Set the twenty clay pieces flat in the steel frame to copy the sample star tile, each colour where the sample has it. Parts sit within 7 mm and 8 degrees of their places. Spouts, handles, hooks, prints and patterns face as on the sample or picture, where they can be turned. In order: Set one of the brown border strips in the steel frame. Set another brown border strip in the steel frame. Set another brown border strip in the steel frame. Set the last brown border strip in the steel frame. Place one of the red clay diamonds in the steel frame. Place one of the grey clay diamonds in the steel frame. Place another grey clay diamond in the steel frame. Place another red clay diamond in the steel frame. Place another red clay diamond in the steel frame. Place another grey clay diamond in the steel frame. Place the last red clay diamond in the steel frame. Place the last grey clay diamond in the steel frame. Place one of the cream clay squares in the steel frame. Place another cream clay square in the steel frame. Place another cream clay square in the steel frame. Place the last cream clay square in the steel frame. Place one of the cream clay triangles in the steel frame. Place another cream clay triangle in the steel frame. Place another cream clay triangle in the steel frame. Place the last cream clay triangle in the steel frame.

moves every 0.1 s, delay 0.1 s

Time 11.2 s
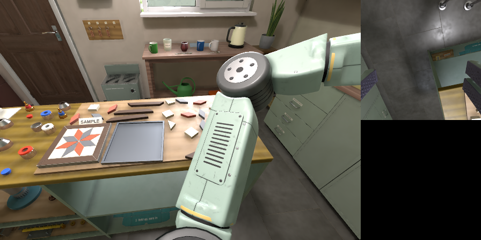C541 R606562277500600500401500514120e534535319

hold
R496500501500499500500
R490500503500498500500
R479500507500495500500
R467501512500493500500
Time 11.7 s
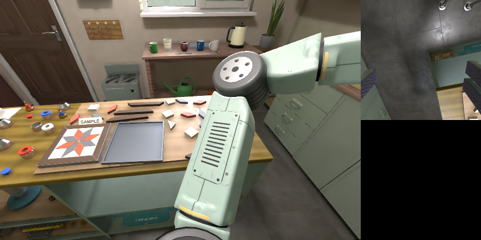C541 R603562278500600500401500512120e532535320

R457501515500491500500
R452501516499489501500
R448501517500488501500
R448501518500488501500
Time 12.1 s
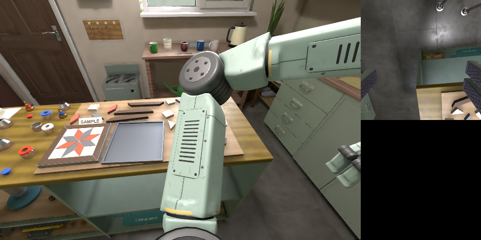C541 R584562285500600500400500498120e515537325

R449501518500488501500
R448502518500488501500e443509500
R448502517500489501500e437501490
R448501517499488501500e434500483
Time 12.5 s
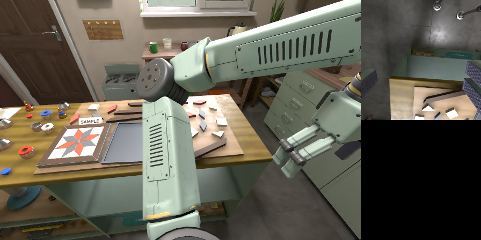C541 R562563292501600500402501480120e491541327

R447501518499488501500e433500476
R448502518500489501500e438504474
R449502518500489501500e440503467
R447502518500488501500e440501458
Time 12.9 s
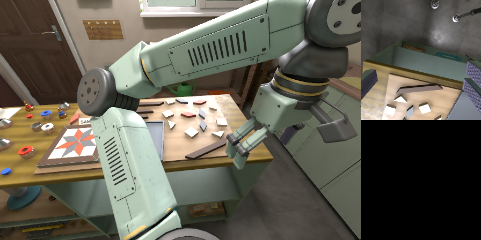C541 R543564299501600500406501466120e463542318

R447502517500488501500e443496448
R447502518500488501500e450498446
R448502518500488501500e458500446
R450502518500488501500e466499447
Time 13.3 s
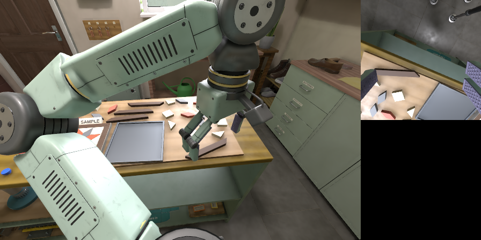C541 R517565308501600500415500448120e438542298

R449501518500488501500e472499448
R448501517500488501500e478498450
R448502518500489501500e484495450
R450502517501489501500e489497458
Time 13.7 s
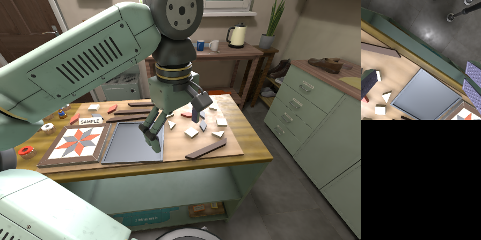C541 R495566315501600499425500433120e425543276

R456501516501490501500e492502471
R461501514501491501500e495500477
R471501511500493501500e498497483
R480500507500495501500e500495487
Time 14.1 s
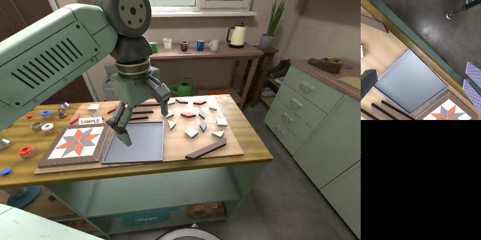C541 R477566321500600500435500424120e422543261

R490500504e501495492
R497501502
hold
hold
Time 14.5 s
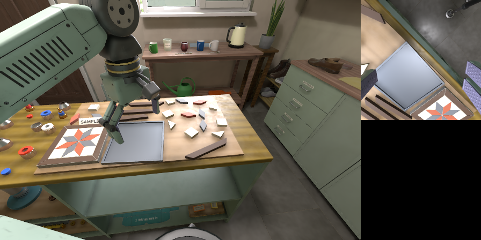C541 R473566323500600499438500422120e422541258

hold
R499502505501497500460e499503504
R499505510501494500460e499506509
R498510518500491500460
R497514525500487500460
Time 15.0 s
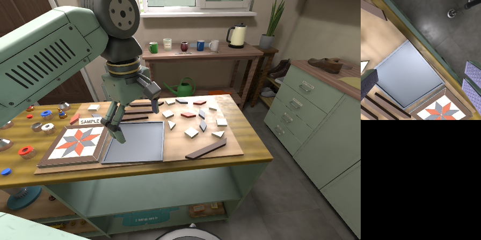C541 R472568325500600500441500419116e421542260

R496517530500483500460
R496521534500482500460e502504521
R495524536500481500460e502507523
R495526536501481500460
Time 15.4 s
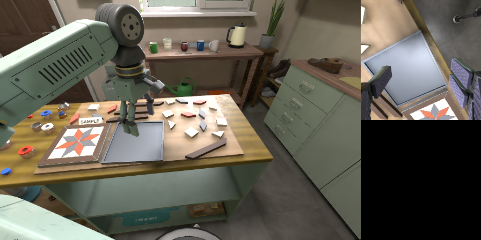C541 R471575337500600499461499408082e423543267

R495527536501481500460
R496528536501481500467
R496528535501481500500
R496527534501481500500
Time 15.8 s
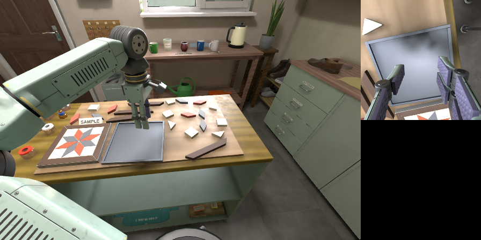C541 R469586352500600499488499401046e425545277

R496524530501483500500
R497522525501487501500
R498520518501491501500
R499516511501494500500
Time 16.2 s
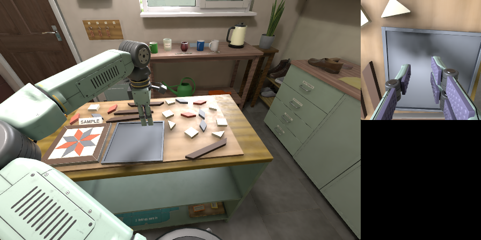C541 R467597365500600499512499401031e427548286

R499511505
R499506502
R500503500
hold
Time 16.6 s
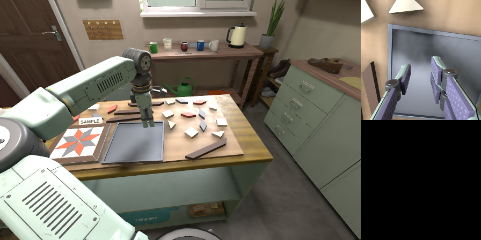C541 R467602368500600500517500402031e428550288

hold
hold
B501502500
B505508500
B511517500
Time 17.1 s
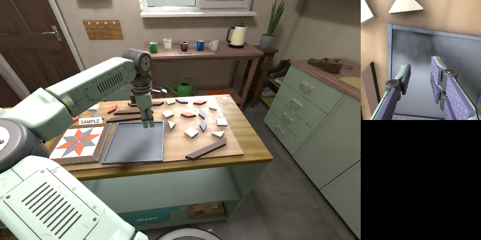C541 R467602368500600500517500402031e427550287

B516525501
B520531501
B523535501
B524538500
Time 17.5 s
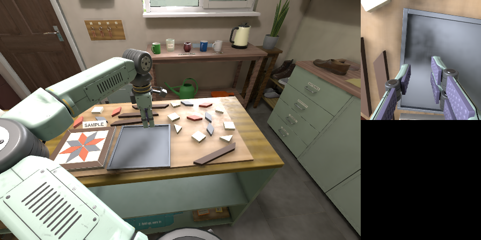C541 R467602368500600500517500402031e427550287

B523537500
B520532500
B517527501
B513520501
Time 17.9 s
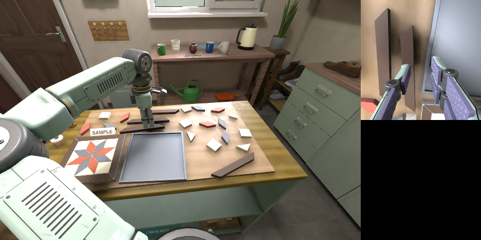C541 R467602368500600500517500402031e428550287

B508512500
hold
hold
hold
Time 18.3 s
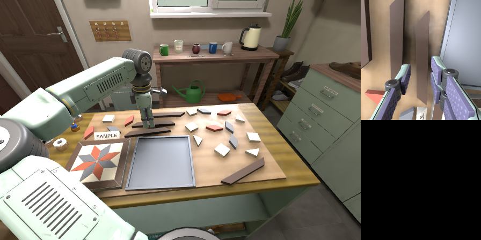C541 R467603368500600500517500402031e428550287

hold
hold
hold
R501508500
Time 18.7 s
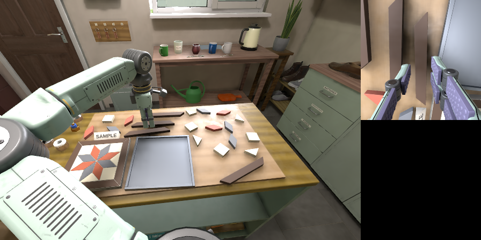C541 R467602368500600500517500402031e427550287

R501517501
R501521501
R500520501
R500517500
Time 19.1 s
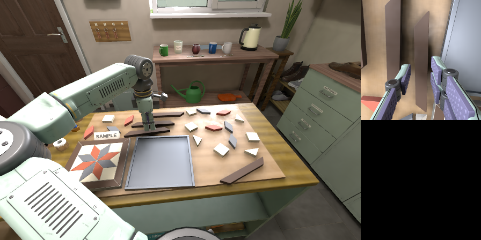C541 R467608368500600500517500402031e427553288

R500513500
R500508500
hold
hold
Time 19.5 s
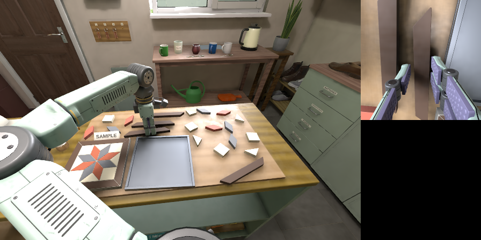C541 R467614369500600500517500402031e426556288

R500500500500499500486
hold
hold
hold
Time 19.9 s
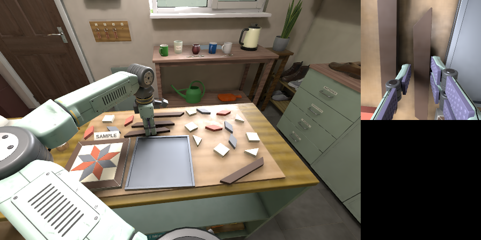C541 R467614369500600500518500402030e426556288

hold
hold
R500499500500500500493
R500497500500500500504
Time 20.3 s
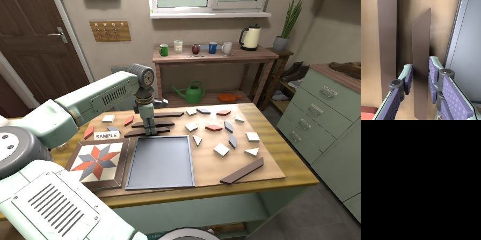C541 R467614369500600500518500402023e426556288

R500493500
R500487500
R500484499
R502482494500501500500
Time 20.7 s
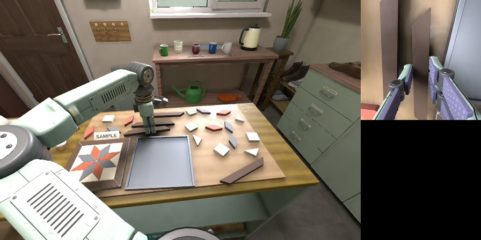C541 R468612368500600500518500402023e426555288

R504483487
R508486478500502500500
R511490468
R514495460499503500500
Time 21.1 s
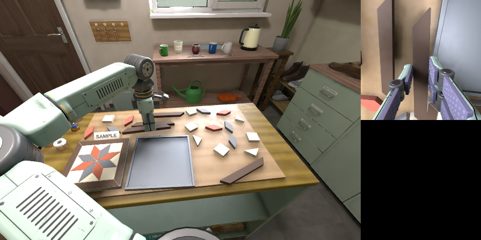C541 R469605363500600501516501401023e425551284

R515498456499503500500
R516499455499503500500
R517500453499503500500
R516500454499503500500
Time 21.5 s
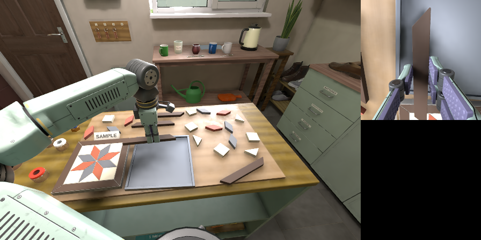C541 R475604345500600501513501401023e422549272

R516500455499503500500
R515500455499503499500
R515501456499503499500
R514503461499503500500
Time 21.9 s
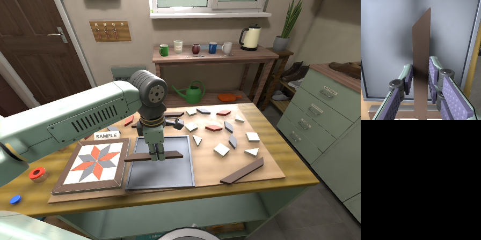C541 R482604326500600501508501400023e419548261

R512505468499503500500
R508506477
R505505486
R503504494
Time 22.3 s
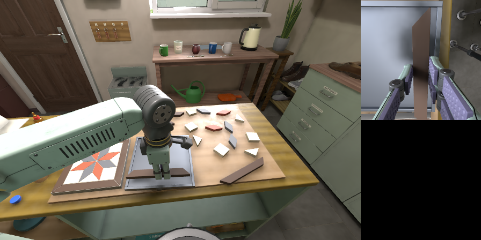C541 R487606312500600500504500400023e418550254

R501503498
R500502500
hold
hold
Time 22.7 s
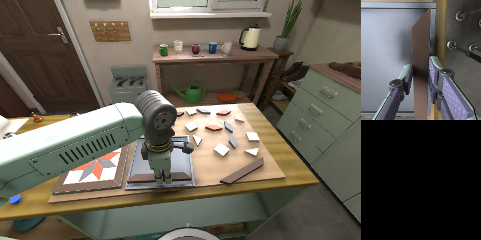C541 R488607310500600500504500400023e417550253

hold
R499500500
R499502499
R499504499
R500506500
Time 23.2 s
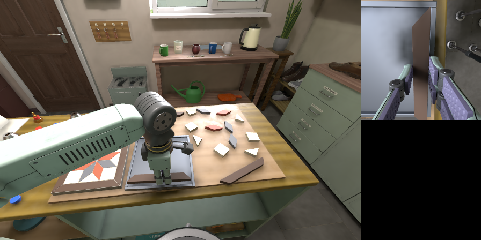C541 R487608310500600500504500400023e417551253

R500507500
R500506500
R500505499
R500504497
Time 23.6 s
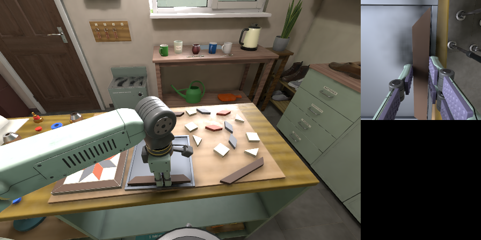C541 R487611310500600500504500400023e417552254

R500503498e500498497
hold
hold
R500500500500500500510
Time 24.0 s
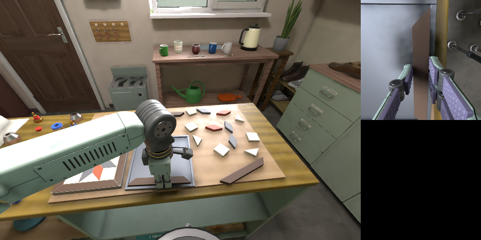C541 R487612309500600500504500400023e417552253

R500500500500500500504
hold
hold
R500499500
R500496500
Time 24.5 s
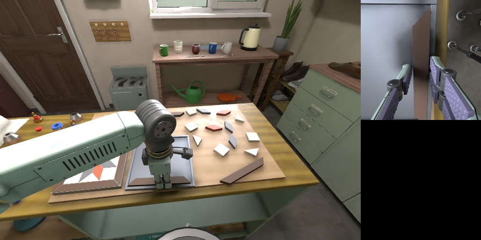C541 R487612309500600500504500400027e417552253

R500491501500500500506
R500486506
R499484514
R498486526
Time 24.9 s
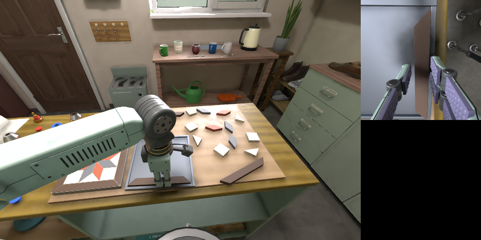C541 R487609310500600500504500400032e417550253

R497489536
R497494545
R497498550
R496500553
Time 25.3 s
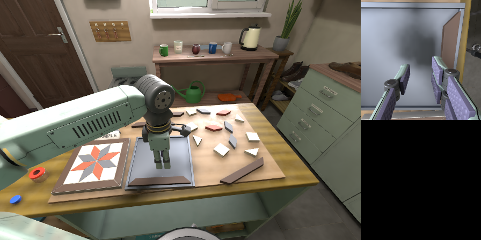C541 R486604325500600499504499400033e420548264

R496500553
R496500552501499501500
R496500552
R496501552
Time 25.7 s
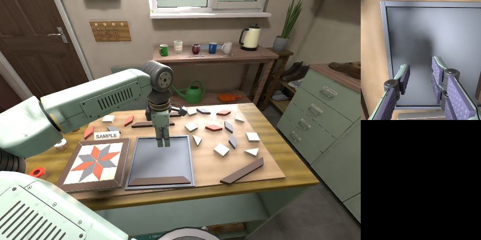C541 R485604347500600499505499400033e425548280

R496501553
R496500553
R496500552
R495501552502499500500
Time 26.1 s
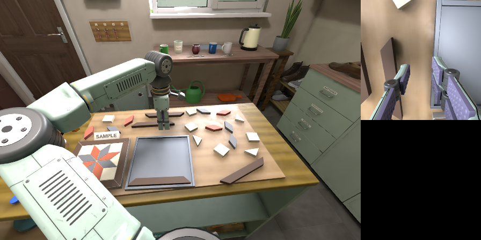C541 R483604369500600499505499400033e433550296

R496502548
R497503543
R497505537
R498507526
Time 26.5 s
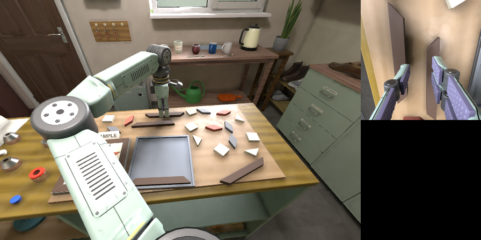C541 R482604388500600499506499400033e443553309

R498507516
R499505508
R500503503
R500502500
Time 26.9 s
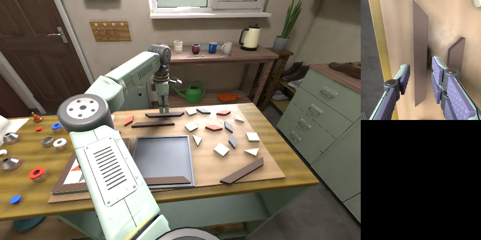C541 R481607398500600500506500400033e448556315

hold
hold
hold
R500505500
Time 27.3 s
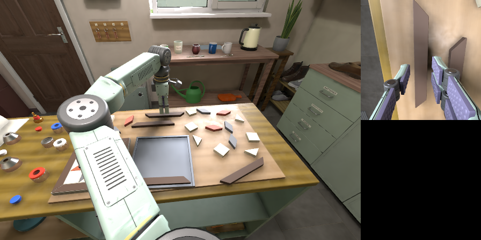C541 R481608398500600500506500400033e448556314

R500510500
R499512500
R499511500
R500509500
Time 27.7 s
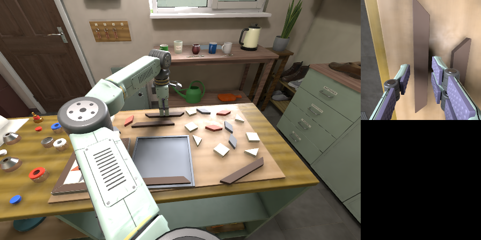C541 R481611398500600500506500400033e447557314

R500507500
R500504500
R500502500
hold
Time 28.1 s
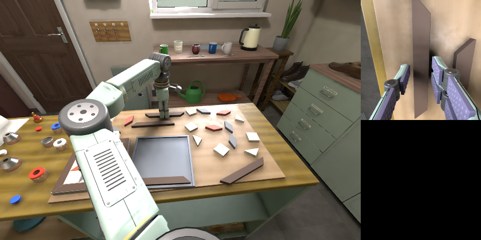C541 R481614398500600500506500400033e447559314

R500500500500500500484
hold
hold
hold
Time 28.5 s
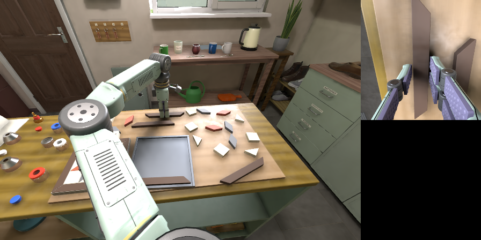C541 R481614398500600500506500400024e447559314

hold
hold
R500500500500500500493
R500500500500500500504
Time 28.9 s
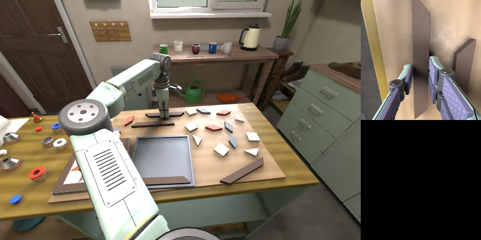C541 R481614398500600500506500400023e447559314

R500498500
R500495500
R501490500
R501486500
R500483497
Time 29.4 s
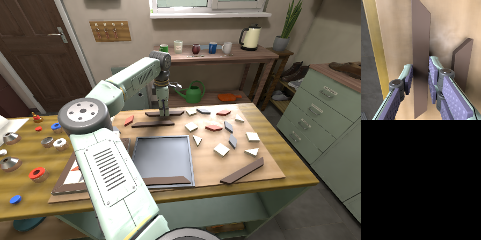C541 R481611398500600500506500400023e447558314

R500482490
R500484480
R501488469500501500500
R501493459499501500500
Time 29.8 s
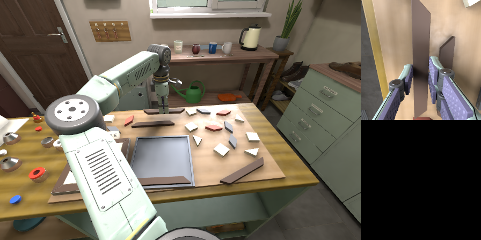C541 R481605392500600501506501400023e445554311

R501497453
R501499450
R502500450499501499500
R501502454e481494468
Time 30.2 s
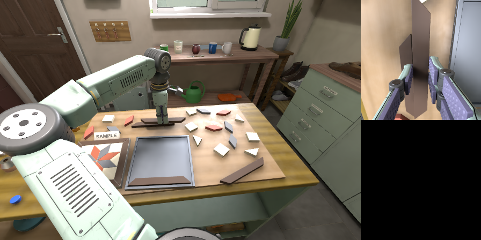C541 R482604372499600501505501400023e434551298

R501504459
R501505469
R501506480
R501506489
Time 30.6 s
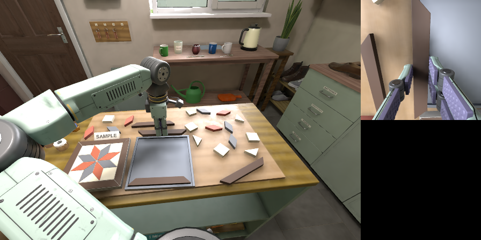C541 R482605358500600501504501400023e427549286

R500505495
R500503499500501500500
R500501500
hold
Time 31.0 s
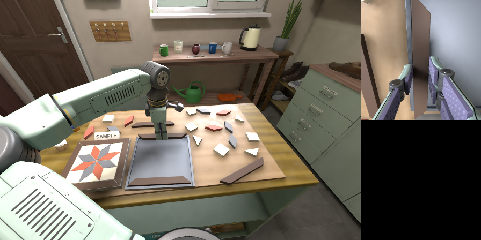C541 R482608355500600500504500400023e426550284

hold
R500501500
R500502501500499500500
R500504501
R500506500
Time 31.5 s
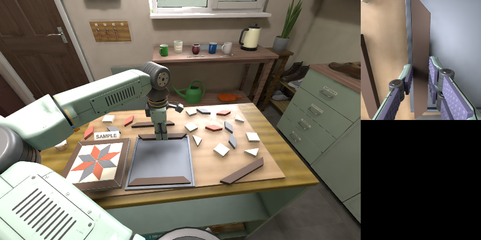C541 R482608355500600500504500400023e426550284

R500507499
R499506500
R500505502
R500505502
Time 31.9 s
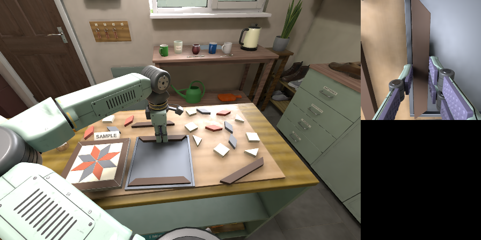C541 R482611355500600500504500400023e425552284

R500503502
R500501501
hold
R500500501500500500510
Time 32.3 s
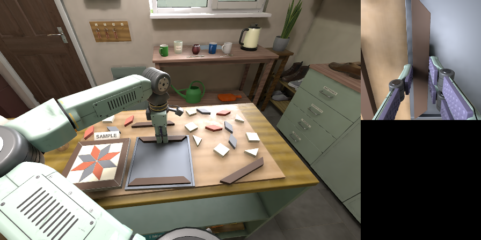C541 R482613355500600500504500400023e426552285

R500500501500500500504
hold
hold
R500499499
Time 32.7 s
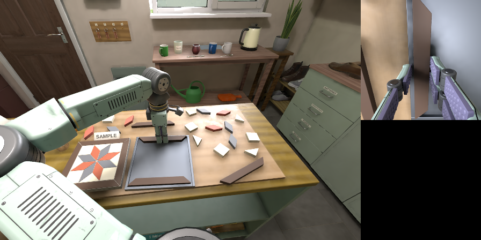C541 R482613356500600500504500400027e426552285

R500496499
R499491501500500500506
R497486505
R494484510
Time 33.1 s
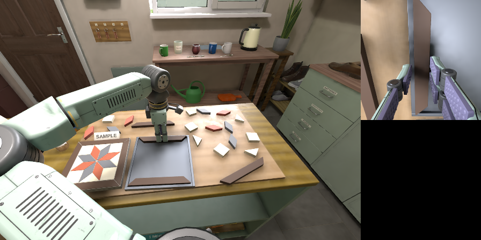C541 R482610356500600500504500400028e426552285

R489485520500499500500
R485488529
R483495534500498500500
R481500536
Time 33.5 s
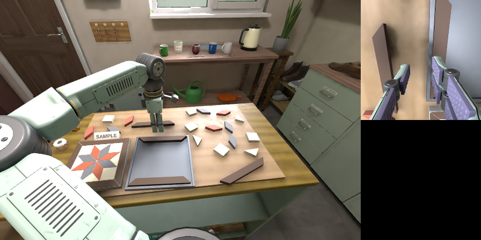C541 R477604366500600499505499400033e428550289

R482504533501498501500
R485505527
R489506520
R493507513500499500500
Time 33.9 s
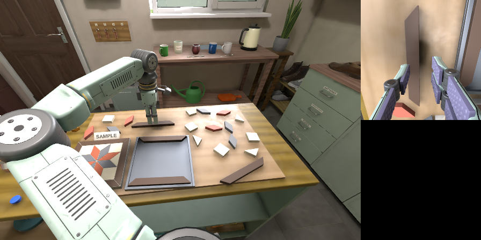C541 R470606379500600500508500400033e432552296

R497506506
R500504502
hold
hold
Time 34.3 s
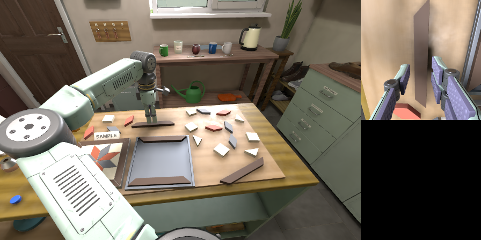C541 R469608381500600499509499400033e433554299

hold
R499505500
R500509500
R500512500
R500511500
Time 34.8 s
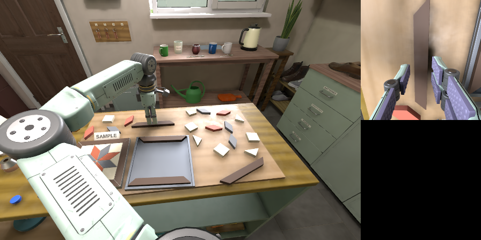C541 R468610381500600499509499400033e433555299

R500509500
R500507500
R500504500
R500502499501500500484
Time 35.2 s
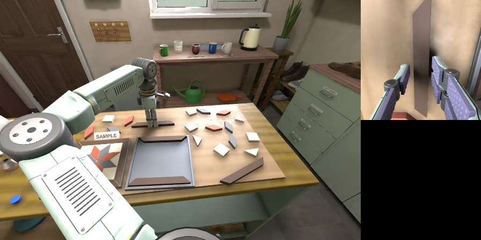C541 R469613381500600500509500400033e432557299

hold
R500500500
hold
hold
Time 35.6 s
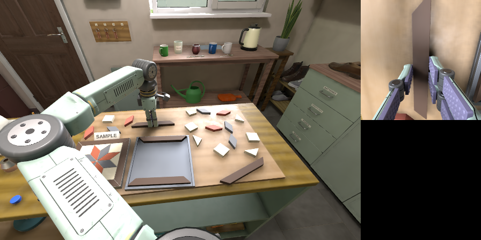C541 R469614381500600500509500400023e432557298

hold
R500500500500500500493
R500497500500500500504
R500493500
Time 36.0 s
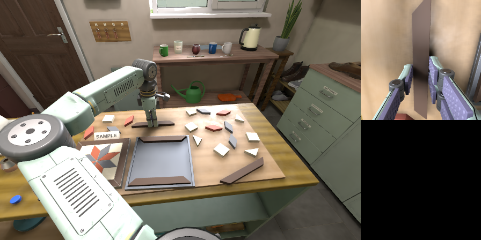C541 R469614381500600500509500400023e432557298

R500488500
R500484499
R503482496499497500500
R507483492500492500500
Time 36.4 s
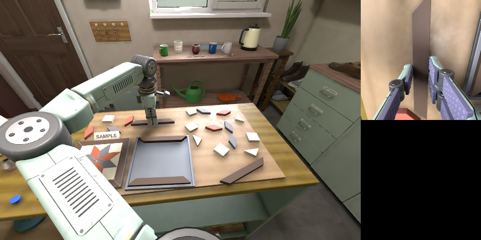C541 R469611381500600500509500400023e432555298

R512487484500485500500
R517490477500479500500
R522494472500475500500
R525498469499472500500e495493487
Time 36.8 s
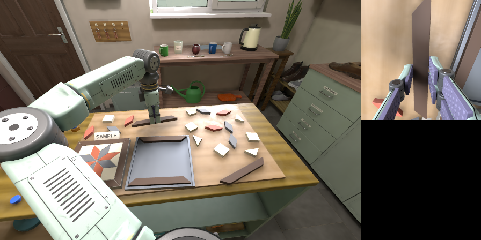C541 R472605376500600500525500403023e432550294

R524500469499471499500e494501490
R524500468499471499500e494500490
R525499468499471500500e494504493
R525499468500471500500e496501494
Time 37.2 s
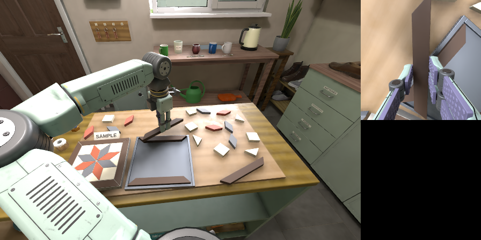C541 R484604361500600500566500425023e429548289

R526501468500470500500e498495493
R524500469499471499500e498500496
R524500469499471499500e499500497
R523501470499472499500e499503500
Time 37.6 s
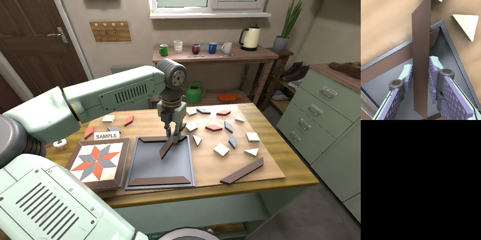C541 R495604347499600501591501460023e428548286

R521502474500475500500e499505503
R518505478500479500500
R512506485499486500500
R508506490499491499500
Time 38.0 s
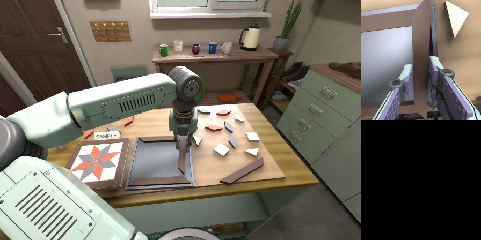C541 R503605336499600501600501495023e428548286

R504505495500495499500
R501503499
R500501500500500500500
hold
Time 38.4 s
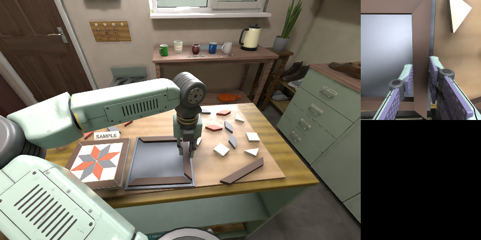C541 R506607333500600500600500504023e428547286

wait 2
R500500501
R500501501
R500502500
R500504500
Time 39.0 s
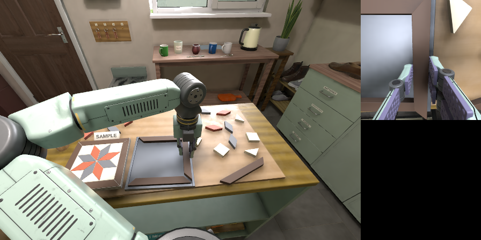C541 R506608333500600500600500504023e428547286

R500504500
R500504500
R500504500
R500505500
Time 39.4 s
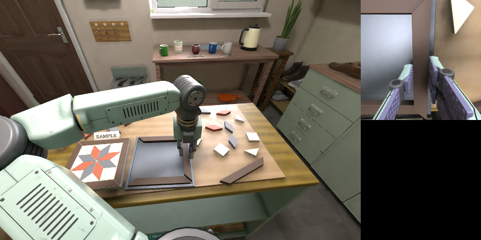C541 R506610333500600500600500504023e428548287

R500504500
R501504500
R501503500
R501502500
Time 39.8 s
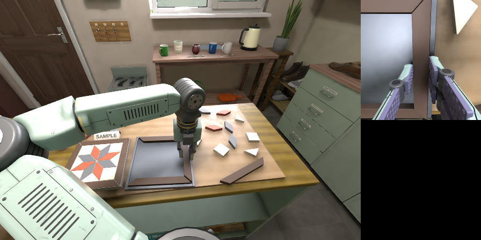C541 R506612333500600500600500504023e428549287

hold
hold
R500500500500500500510
R500500500500500500504
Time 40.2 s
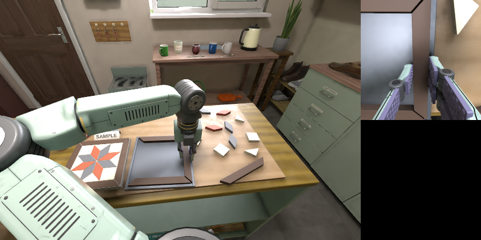C541 R506612333500600500600500504023e428549287

hold
hold
hold
hold
R500496500
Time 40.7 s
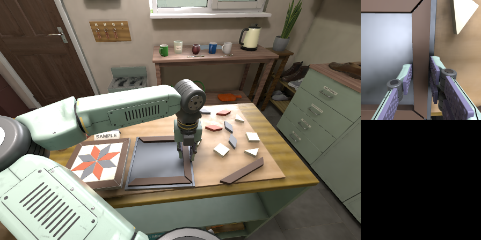C541 R506612333500600500600500504027e428549287

R501491499500501500506
R506486498500504500500
R513484496500508500500
R524486494500515500500
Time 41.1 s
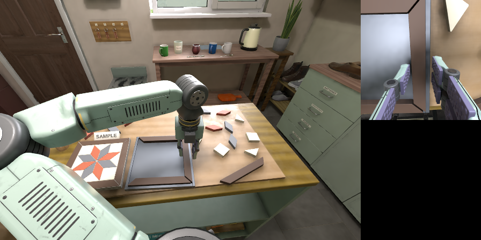C541 R508608333500600500600500500033e429548288

R534489491500522500500
R542494489500527500500
R546498487499530500500
R547500486499531500500
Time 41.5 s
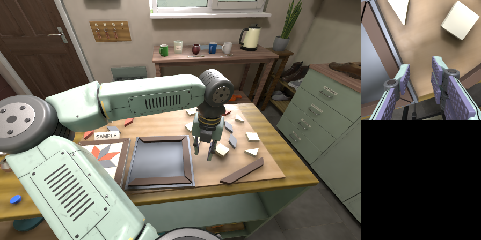C541 R523604329500600500594500467033e436546297

R548500487500530500500
R548501487500530499500
R545502487500529499500e538507532
R540503489500526499500
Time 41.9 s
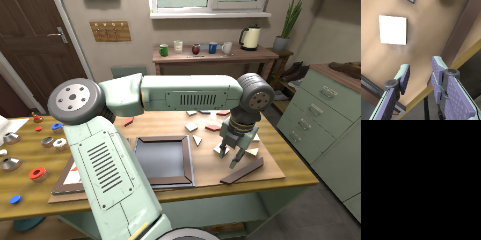C541 R541604323499600500574500433033e451546313

R534505491500522500500
R523506494500515500500
R514506496500509499500
R507505498500504499500
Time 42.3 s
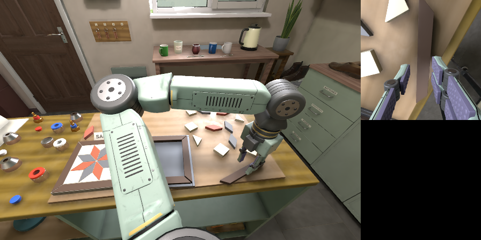C541 R556606319499600500547500412033e466548322

R502503499
R500502500
hold
hold
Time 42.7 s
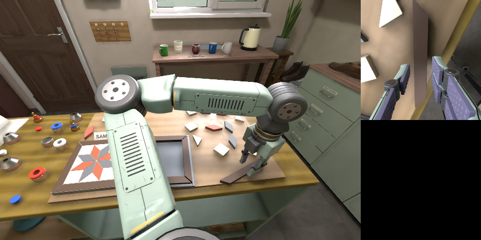C541 R557608319500600500545500411033e467549324

hold
R500504500
R501509501
R501511501
R501511500
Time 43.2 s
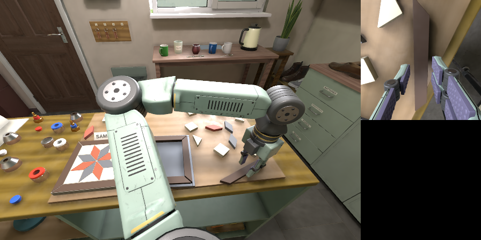C541 R557610319500600500545500411033e467549324

R500509500
R500507500
R500504500
R500502500
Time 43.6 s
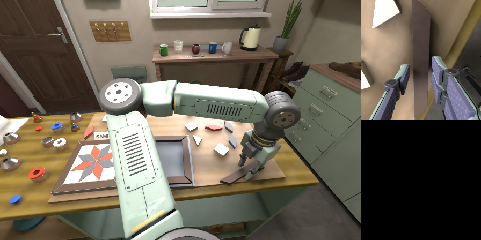C541 R557614319500600500545500411033e467551325

hold
R500500500500500500484
hold
hold
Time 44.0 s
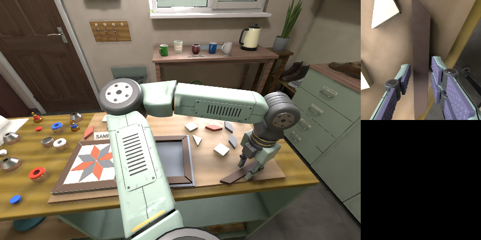C541 R557614319500600500545500411029e467551325

hold
hold
hold
R500500500500500500493
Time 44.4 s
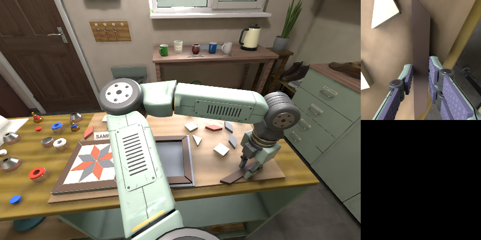C541 R557614319500600500545500411023e467551325

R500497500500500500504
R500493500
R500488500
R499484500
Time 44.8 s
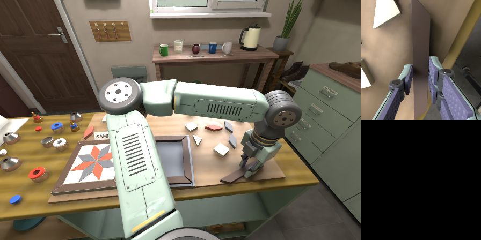C541 R557612319500600500545500411023e467551324

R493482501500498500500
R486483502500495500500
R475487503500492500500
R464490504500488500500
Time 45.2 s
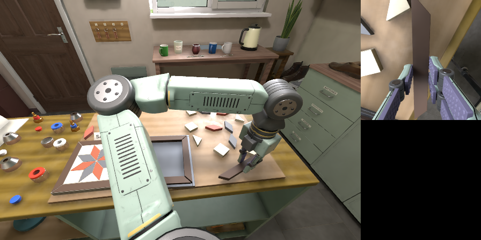C541 R553605320500600500550500413024e464548322

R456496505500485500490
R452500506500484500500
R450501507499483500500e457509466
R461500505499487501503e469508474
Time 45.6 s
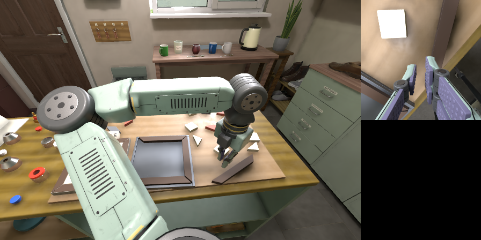C541 R534604322501600500568500426014e447548310

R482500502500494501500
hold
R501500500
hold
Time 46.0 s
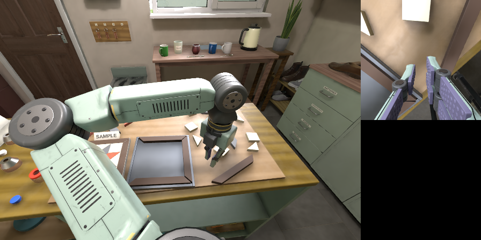C541 R527604323500600500574500433017e438551303

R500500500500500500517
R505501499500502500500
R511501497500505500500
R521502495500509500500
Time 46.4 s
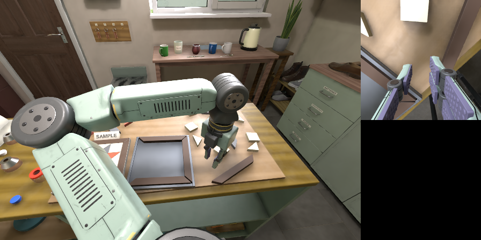C541 R528604323500600500572500431031e439551304

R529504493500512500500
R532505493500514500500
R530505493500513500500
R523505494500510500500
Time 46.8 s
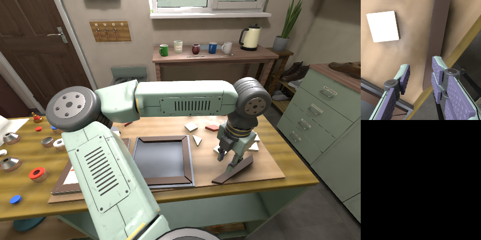C541 R538605320500600500561500420034e448550312

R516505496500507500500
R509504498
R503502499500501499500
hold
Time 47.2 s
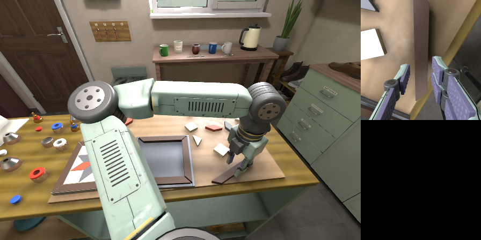C541 R546607318500600500552500414034e456550318

hold
hold
R500505501
R501510501500499500500
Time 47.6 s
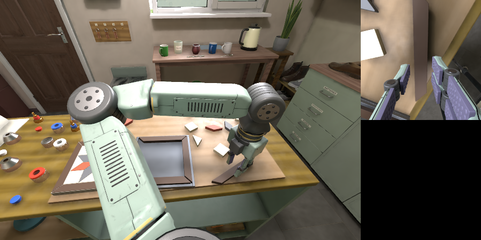C541 R546608318500600500551500414034e455550318

R501512500
R500512500
R500510500
R500507500
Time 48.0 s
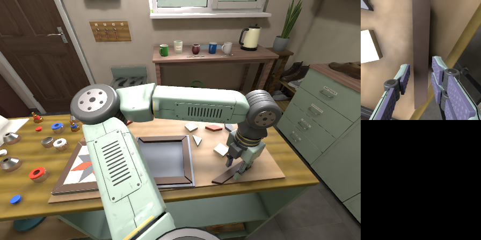C541 R546613318500600500552500415034e456552318

R500504500
R500502500
hold
hold
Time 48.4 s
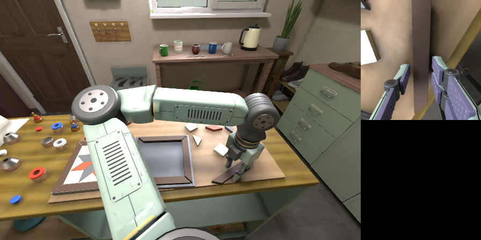C541 R546614318500600500552500415034e456553319

R500500500500500500483
hold
hold
hold
hold
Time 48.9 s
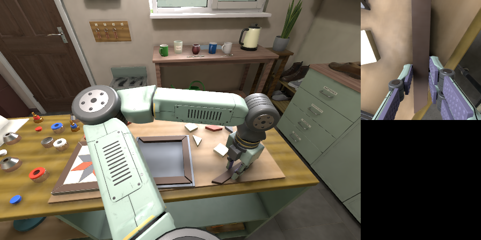C541 R546614318500600500552500415024e456553319

hold
hold
R500497500500500500504
R500493500
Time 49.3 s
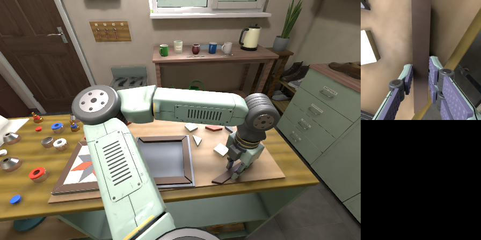C541 R546614318500600500552500415023e456553319

R500488500
R499484500
R493482501500498500500
R486482501500495500500
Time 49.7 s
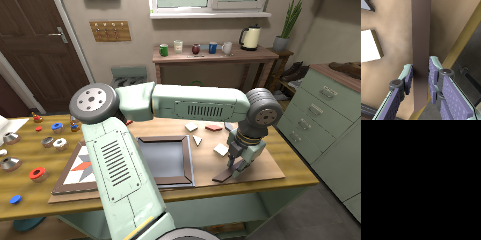C541 R546611318500600500552500415023e456551318

R475487503500491500500
R465491504500487500500
R456495505500484500500
R451498505500483501500
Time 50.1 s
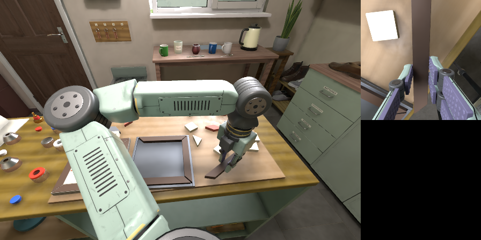C541 R538605319500600500560500420023e446549310

R450500505499482501500e463510461
R450500505499482500500
R450499505500482500500
R449499505501482501500
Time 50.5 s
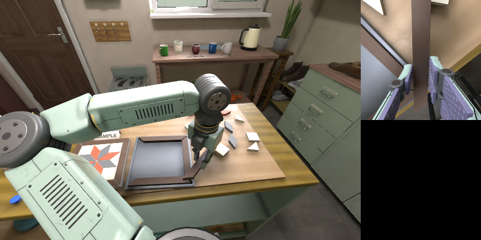C541 R515604322501600499581499441023e430553293

R450500505500482501500
R450500505500482501500
R451499506500483501500
R450499506500482501500
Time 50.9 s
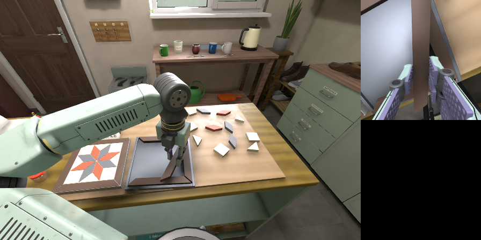C541 R493604324500600500593499464023e419557274

R451500505500483500500
R454501505500484500500e496492464
R458503504500485501500e499487468
R465504503500487501500e499494477
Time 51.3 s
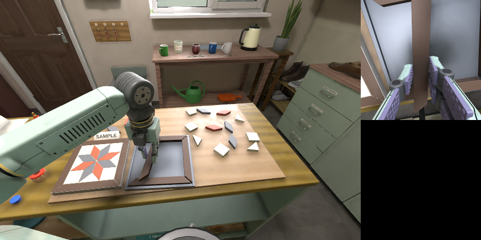C541 R472604326501600499599499489023e416558257

R476505503501491501500
R485505503501495501500
R494505501500498501500
R498503500
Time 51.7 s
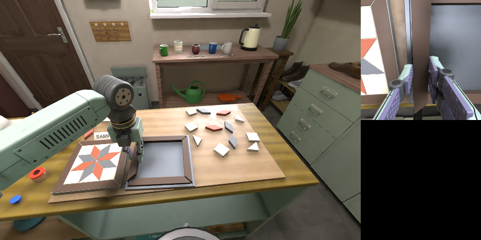C541 R461606328500600500600500503023e415557251

R500501500
hold
hold
R500500500
R501501501
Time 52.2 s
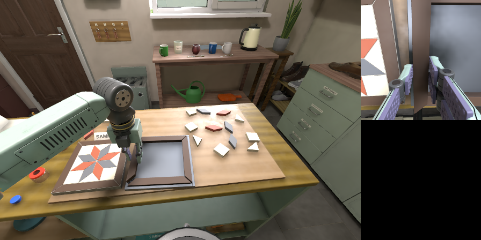C541 R460608328499600500600501504023e415557251

R501503501500500499500
R500504500
R500504499
R500504500
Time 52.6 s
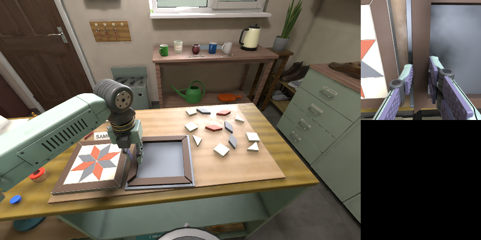C541 R460609328500600500600500504023e415558251

R500504500
R500505500
R500504500
R499504500
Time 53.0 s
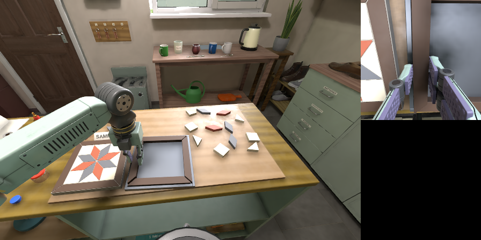C541 R460611328500600499600500504023e415559251

R499503500
R499502500
R500501500
hold
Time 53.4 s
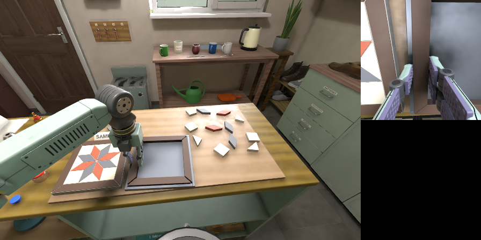C541 R460613328500600500600500504023e414560251

R500500500500500500510
R500500500500500500504
hold
hold
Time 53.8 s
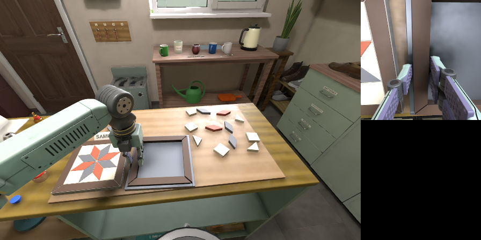C541 R460613328500600500600500504027e414560251

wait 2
R500495500
R499490500500500500514
R494486503500499500500
R487484508500498500500
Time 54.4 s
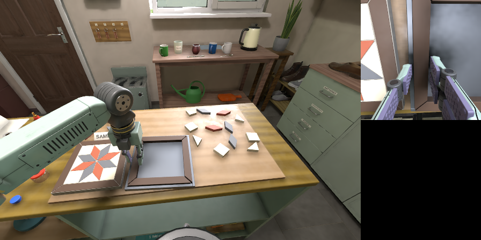C541 R460610328500600500600500504030e414559250

R476485516500496500500
R466489522500495500500
R457494527500493500500
R454498529500493501500
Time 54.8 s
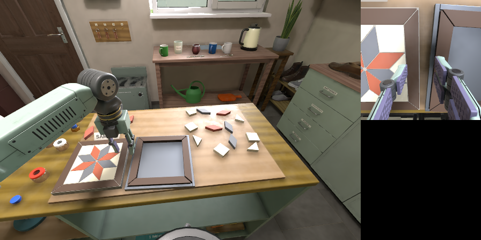C541 R448604336501600500599499511041e415557252

R453500530500493501500
R451501531501492501500
R451501530501492501500
R452500530501493501500
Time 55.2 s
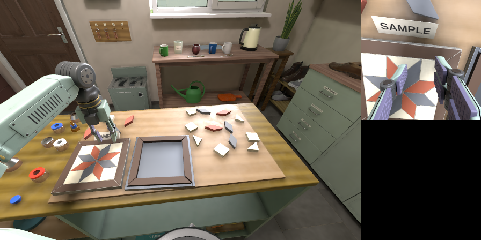C541 R427604349501600500598499522041e416558259

R453501530501493501500
R454502529500493501500
R460504525500494501500
R466505522501495501500
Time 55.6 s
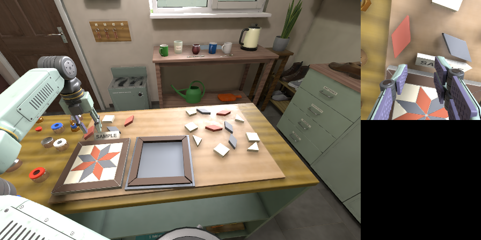C541 R408605361501600499595499532041e418559272

R475506516501496501500
R484507510
R493506505501499502500
R498504502
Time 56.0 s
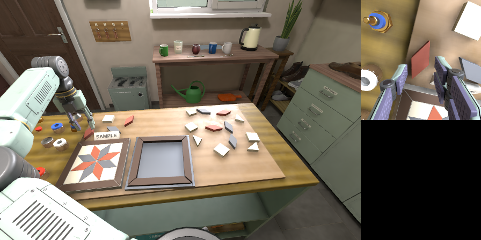C541 R399607367501600499593499536041e421560281

hold
R500500500500500500500
R500500500
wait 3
R500505501500501500500
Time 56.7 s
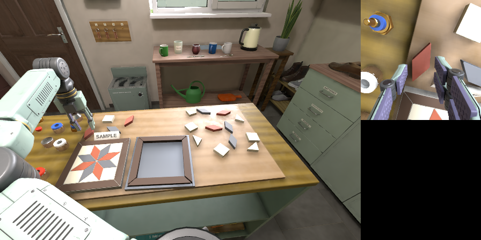C541 R398608367500600500593500537041e421561281

R500509501500502500500
R500512501500502500500
R500511500
R500509500
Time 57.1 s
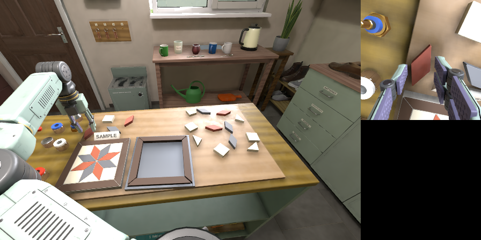C541 R398612367500600500594500535041e421562281

R500507500
R500504500
R500502500
hold
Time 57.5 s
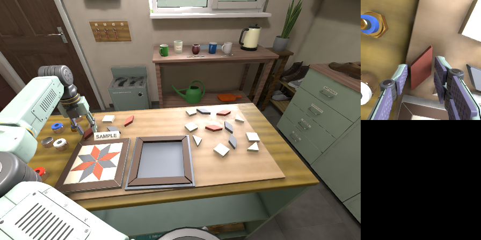C541 R398614367500600500594500534041e420564280

R501500500500500500485
hold
hold
hold
hold
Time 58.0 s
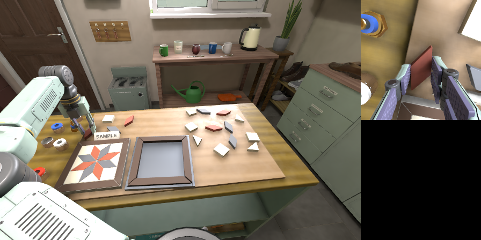C541 R398614367500600500594500534031e420564280

hold
R500499500
R500496500
R500492500
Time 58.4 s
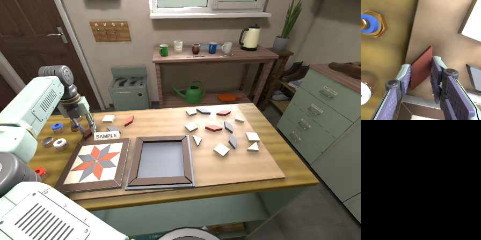C541 R398614367500600500594500534031e420564280

R500489500
R500487500
R500485500
R503485499
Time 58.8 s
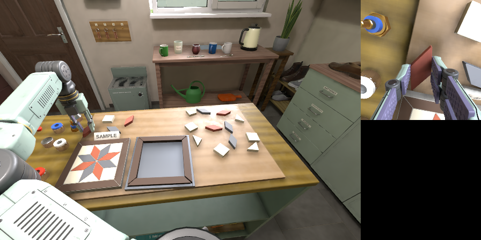C541 R398610367500600500594500535031e421562281

R509486497500498500500
R520488493500496500500
R533491490500495500500
R543495487500493500500
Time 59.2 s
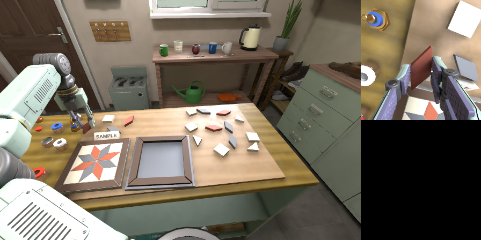C541 R403604366500600500593500537031e421558279

R550498484499491499500
R553500483499491499500e496498484
R553500484499491499500
R555500483500490499500
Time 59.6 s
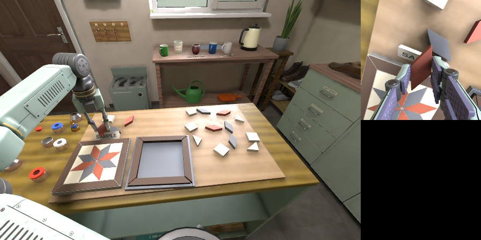C541 R423602360499600500588501547031e419556270

R554500483500491499500
R554500483499491499500
R554500484499491499500
R554500484500491499500
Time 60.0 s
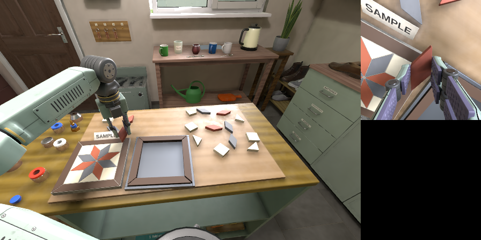C541 R446602352499600500581501559031e419553267

R552501484500491499500
R548503485500491499500
R542506487499492499500
R533507491500494499500
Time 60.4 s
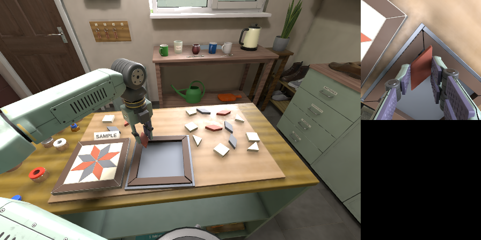C541 R468603345499600500572501569031e421548268

R523509494500497499500e501502508
R512508497500498499500
R504506499
R501504499
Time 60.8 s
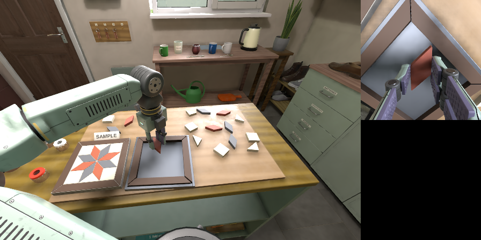C541 R478606342500600500568500573031e422548272

hold
R500500500
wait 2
R500501500
R500502500
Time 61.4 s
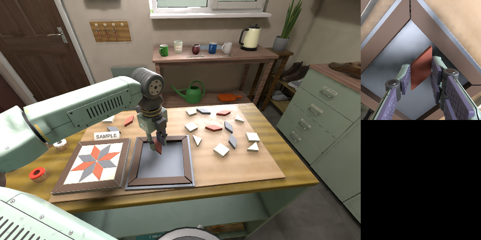C541 R478608342500600500567500574031e422548272

R500505500
R500507500
R500508500
R500507500
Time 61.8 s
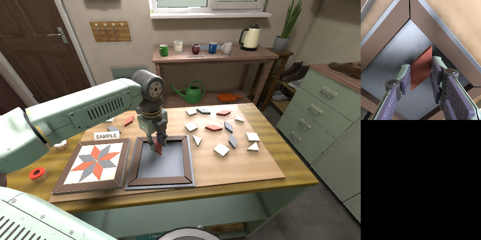C541 R479609342500600500567500574031e421549272

R500506500
R500505500
R500503500
R500501500500500500510
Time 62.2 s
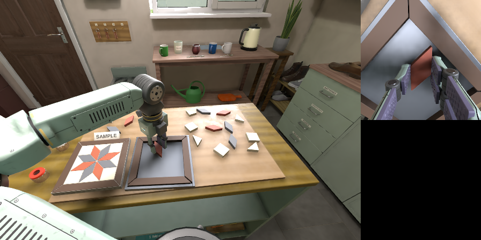C541 R479612342500600500567500574031e421550272

R500501500500500500505
hold
R500500500
R500499500
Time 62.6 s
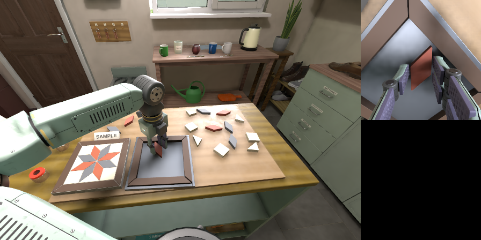C541 R479613342500600500567500574036e421550272

R500495500
R501491500500500500505
R505486502500502500500
R512484506500504500500
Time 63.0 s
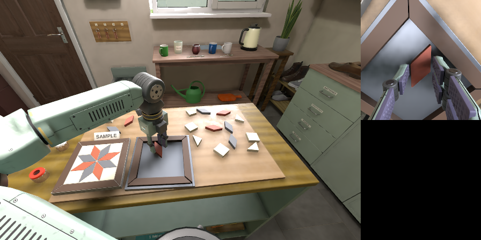C541 R479610342500600500568500574037e421549272

R523485511500508500500
R533489515500512500500
R540494518500515500500
R543499519500516500500
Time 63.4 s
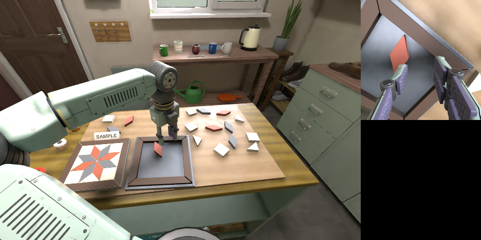C541 R490604347500600500577500563041e426546281

R545500520500516500500
R546500521500516500500
R545500520501516500500
R545500520501517500500
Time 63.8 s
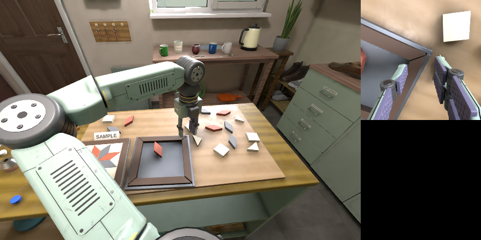C541 R510604356500600499590501543041e437546299

R546500521500517499500e533508536
R546500521500517499500
R545501521501516500500
R545500520501516500500
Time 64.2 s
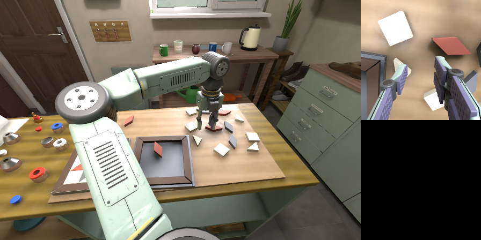C541 R527604363500600499598500522041e452548314

R546500520501516499500
R542502519501515499500
R537503518501514500500
R531505515501512500500
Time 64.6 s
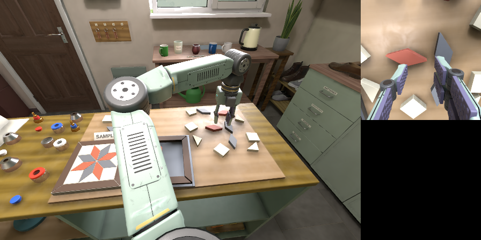C541 R546604372500600499600500498041e469550325

R522506510501508499500
R514506506501505499500
R506505503
R502503501
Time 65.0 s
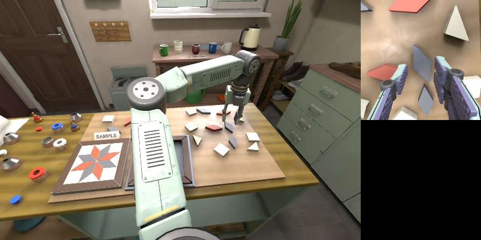C541 R557607377500600500599500485041e480553330

R500502501500500500500
hold
hold
hold
R500504500500501500500
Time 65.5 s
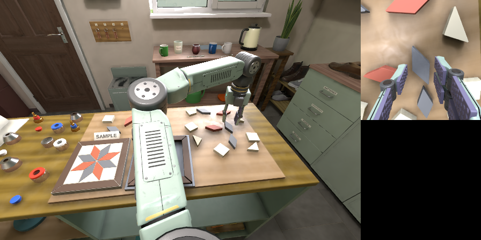C541 R557608377500600500599500485041e480554330

R500509499
R500512500500501500500
R500511500
R500509500
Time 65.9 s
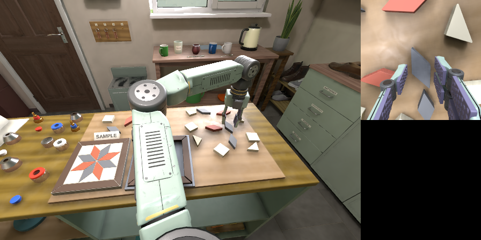C541 R557612377500600500599500483041e480555330

R500507500
R500504500
hold
hold
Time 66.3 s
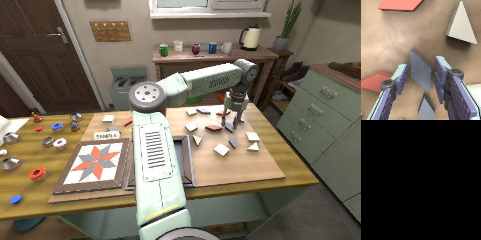C541 R557614377500600500599500483041e480556331

R500500500500500500485
hold
hold
hold
hold
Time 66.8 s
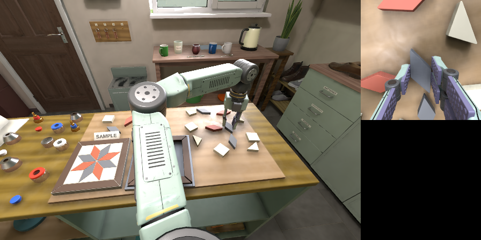C541 R557614377500600500599500483031e480556331

hold
R500498500
R500495500
R500491500
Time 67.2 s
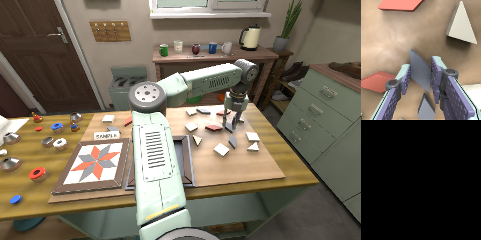C541 R557614377500600500599500483031e480556331

R500487500
R497484498500501500500
R492483496500502500500
R482485491500504500500
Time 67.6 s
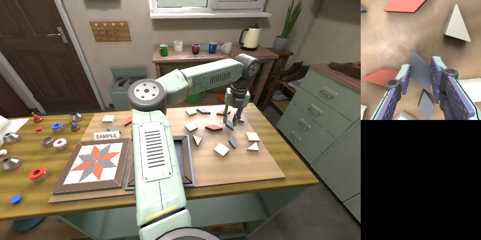C541 R557609377500600500598500483031e479554330

R472488486500507500500
R463493482500509500500
R457498479499510500500
R454500478499511500500
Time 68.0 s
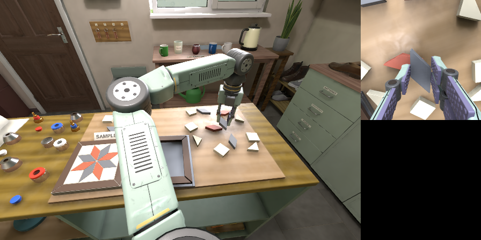C541 R546604371500600501596500474031e468551325

R453500477499511500500e456506475
R454500477499511501500e459508474
R453500477499511501500
R452500477499511500500
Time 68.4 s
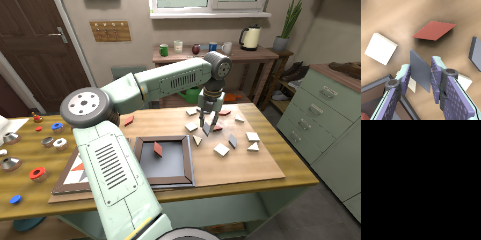C541 R529603363501600501592500460031e449553314

R454500478499511500500
R454501477499511501500
R455501478499511501500
R458503480499510500500
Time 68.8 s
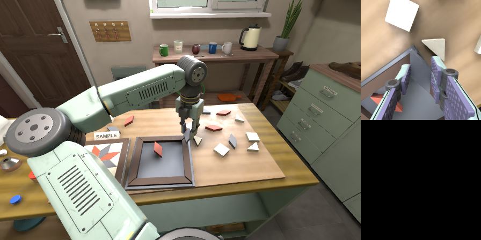C541 R506604352500600500583500444031e433556300

R464505483500508500500
R473506486500507500500e485499471
R482506491499505501500e492491479
R490505495e496493488
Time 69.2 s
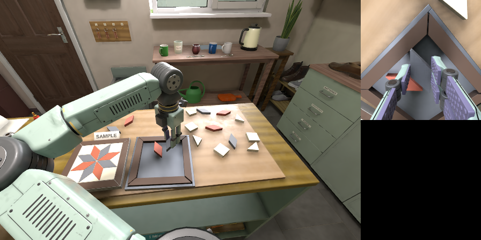C541 R492605345501600501576500435031e423559285

R496505498e498498495
R499503500
hold
hold
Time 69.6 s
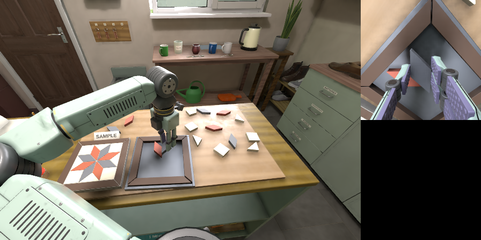C541 R488607343500600500574500432031e422557282

R501501500
R501503500501499500500
R501505500
R500506500
R500507500
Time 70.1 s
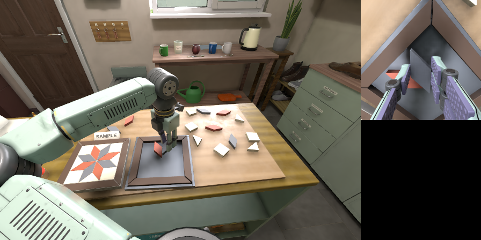C541 R488608343500600500574501433031e422558282

R499507500
R499506500
R498505500
hold
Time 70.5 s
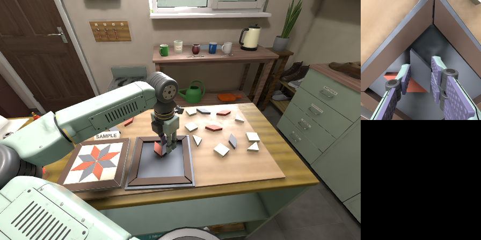C541 R488611343500600500574501433031e422559282

R499501500
hold
R500501500500500500510
R500501500500500500505
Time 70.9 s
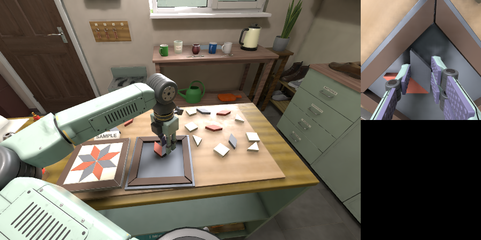C541 R487612343500600500574501433031e422560282

hold
hold
R500499500
R500495500
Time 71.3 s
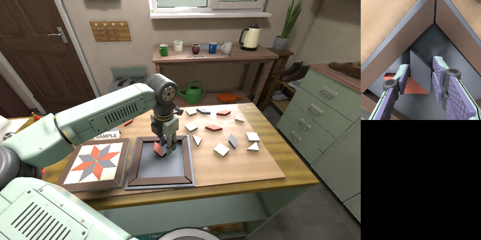C541 R487612343500600500574501433036e422560282

R501491500500500500506
R504487505500502500500
R508484511499505500500
R514485521499509500500
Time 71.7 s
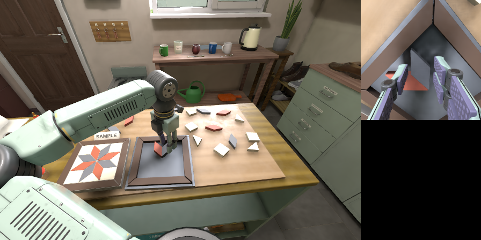C541 R488609344500600501574501432042e422558282

R520489530500512500500
R525494537500515500500
R527498540500517500500
R527500541501517500500
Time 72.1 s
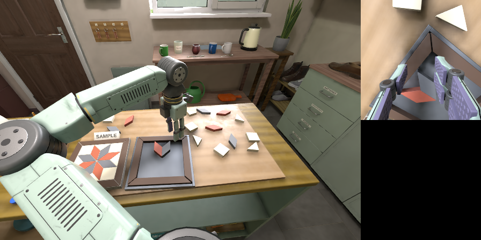C541 R496604356500600499561500421042e430556296

R529501543501517500500
R529501543501517500500
R528500542501518499500
R528500542501518499500
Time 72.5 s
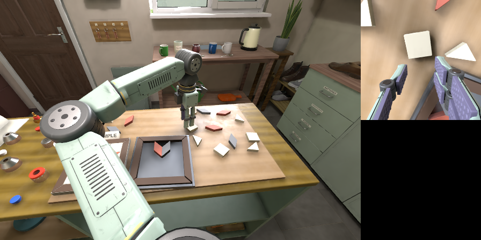C541 R507604371500600499542499409042e445557312

R528501543501518500500
R528502542501517500500
R526502540502516500500
R523503535502515500500
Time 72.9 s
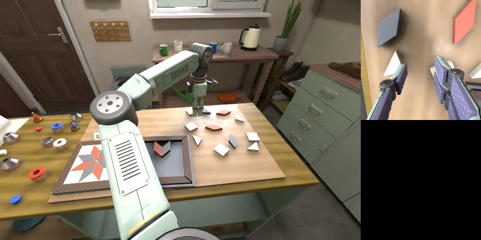C541 R520604391500600498514498401042e462559325

R520505530501512500500
R514507521501508500500
R509507514501506500500
R503505507
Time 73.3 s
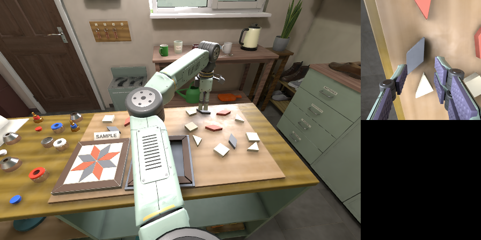C541 R529606404500600499496499400042e479561331

R501503503
R499502501
hold
hold
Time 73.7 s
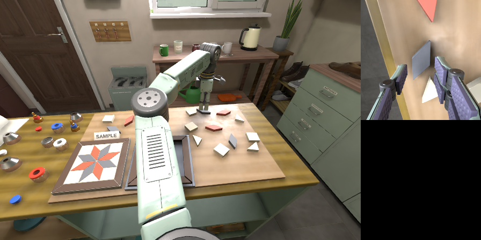C541 R530607406500600499493499400042e480561332

hold
R500505500
R501509500
R501512500
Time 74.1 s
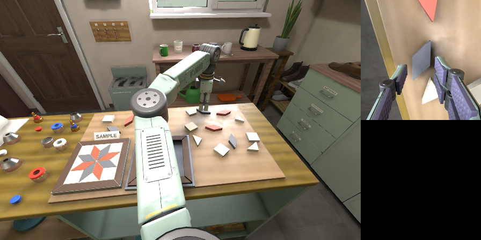C541 R530609406500600500493500400042e480562332

R500511499
R499509500
R500507500
hold
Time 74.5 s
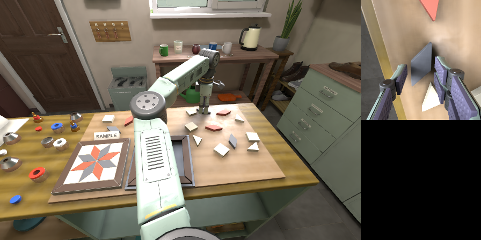C541 R530613406500600500493500400042e479564332

R500502500
hold
R500501500500500500484
R500500500
hold
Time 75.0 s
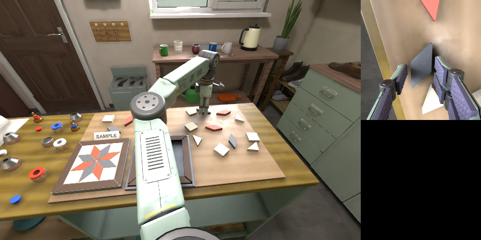C541 R530614406500600500493500400042e479565332

hold
hold
hold
hold
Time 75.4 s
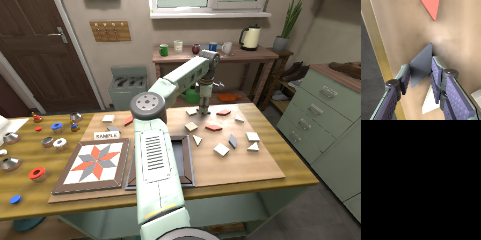C541 R530614406500600500493500400031e479565332

hold
R500498500
R500495500
R500491500
R500487500
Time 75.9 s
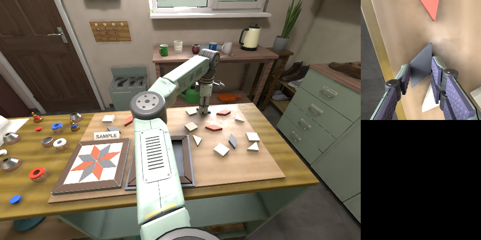C541 R530613406500600500493500400031e479564332

R498484497
R494483492
R487485484500499500500
R479489475
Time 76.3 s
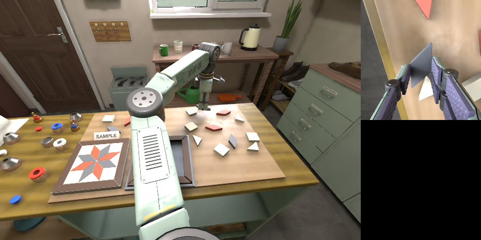C541 R528606403500600500493500400031e478561331

R472493467500498500500
R468497462
R467500459499498500500
R466501458
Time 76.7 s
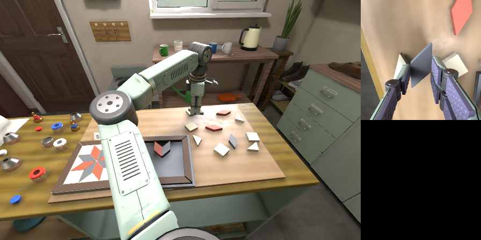C541 R518603391500600501495501400031e460558323

R466500459498498500500
R466500459
R465500458499498500500e462505464
R465500458499498499500e464504461
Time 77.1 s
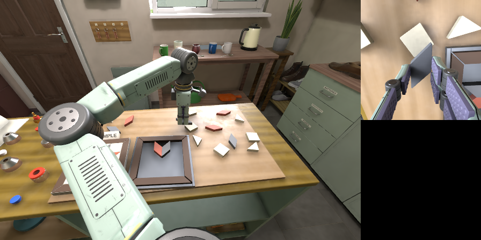C541 R502603372500600501498501400031e442558310

R465501458499498500500e468491455
R465500458499498500500e471487451
R465500458499498500500
R467501460499498500500
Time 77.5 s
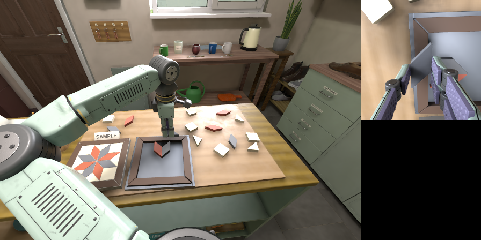C541 R487604354500600501501501400031e427557291

R469503463499498500500
R474504469
R479506475499499500500
R486507483499499500500
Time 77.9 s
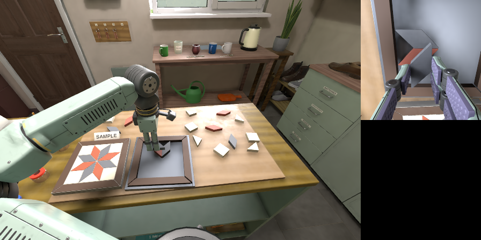C541 R475605339500600501504501400031e418559272

R492506491
R497505497
hold
hold
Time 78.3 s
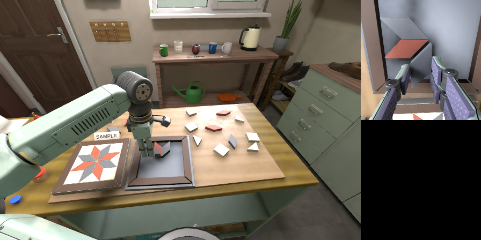C541 R472608335500600500504500400031e416561266

hold
R500501500
R500503500
R500505500
R500506500
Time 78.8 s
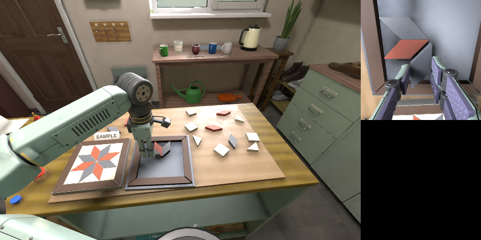C541 R472608336500600500504500400031e416561266

R500507500
R500507500
R501506500
R501505501
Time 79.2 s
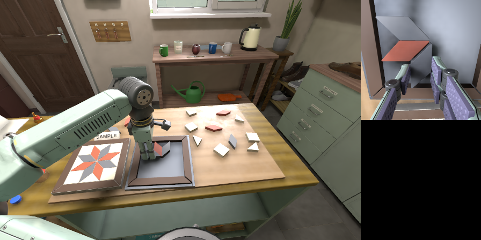C541 R472611336500600500504500400031e416563266

R501503501
R501502501
hold
R500500500500500500510
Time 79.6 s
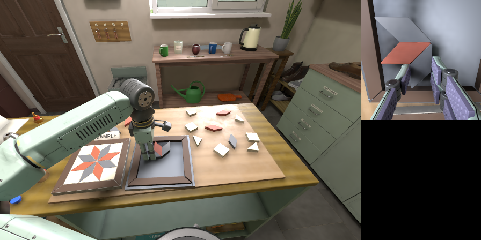C541 R472613336500600500504500400031e416563266

R500500500500500500505
hold
R500500500
R500499500
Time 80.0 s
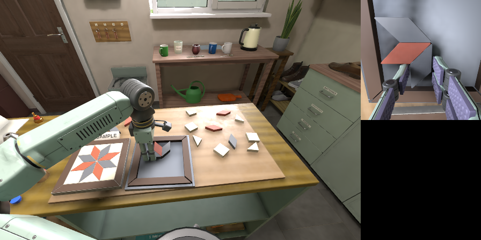C541 R472613336500600500504500400036e416563266

R500495500
R501491501500500500506
R505487504
R512484509
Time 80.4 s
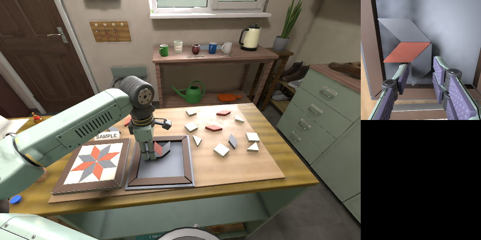C541 R472610336500600500504500400040e416563266

R522485517500501500500
R532489525500502500500
R539495530500503500500
R544498533500503500500
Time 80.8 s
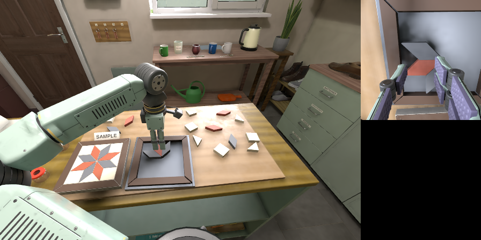C541 R481605343500600500503500400042e420558277

R545500534500503500500
R545500534501503500500
R545501534
R545500535501502500500
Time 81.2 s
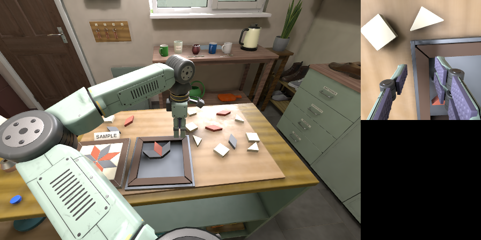C541 R503604359500600499498499400042e433555298

R544500534501503500500
R544500534501503499500
R545500535501503499500
R545501536501503500500
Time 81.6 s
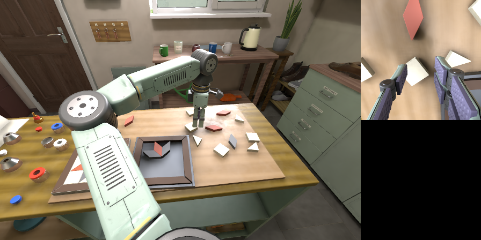C541 R519604372500600499495499400042e450554315

R544501534501503500500
R544500534
R543501534501502500500
R542502533501503500500
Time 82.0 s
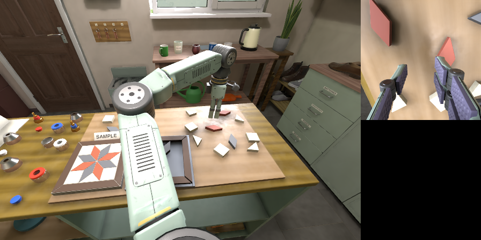C541 R541604388500600499491499400042e472555328

R537504530501503500500
R531505525
R521506518502501500500
R513507512
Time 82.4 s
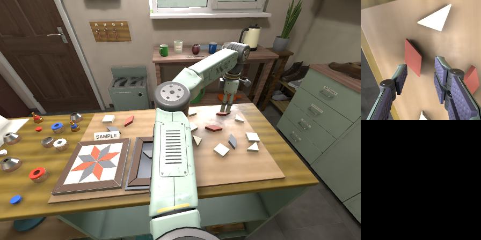C541 R557606399500600499487499401042e495558334

R505506506501501499500
R501504502
hold
hold
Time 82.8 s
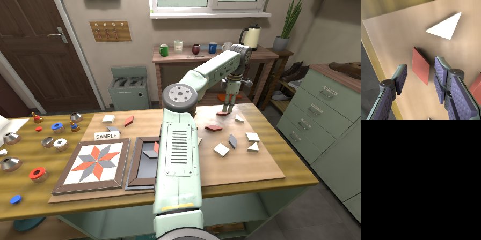C541 R559608402500600500486500401042e500559334

hold
R498505500500504500500
R497510500500507500500
R498512501
R499511500500502500500
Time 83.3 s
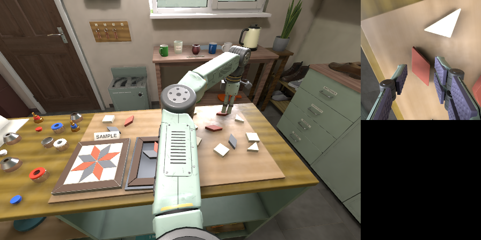C541 R558609402500600500483500402042e499560335

R500509500
R500507500
R501504500
R500502500
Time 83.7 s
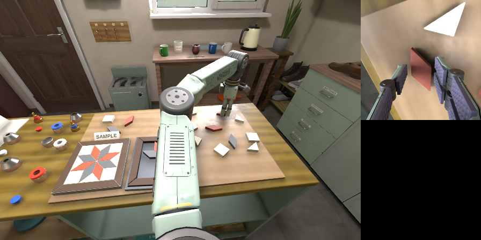C541 R558614402500600500479500402042e498562335

hold
R500500500500500500484
hold
hold
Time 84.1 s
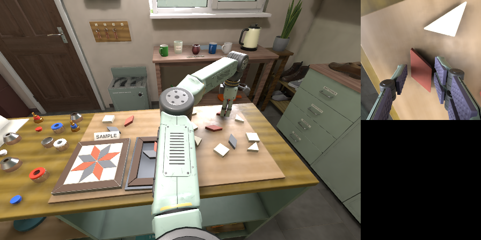C541 R558614402500600500480500402041e498563335

hold
hold
hold
hold
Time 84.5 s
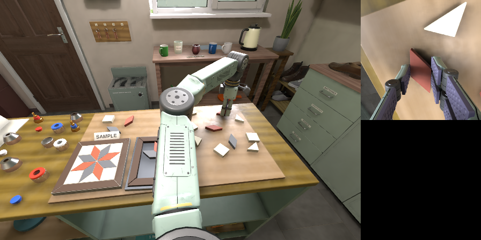C541 R558614402500600500480500402031e498563335

R500497500
R500493500
R500488500
R499484499
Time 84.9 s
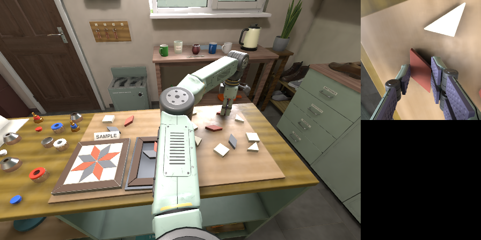C541 R558613402500600500480500402031e498562335

R495483495
R490484490500499500500
R481487481500497500500
R473490473499497500500
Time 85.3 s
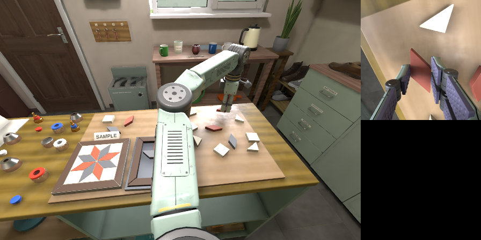C541 R557607400500600500480500402031e495558334

R467495467499497500500
R464499463499496500500
R463500461499496500500
R462500461499496500500
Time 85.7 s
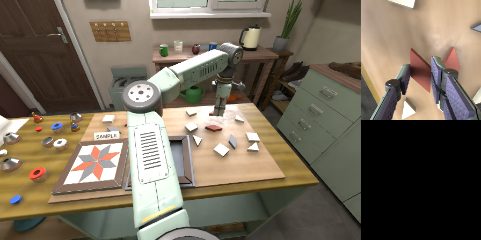C541 R543604386500600501485501401031e474555328

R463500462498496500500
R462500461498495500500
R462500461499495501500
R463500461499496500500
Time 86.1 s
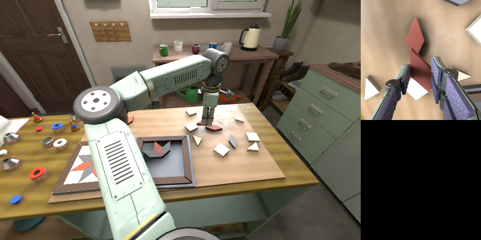C541 R527604370500600501492501400031e453553317

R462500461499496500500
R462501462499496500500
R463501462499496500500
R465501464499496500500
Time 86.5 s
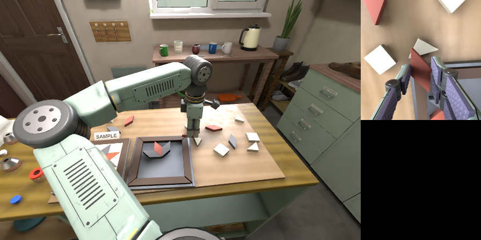C541 R513604355500600501497501400030e436553302

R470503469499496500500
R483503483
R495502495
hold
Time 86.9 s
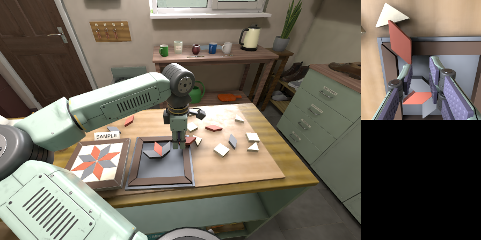C541 R499605341500600501503501400026e426554288

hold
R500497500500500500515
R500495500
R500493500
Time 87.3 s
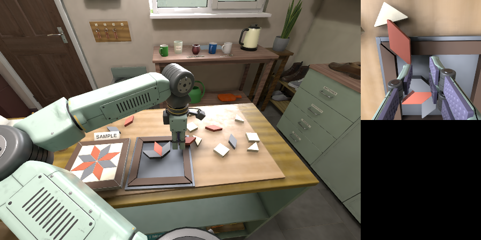C541 R499604341500600500503500400027e426554288

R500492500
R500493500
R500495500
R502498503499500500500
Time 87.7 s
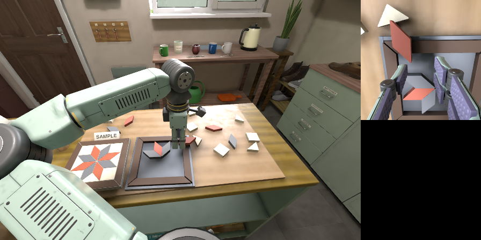C541 R499601341500600501503501400041e427553288

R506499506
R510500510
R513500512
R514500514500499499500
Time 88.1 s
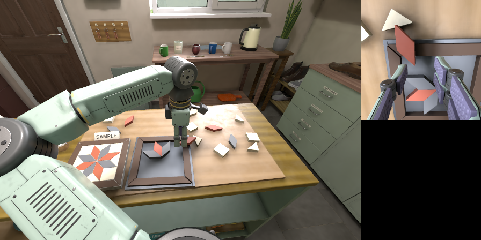C541 R501601343500600500503500400041e429552291

R514500514499499499500
R511500511
R508500507
R504500503
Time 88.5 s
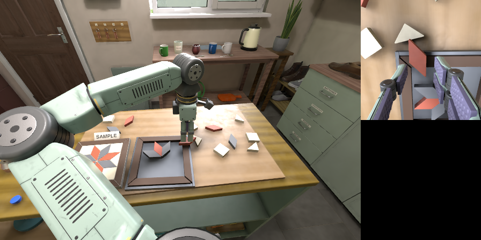C541 R507601349501600498503498400041e433551297

R501500501
hold
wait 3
R500501500
hold
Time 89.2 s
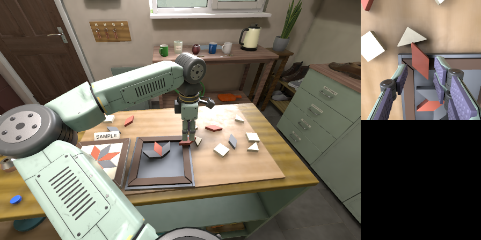C541 R508601350501600499503499400041e434551298

hold
hold
R500504500501500500500
R500509500501500501500
R500512500
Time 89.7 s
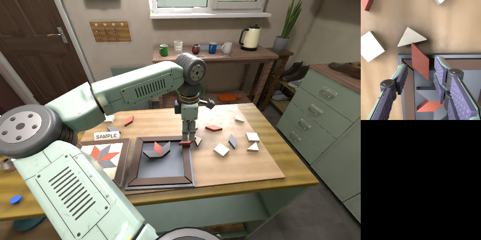C541 R508602350501600499503499400041e434552298

R501512500
R501511500
R500509500
R499507500
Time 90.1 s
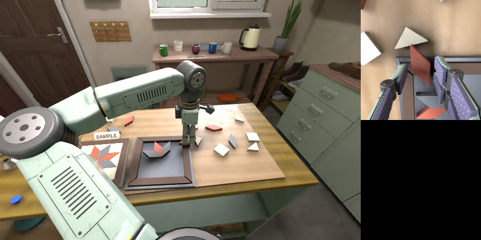C541 R508607350500600499503499400041e434553299

R500505500
R500504500
hold
hold
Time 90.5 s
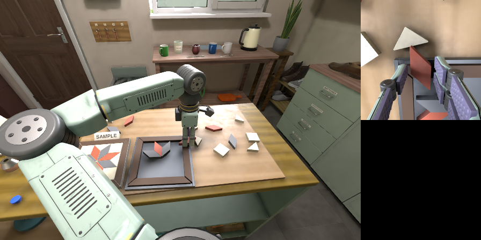C541 R508609350500600499503499400041e433555299

R500500500501499500484
hold
R500500500500500500500
hold
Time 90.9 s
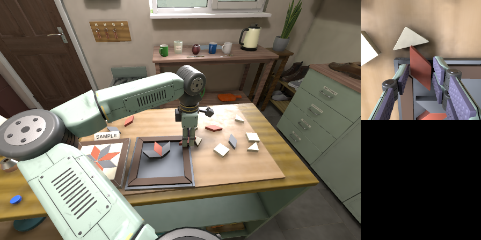C541 R508609350500600500504500400034e433555299

hold
hold
R500499500
R500497500
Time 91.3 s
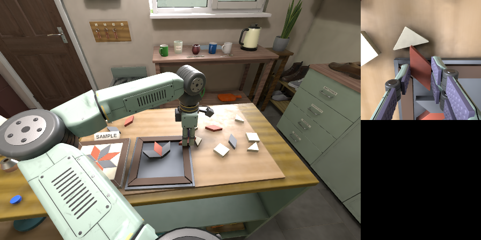C541 R508609350500600500504500400031e433555299

R500494500
R500495500
R500497500
R500497500
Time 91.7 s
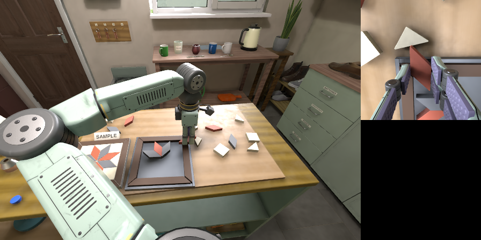C541 R508608350500600500504500400031e433554299

R500495500
R500494500
R500493500
R500493500
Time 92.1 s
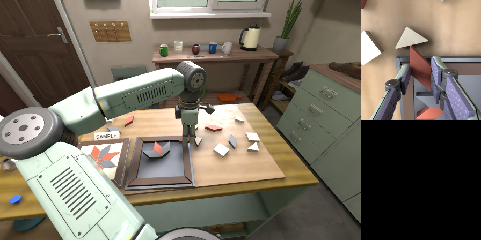C541 R508606350500600500504500400031e434553299

R500493500
R500494500
R500495500
R500496500
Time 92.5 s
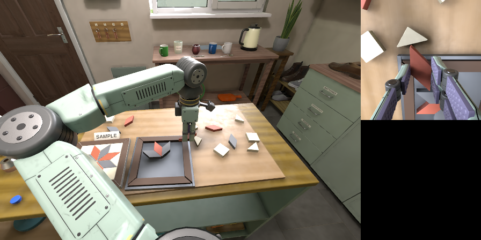C541 R508603350500600500504500400031e434552298

R499497500
R496499496
R491500492
R482501485
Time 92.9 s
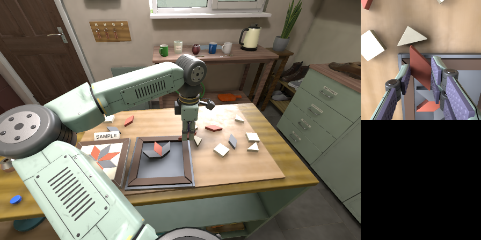C541 R507602349500600500504500400031e434551298

R475502479
R473505477
R477508479
R483510485
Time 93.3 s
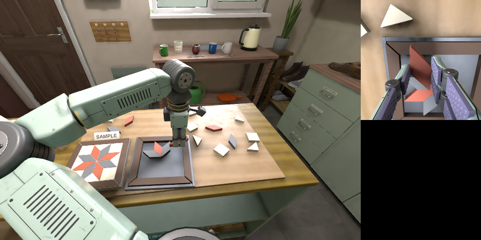C541 R498603341500600501504501400031e426553287

R488510491
R494509496
R499506499
hold
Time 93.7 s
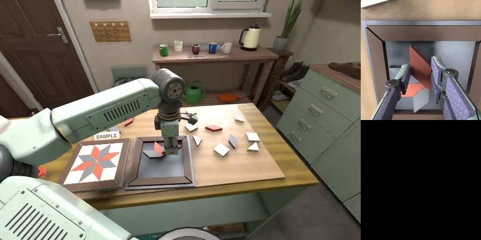C541 R492607337500600500504500400031e422557281

hold
R500500500
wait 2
R500501499500499500500
R500503498
R500504498
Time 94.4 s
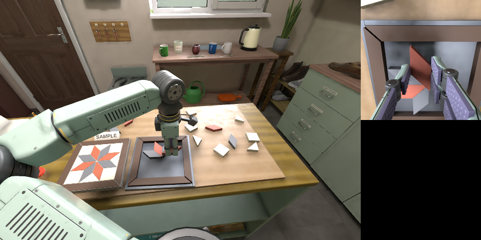C541 R493608337500600500504500400031e422557281

R501504499
R500504500
R500504501
R499504501
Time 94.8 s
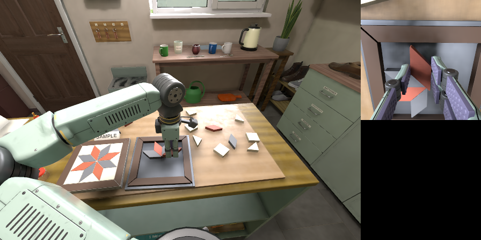C541 R493609336500600500505500400031e422557281

R499504501
R499503501
hold
hold
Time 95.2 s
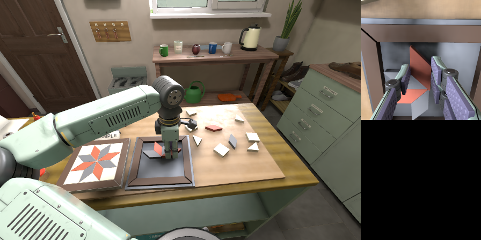C541 R492611337500600500505500400031e422558281

R500500500500500500510
R500500500500500500505
hold
hold
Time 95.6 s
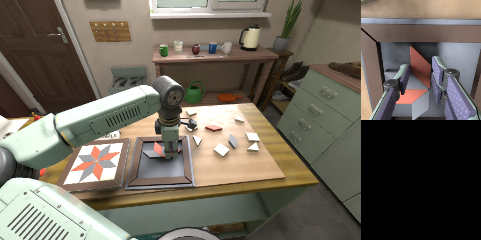C541 R492611337500600500505500400036e422558281

hold
hold
R500497500
R501493501500500500506
R506488504500499500500
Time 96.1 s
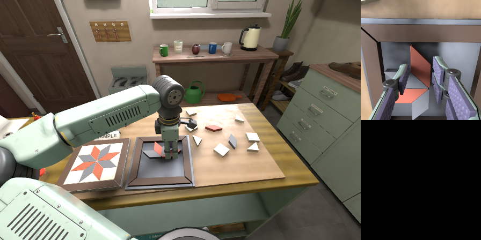C541 R492611337500600500505500400036e422558281

R512486509500498500500
R521488517500497500500
R530491525500496500500
R537496530500496500500
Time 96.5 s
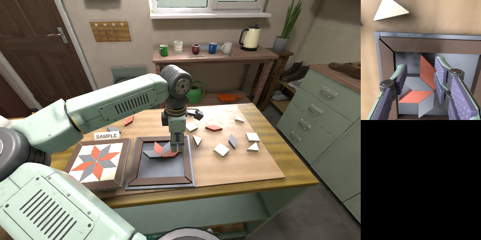C541 R499605342500600500508500400042e426554287

R542499534500495500500
R543500535501494500500
R543500535501494500500
R543500534501494500500
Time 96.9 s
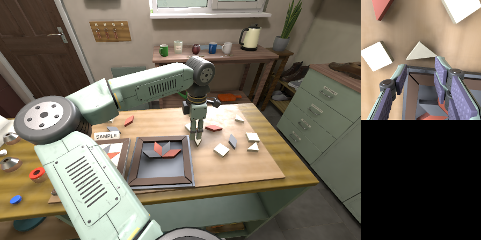C541 R517604356500600500516500401042e440551304

R540502533501495500500
R535504529501496500500
R530505525501496500500
R522506518501497499500
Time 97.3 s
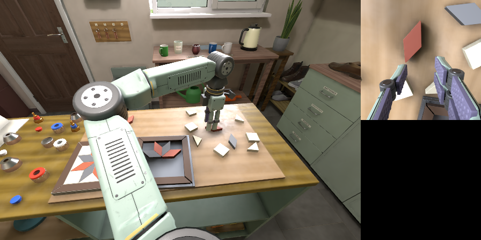C541 R533605369499600499523499403042e457550319

R513506511
R505505505
R501504501
hold
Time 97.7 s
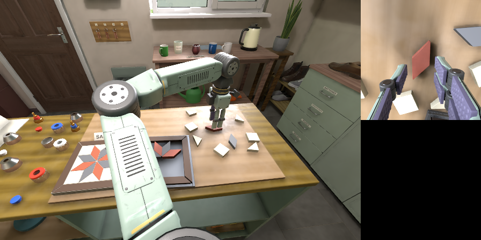C541 R538607373500600500525500403042e464552323

hold
hold
R500505500
R500510500
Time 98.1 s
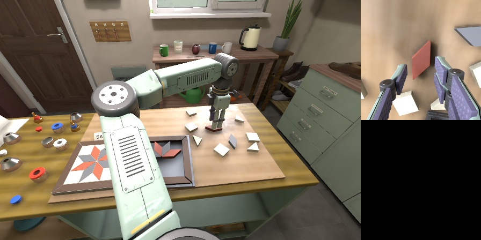C541 R538608374500600500525500403042e463552323

R500512500
R500511500
R500509500
R500506500
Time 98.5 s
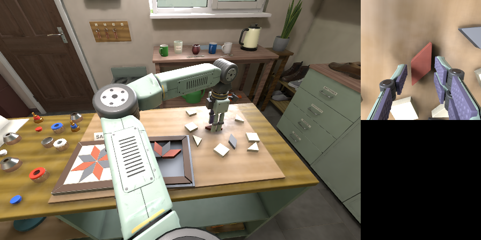C541 R538612373500600500525500403042e463554323

R500504500
hold
hold
R500500500500500500484
hold
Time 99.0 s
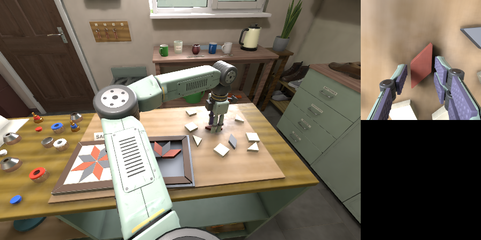C541 R538614373500600500525500403042e463555324

hold
hold
hold
hold
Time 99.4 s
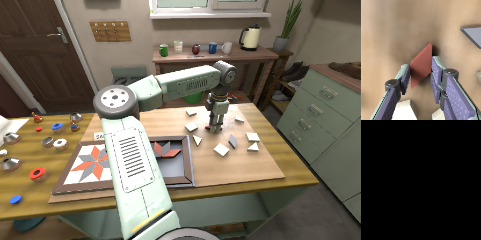C541 R538614373500600500525500403031e463555324

hold
R500497500
R500493500
R500488500
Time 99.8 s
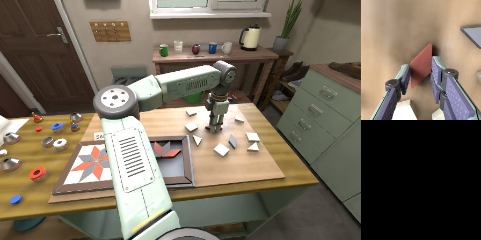C541 R538614373500600500525500403031e463555324

R499485499
R495483496500498500500
R488483492500497500500
R478487484500495500500
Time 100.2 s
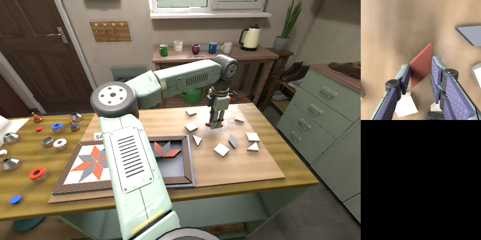C541 R537608373500600500526500403031e462552322

R469491478500492500500
R461495472499490500500
R458498469499489500500
R456501468499489501500
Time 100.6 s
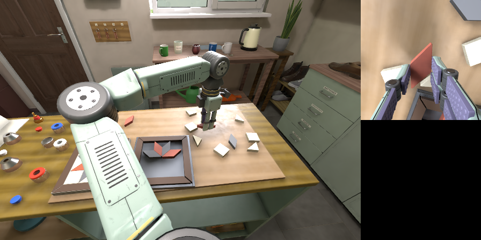C541 R527604366500600501534501406031e450548313

R457500469499489501500
R457500469499489500500
R456500468499488500500
R456500468499488500500
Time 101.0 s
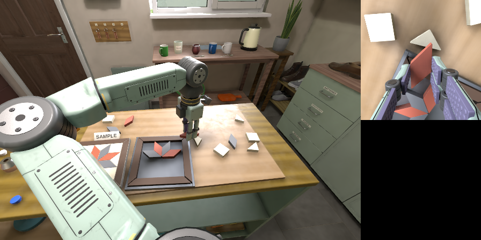C541 R509604352500600501549501413031e434547296

R457500469499489500500
R457501470499490500500
R459502470499490500500
R464503473499490500500
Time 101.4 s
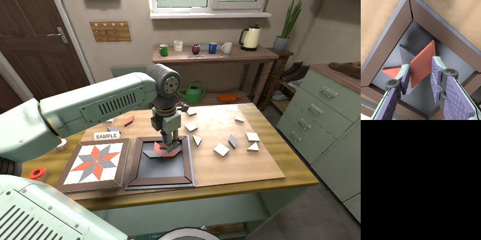C541 R487604337500600500565500424031e422548274

R469505478500492501500
R477507484500494501500
R486507490499496500500
R493505496
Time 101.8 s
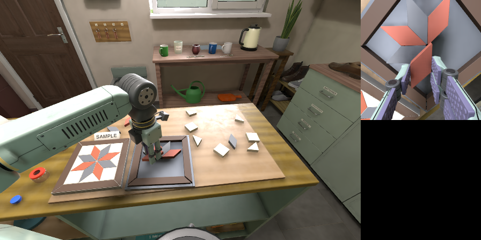C541 R474606328500600501573500432031e417551257

R498504499
hold
hold
hold
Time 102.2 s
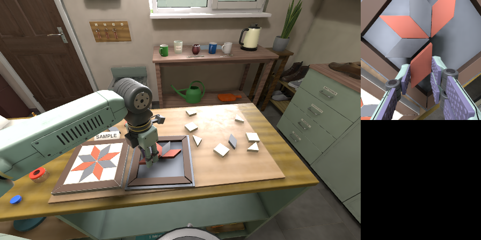C541 R472608326500600500574500433031e417552256

R500501500
R500502500
R500505500
R501507500
R501507500
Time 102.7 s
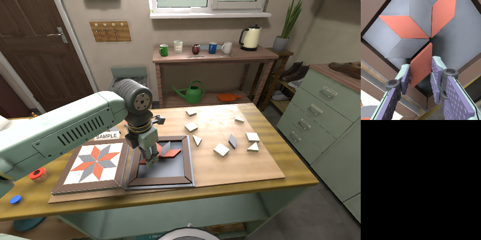C541 R472609326500600500574500433031e417553256

R500507501
R499506502
R500505502
hold
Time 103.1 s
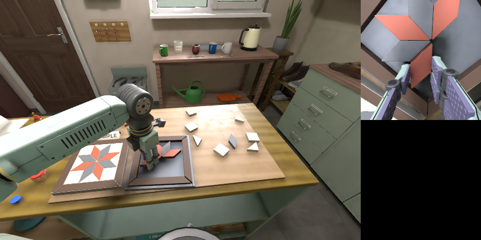C541 R473612327500600500574500433031e416554256

R500501500
hold
R499500500500500500510
R500500500500500500505
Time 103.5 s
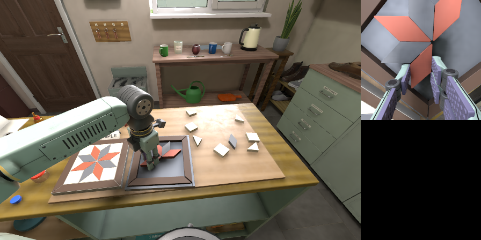C541 R473613327500600500574500433031e416554257

hold
hold
R500499500
R500496500
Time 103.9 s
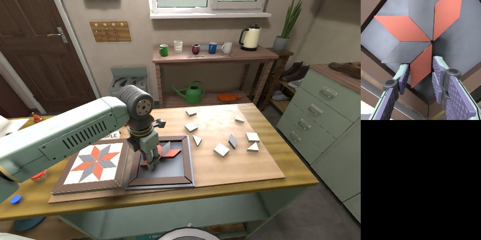C541 R473613327500600500574500433036e416554256

R501492500500500500506
R506487502500498500500
R513484505500495500500
R524485508500491500500
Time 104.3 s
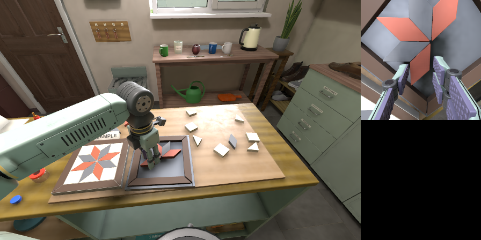C541 R474609327500600500575500434040e417552257

R535489511500487500500e510490533
R543494513500484500500e512497544
R547498515500483500500e516496548
R549500515500482500500e519499550
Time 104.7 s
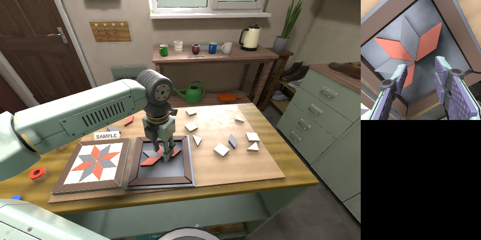C541 R487604332500600500586500448042e421548270

R550500515501482500500e523500550
R548500516501482500500e524506549
R548500515500482499500e529502546
R550500515500481499500e532503545
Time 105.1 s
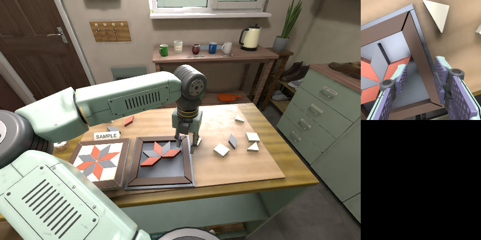C541 R508604338499600500596501472042e431548292

R548500515501482500500e534504541
R549501515501482500500e537500537
R548500516500482499500e539495532
R546500515500482499500e539505532
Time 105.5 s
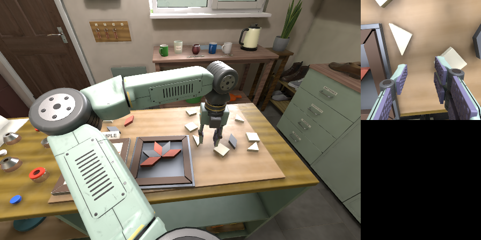C541 R530604345499600500600501499042e447548310

R545501514501483500500e538508529
R541504513501485500500
R535504511501487499500
R524505507501490499500
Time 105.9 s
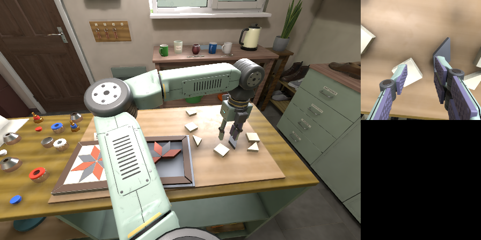C541 R547605350499600500598501521042e464549322

R514506505500494500500
R507505503
R502504501
R499502500501500499500
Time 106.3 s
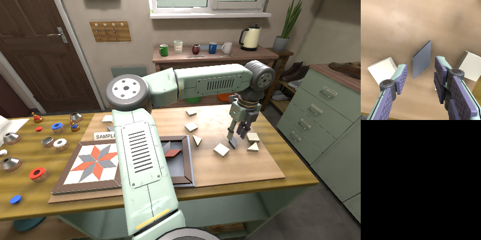C541 R556608353499600499594501533042e471549325

hold
hold
hold
R501504500
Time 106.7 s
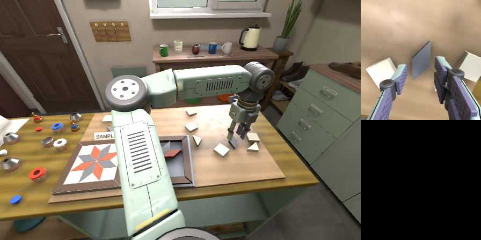C541 R556608353500600500594500534042e470550325

R501509500
R500512500
R500511500
R500509500
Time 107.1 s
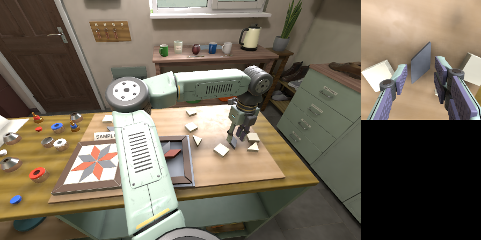C541 R556612353500600500594500533042e470551326

R500507500
hold
R500502500500499500500
R500501500500499500484
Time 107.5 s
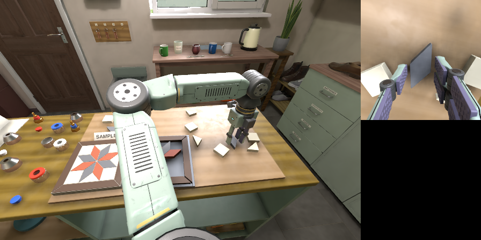C541 R556614353500600500594500534042e470552326

R500500500
hold
hold
hold
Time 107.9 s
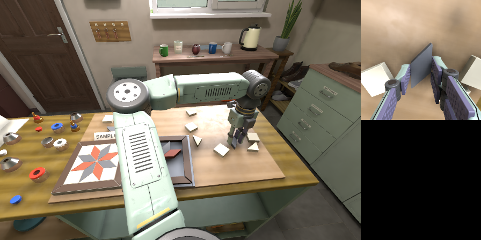C541 R556614353500600500594500534031e470552326

hold
hold
R500497500
R500493500
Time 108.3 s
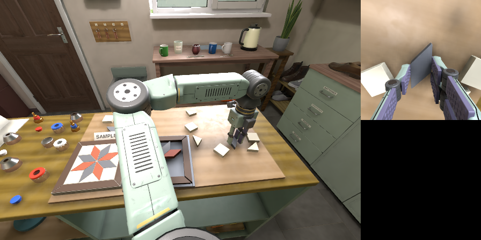C541 R556614353500600500594500534031e470552326

R500488500
R499485499
R494483497500501500500
R486484494500502500500
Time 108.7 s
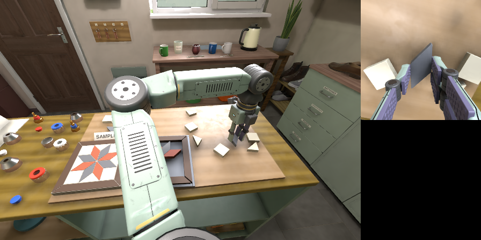C541 R556609352500600500594500534031e470550325

R474487490500503500500
R464491485499504500500
R456495481499505500500e459504477
R451499479500506501500
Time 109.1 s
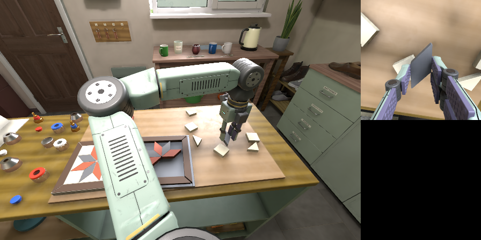C541 R544604347500600500596500529031e460548320

R449501479500506501500
R449500479499505501500
R448500478499506500500
R449500479499506500500
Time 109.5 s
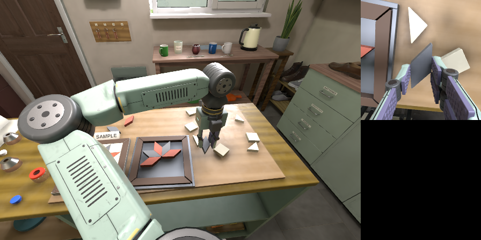C541 R522604339500600501598500521031e441550306

R448501478499506501500e463517456
R449501478499506501500
R450501479499506501500
R453501480499505500500e478501445
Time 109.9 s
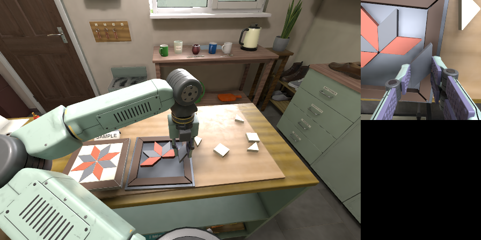C541 R500604329500600501599500512031e424557286

R457503482500504500500e483498446
R463505485500504501500
R475506490
R484507494499502500500e497500480
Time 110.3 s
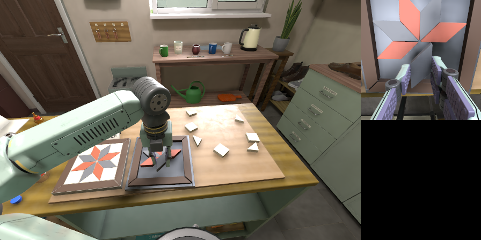C541 R483606322500600501600500506031e416560265

R493505497e500491487
R498503499e501489492
R500502500e501493497
hold
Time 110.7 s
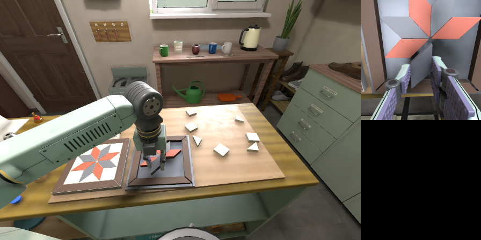C541 R480608321500600500600500505031e415558259

hold
R500501500
R500503500
R500505500
R500506500
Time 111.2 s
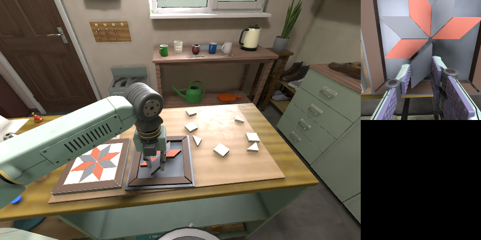C541 R480608321500600500600500505031e416558258

R500507500
R500507500
R499506501
R498505502
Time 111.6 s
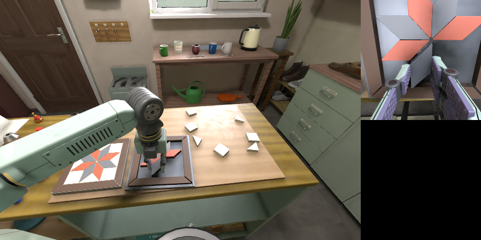C541 R480611321500600500600500505031e415559258

R499503501
R500502500
hold
R500500500500499500510
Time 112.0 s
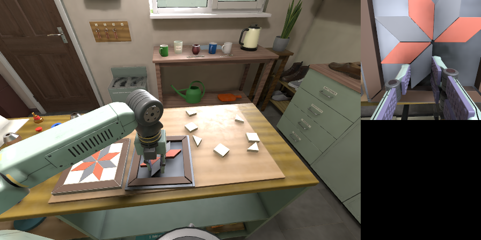C541 R479613321500600500600500505031e415560258

R500500500500499500505
hold
hold
R500499500
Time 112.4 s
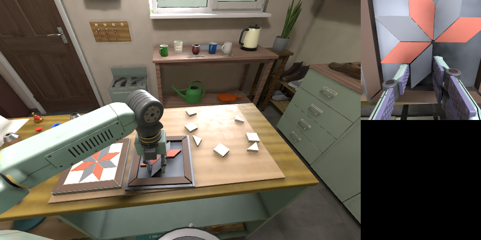C541 R479613321500600500600500506036e415560258

R500496500
R499491501500500500506
R496486505
R493484512
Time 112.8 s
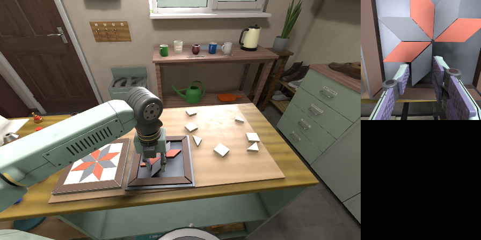C541 R479611321500600500600500506036e415559258

R487485522
R481489530
R475494538
R473499541
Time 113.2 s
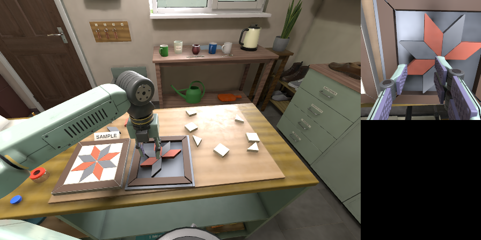C541 R473605332501600499600499506042e416557262

R473501542
R473500543501500501500
R473500543
R472500544
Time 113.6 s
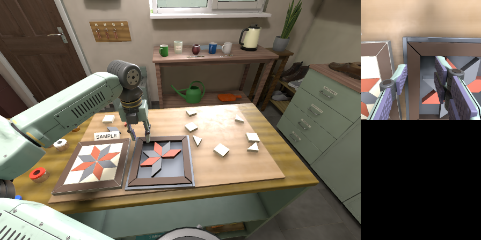C541 R461604350500600499600500506042e418558271

R471501545
R472501544
R473501543501499501500
R474502540
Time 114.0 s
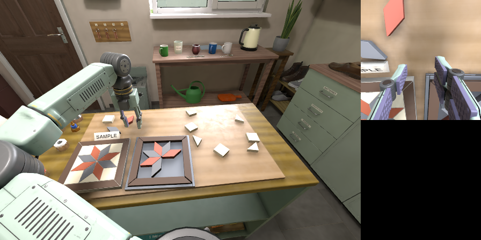C541 R449604369501600499600500506042e423559283

R477503536
R481505530
R486506522
R491507514
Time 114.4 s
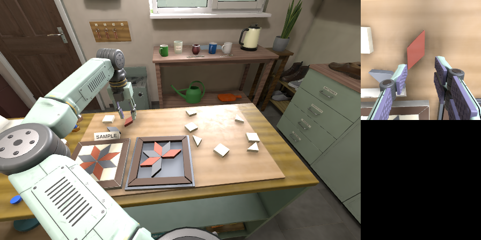C541 R440606384500600499600500507042e429560295

R496505507
R499504502
hold
hold
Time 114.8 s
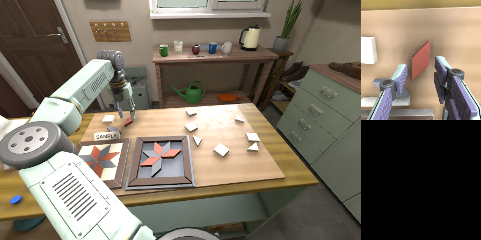C541 R438608386500600500600500506042e430561298

hold
R500504501
R500509501
R500512500
R500511500
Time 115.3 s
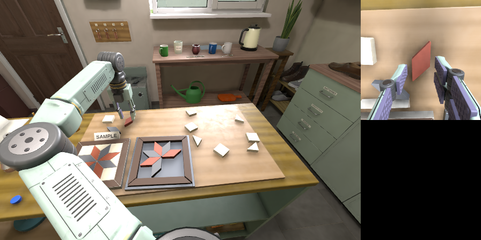C541 R438609386500600500600500507042e430562297

R500509500
R500507500
R500504500
hold
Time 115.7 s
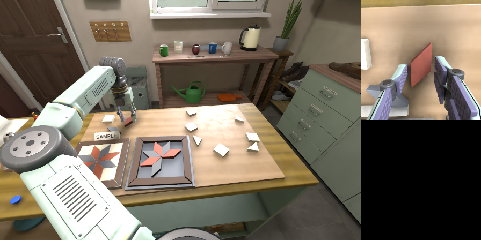C541 R438614386500600500600500506042e429564297

R500500500500500500484
hold
hold
hold
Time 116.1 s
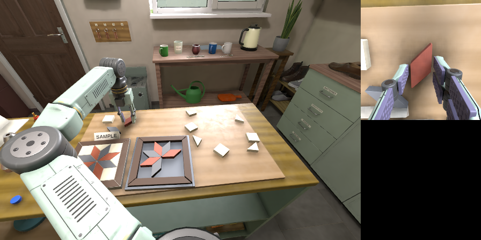C541 R438614386500600500600500506035e429564297

hold
hold
hold
R500497500
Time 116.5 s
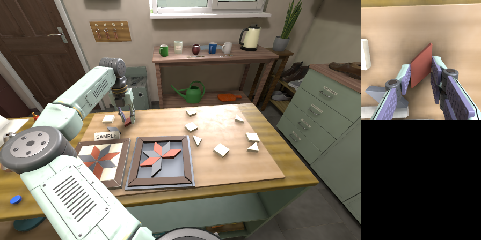C541 R438614386500600500600500506031e429564297

R500493500
R500488500
R501485499
R505484494500498500500
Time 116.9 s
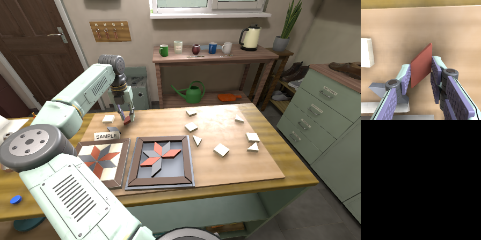C541 R438611386500600500600500507031e430563297

R509485488500496500500
R517487479500492500500
R524490470500489499500
R529495463500488499500e486498474
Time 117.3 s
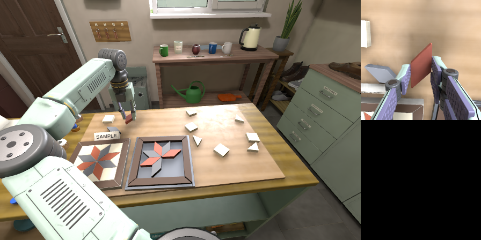C541 R444605379499600501599501515031e428559293

R532499459499486499500
R534500456499485499500
R534500456499485499500
R534500457499485499500
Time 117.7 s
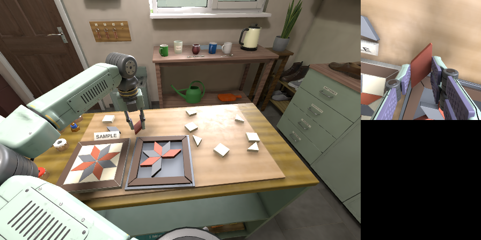C541 R457604362499600501594500535031e422557281

R535500457499485499500
R535500457499485499500
R535500457499485499500
R534501458499486499500
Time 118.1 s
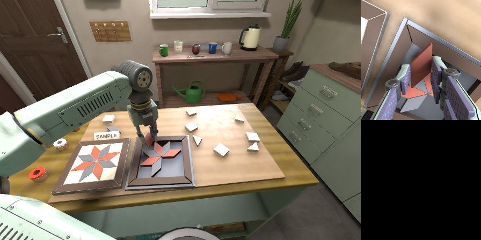C541 R472604343499600501584500554031e420553271

R532502459499486499500
R528503464499487499500
R524505470499489499500
R517506479499493500500
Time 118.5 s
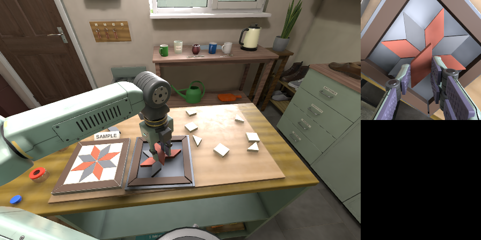C541 R485605327500600501572500570031e420548264

R511506487499496500500
R506505494500498499500e499504501
R502504498
hold
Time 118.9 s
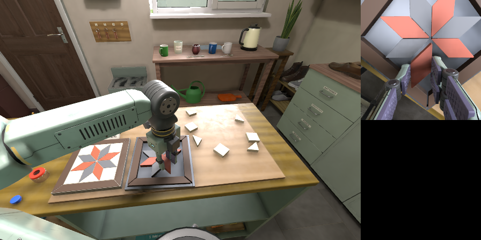C541 R489607322500600500568500574031e420547263

R500501501
hold
R500500500
hold
R500501500
R501503500
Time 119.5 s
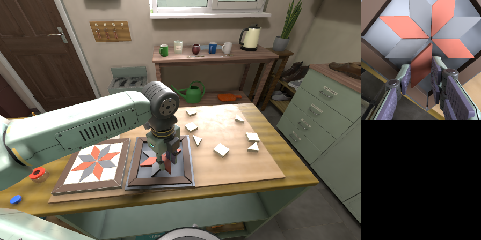C541 R489608322500600500568500574031e420548263

R501505500
R500506500
R500507500
R500507500
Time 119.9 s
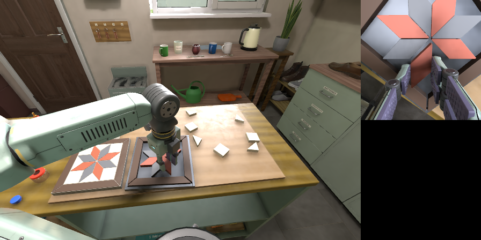C541 R489610322500600500568500574031e420548264

R499506501
R498505501
R498503500
R499502500
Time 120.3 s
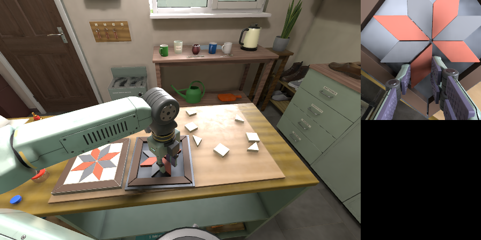C541 R489612322500600500568500574031e419549264

hold
R500501500500500500510
R500501500500500500505
hold
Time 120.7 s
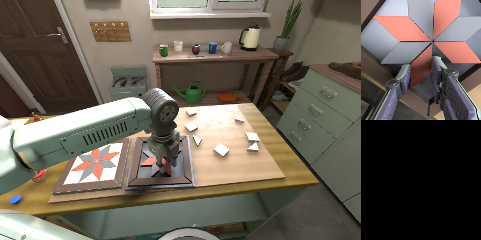C541 R488613322500600500568500574032e419549264

hold
R500499500
R500495500
R499491501500500500505
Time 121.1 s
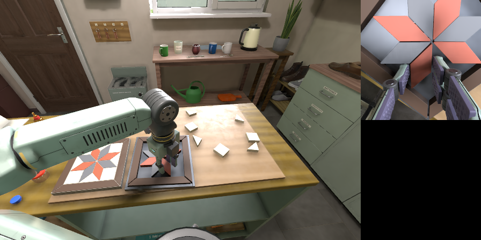C541 R488612322500600500568500574036e419549264

R495487504
R488484509
R478485517500501500500
R470489523
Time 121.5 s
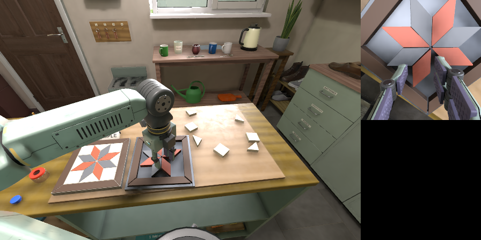C541 R485607325500600500568500574041e419548263

R462494529500501500500
R458499532
R457500533500501501500
R457500533500502501500
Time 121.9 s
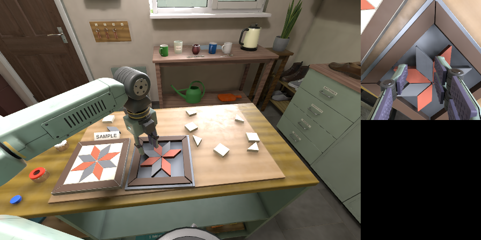C541 R468604338501600500569500573041e418551262

R457500533
R456501534501501501500
R457501534501501501500
R458500533501502501500
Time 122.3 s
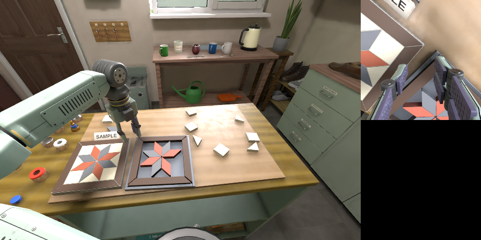C541 R452604350500600499570500571041e418553267

R458500533
R460501531501501501500
R464503528
R470505524500501501500
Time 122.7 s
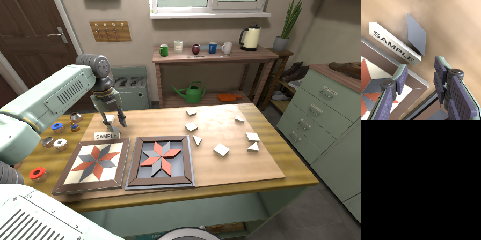C541 R432605365500600500572500570041e420556276

R479506517
R488507511
R494505505
R499503502
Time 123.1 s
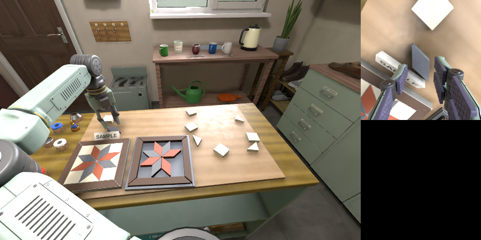C541 R424607372500600499572500569041e423558283

R500501501501500500500
hold
R500500500
hold
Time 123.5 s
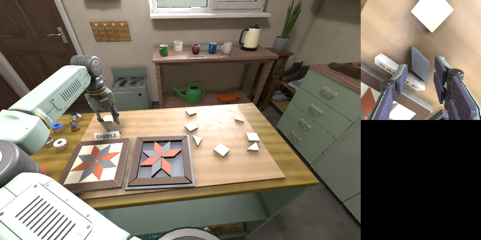C541 R424608372500600500572500569041e422558283

R500501500
R501505500
R501509500
R500511500
R500511500
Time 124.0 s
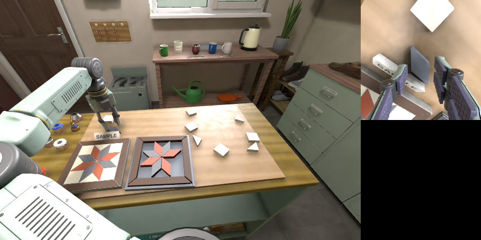C541 R424610372500600500572500569041e422559282

R500509500
R500507500
R500504500
hold
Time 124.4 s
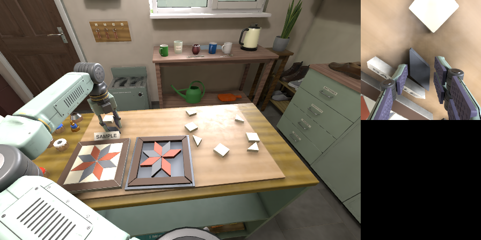C541 R424614372500600500572500569041e422561282

R500500500
R500500500500500500485
hold
hold
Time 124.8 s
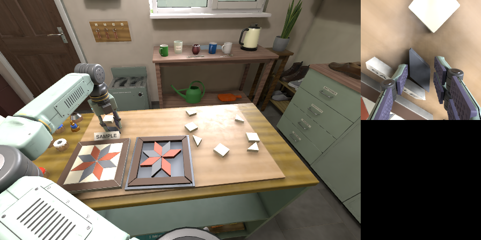C541 R424614372500600500572500569038e421561282

hold
hold
hold
R500499500
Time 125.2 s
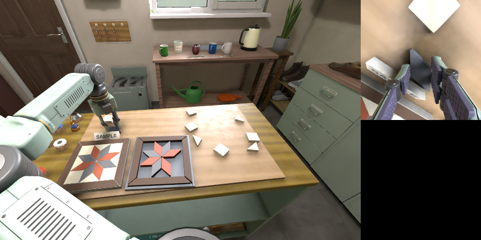C541 R424614372500600500572500569031e421561282

R500496500
R500492500
R500489500
R500487500e501498500
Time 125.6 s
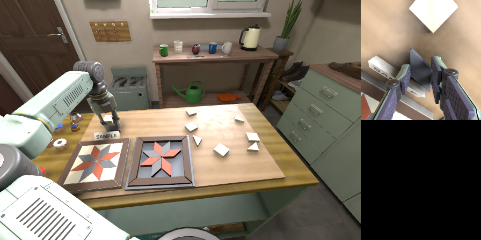C541 R424612372500600500572500569031e422561282

R500485500
R504485498
R509485495
R518488489
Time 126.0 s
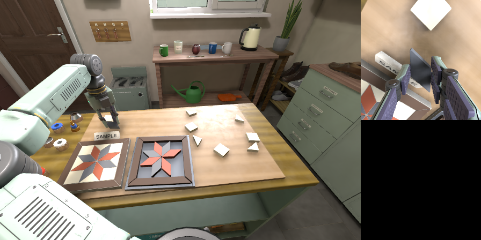C541 R425606371500600500572500569031e422559282

R528492483500499500500
R536495477
R542498474499499499500
R546499472499499499500
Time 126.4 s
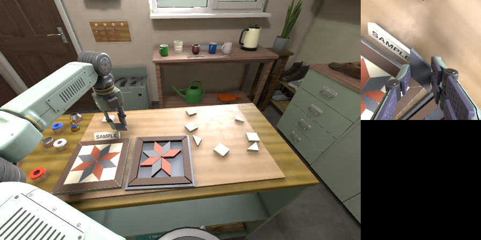C541 R435603365499600501572500570031e421555277

R547500471499498499500
R546500471
R547500471
R547500471499499500500
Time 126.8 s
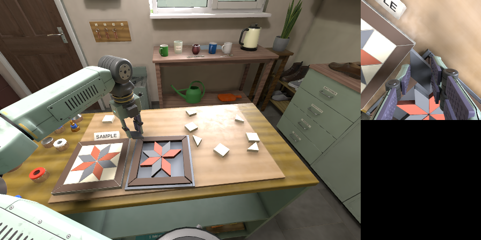C541 R458603351500600500570500571031e420553270

R546500472500498500500
R546501473e502495501
R545501473499499499500
R542503475499499499500
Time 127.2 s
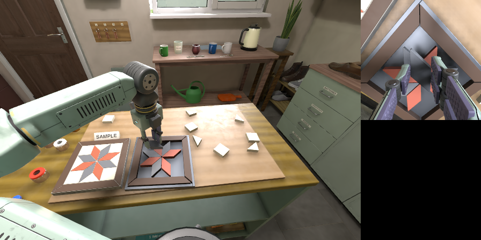C541 R477603339499600501569500573031e420549269

R536505478
R528507483499499499500
R519509489
R511508494
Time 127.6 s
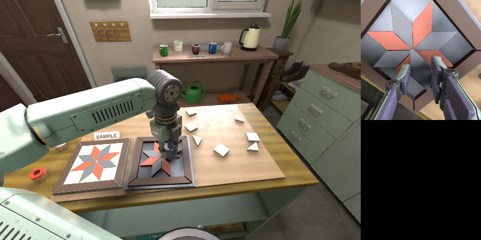C541 R491605330499600500568501574031e422546271

R505506498
R501504500
hold
hold
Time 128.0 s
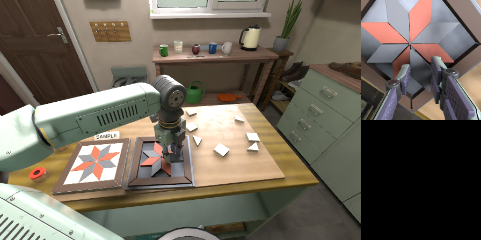C541 R493608329500600500568501574031e423546273

hold
R500500500
R500501500
R500503500
R500504500
R501504500
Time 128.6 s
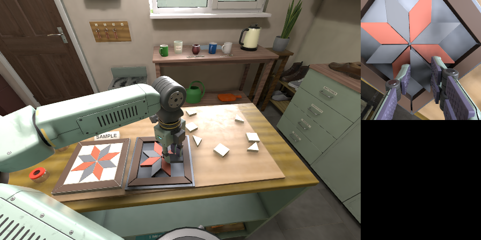C541 R493608329500600500568501574031e423547273

R501504500
R500504500
R498505500
R498504500
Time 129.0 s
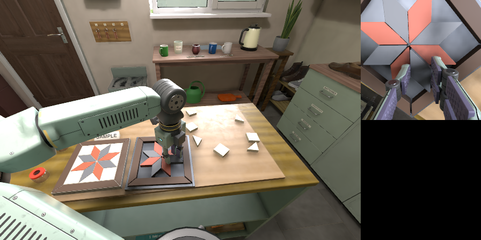C541 R493610329500600500568501574031e422547273

R499502500
hold
hold
R500500500501500500510
R500500500500500500505
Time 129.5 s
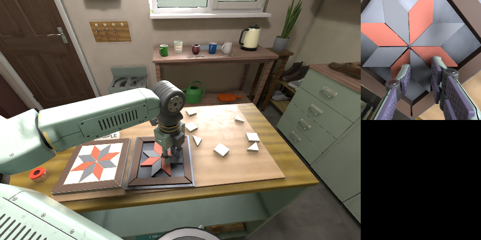C541 R492611329500600500568500574031e422548273

hold
R500500500500500500500
hold
hold
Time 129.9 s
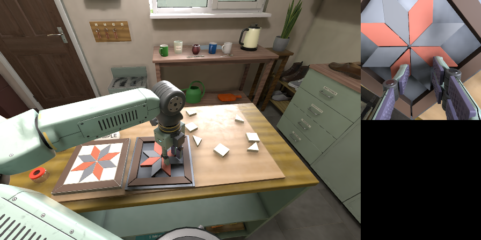C541 R493611329500600500568500573036e422548273

R500497500
R501493501500500500519
R506489502e502498505
R513487503500501500500e503505515
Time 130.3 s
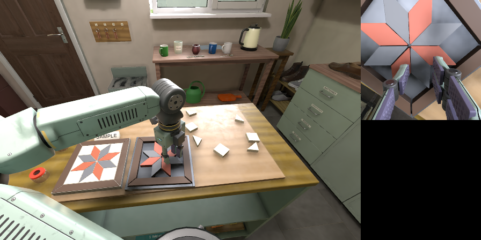C541 R493609330500600500568500574038e422547273

R523488506e507508527
R532491509500501500500e514501534
R540495510500502500500
R544498511e525500544
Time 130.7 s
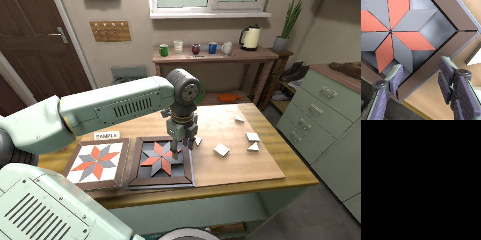C541 R504604332500600500569500572055e426548283

R545500512500502500500e527509547
R546501512e530505543
R545501512500502499500
R543501511
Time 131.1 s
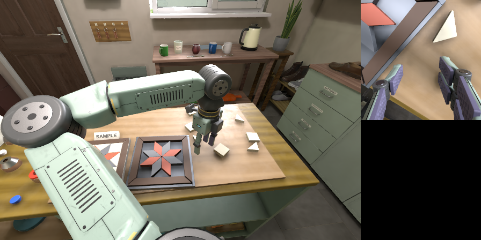C541 R524604337499600500571501571055e438549302

R538503510
R533505508501501500500
R522506506
R513505504500501499500
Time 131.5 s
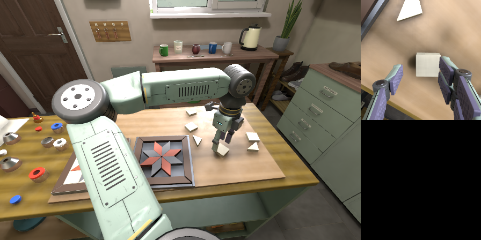C541 R539606341499600500572501569055e452547314

R506505502
R502504500
hold
hold
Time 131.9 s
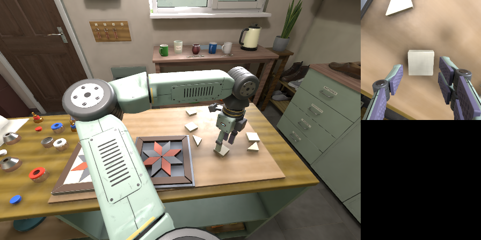C541 R541608342500600500572500569055e455547316

hold
R500504500
R500509501
R500512501
R500511500
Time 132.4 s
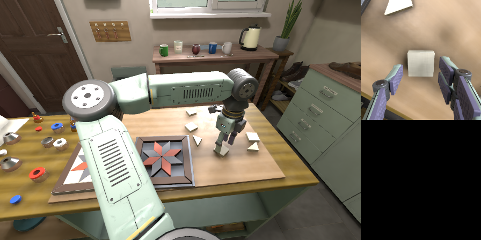C541 R541609342500600500572500569055e455548316

R500509500
R500507500
hold
R500502500
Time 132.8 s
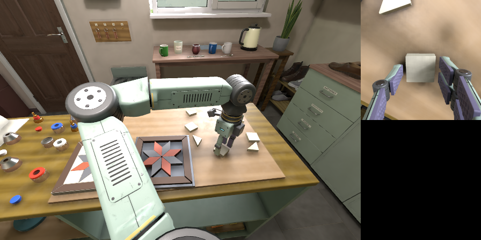C541 R541613342500600500572500569055e454550317

hold
R500500500500500500485
hold
hold
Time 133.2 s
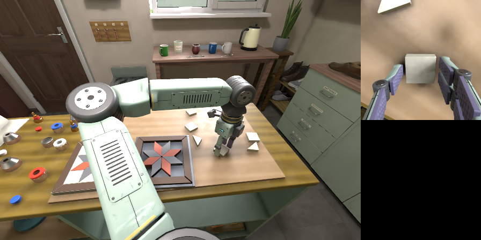C541 R542614342500600500572500569053e454550317

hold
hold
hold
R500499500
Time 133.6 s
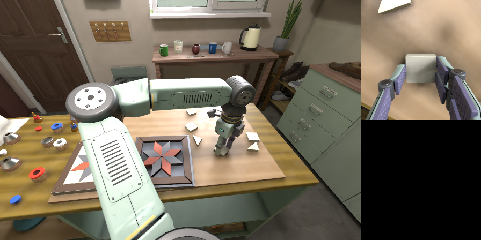C541 R541614342500600500572500569045e454550317

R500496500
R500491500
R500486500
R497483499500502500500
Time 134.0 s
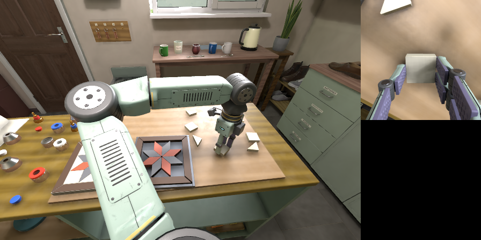C541 R541611342500600500572500569044e455549317

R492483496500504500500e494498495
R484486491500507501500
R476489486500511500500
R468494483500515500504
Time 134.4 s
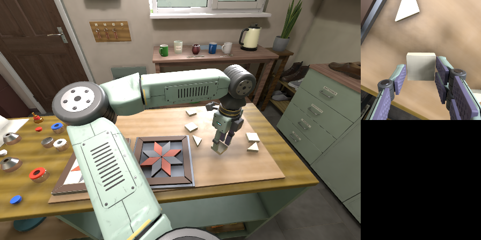C541 R538606340500600500576500564045e451548314

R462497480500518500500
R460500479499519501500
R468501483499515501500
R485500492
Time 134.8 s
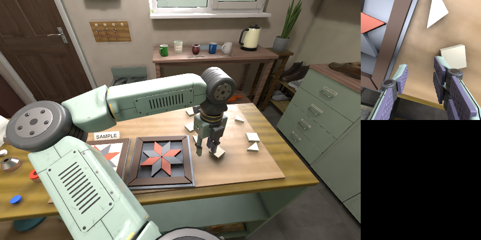C541 R521604331500600500591500541039e437552303

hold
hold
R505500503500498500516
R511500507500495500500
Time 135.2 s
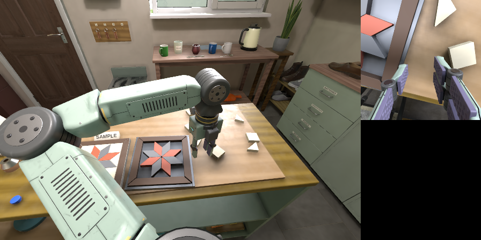C541 R519604330500600500592500538039e434553299

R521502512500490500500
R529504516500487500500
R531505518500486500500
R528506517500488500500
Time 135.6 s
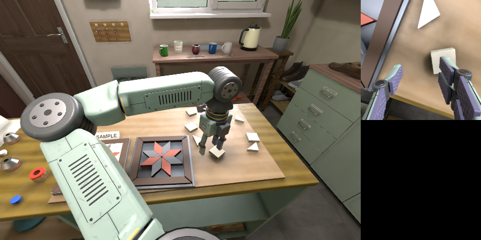C541 R529605336500600500585500552055e442550306

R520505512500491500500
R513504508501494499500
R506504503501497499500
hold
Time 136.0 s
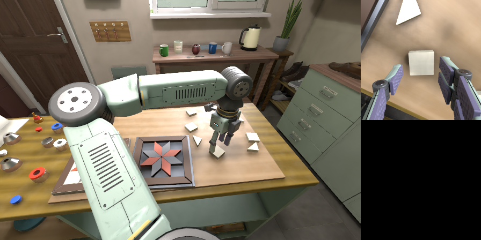C541 R536607340500600500578500562055e450548313

R500501500
hold
hold
R500505500500498500500
R500510499500497500500
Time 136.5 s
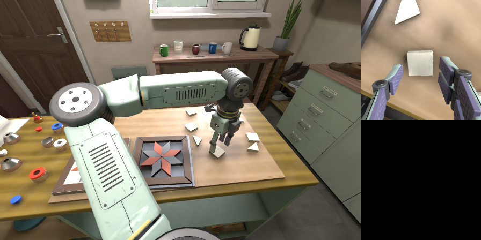C541 R537608340500600500578500562055e450548313

R500512499
R500511500
R500510500
R500508500
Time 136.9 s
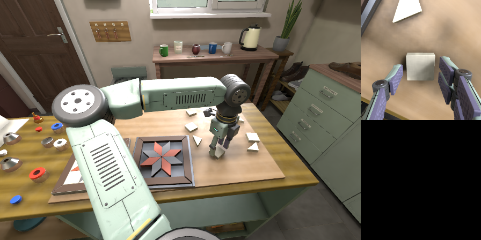C541 R537613340500600500577500564055e450550314

R500504500
R500502500
hold
R500500500500500500484
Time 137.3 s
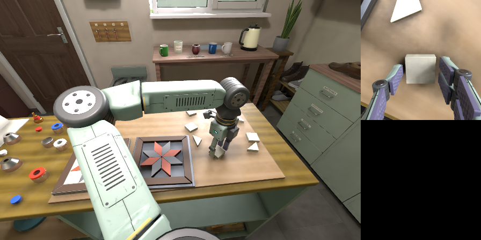C541 R537615340500600500577500564055e450550314

hold
hold
hold
hold
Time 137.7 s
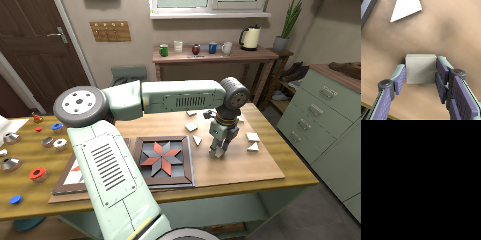C541 R537614340500600500577500564045e450550314

hold
hold
hold
R500498500
R500495500
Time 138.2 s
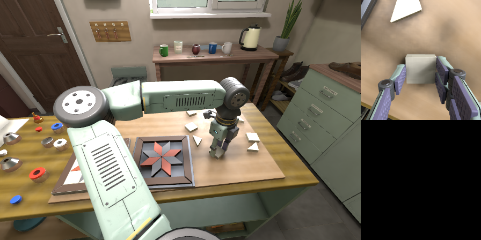C541 R537614340500600500577500564044e450550314

R500491500
R500487500
R497484499500501500500e498497497
R493483496500503500500
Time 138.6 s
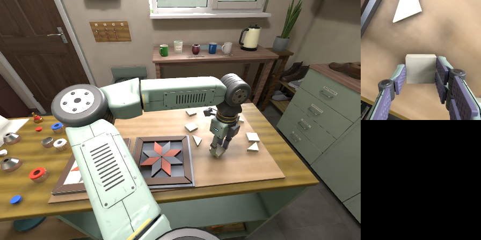C541 R537612340500600500577500564044e450549313

R486485492500507500500
R478489488500511500500
R471494484499514500500
R466498481499516501500
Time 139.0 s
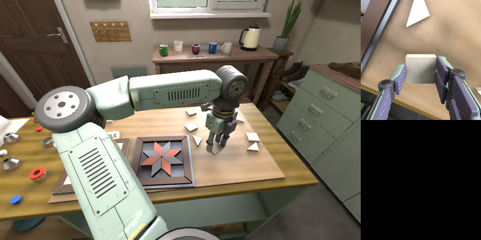C541 R531605337500600501582499557044e445549309

R464500480500517501500
R464500480500518500500
R464500481499517500500
R464501481499517501500
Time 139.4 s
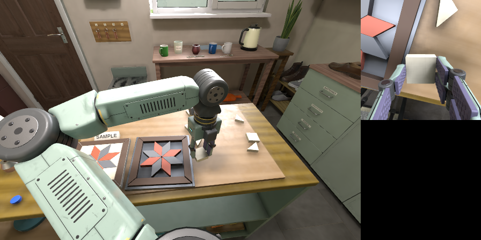C541 R518604330500600501593499537044e432554297

R468502482499516501500e479506465
R473504484499514501500e482502466
R478506488500511500500e487506473
R485507493500507500500
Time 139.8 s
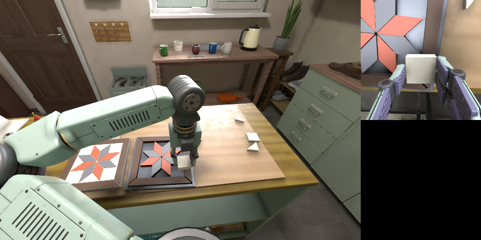C541 R502605321500600500599500511044e422558282

R492506496500504500500
R497505498
hold
hold
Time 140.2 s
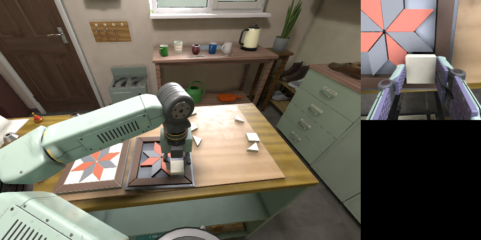C541 R498608319500600500600500504044e419562276

hold
R500501500
R500502500
R500503500
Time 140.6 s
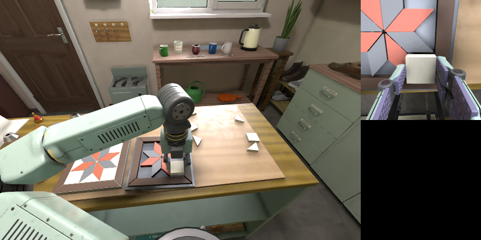C541 R498608319500600500600500504044e419562277

R500504500
R500504500
R500504500
R500504500
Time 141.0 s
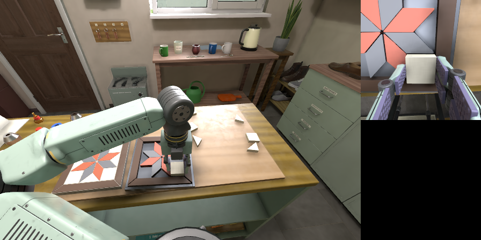C541 R498610319500600500600500504044e419563277

R500504500
R500503500
R500502500
R500501500500500500510
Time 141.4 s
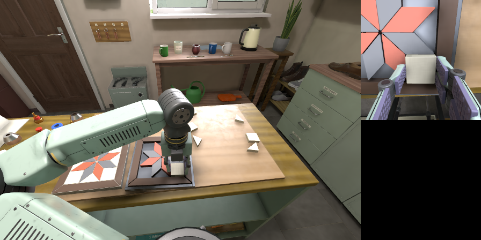C541 R498611319500600500600500504044e419564277

R500500500500500500505
R500500500
hold
hold
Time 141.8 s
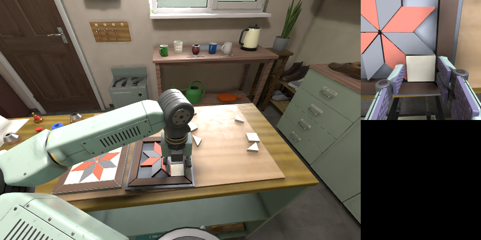C541 R498612319500600500600500504049e419564277

hold
R500496500
R501492501500500500506
R506489503
R513487506
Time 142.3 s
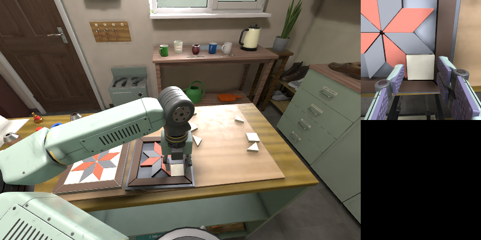C541 R498610319500600500600500504050e419563277

R524488512
R533491517500501500500
R542495520499502500500
R546498522500502500500
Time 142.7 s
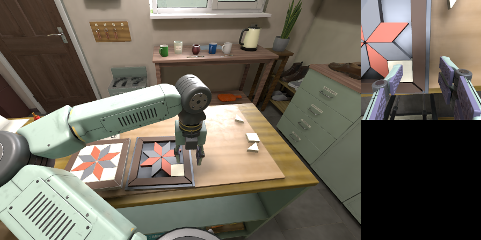C541 R510605325500600500600500503056e425557288

R546500523
R547501524501501500500e539494542
R547501524500502500500
R547500524500502499500
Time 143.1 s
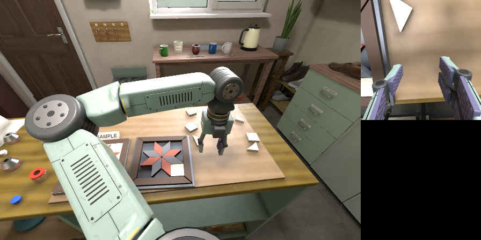C541 R530605335499600499600501501056e442551307

R547500524501502499500
R547500524
R547500523501501499500
R547500524501502499500
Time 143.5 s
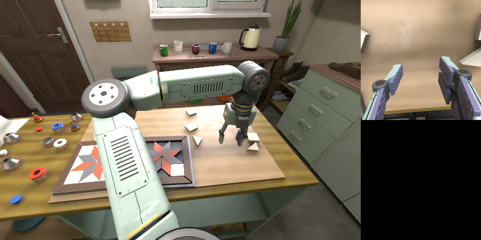C541 R550604345499600499600501499056e461550321

R546501524
R544502523501501500500
R539503520501501500500
R533505517501502499500
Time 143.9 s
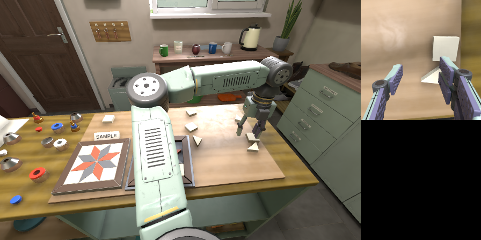C541 R570605354499600499600501497056e481550329

R522507512
R514507508
R506505504
R502503502
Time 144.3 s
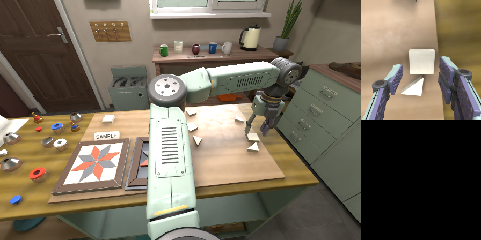C541 R579607359500600500600500495056e492552332

R500502500
R500501500500500500500
hold
hold
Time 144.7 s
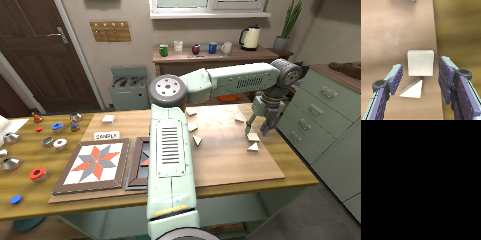C541 R579608359500600500600500495056e493552332

R499505500
R500509500
R500511500
R500511499
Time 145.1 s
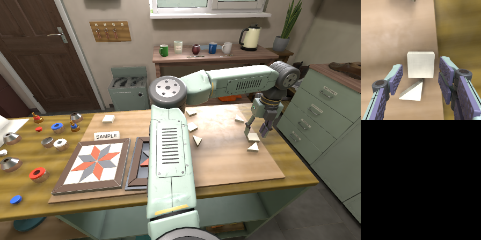C541 R579610359500600500600500495056e493553332

R499509500
R500507500
R500504500
R500502500
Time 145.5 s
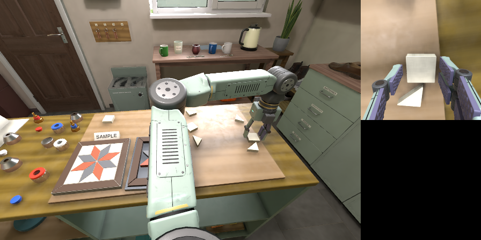C541 R579614359500600500600500495056e492555333

hold
R500500500500500500484
hold
hold
hold
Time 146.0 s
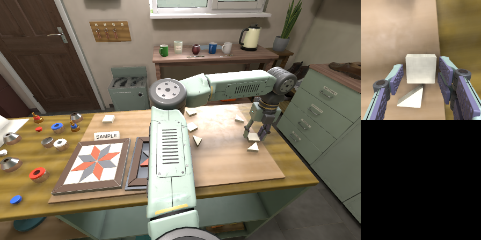C541 R579614359500600500600500495051e492555333

hold
hold
hold
R500497500
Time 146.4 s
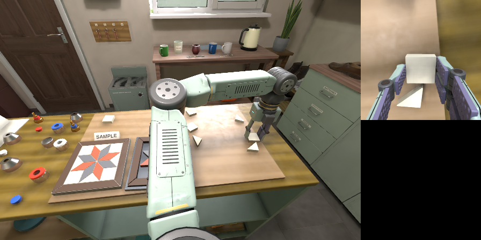C541 R579614359500600500600500495044e492555333

R500493500
R500488500
R499485500
R494483498
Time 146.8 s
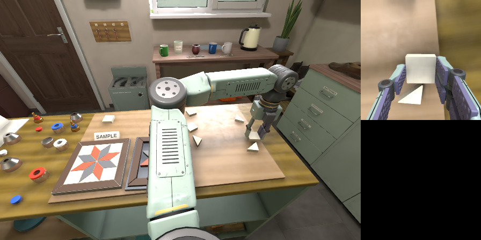C541 R579612359500600500600500495044e492554332

R486484495
R474487490500499500500e474496494
R464491486
R455495483499499500500
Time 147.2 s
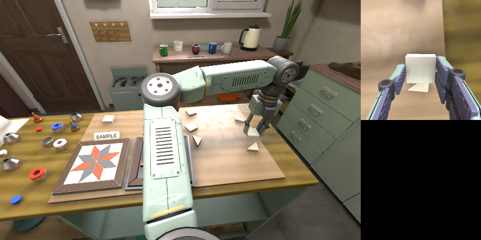C541 R575606358500600500600500495044e486551331

R451498481499499500500
R449500480499498501500
R449500480
R448500480499499500500
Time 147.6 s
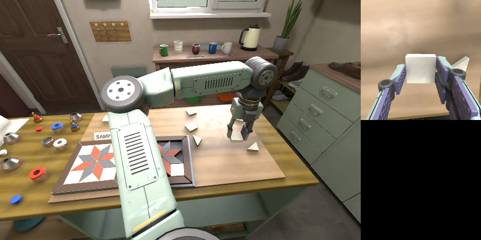C541 R553604349500600501600500497044e466550323

R448500480499499500500
R449500481
R449501481499499501500e458508465
R448501480499498501500e457511461
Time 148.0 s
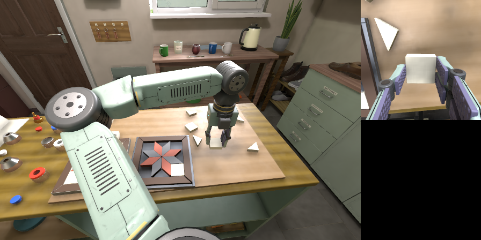C541 R531603341501600501600499499044e446550310

R448500480
R448500480499499500500
R450500481499498500500
R449500481
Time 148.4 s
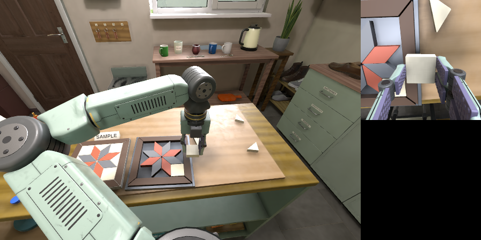C541 R511604333500600500600500501044e428556292

R449500481500499501500e477499442
R449501481500499501500e481497440
R452501481e486504445
R459503484499499500500e492499450
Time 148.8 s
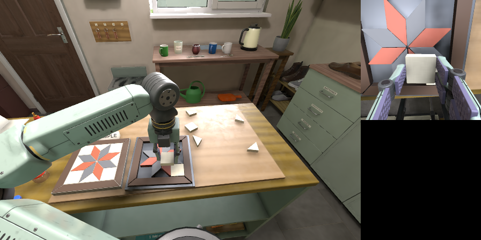C541 R487604324500600500600500503044e417558268

R465505487e496495457
R475506491500499501500
R484507494
R492506497
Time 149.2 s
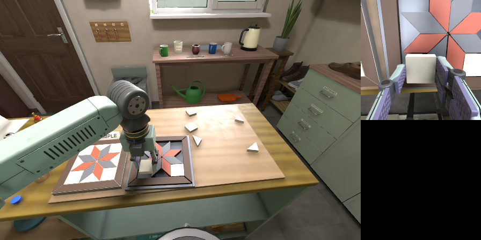C541 R472606319501600500600499504044e415558249

R498503499
hold
R501501501
hold
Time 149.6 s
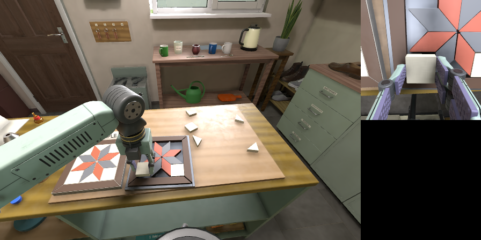C541 R470608318500600500600500505044e414560247

R500500500
hold
R500501500
R500502500
R500503500
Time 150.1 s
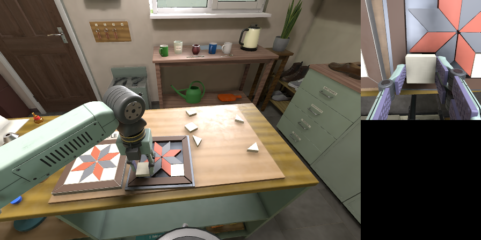C541 R470608318500600500600500505044e414560248

R500504500
R500505500
R500505500
R500505500
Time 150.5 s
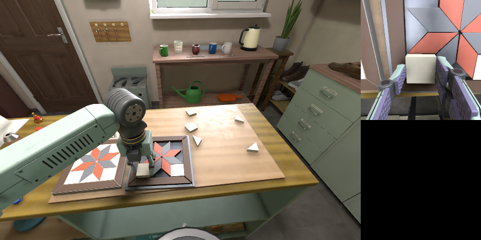C541 R470610318500600500600500505044e414561247

R500504500
R500502500
R500501500500500500510
R500501500500500500505
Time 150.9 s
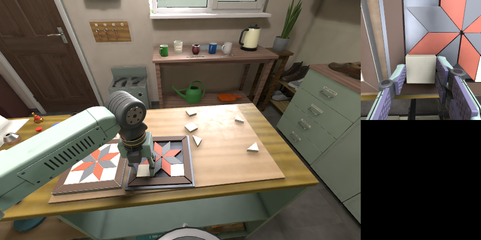C541 R470611318500600500600500505044e414561247

hold
hold
hold
hold
R500496500
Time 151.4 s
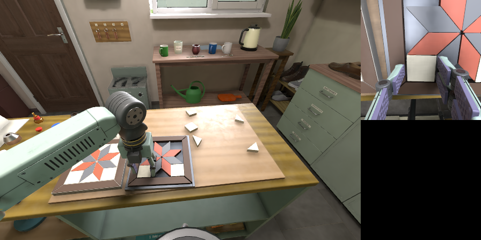C541 R470612318500600500600500505050e414562248

R500492501500500500506
R496488505
R491487511
R483488521
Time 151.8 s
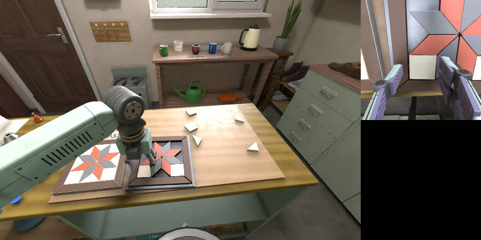C541 R468608319500600500600500505056e414560248

R476491531
R470495538
R467499541500501500500
R466500541
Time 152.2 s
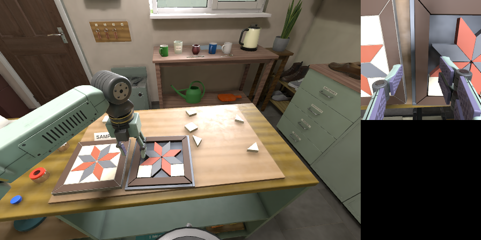C541 R458605333500600500600500505056e415559254

R465500543
R466501543
R467501542501501501500
R466500542
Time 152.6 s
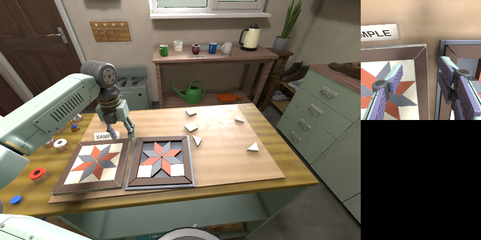C541 R443605351501600499600499504056e416560265

R465500543
R466500542
R466500542
R466501543501501501500
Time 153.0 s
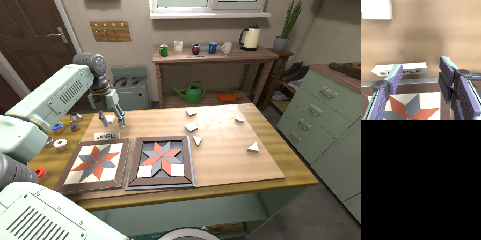C541 R429605369501600499600499503056e420561279

R468502541
R472503536
R476505531
R483506521
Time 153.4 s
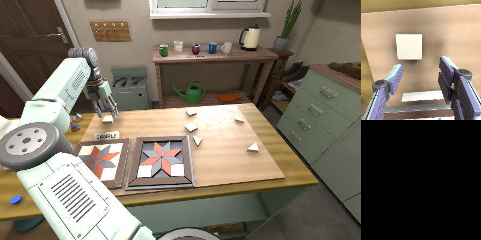C541 R416605385501600499600499502056e430561297

R489507513
R494505507
R498504503
hold
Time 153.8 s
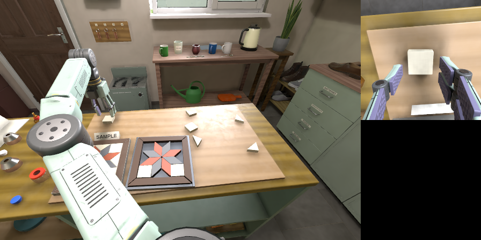C541 R412608390501600499600499502056e436563305

R500501500
hold
hold
R500504500
R500509500
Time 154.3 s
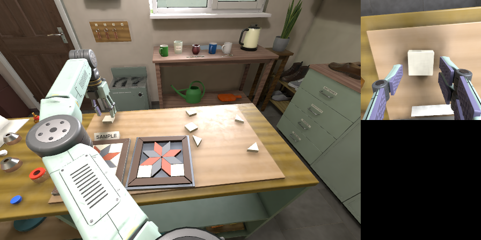C541 R412608390500600500600500502056e436563305

R500512500
R500511500
R500508500
R500507500
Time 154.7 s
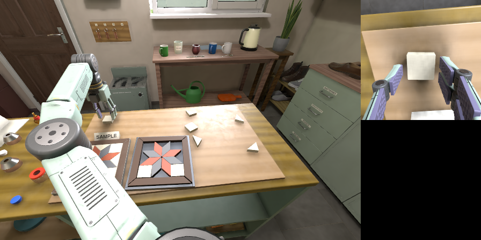C541 R412612390500600500600500502056e435565304

hold
R500502501
hold
R501500500500501500484
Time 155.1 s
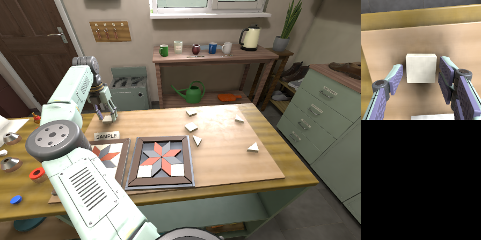C541 R412614390500600500600500502056e434566304

hold
R500500500
hold
hold
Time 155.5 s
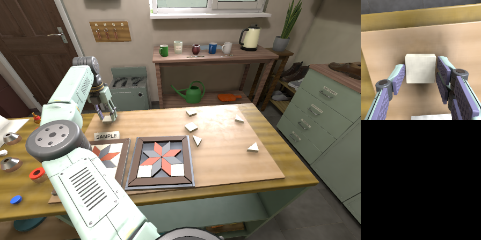C541 R412614391500600500600500501045e434566304

hold
hold
hold
R500498500
R500495500
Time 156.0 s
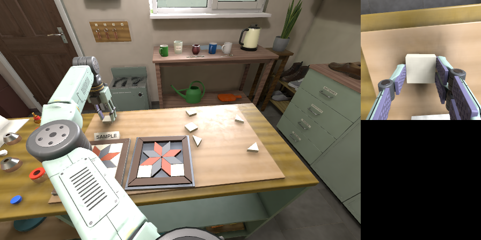C541 R412614391500600500600500501044e434566304

R500491500
R500487500
R503484498
R509482493
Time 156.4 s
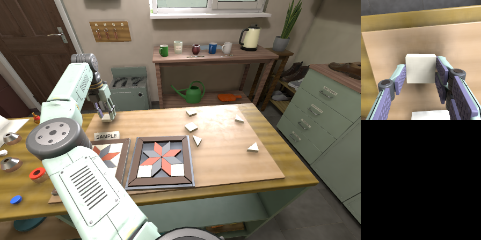C541 R412611391500600500600500501044e435564305

R517485486500499500500
R526489479
R535493472
R541497467
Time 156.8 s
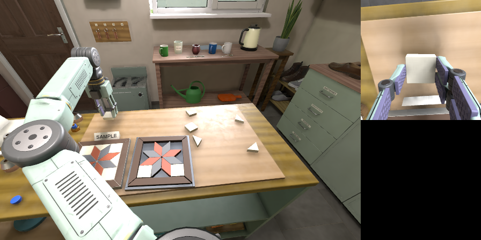C541 R419605385499600500600501502044e430561297

R544499466499499499500
R545500465e486502473
R544500465
R545501464499499499500
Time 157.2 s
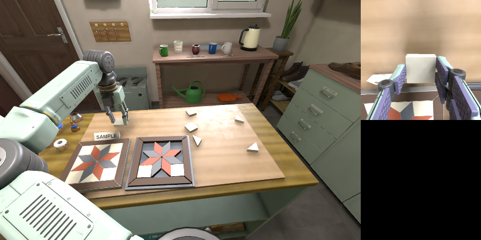C541 R437604371499600500600501503044e422560283

R545500465
R544500467
R540502469
R534505473500499499500
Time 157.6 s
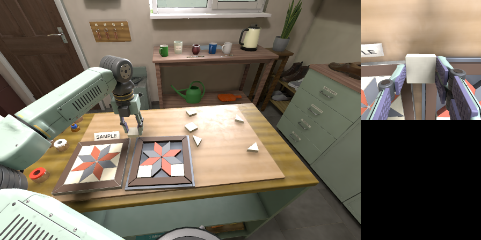C541 R456604356499600500600501504044e419559275

R527506479
R519506486
R511506493499500499500
R504505497
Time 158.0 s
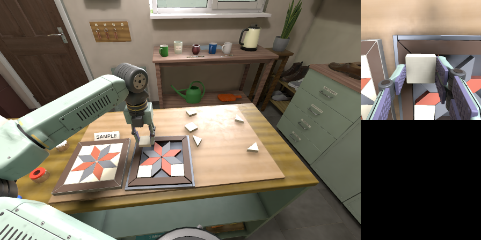C541 R467606347499600501600501504044e418559272

R501503499
hold
hold
hold
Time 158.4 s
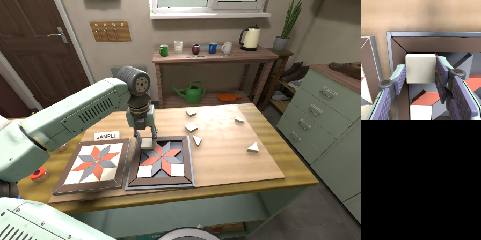C541 R468608346500600500600500504044e418559272

R500501500
R500502500
R500503500
R500503500
R500504500
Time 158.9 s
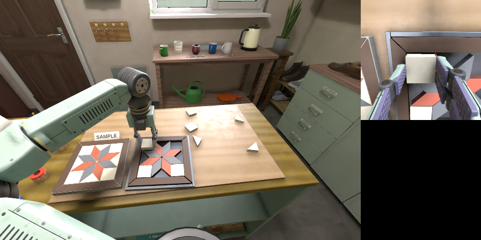C541 R468609346500600500600500504044e418560272

R500504500
R500504500
R500505500
R500504500
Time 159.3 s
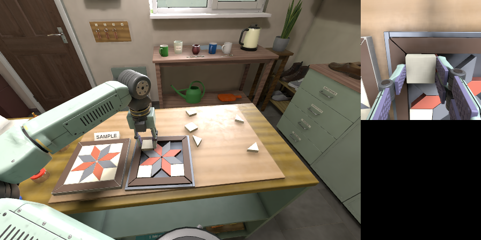C541 R468610346500600500600500504044e418560272

R500502500
R500501500500501500510
R500501500500501500505
R500500500500500500500
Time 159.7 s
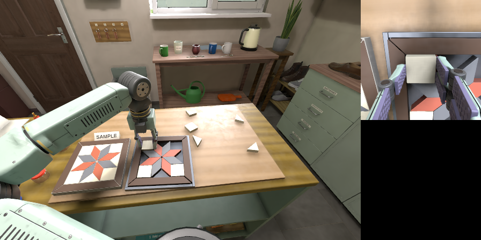C541 R468611346500600500600500504045e418561272

R500500500
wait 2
R500497500
R501493501500500500506
R505488504500498500500
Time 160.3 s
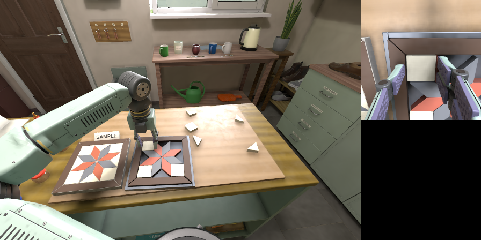C541 R468611346500600500600500504050e418561272

R511486508500496500500
R521487514500493500500
R530491519500489500500
R537495525500487500500
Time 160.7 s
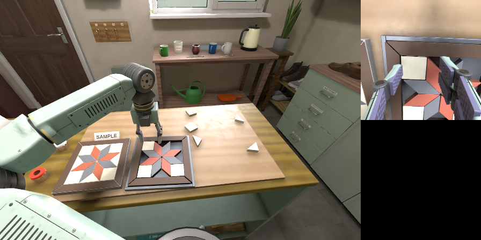C541 R473606349500600500600500510056e420557277

R541498527500486500500
R543500528500485500500
R542500528500485500500
R541501527501486500500e529497537
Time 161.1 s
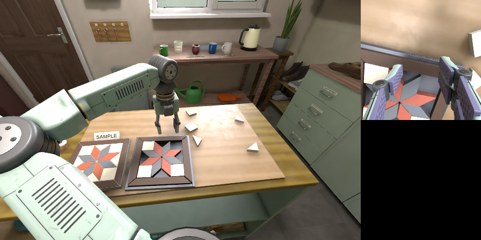C541 R488605359500600499596500527056e430552293

R539501526501486500500
R534503523501488500500
R529505519501490500500
R521506514501492499500
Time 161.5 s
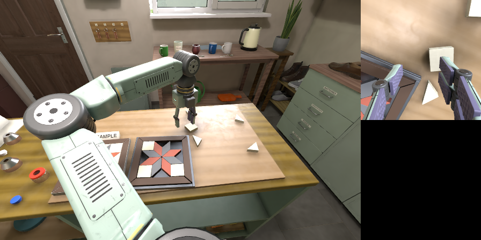C541 R507605371500600499587501549056e443551308

R513506509500495499500
R506505504
R502504501
R500502500501500500500
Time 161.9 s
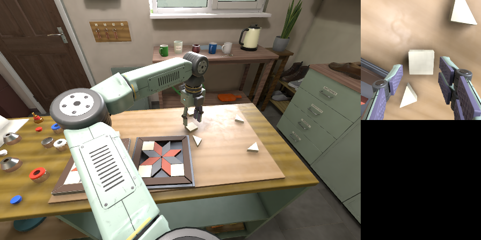C541 R513608375500600499583500556056e448551313

hold
hold
R500505500
R500509500
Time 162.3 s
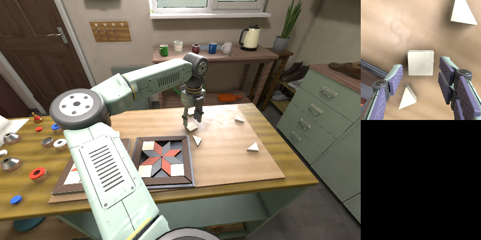C541 R513608375500600500583500556056e448551313

R500511500
R500511501
R500509500
R500507500
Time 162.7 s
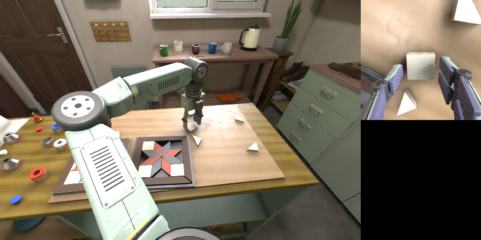C541 R513612375500600500583500556056e448553313

hold
R500502500
R500501500500500500484
hold
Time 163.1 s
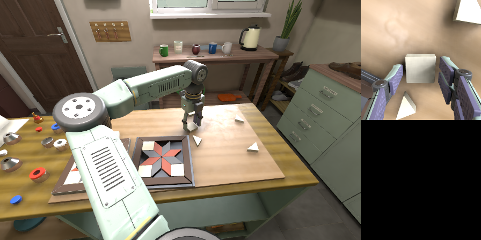C541 R513614376500600500583500556056e447554313

hold
hold
hold
hold
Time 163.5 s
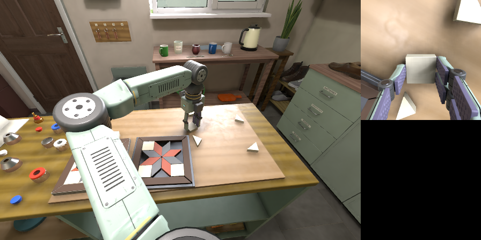C541 R513614376500600500583500556045e447554313

R500499500
R500497500
R500493500
R500488500
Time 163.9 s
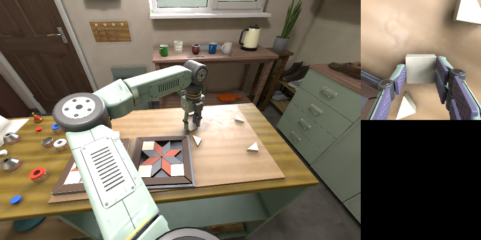C541 R513614376500600500583500556044e448554313

R499485499
R498483496500502500500
R495484491500505500500
R490487483500509500500
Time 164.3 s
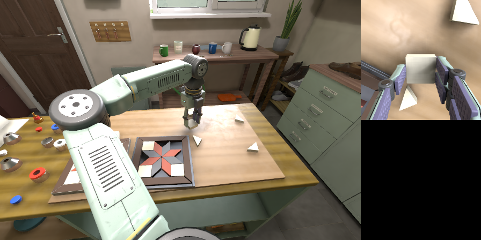C541 R513608375500600500584500555044e448551312

R486491476500513500500
R482495471499516500500
R481499468499518500500
R481501468499518500500
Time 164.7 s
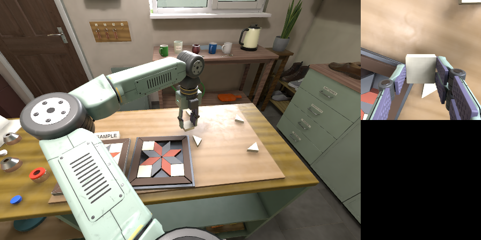C541 R507604365500600500592500539044e440550305

R482502469499517500500
R484503472499515500500
R487505477500513500500
R490507483500510500500e489510487
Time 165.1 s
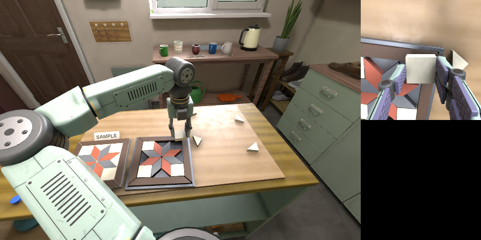C541 R499605352500600500599500515044e431552294

R493507489499506500500e493509493
R497505495e497505498
R500503499
R500502500
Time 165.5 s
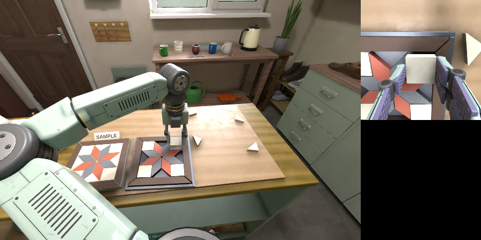C541 R496607347500600500600500505044e427555290

hold
hold
hold
R501501501
R501502501
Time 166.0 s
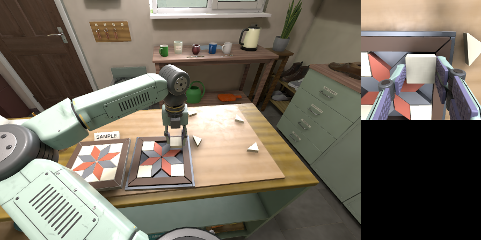C541 R496608347500600500600500505044e427556290

R500503500
R500503500
R500504500
R500505500
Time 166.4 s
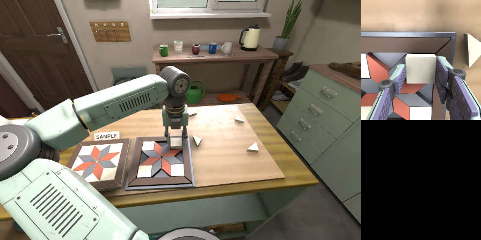C541 R496609347500600500600500505044e427556290

R500505500
R499504500
R500503500
R500502500
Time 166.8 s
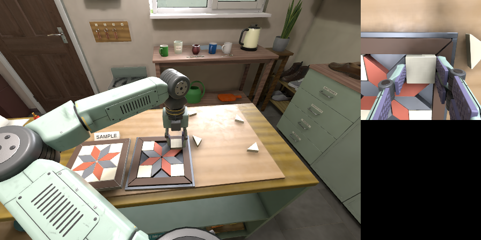C541 R496611347500600500600500505044e427557290

R500501500500500500510
R500500500500500500505
R500500500
hold
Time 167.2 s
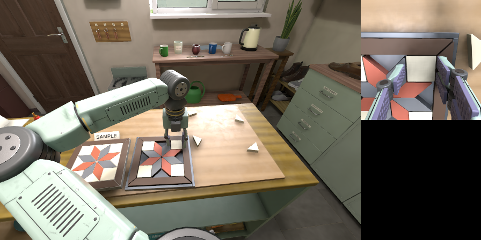C541 R496612347500600500600500505050e427557290

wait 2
R500496500
R501492501500500500491
R505488503
R512487506500499500500
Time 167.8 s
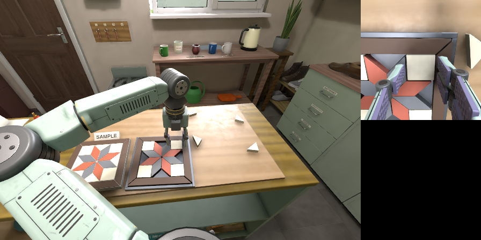C541 R497610347500600500600500505049e427557290

R522488512500497500500
R531491518500496500500
R539495522500496500500
R542499524501495500500
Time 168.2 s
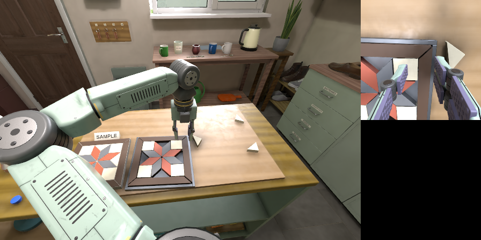C541 R505605352500600500600500508041e434553298

R544500525501495500500
R544500525500495500500
R545500525500495500500
R544501525501495500500
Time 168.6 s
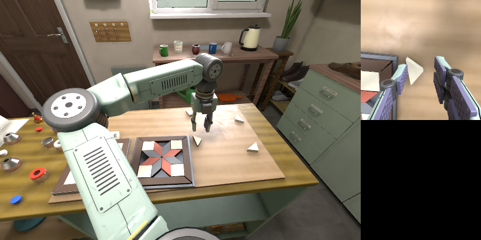C541 R524605363500600499599500515041e449550313

R544500525501495500500
R545500526501495500500
R545500526501495500500
R544500525501494499500
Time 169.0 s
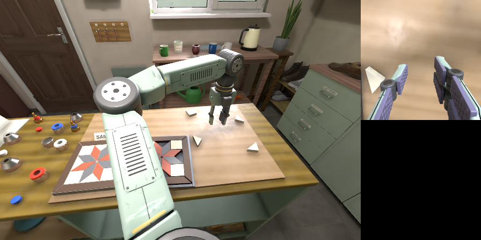C541 R540605372499600499598501522041e468550324

R542501524501495499500
R541502524501495500500
R537504521501496500500
R530505518501496500500
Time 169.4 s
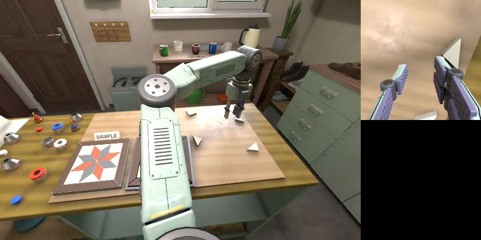C541 R561605384500600499595501530041e489552331

R520506513
R513507509501499499500
R506506504501499499500
R502504501
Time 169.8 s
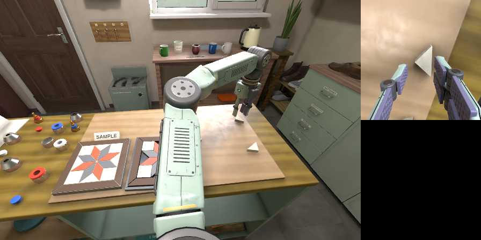C541 R571607389499600499594501534041e501555333

hold
hold
hold
R500505501
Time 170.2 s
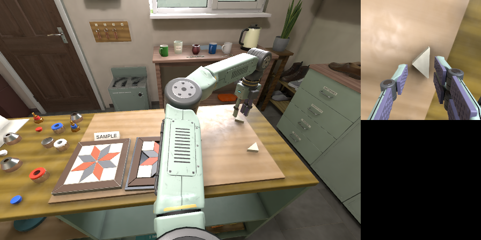C541 R572608390500600500594500534041e502555333

R500509501
R499512500
R499510500
R500509500
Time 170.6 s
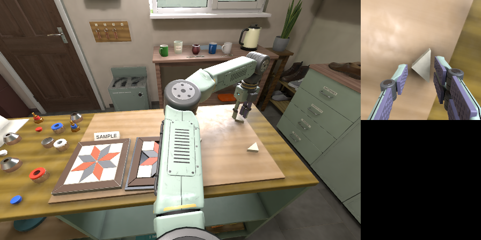C541 R572611390500600500594500534041e501557334

R501507500
R500504500
R500501500500500500485
hold
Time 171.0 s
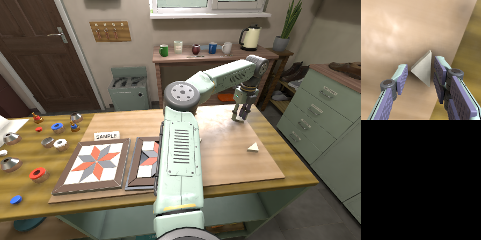C541 R572614390500600500594500534041e501558334

hold
hold
hold
hold
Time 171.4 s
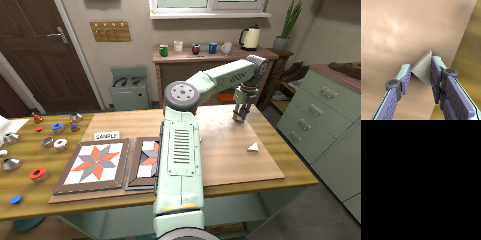C541 R572614390500600500594500534030e501558334

hold
R500497500
R500493500
R500488500
R499485499
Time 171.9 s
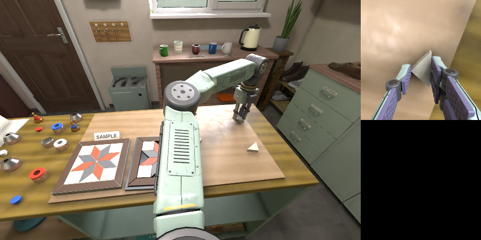C541 R572613390500600500594500534030e501557334

R494484495500503500500
R487484490500508500500
R477487481500514500500
R468490473500520500500e456495493
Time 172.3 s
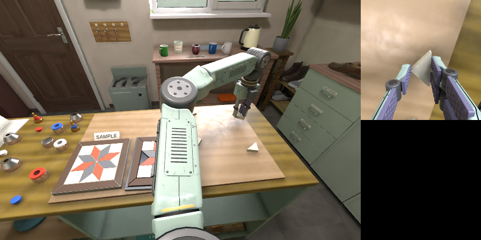C541 R569607388500600500596500529030e497554333

R460495467499524500500
R456499464498527500500
R455500462499528501500
R454501461499528501500
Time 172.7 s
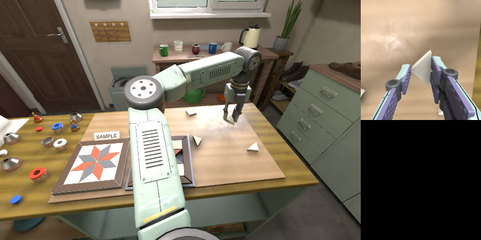C541 R556604376500600501600500501030e476552328

R454501461499528500500
R453501461498529500500
R454500462499528501500
R454500462499528501500
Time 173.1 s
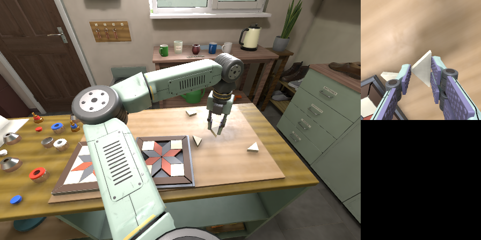C541 R536604360501600501592500460030e453553317

R454500462499528501500
R454500461499529500500e459509458
R454500461499529500500e462504452
R454500462499528501500e465506449
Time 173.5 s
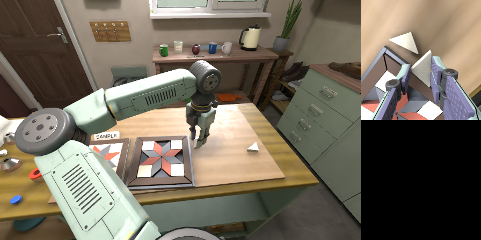C541 R514604341500600501563501423030e434557301

R455501463498527501500e468503444
R457502464499527500500e473498439
R462503468499524500500e480498442
R468505473499520500500e485508453
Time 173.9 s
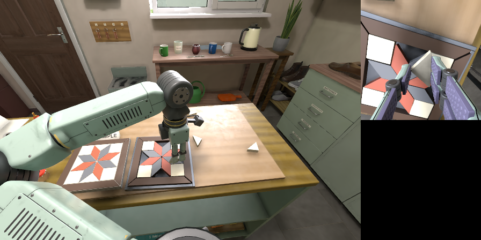C541 R495604326500600501528501404030e420558277

R477507481499514501500e490512469
R486507489499509501500e494504479
R493505494e499494487
R498503498e501489492
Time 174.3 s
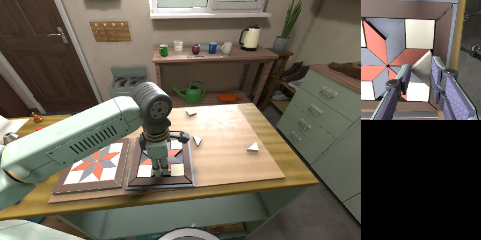C541 R485607317500600500506500400030e415561261

R500502500500500500500e500493495
hold
hold
hold
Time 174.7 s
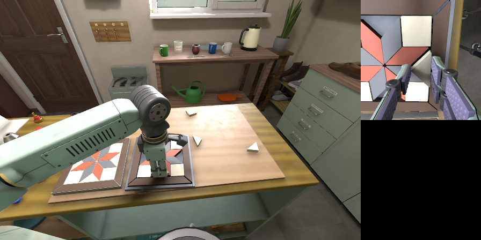C541 R484608317500600500505500400030e416558259

hold
R500502500
R501503500
R501504500
R500504500
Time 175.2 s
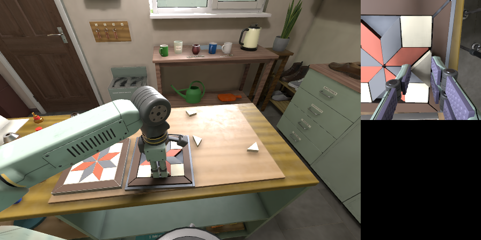C541 R484608317500600500505500400030e416558259

R499505500
R500505500
R500504500
R500503500
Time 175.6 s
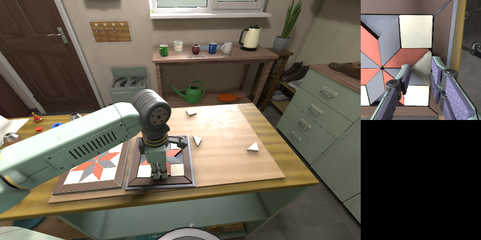C541 R484610317500600500505500400030e415559259

R500502500
R500501500500500500510
R500501500500500500505
hold
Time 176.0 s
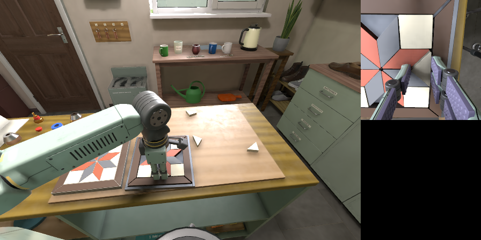C541 R484611317500600500505500400033e415560259

hold
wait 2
R500496500
R501492501500500500503
R507488502500499500500
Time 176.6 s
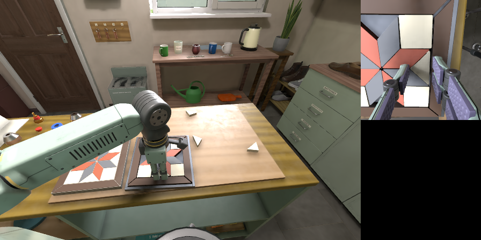C541 R484610317500600500505500400035e415560259

R515487504500497500500
R527488508500495500500
R537491512500493500500
R546495515500491500500
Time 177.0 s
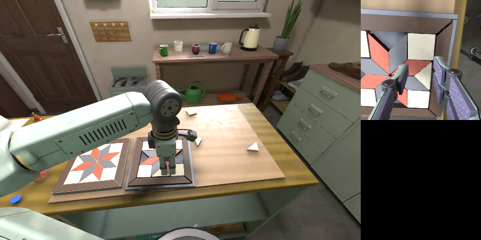C541 R493605319500600500510500401038e418554266

R550499516500491499500e526486553
R553500516500491499500e529495557
R554500516500490499500e533503559
R554500516501490500500e538504556
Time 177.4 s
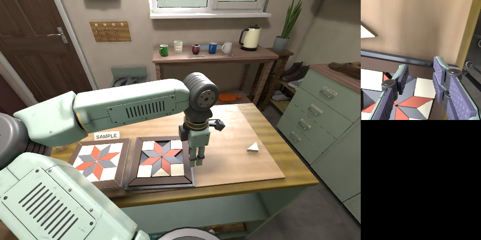C541 R514604326500600499524499403038e429547288

R553501516501490500500e541497547
R553500517501490499500e543500544
R552500517501490499500e544507541
R553501516500490499500e547504536
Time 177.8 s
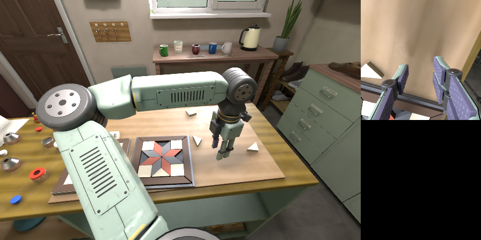C541 R537604333500600500538500408038e447547310

R553501516500490499500
R551500516501490500500
R549501516501491500500e547505523
R545503515501492499500e542516522
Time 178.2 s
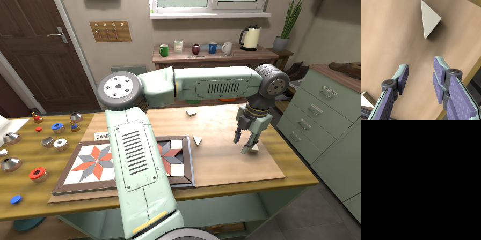C541 R560605339499600500552500414038e468547323

R537506513500493499500e534513515
R526507509500495499500e525506508
R516506506501497499500e515504505
R507505503
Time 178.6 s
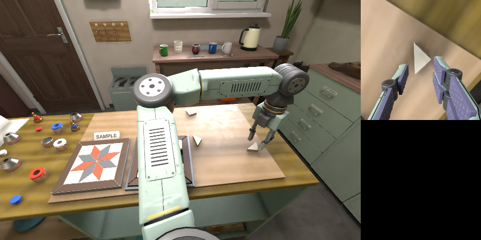C541 R574607344500600499559500419038e484551330

R502504501
R499502500500500500500
R499500500
hold
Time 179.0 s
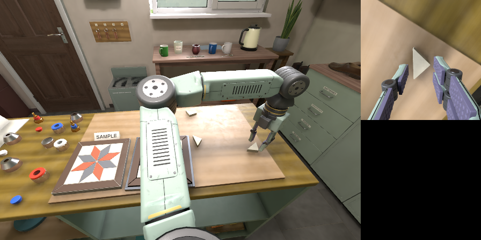C541 R575608344500600500560500420038e486552331

hold
R500505500
R500509500
R500511500
R500511500
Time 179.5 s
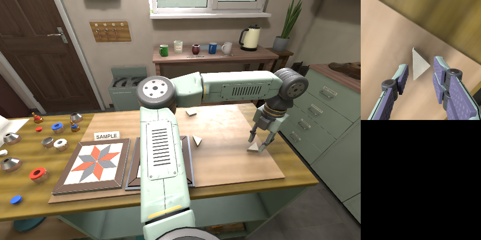C541 R575610344500600500560500420038e486553331

R500510500
R500507500
R500504500
hold
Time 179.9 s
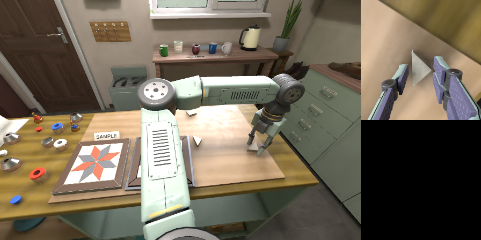C541 R575614344500600500560500420038e486555332

hold
R500500500500500500484
hold
hold
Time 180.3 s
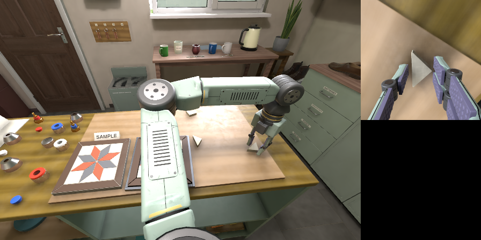C541 R575614344500600500560500420037e486555332

hold
hold
hold
hold
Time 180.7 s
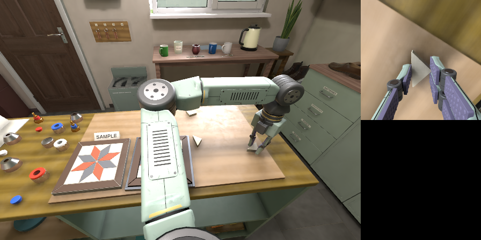C541 R575614344500600500560500420027e486555332

R500497500
R500493500
R500488500
R499485500
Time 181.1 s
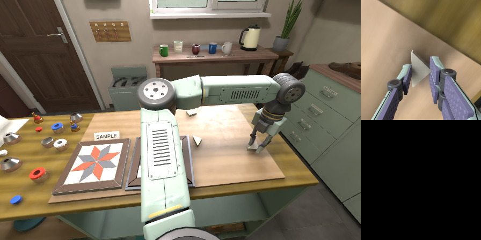C541 R575613344500600500560500420027e486554331

R493483500500501500500
R485484500500502500500
R473487501500505500500
R461491502500507500500
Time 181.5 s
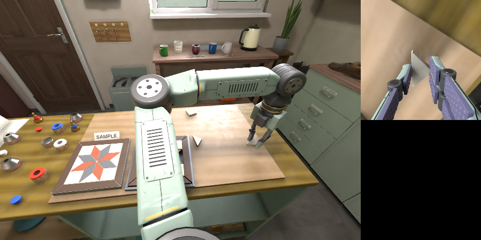C541 R572606344500600500558500419027e483551330

R453495502500509500500
R449499502500510501500
R446501503499510501500
R446500503499510501500
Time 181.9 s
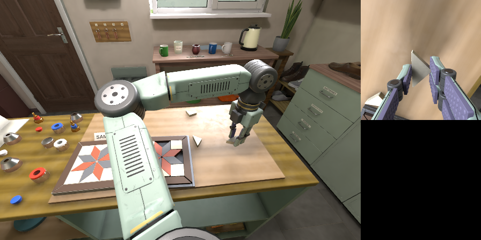C541 R553604345500600501548500412027e465552324

R446500502500510500500
R445500502500510500500
R445500502500510501500
R446500503500510501500e466504468
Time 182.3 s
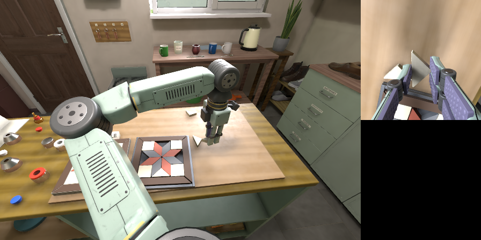C541 R530604346501600500534500406027e446557313

R447500503499509501500e469498465
R447500502499509501500e471502465
R448501502500510501500e474505466
R449502503500510500500e478496464
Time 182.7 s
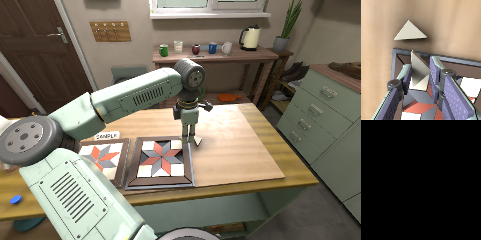C541 R504604347500600500518500402027e432558299

R454503502500508500500e483494467
R461504502500507501500
R473506501500505501500
R483507501500503500500
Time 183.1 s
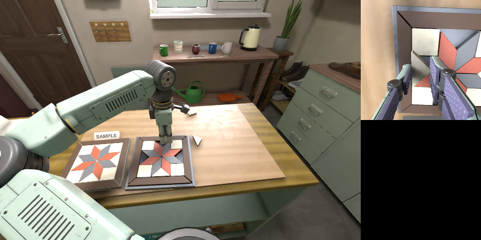C541 R487605348500600500507500400027e424558285

R493506501
R498503500
R500501500500500501500
hold
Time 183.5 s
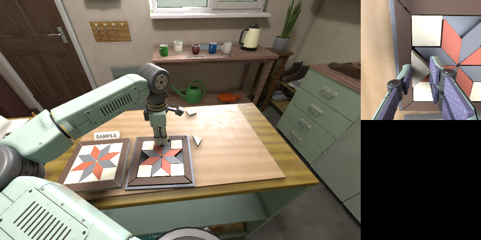C541 R482607349500600500505500400027e422560283

hold
R500501500
R501502500500501500500
R501503500
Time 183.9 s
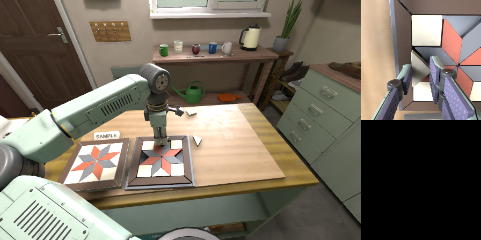C541 R482607349500600500505500400027e422560283

R500504500
R500505500
R500505500
R500504500
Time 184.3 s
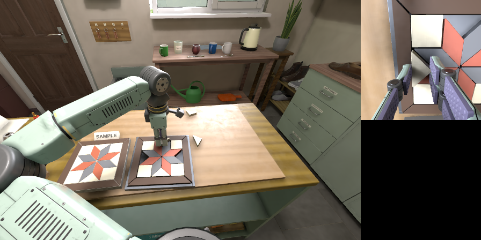C541 R482609349500600500504500400027e422561283

R500504500
R500504500
hold
R500501500500500500510
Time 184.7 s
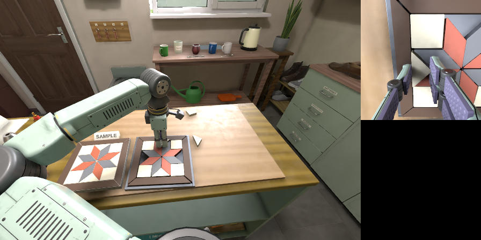C541 R482611349500600500504500400027e422562283

R500500500500500500505
hold
hold
hold
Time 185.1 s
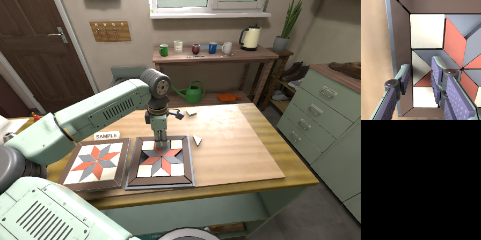C541 R482611349500600500504500400032e422562283

hold
R500497500
R501493501500500500506
R504488506500501500500
R508486513500503500500
R514488525500505500500
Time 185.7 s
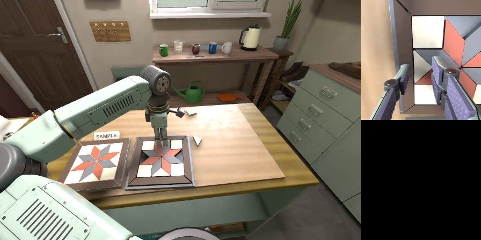C541 R483608350500600500503500400036e423560284

R521492535500507500500
R526496543500509500500
R529499547501510500500
R529500549501510500500
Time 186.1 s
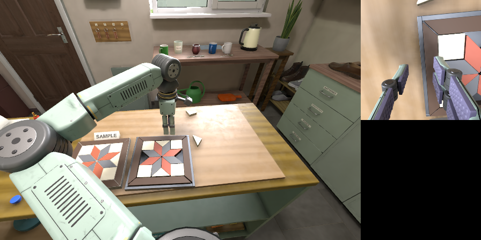C541 R490604361500600499495499400038e431558298

R529500550501510500500
R529501549501510500500
R528502545501510500500
R525504541501509500500
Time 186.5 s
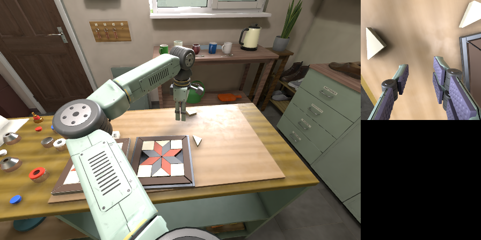C541 R504604384500600499479499402038e448558315

R520505534501507500500
R514506524501505500500
R508507516502503500500
R503506508
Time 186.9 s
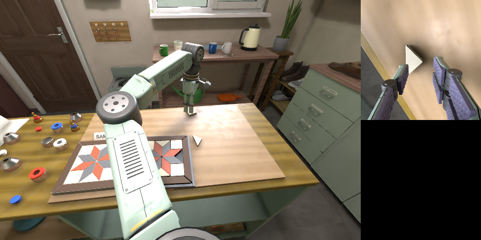C541 R513606399500600499468499405038e463560325

R501504503
hold
hold
hold
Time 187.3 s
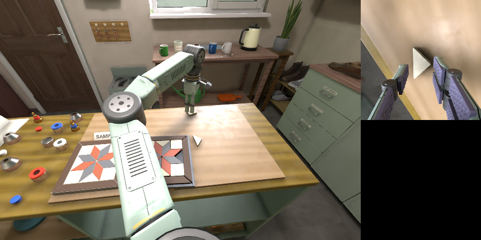C541 R514608401500600500467500406038e465561326

R500505500
R500509500
R500511500
R500511500
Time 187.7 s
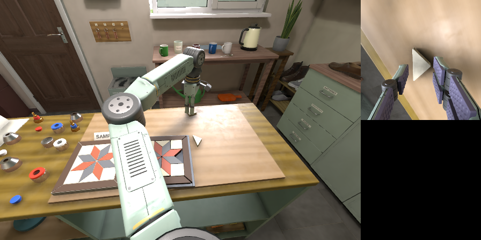C541 R514610401500600500467500406038e464562326

R500509500
R500507500
R500504500
R500502500500500500485
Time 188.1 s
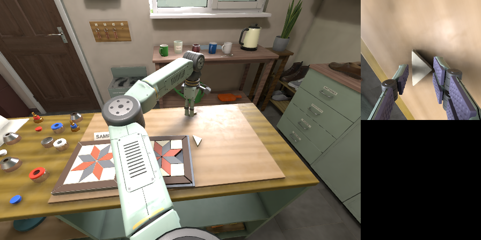C541 R514614401500600500467500406038e464564326

hold
hold
hold
hold
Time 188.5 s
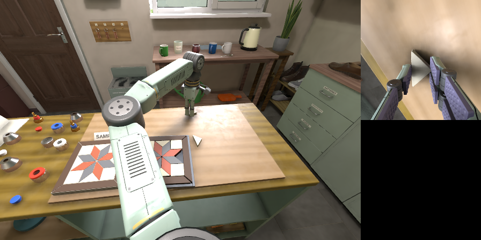C541 R514614401500600500467500406027e464564326

hold
R500499500500500500495
R500497500
R500493500
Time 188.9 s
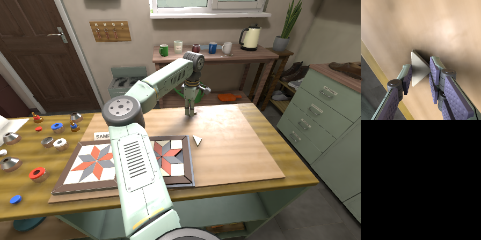C541 R514614401500600500467500406027e464564326

R500488500
R500485499
R499484493500503500500
R497484486500507500500
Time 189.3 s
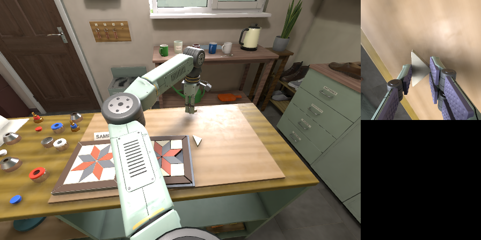C541 R514609400500600500467500406027e464562326

R494487474499513500500
R491491463499519500500
R490496454499523500500
R489498449499526500500
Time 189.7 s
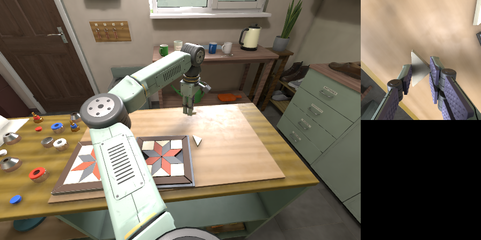C541 R511604388500600501446501416027e456559321

R489500448499527500500e465497471
R488500446499528500500e467491467
R488500445499527500500e469495467
R489501446498527500500e471503468
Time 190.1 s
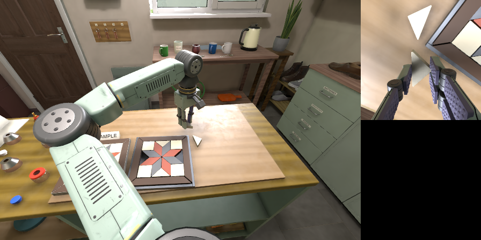C541 R506604365499600501418500443027e440557308

R489501449498526500500
R489502450499526500500e477501468
R491503455499523500500e481493468
R492505462499519500500e485497473
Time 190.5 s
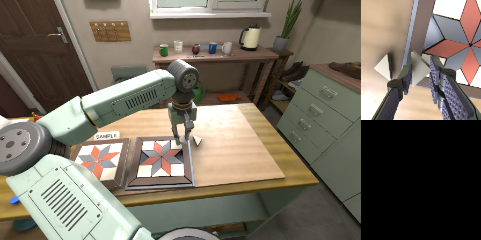C541 R501604344500600501403500477027e429558294

R495507474498514500500e489505483
R497507484499509499500
R499505492499504500500
R499503497
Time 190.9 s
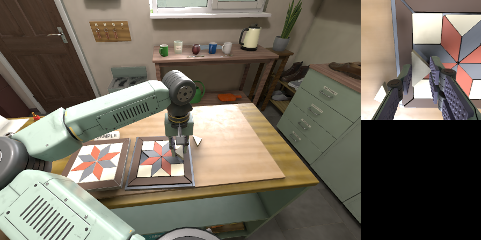C541 R499606334500600500400500495027e424559286

R500502500
R500501501
hold
hold
hold
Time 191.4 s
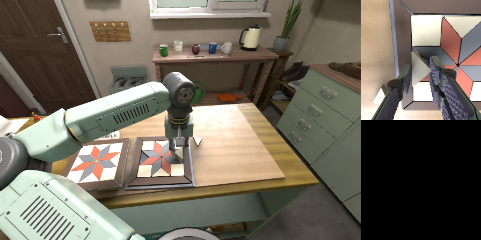C541 R499607333500600500400500496027e424559286

R500501500
R500502500
R500504500
R500505501
R500505501
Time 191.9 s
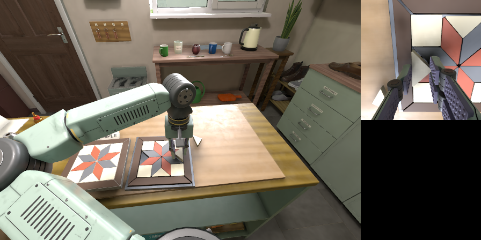C541 R499608333500600500400500496027e424560286

R501504500
R501504499
R500504500
R500503500
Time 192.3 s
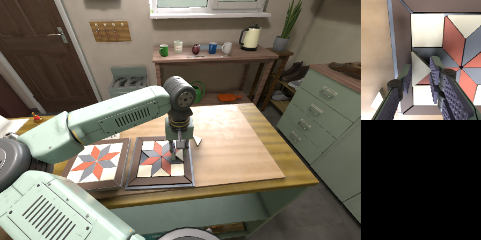C541 R499611333500600500400500496027e424561286

R500502500500499500510
R500501500500500500505
hold
hold
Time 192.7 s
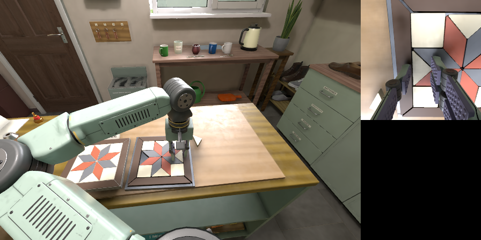C541 R499611334500600500400500496032e423561286

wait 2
R500496500
R501492500500499500507
R504489504500498500500
R509487510500497500500
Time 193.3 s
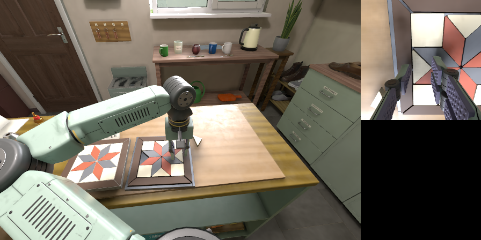C541 R499610334500600500400500495032e424560286

R516488518500495500500
R523491524500493500500
R528496529500491500500
R529500531501491500500
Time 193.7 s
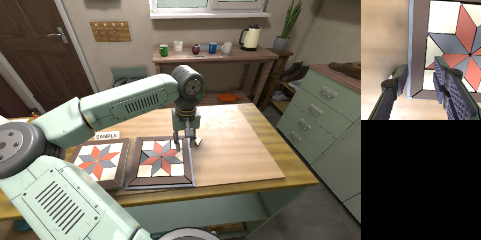C541 R506605340500600500401500488039e430556294

R526503529501492500500
R522504524501493500500
R516506517501494499500
R510506511
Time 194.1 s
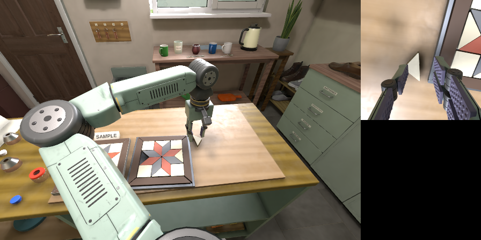C541 R517606352499600500403499476039e440554307

R504505506500498500500
R502503502
R500502500
hold
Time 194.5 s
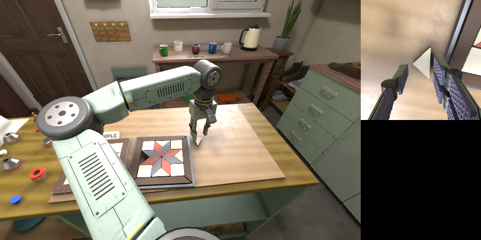C541 R520608356500600499404499472039e443554310

hold
hold
R500505500
R500509500500501500500
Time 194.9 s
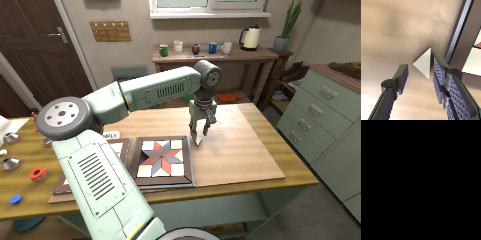C541 R520608356500600500404500472039e443554309

R500511499
R500511499
R500509500
R500507501
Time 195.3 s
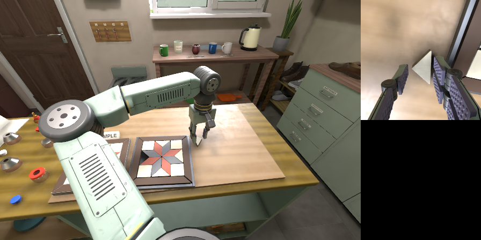C541 R520613355500600500404500473039e442556310

R500504500
R500502500
hold
hold
R500500500500500500487
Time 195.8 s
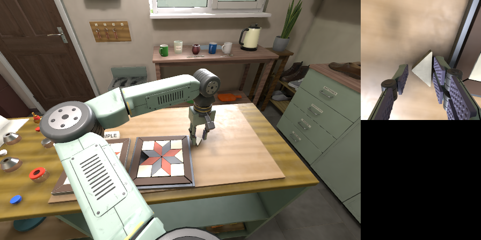C541 R520614355500600500404500473039e442557310

hold
hold
hold
hold
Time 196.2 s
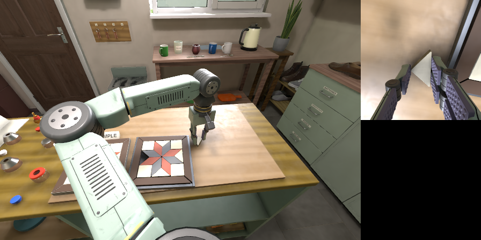C541 R520614355500600500404500473030e442557310

hold
R500499500500500500495
R500496500
R500493500
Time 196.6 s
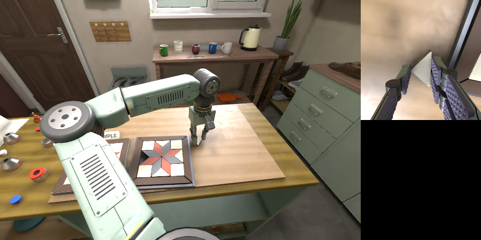C541 R520614355500600500404500473030e442557310

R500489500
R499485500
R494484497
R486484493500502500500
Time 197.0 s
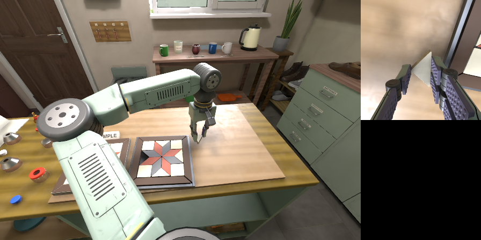C541 R520610355500600500404500473030e442555309

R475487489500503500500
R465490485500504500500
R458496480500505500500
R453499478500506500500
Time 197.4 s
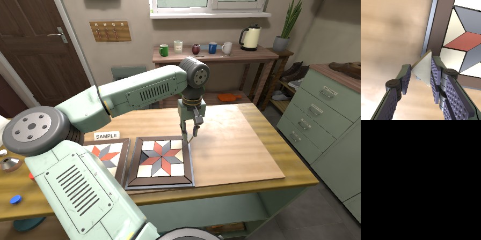C541 R510604351500600500403500477030e435554301

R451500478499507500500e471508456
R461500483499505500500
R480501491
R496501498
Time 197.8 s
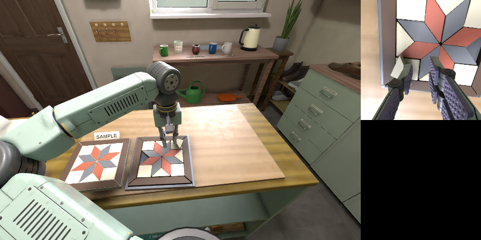C541 R490604342501600501401501485025e423558283

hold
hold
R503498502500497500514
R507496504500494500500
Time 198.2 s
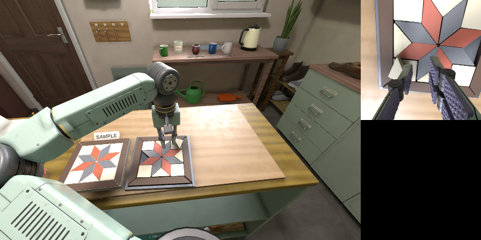C541 R489604342500600500401500485025e422558283

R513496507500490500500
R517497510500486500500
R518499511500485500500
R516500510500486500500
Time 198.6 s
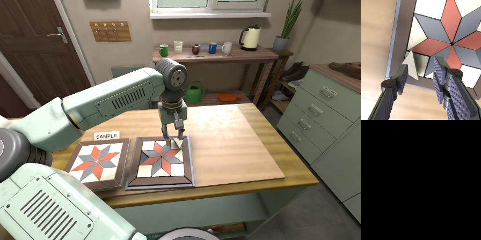C541 R495602345500600500405500468039e426555287

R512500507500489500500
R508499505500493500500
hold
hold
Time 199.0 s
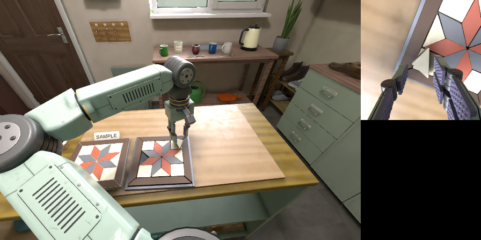C541 R500602348500600500410500456039e430552292

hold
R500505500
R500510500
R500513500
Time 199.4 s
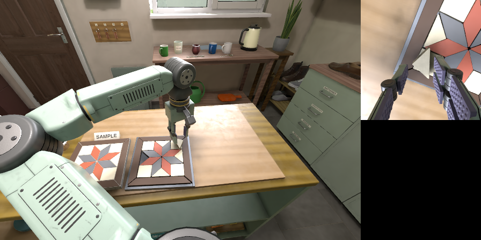C541 R500603348500600500410500456039e429552292

R500512500
R500510500
R500507500
R500504500
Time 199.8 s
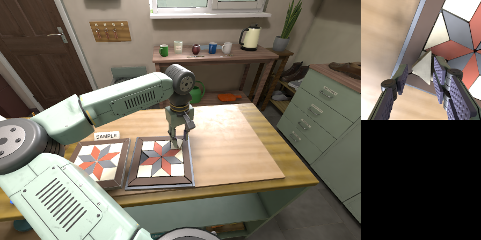C541 R500608348500600500410500456039e429555293

R500502500
hold
R500500500500499500486
hold
R500500500500500500500
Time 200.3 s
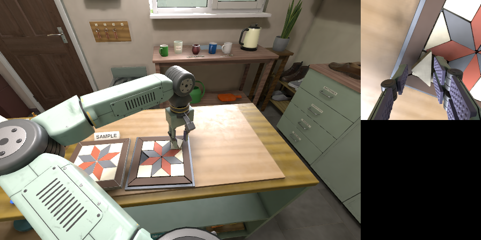C541 R500609348500600500411500455039e429555293

hold
hold
hold
hold
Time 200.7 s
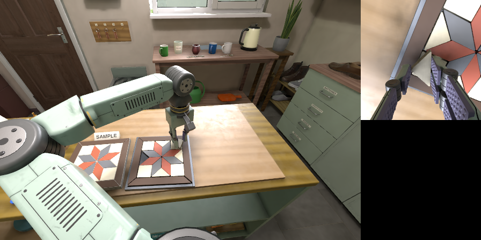C541 R500609348500600500411500455030e429555293

R500499500
R500497500
R499494500
R498492499
R494491497500502500500
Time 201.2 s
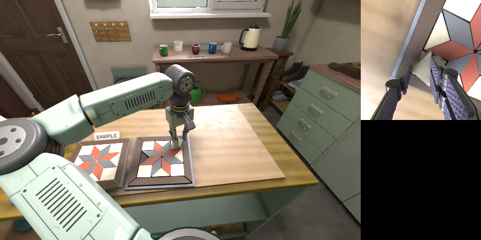C541 R500608348500600500411500455030e429555292

R486492494500505500500
R474494487500510500500
R464496481500513500500
R457498478500515500500
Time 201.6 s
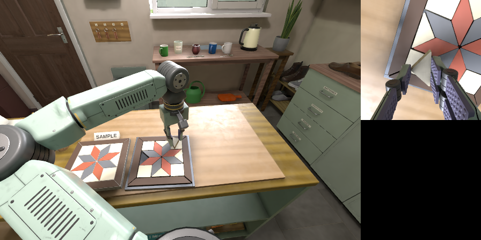C541 R494604345500600500407500463030e425555286

R454500477500517500500e482505453
R457503479499516501500e487495453
R464505482499513501500e491499462
R474507487499509501500
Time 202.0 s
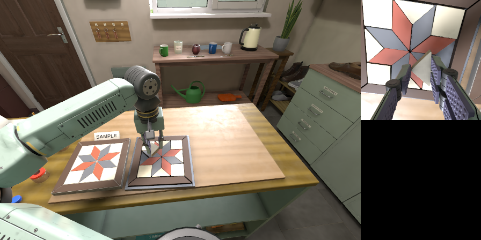C541 R475604336500600501401501485030e417558267

R484507492500506500500
R492505496
R498504499500501500500
hold
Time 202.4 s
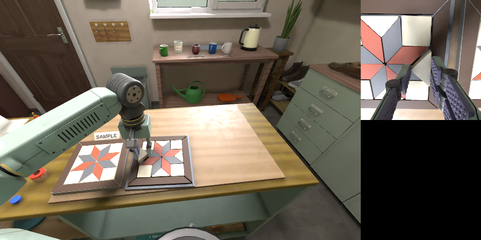C541 R467607332501600500400501495030e415561259

hold
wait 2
R500501501
R500502501
R500503501
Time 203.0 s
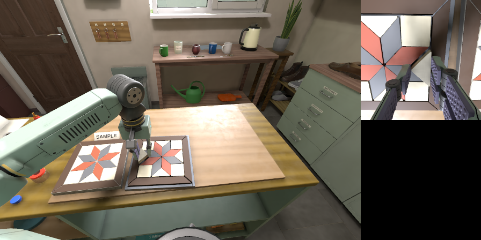C541 R467608332500600500400500495030e415561259

R500504500
R500505500
R500505500
R500504500
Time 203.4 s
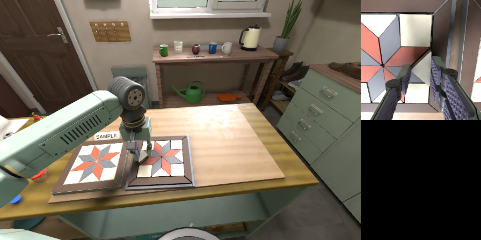C541 R467609332500600500400500495030e415562259

R500504500
R500503500
R500502499500500500510
R500501499500500500505
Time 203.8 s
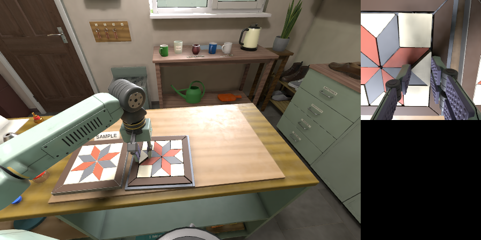C541 R467611332500600500400500495030e415563259

R500500500
hold
hold
hold
R500498500
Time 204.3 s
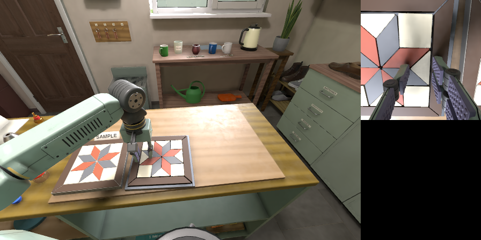C541 R467611332500600500400500495035e415563259

R500495500500500500540
R501490499500501500540
R503485497500501500540
R506481495500500501540
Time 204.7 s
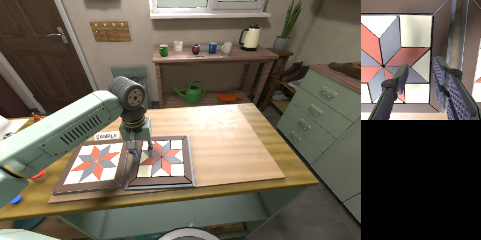C541 R467609332500600500400500496038e415562259

R509479492500499500540
R512477489500500500540
R514475487500500500540
R516474486499500500540
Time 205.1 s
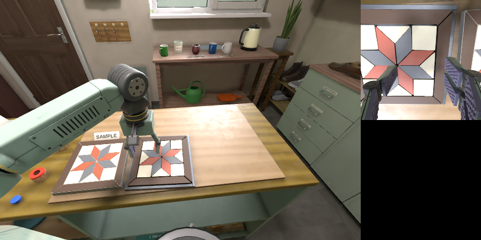C541 R471600329500600501400500496071e416557259

R517475486499500500540
R516477486e505483498
R515478487e505484497
R514480488e505486499
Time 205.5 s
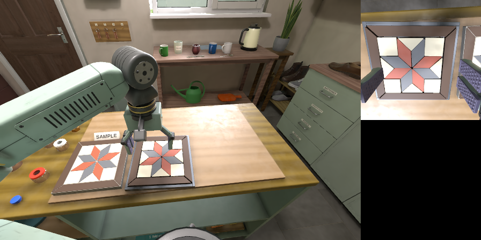C541 R479588322499600500400499495111e418550259

R512484490
R508489492
R505493495
R503497498
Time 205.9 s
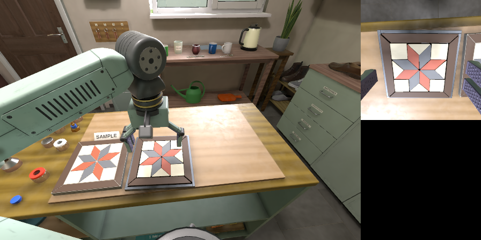C541 R483582318499600500400499496120e420545258

hold
R500500500
hold
hold
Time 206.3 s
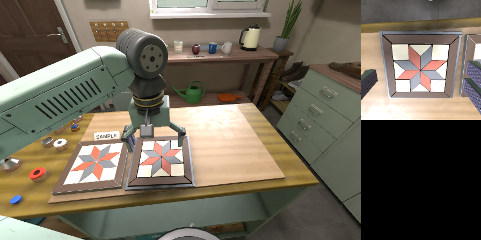C541 R484581317500600500400500496120e420545258

hold
hold
hold
hold
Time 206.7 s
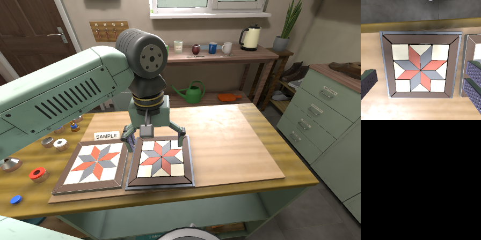C541 R484581317500600500400500496120e420545258

done
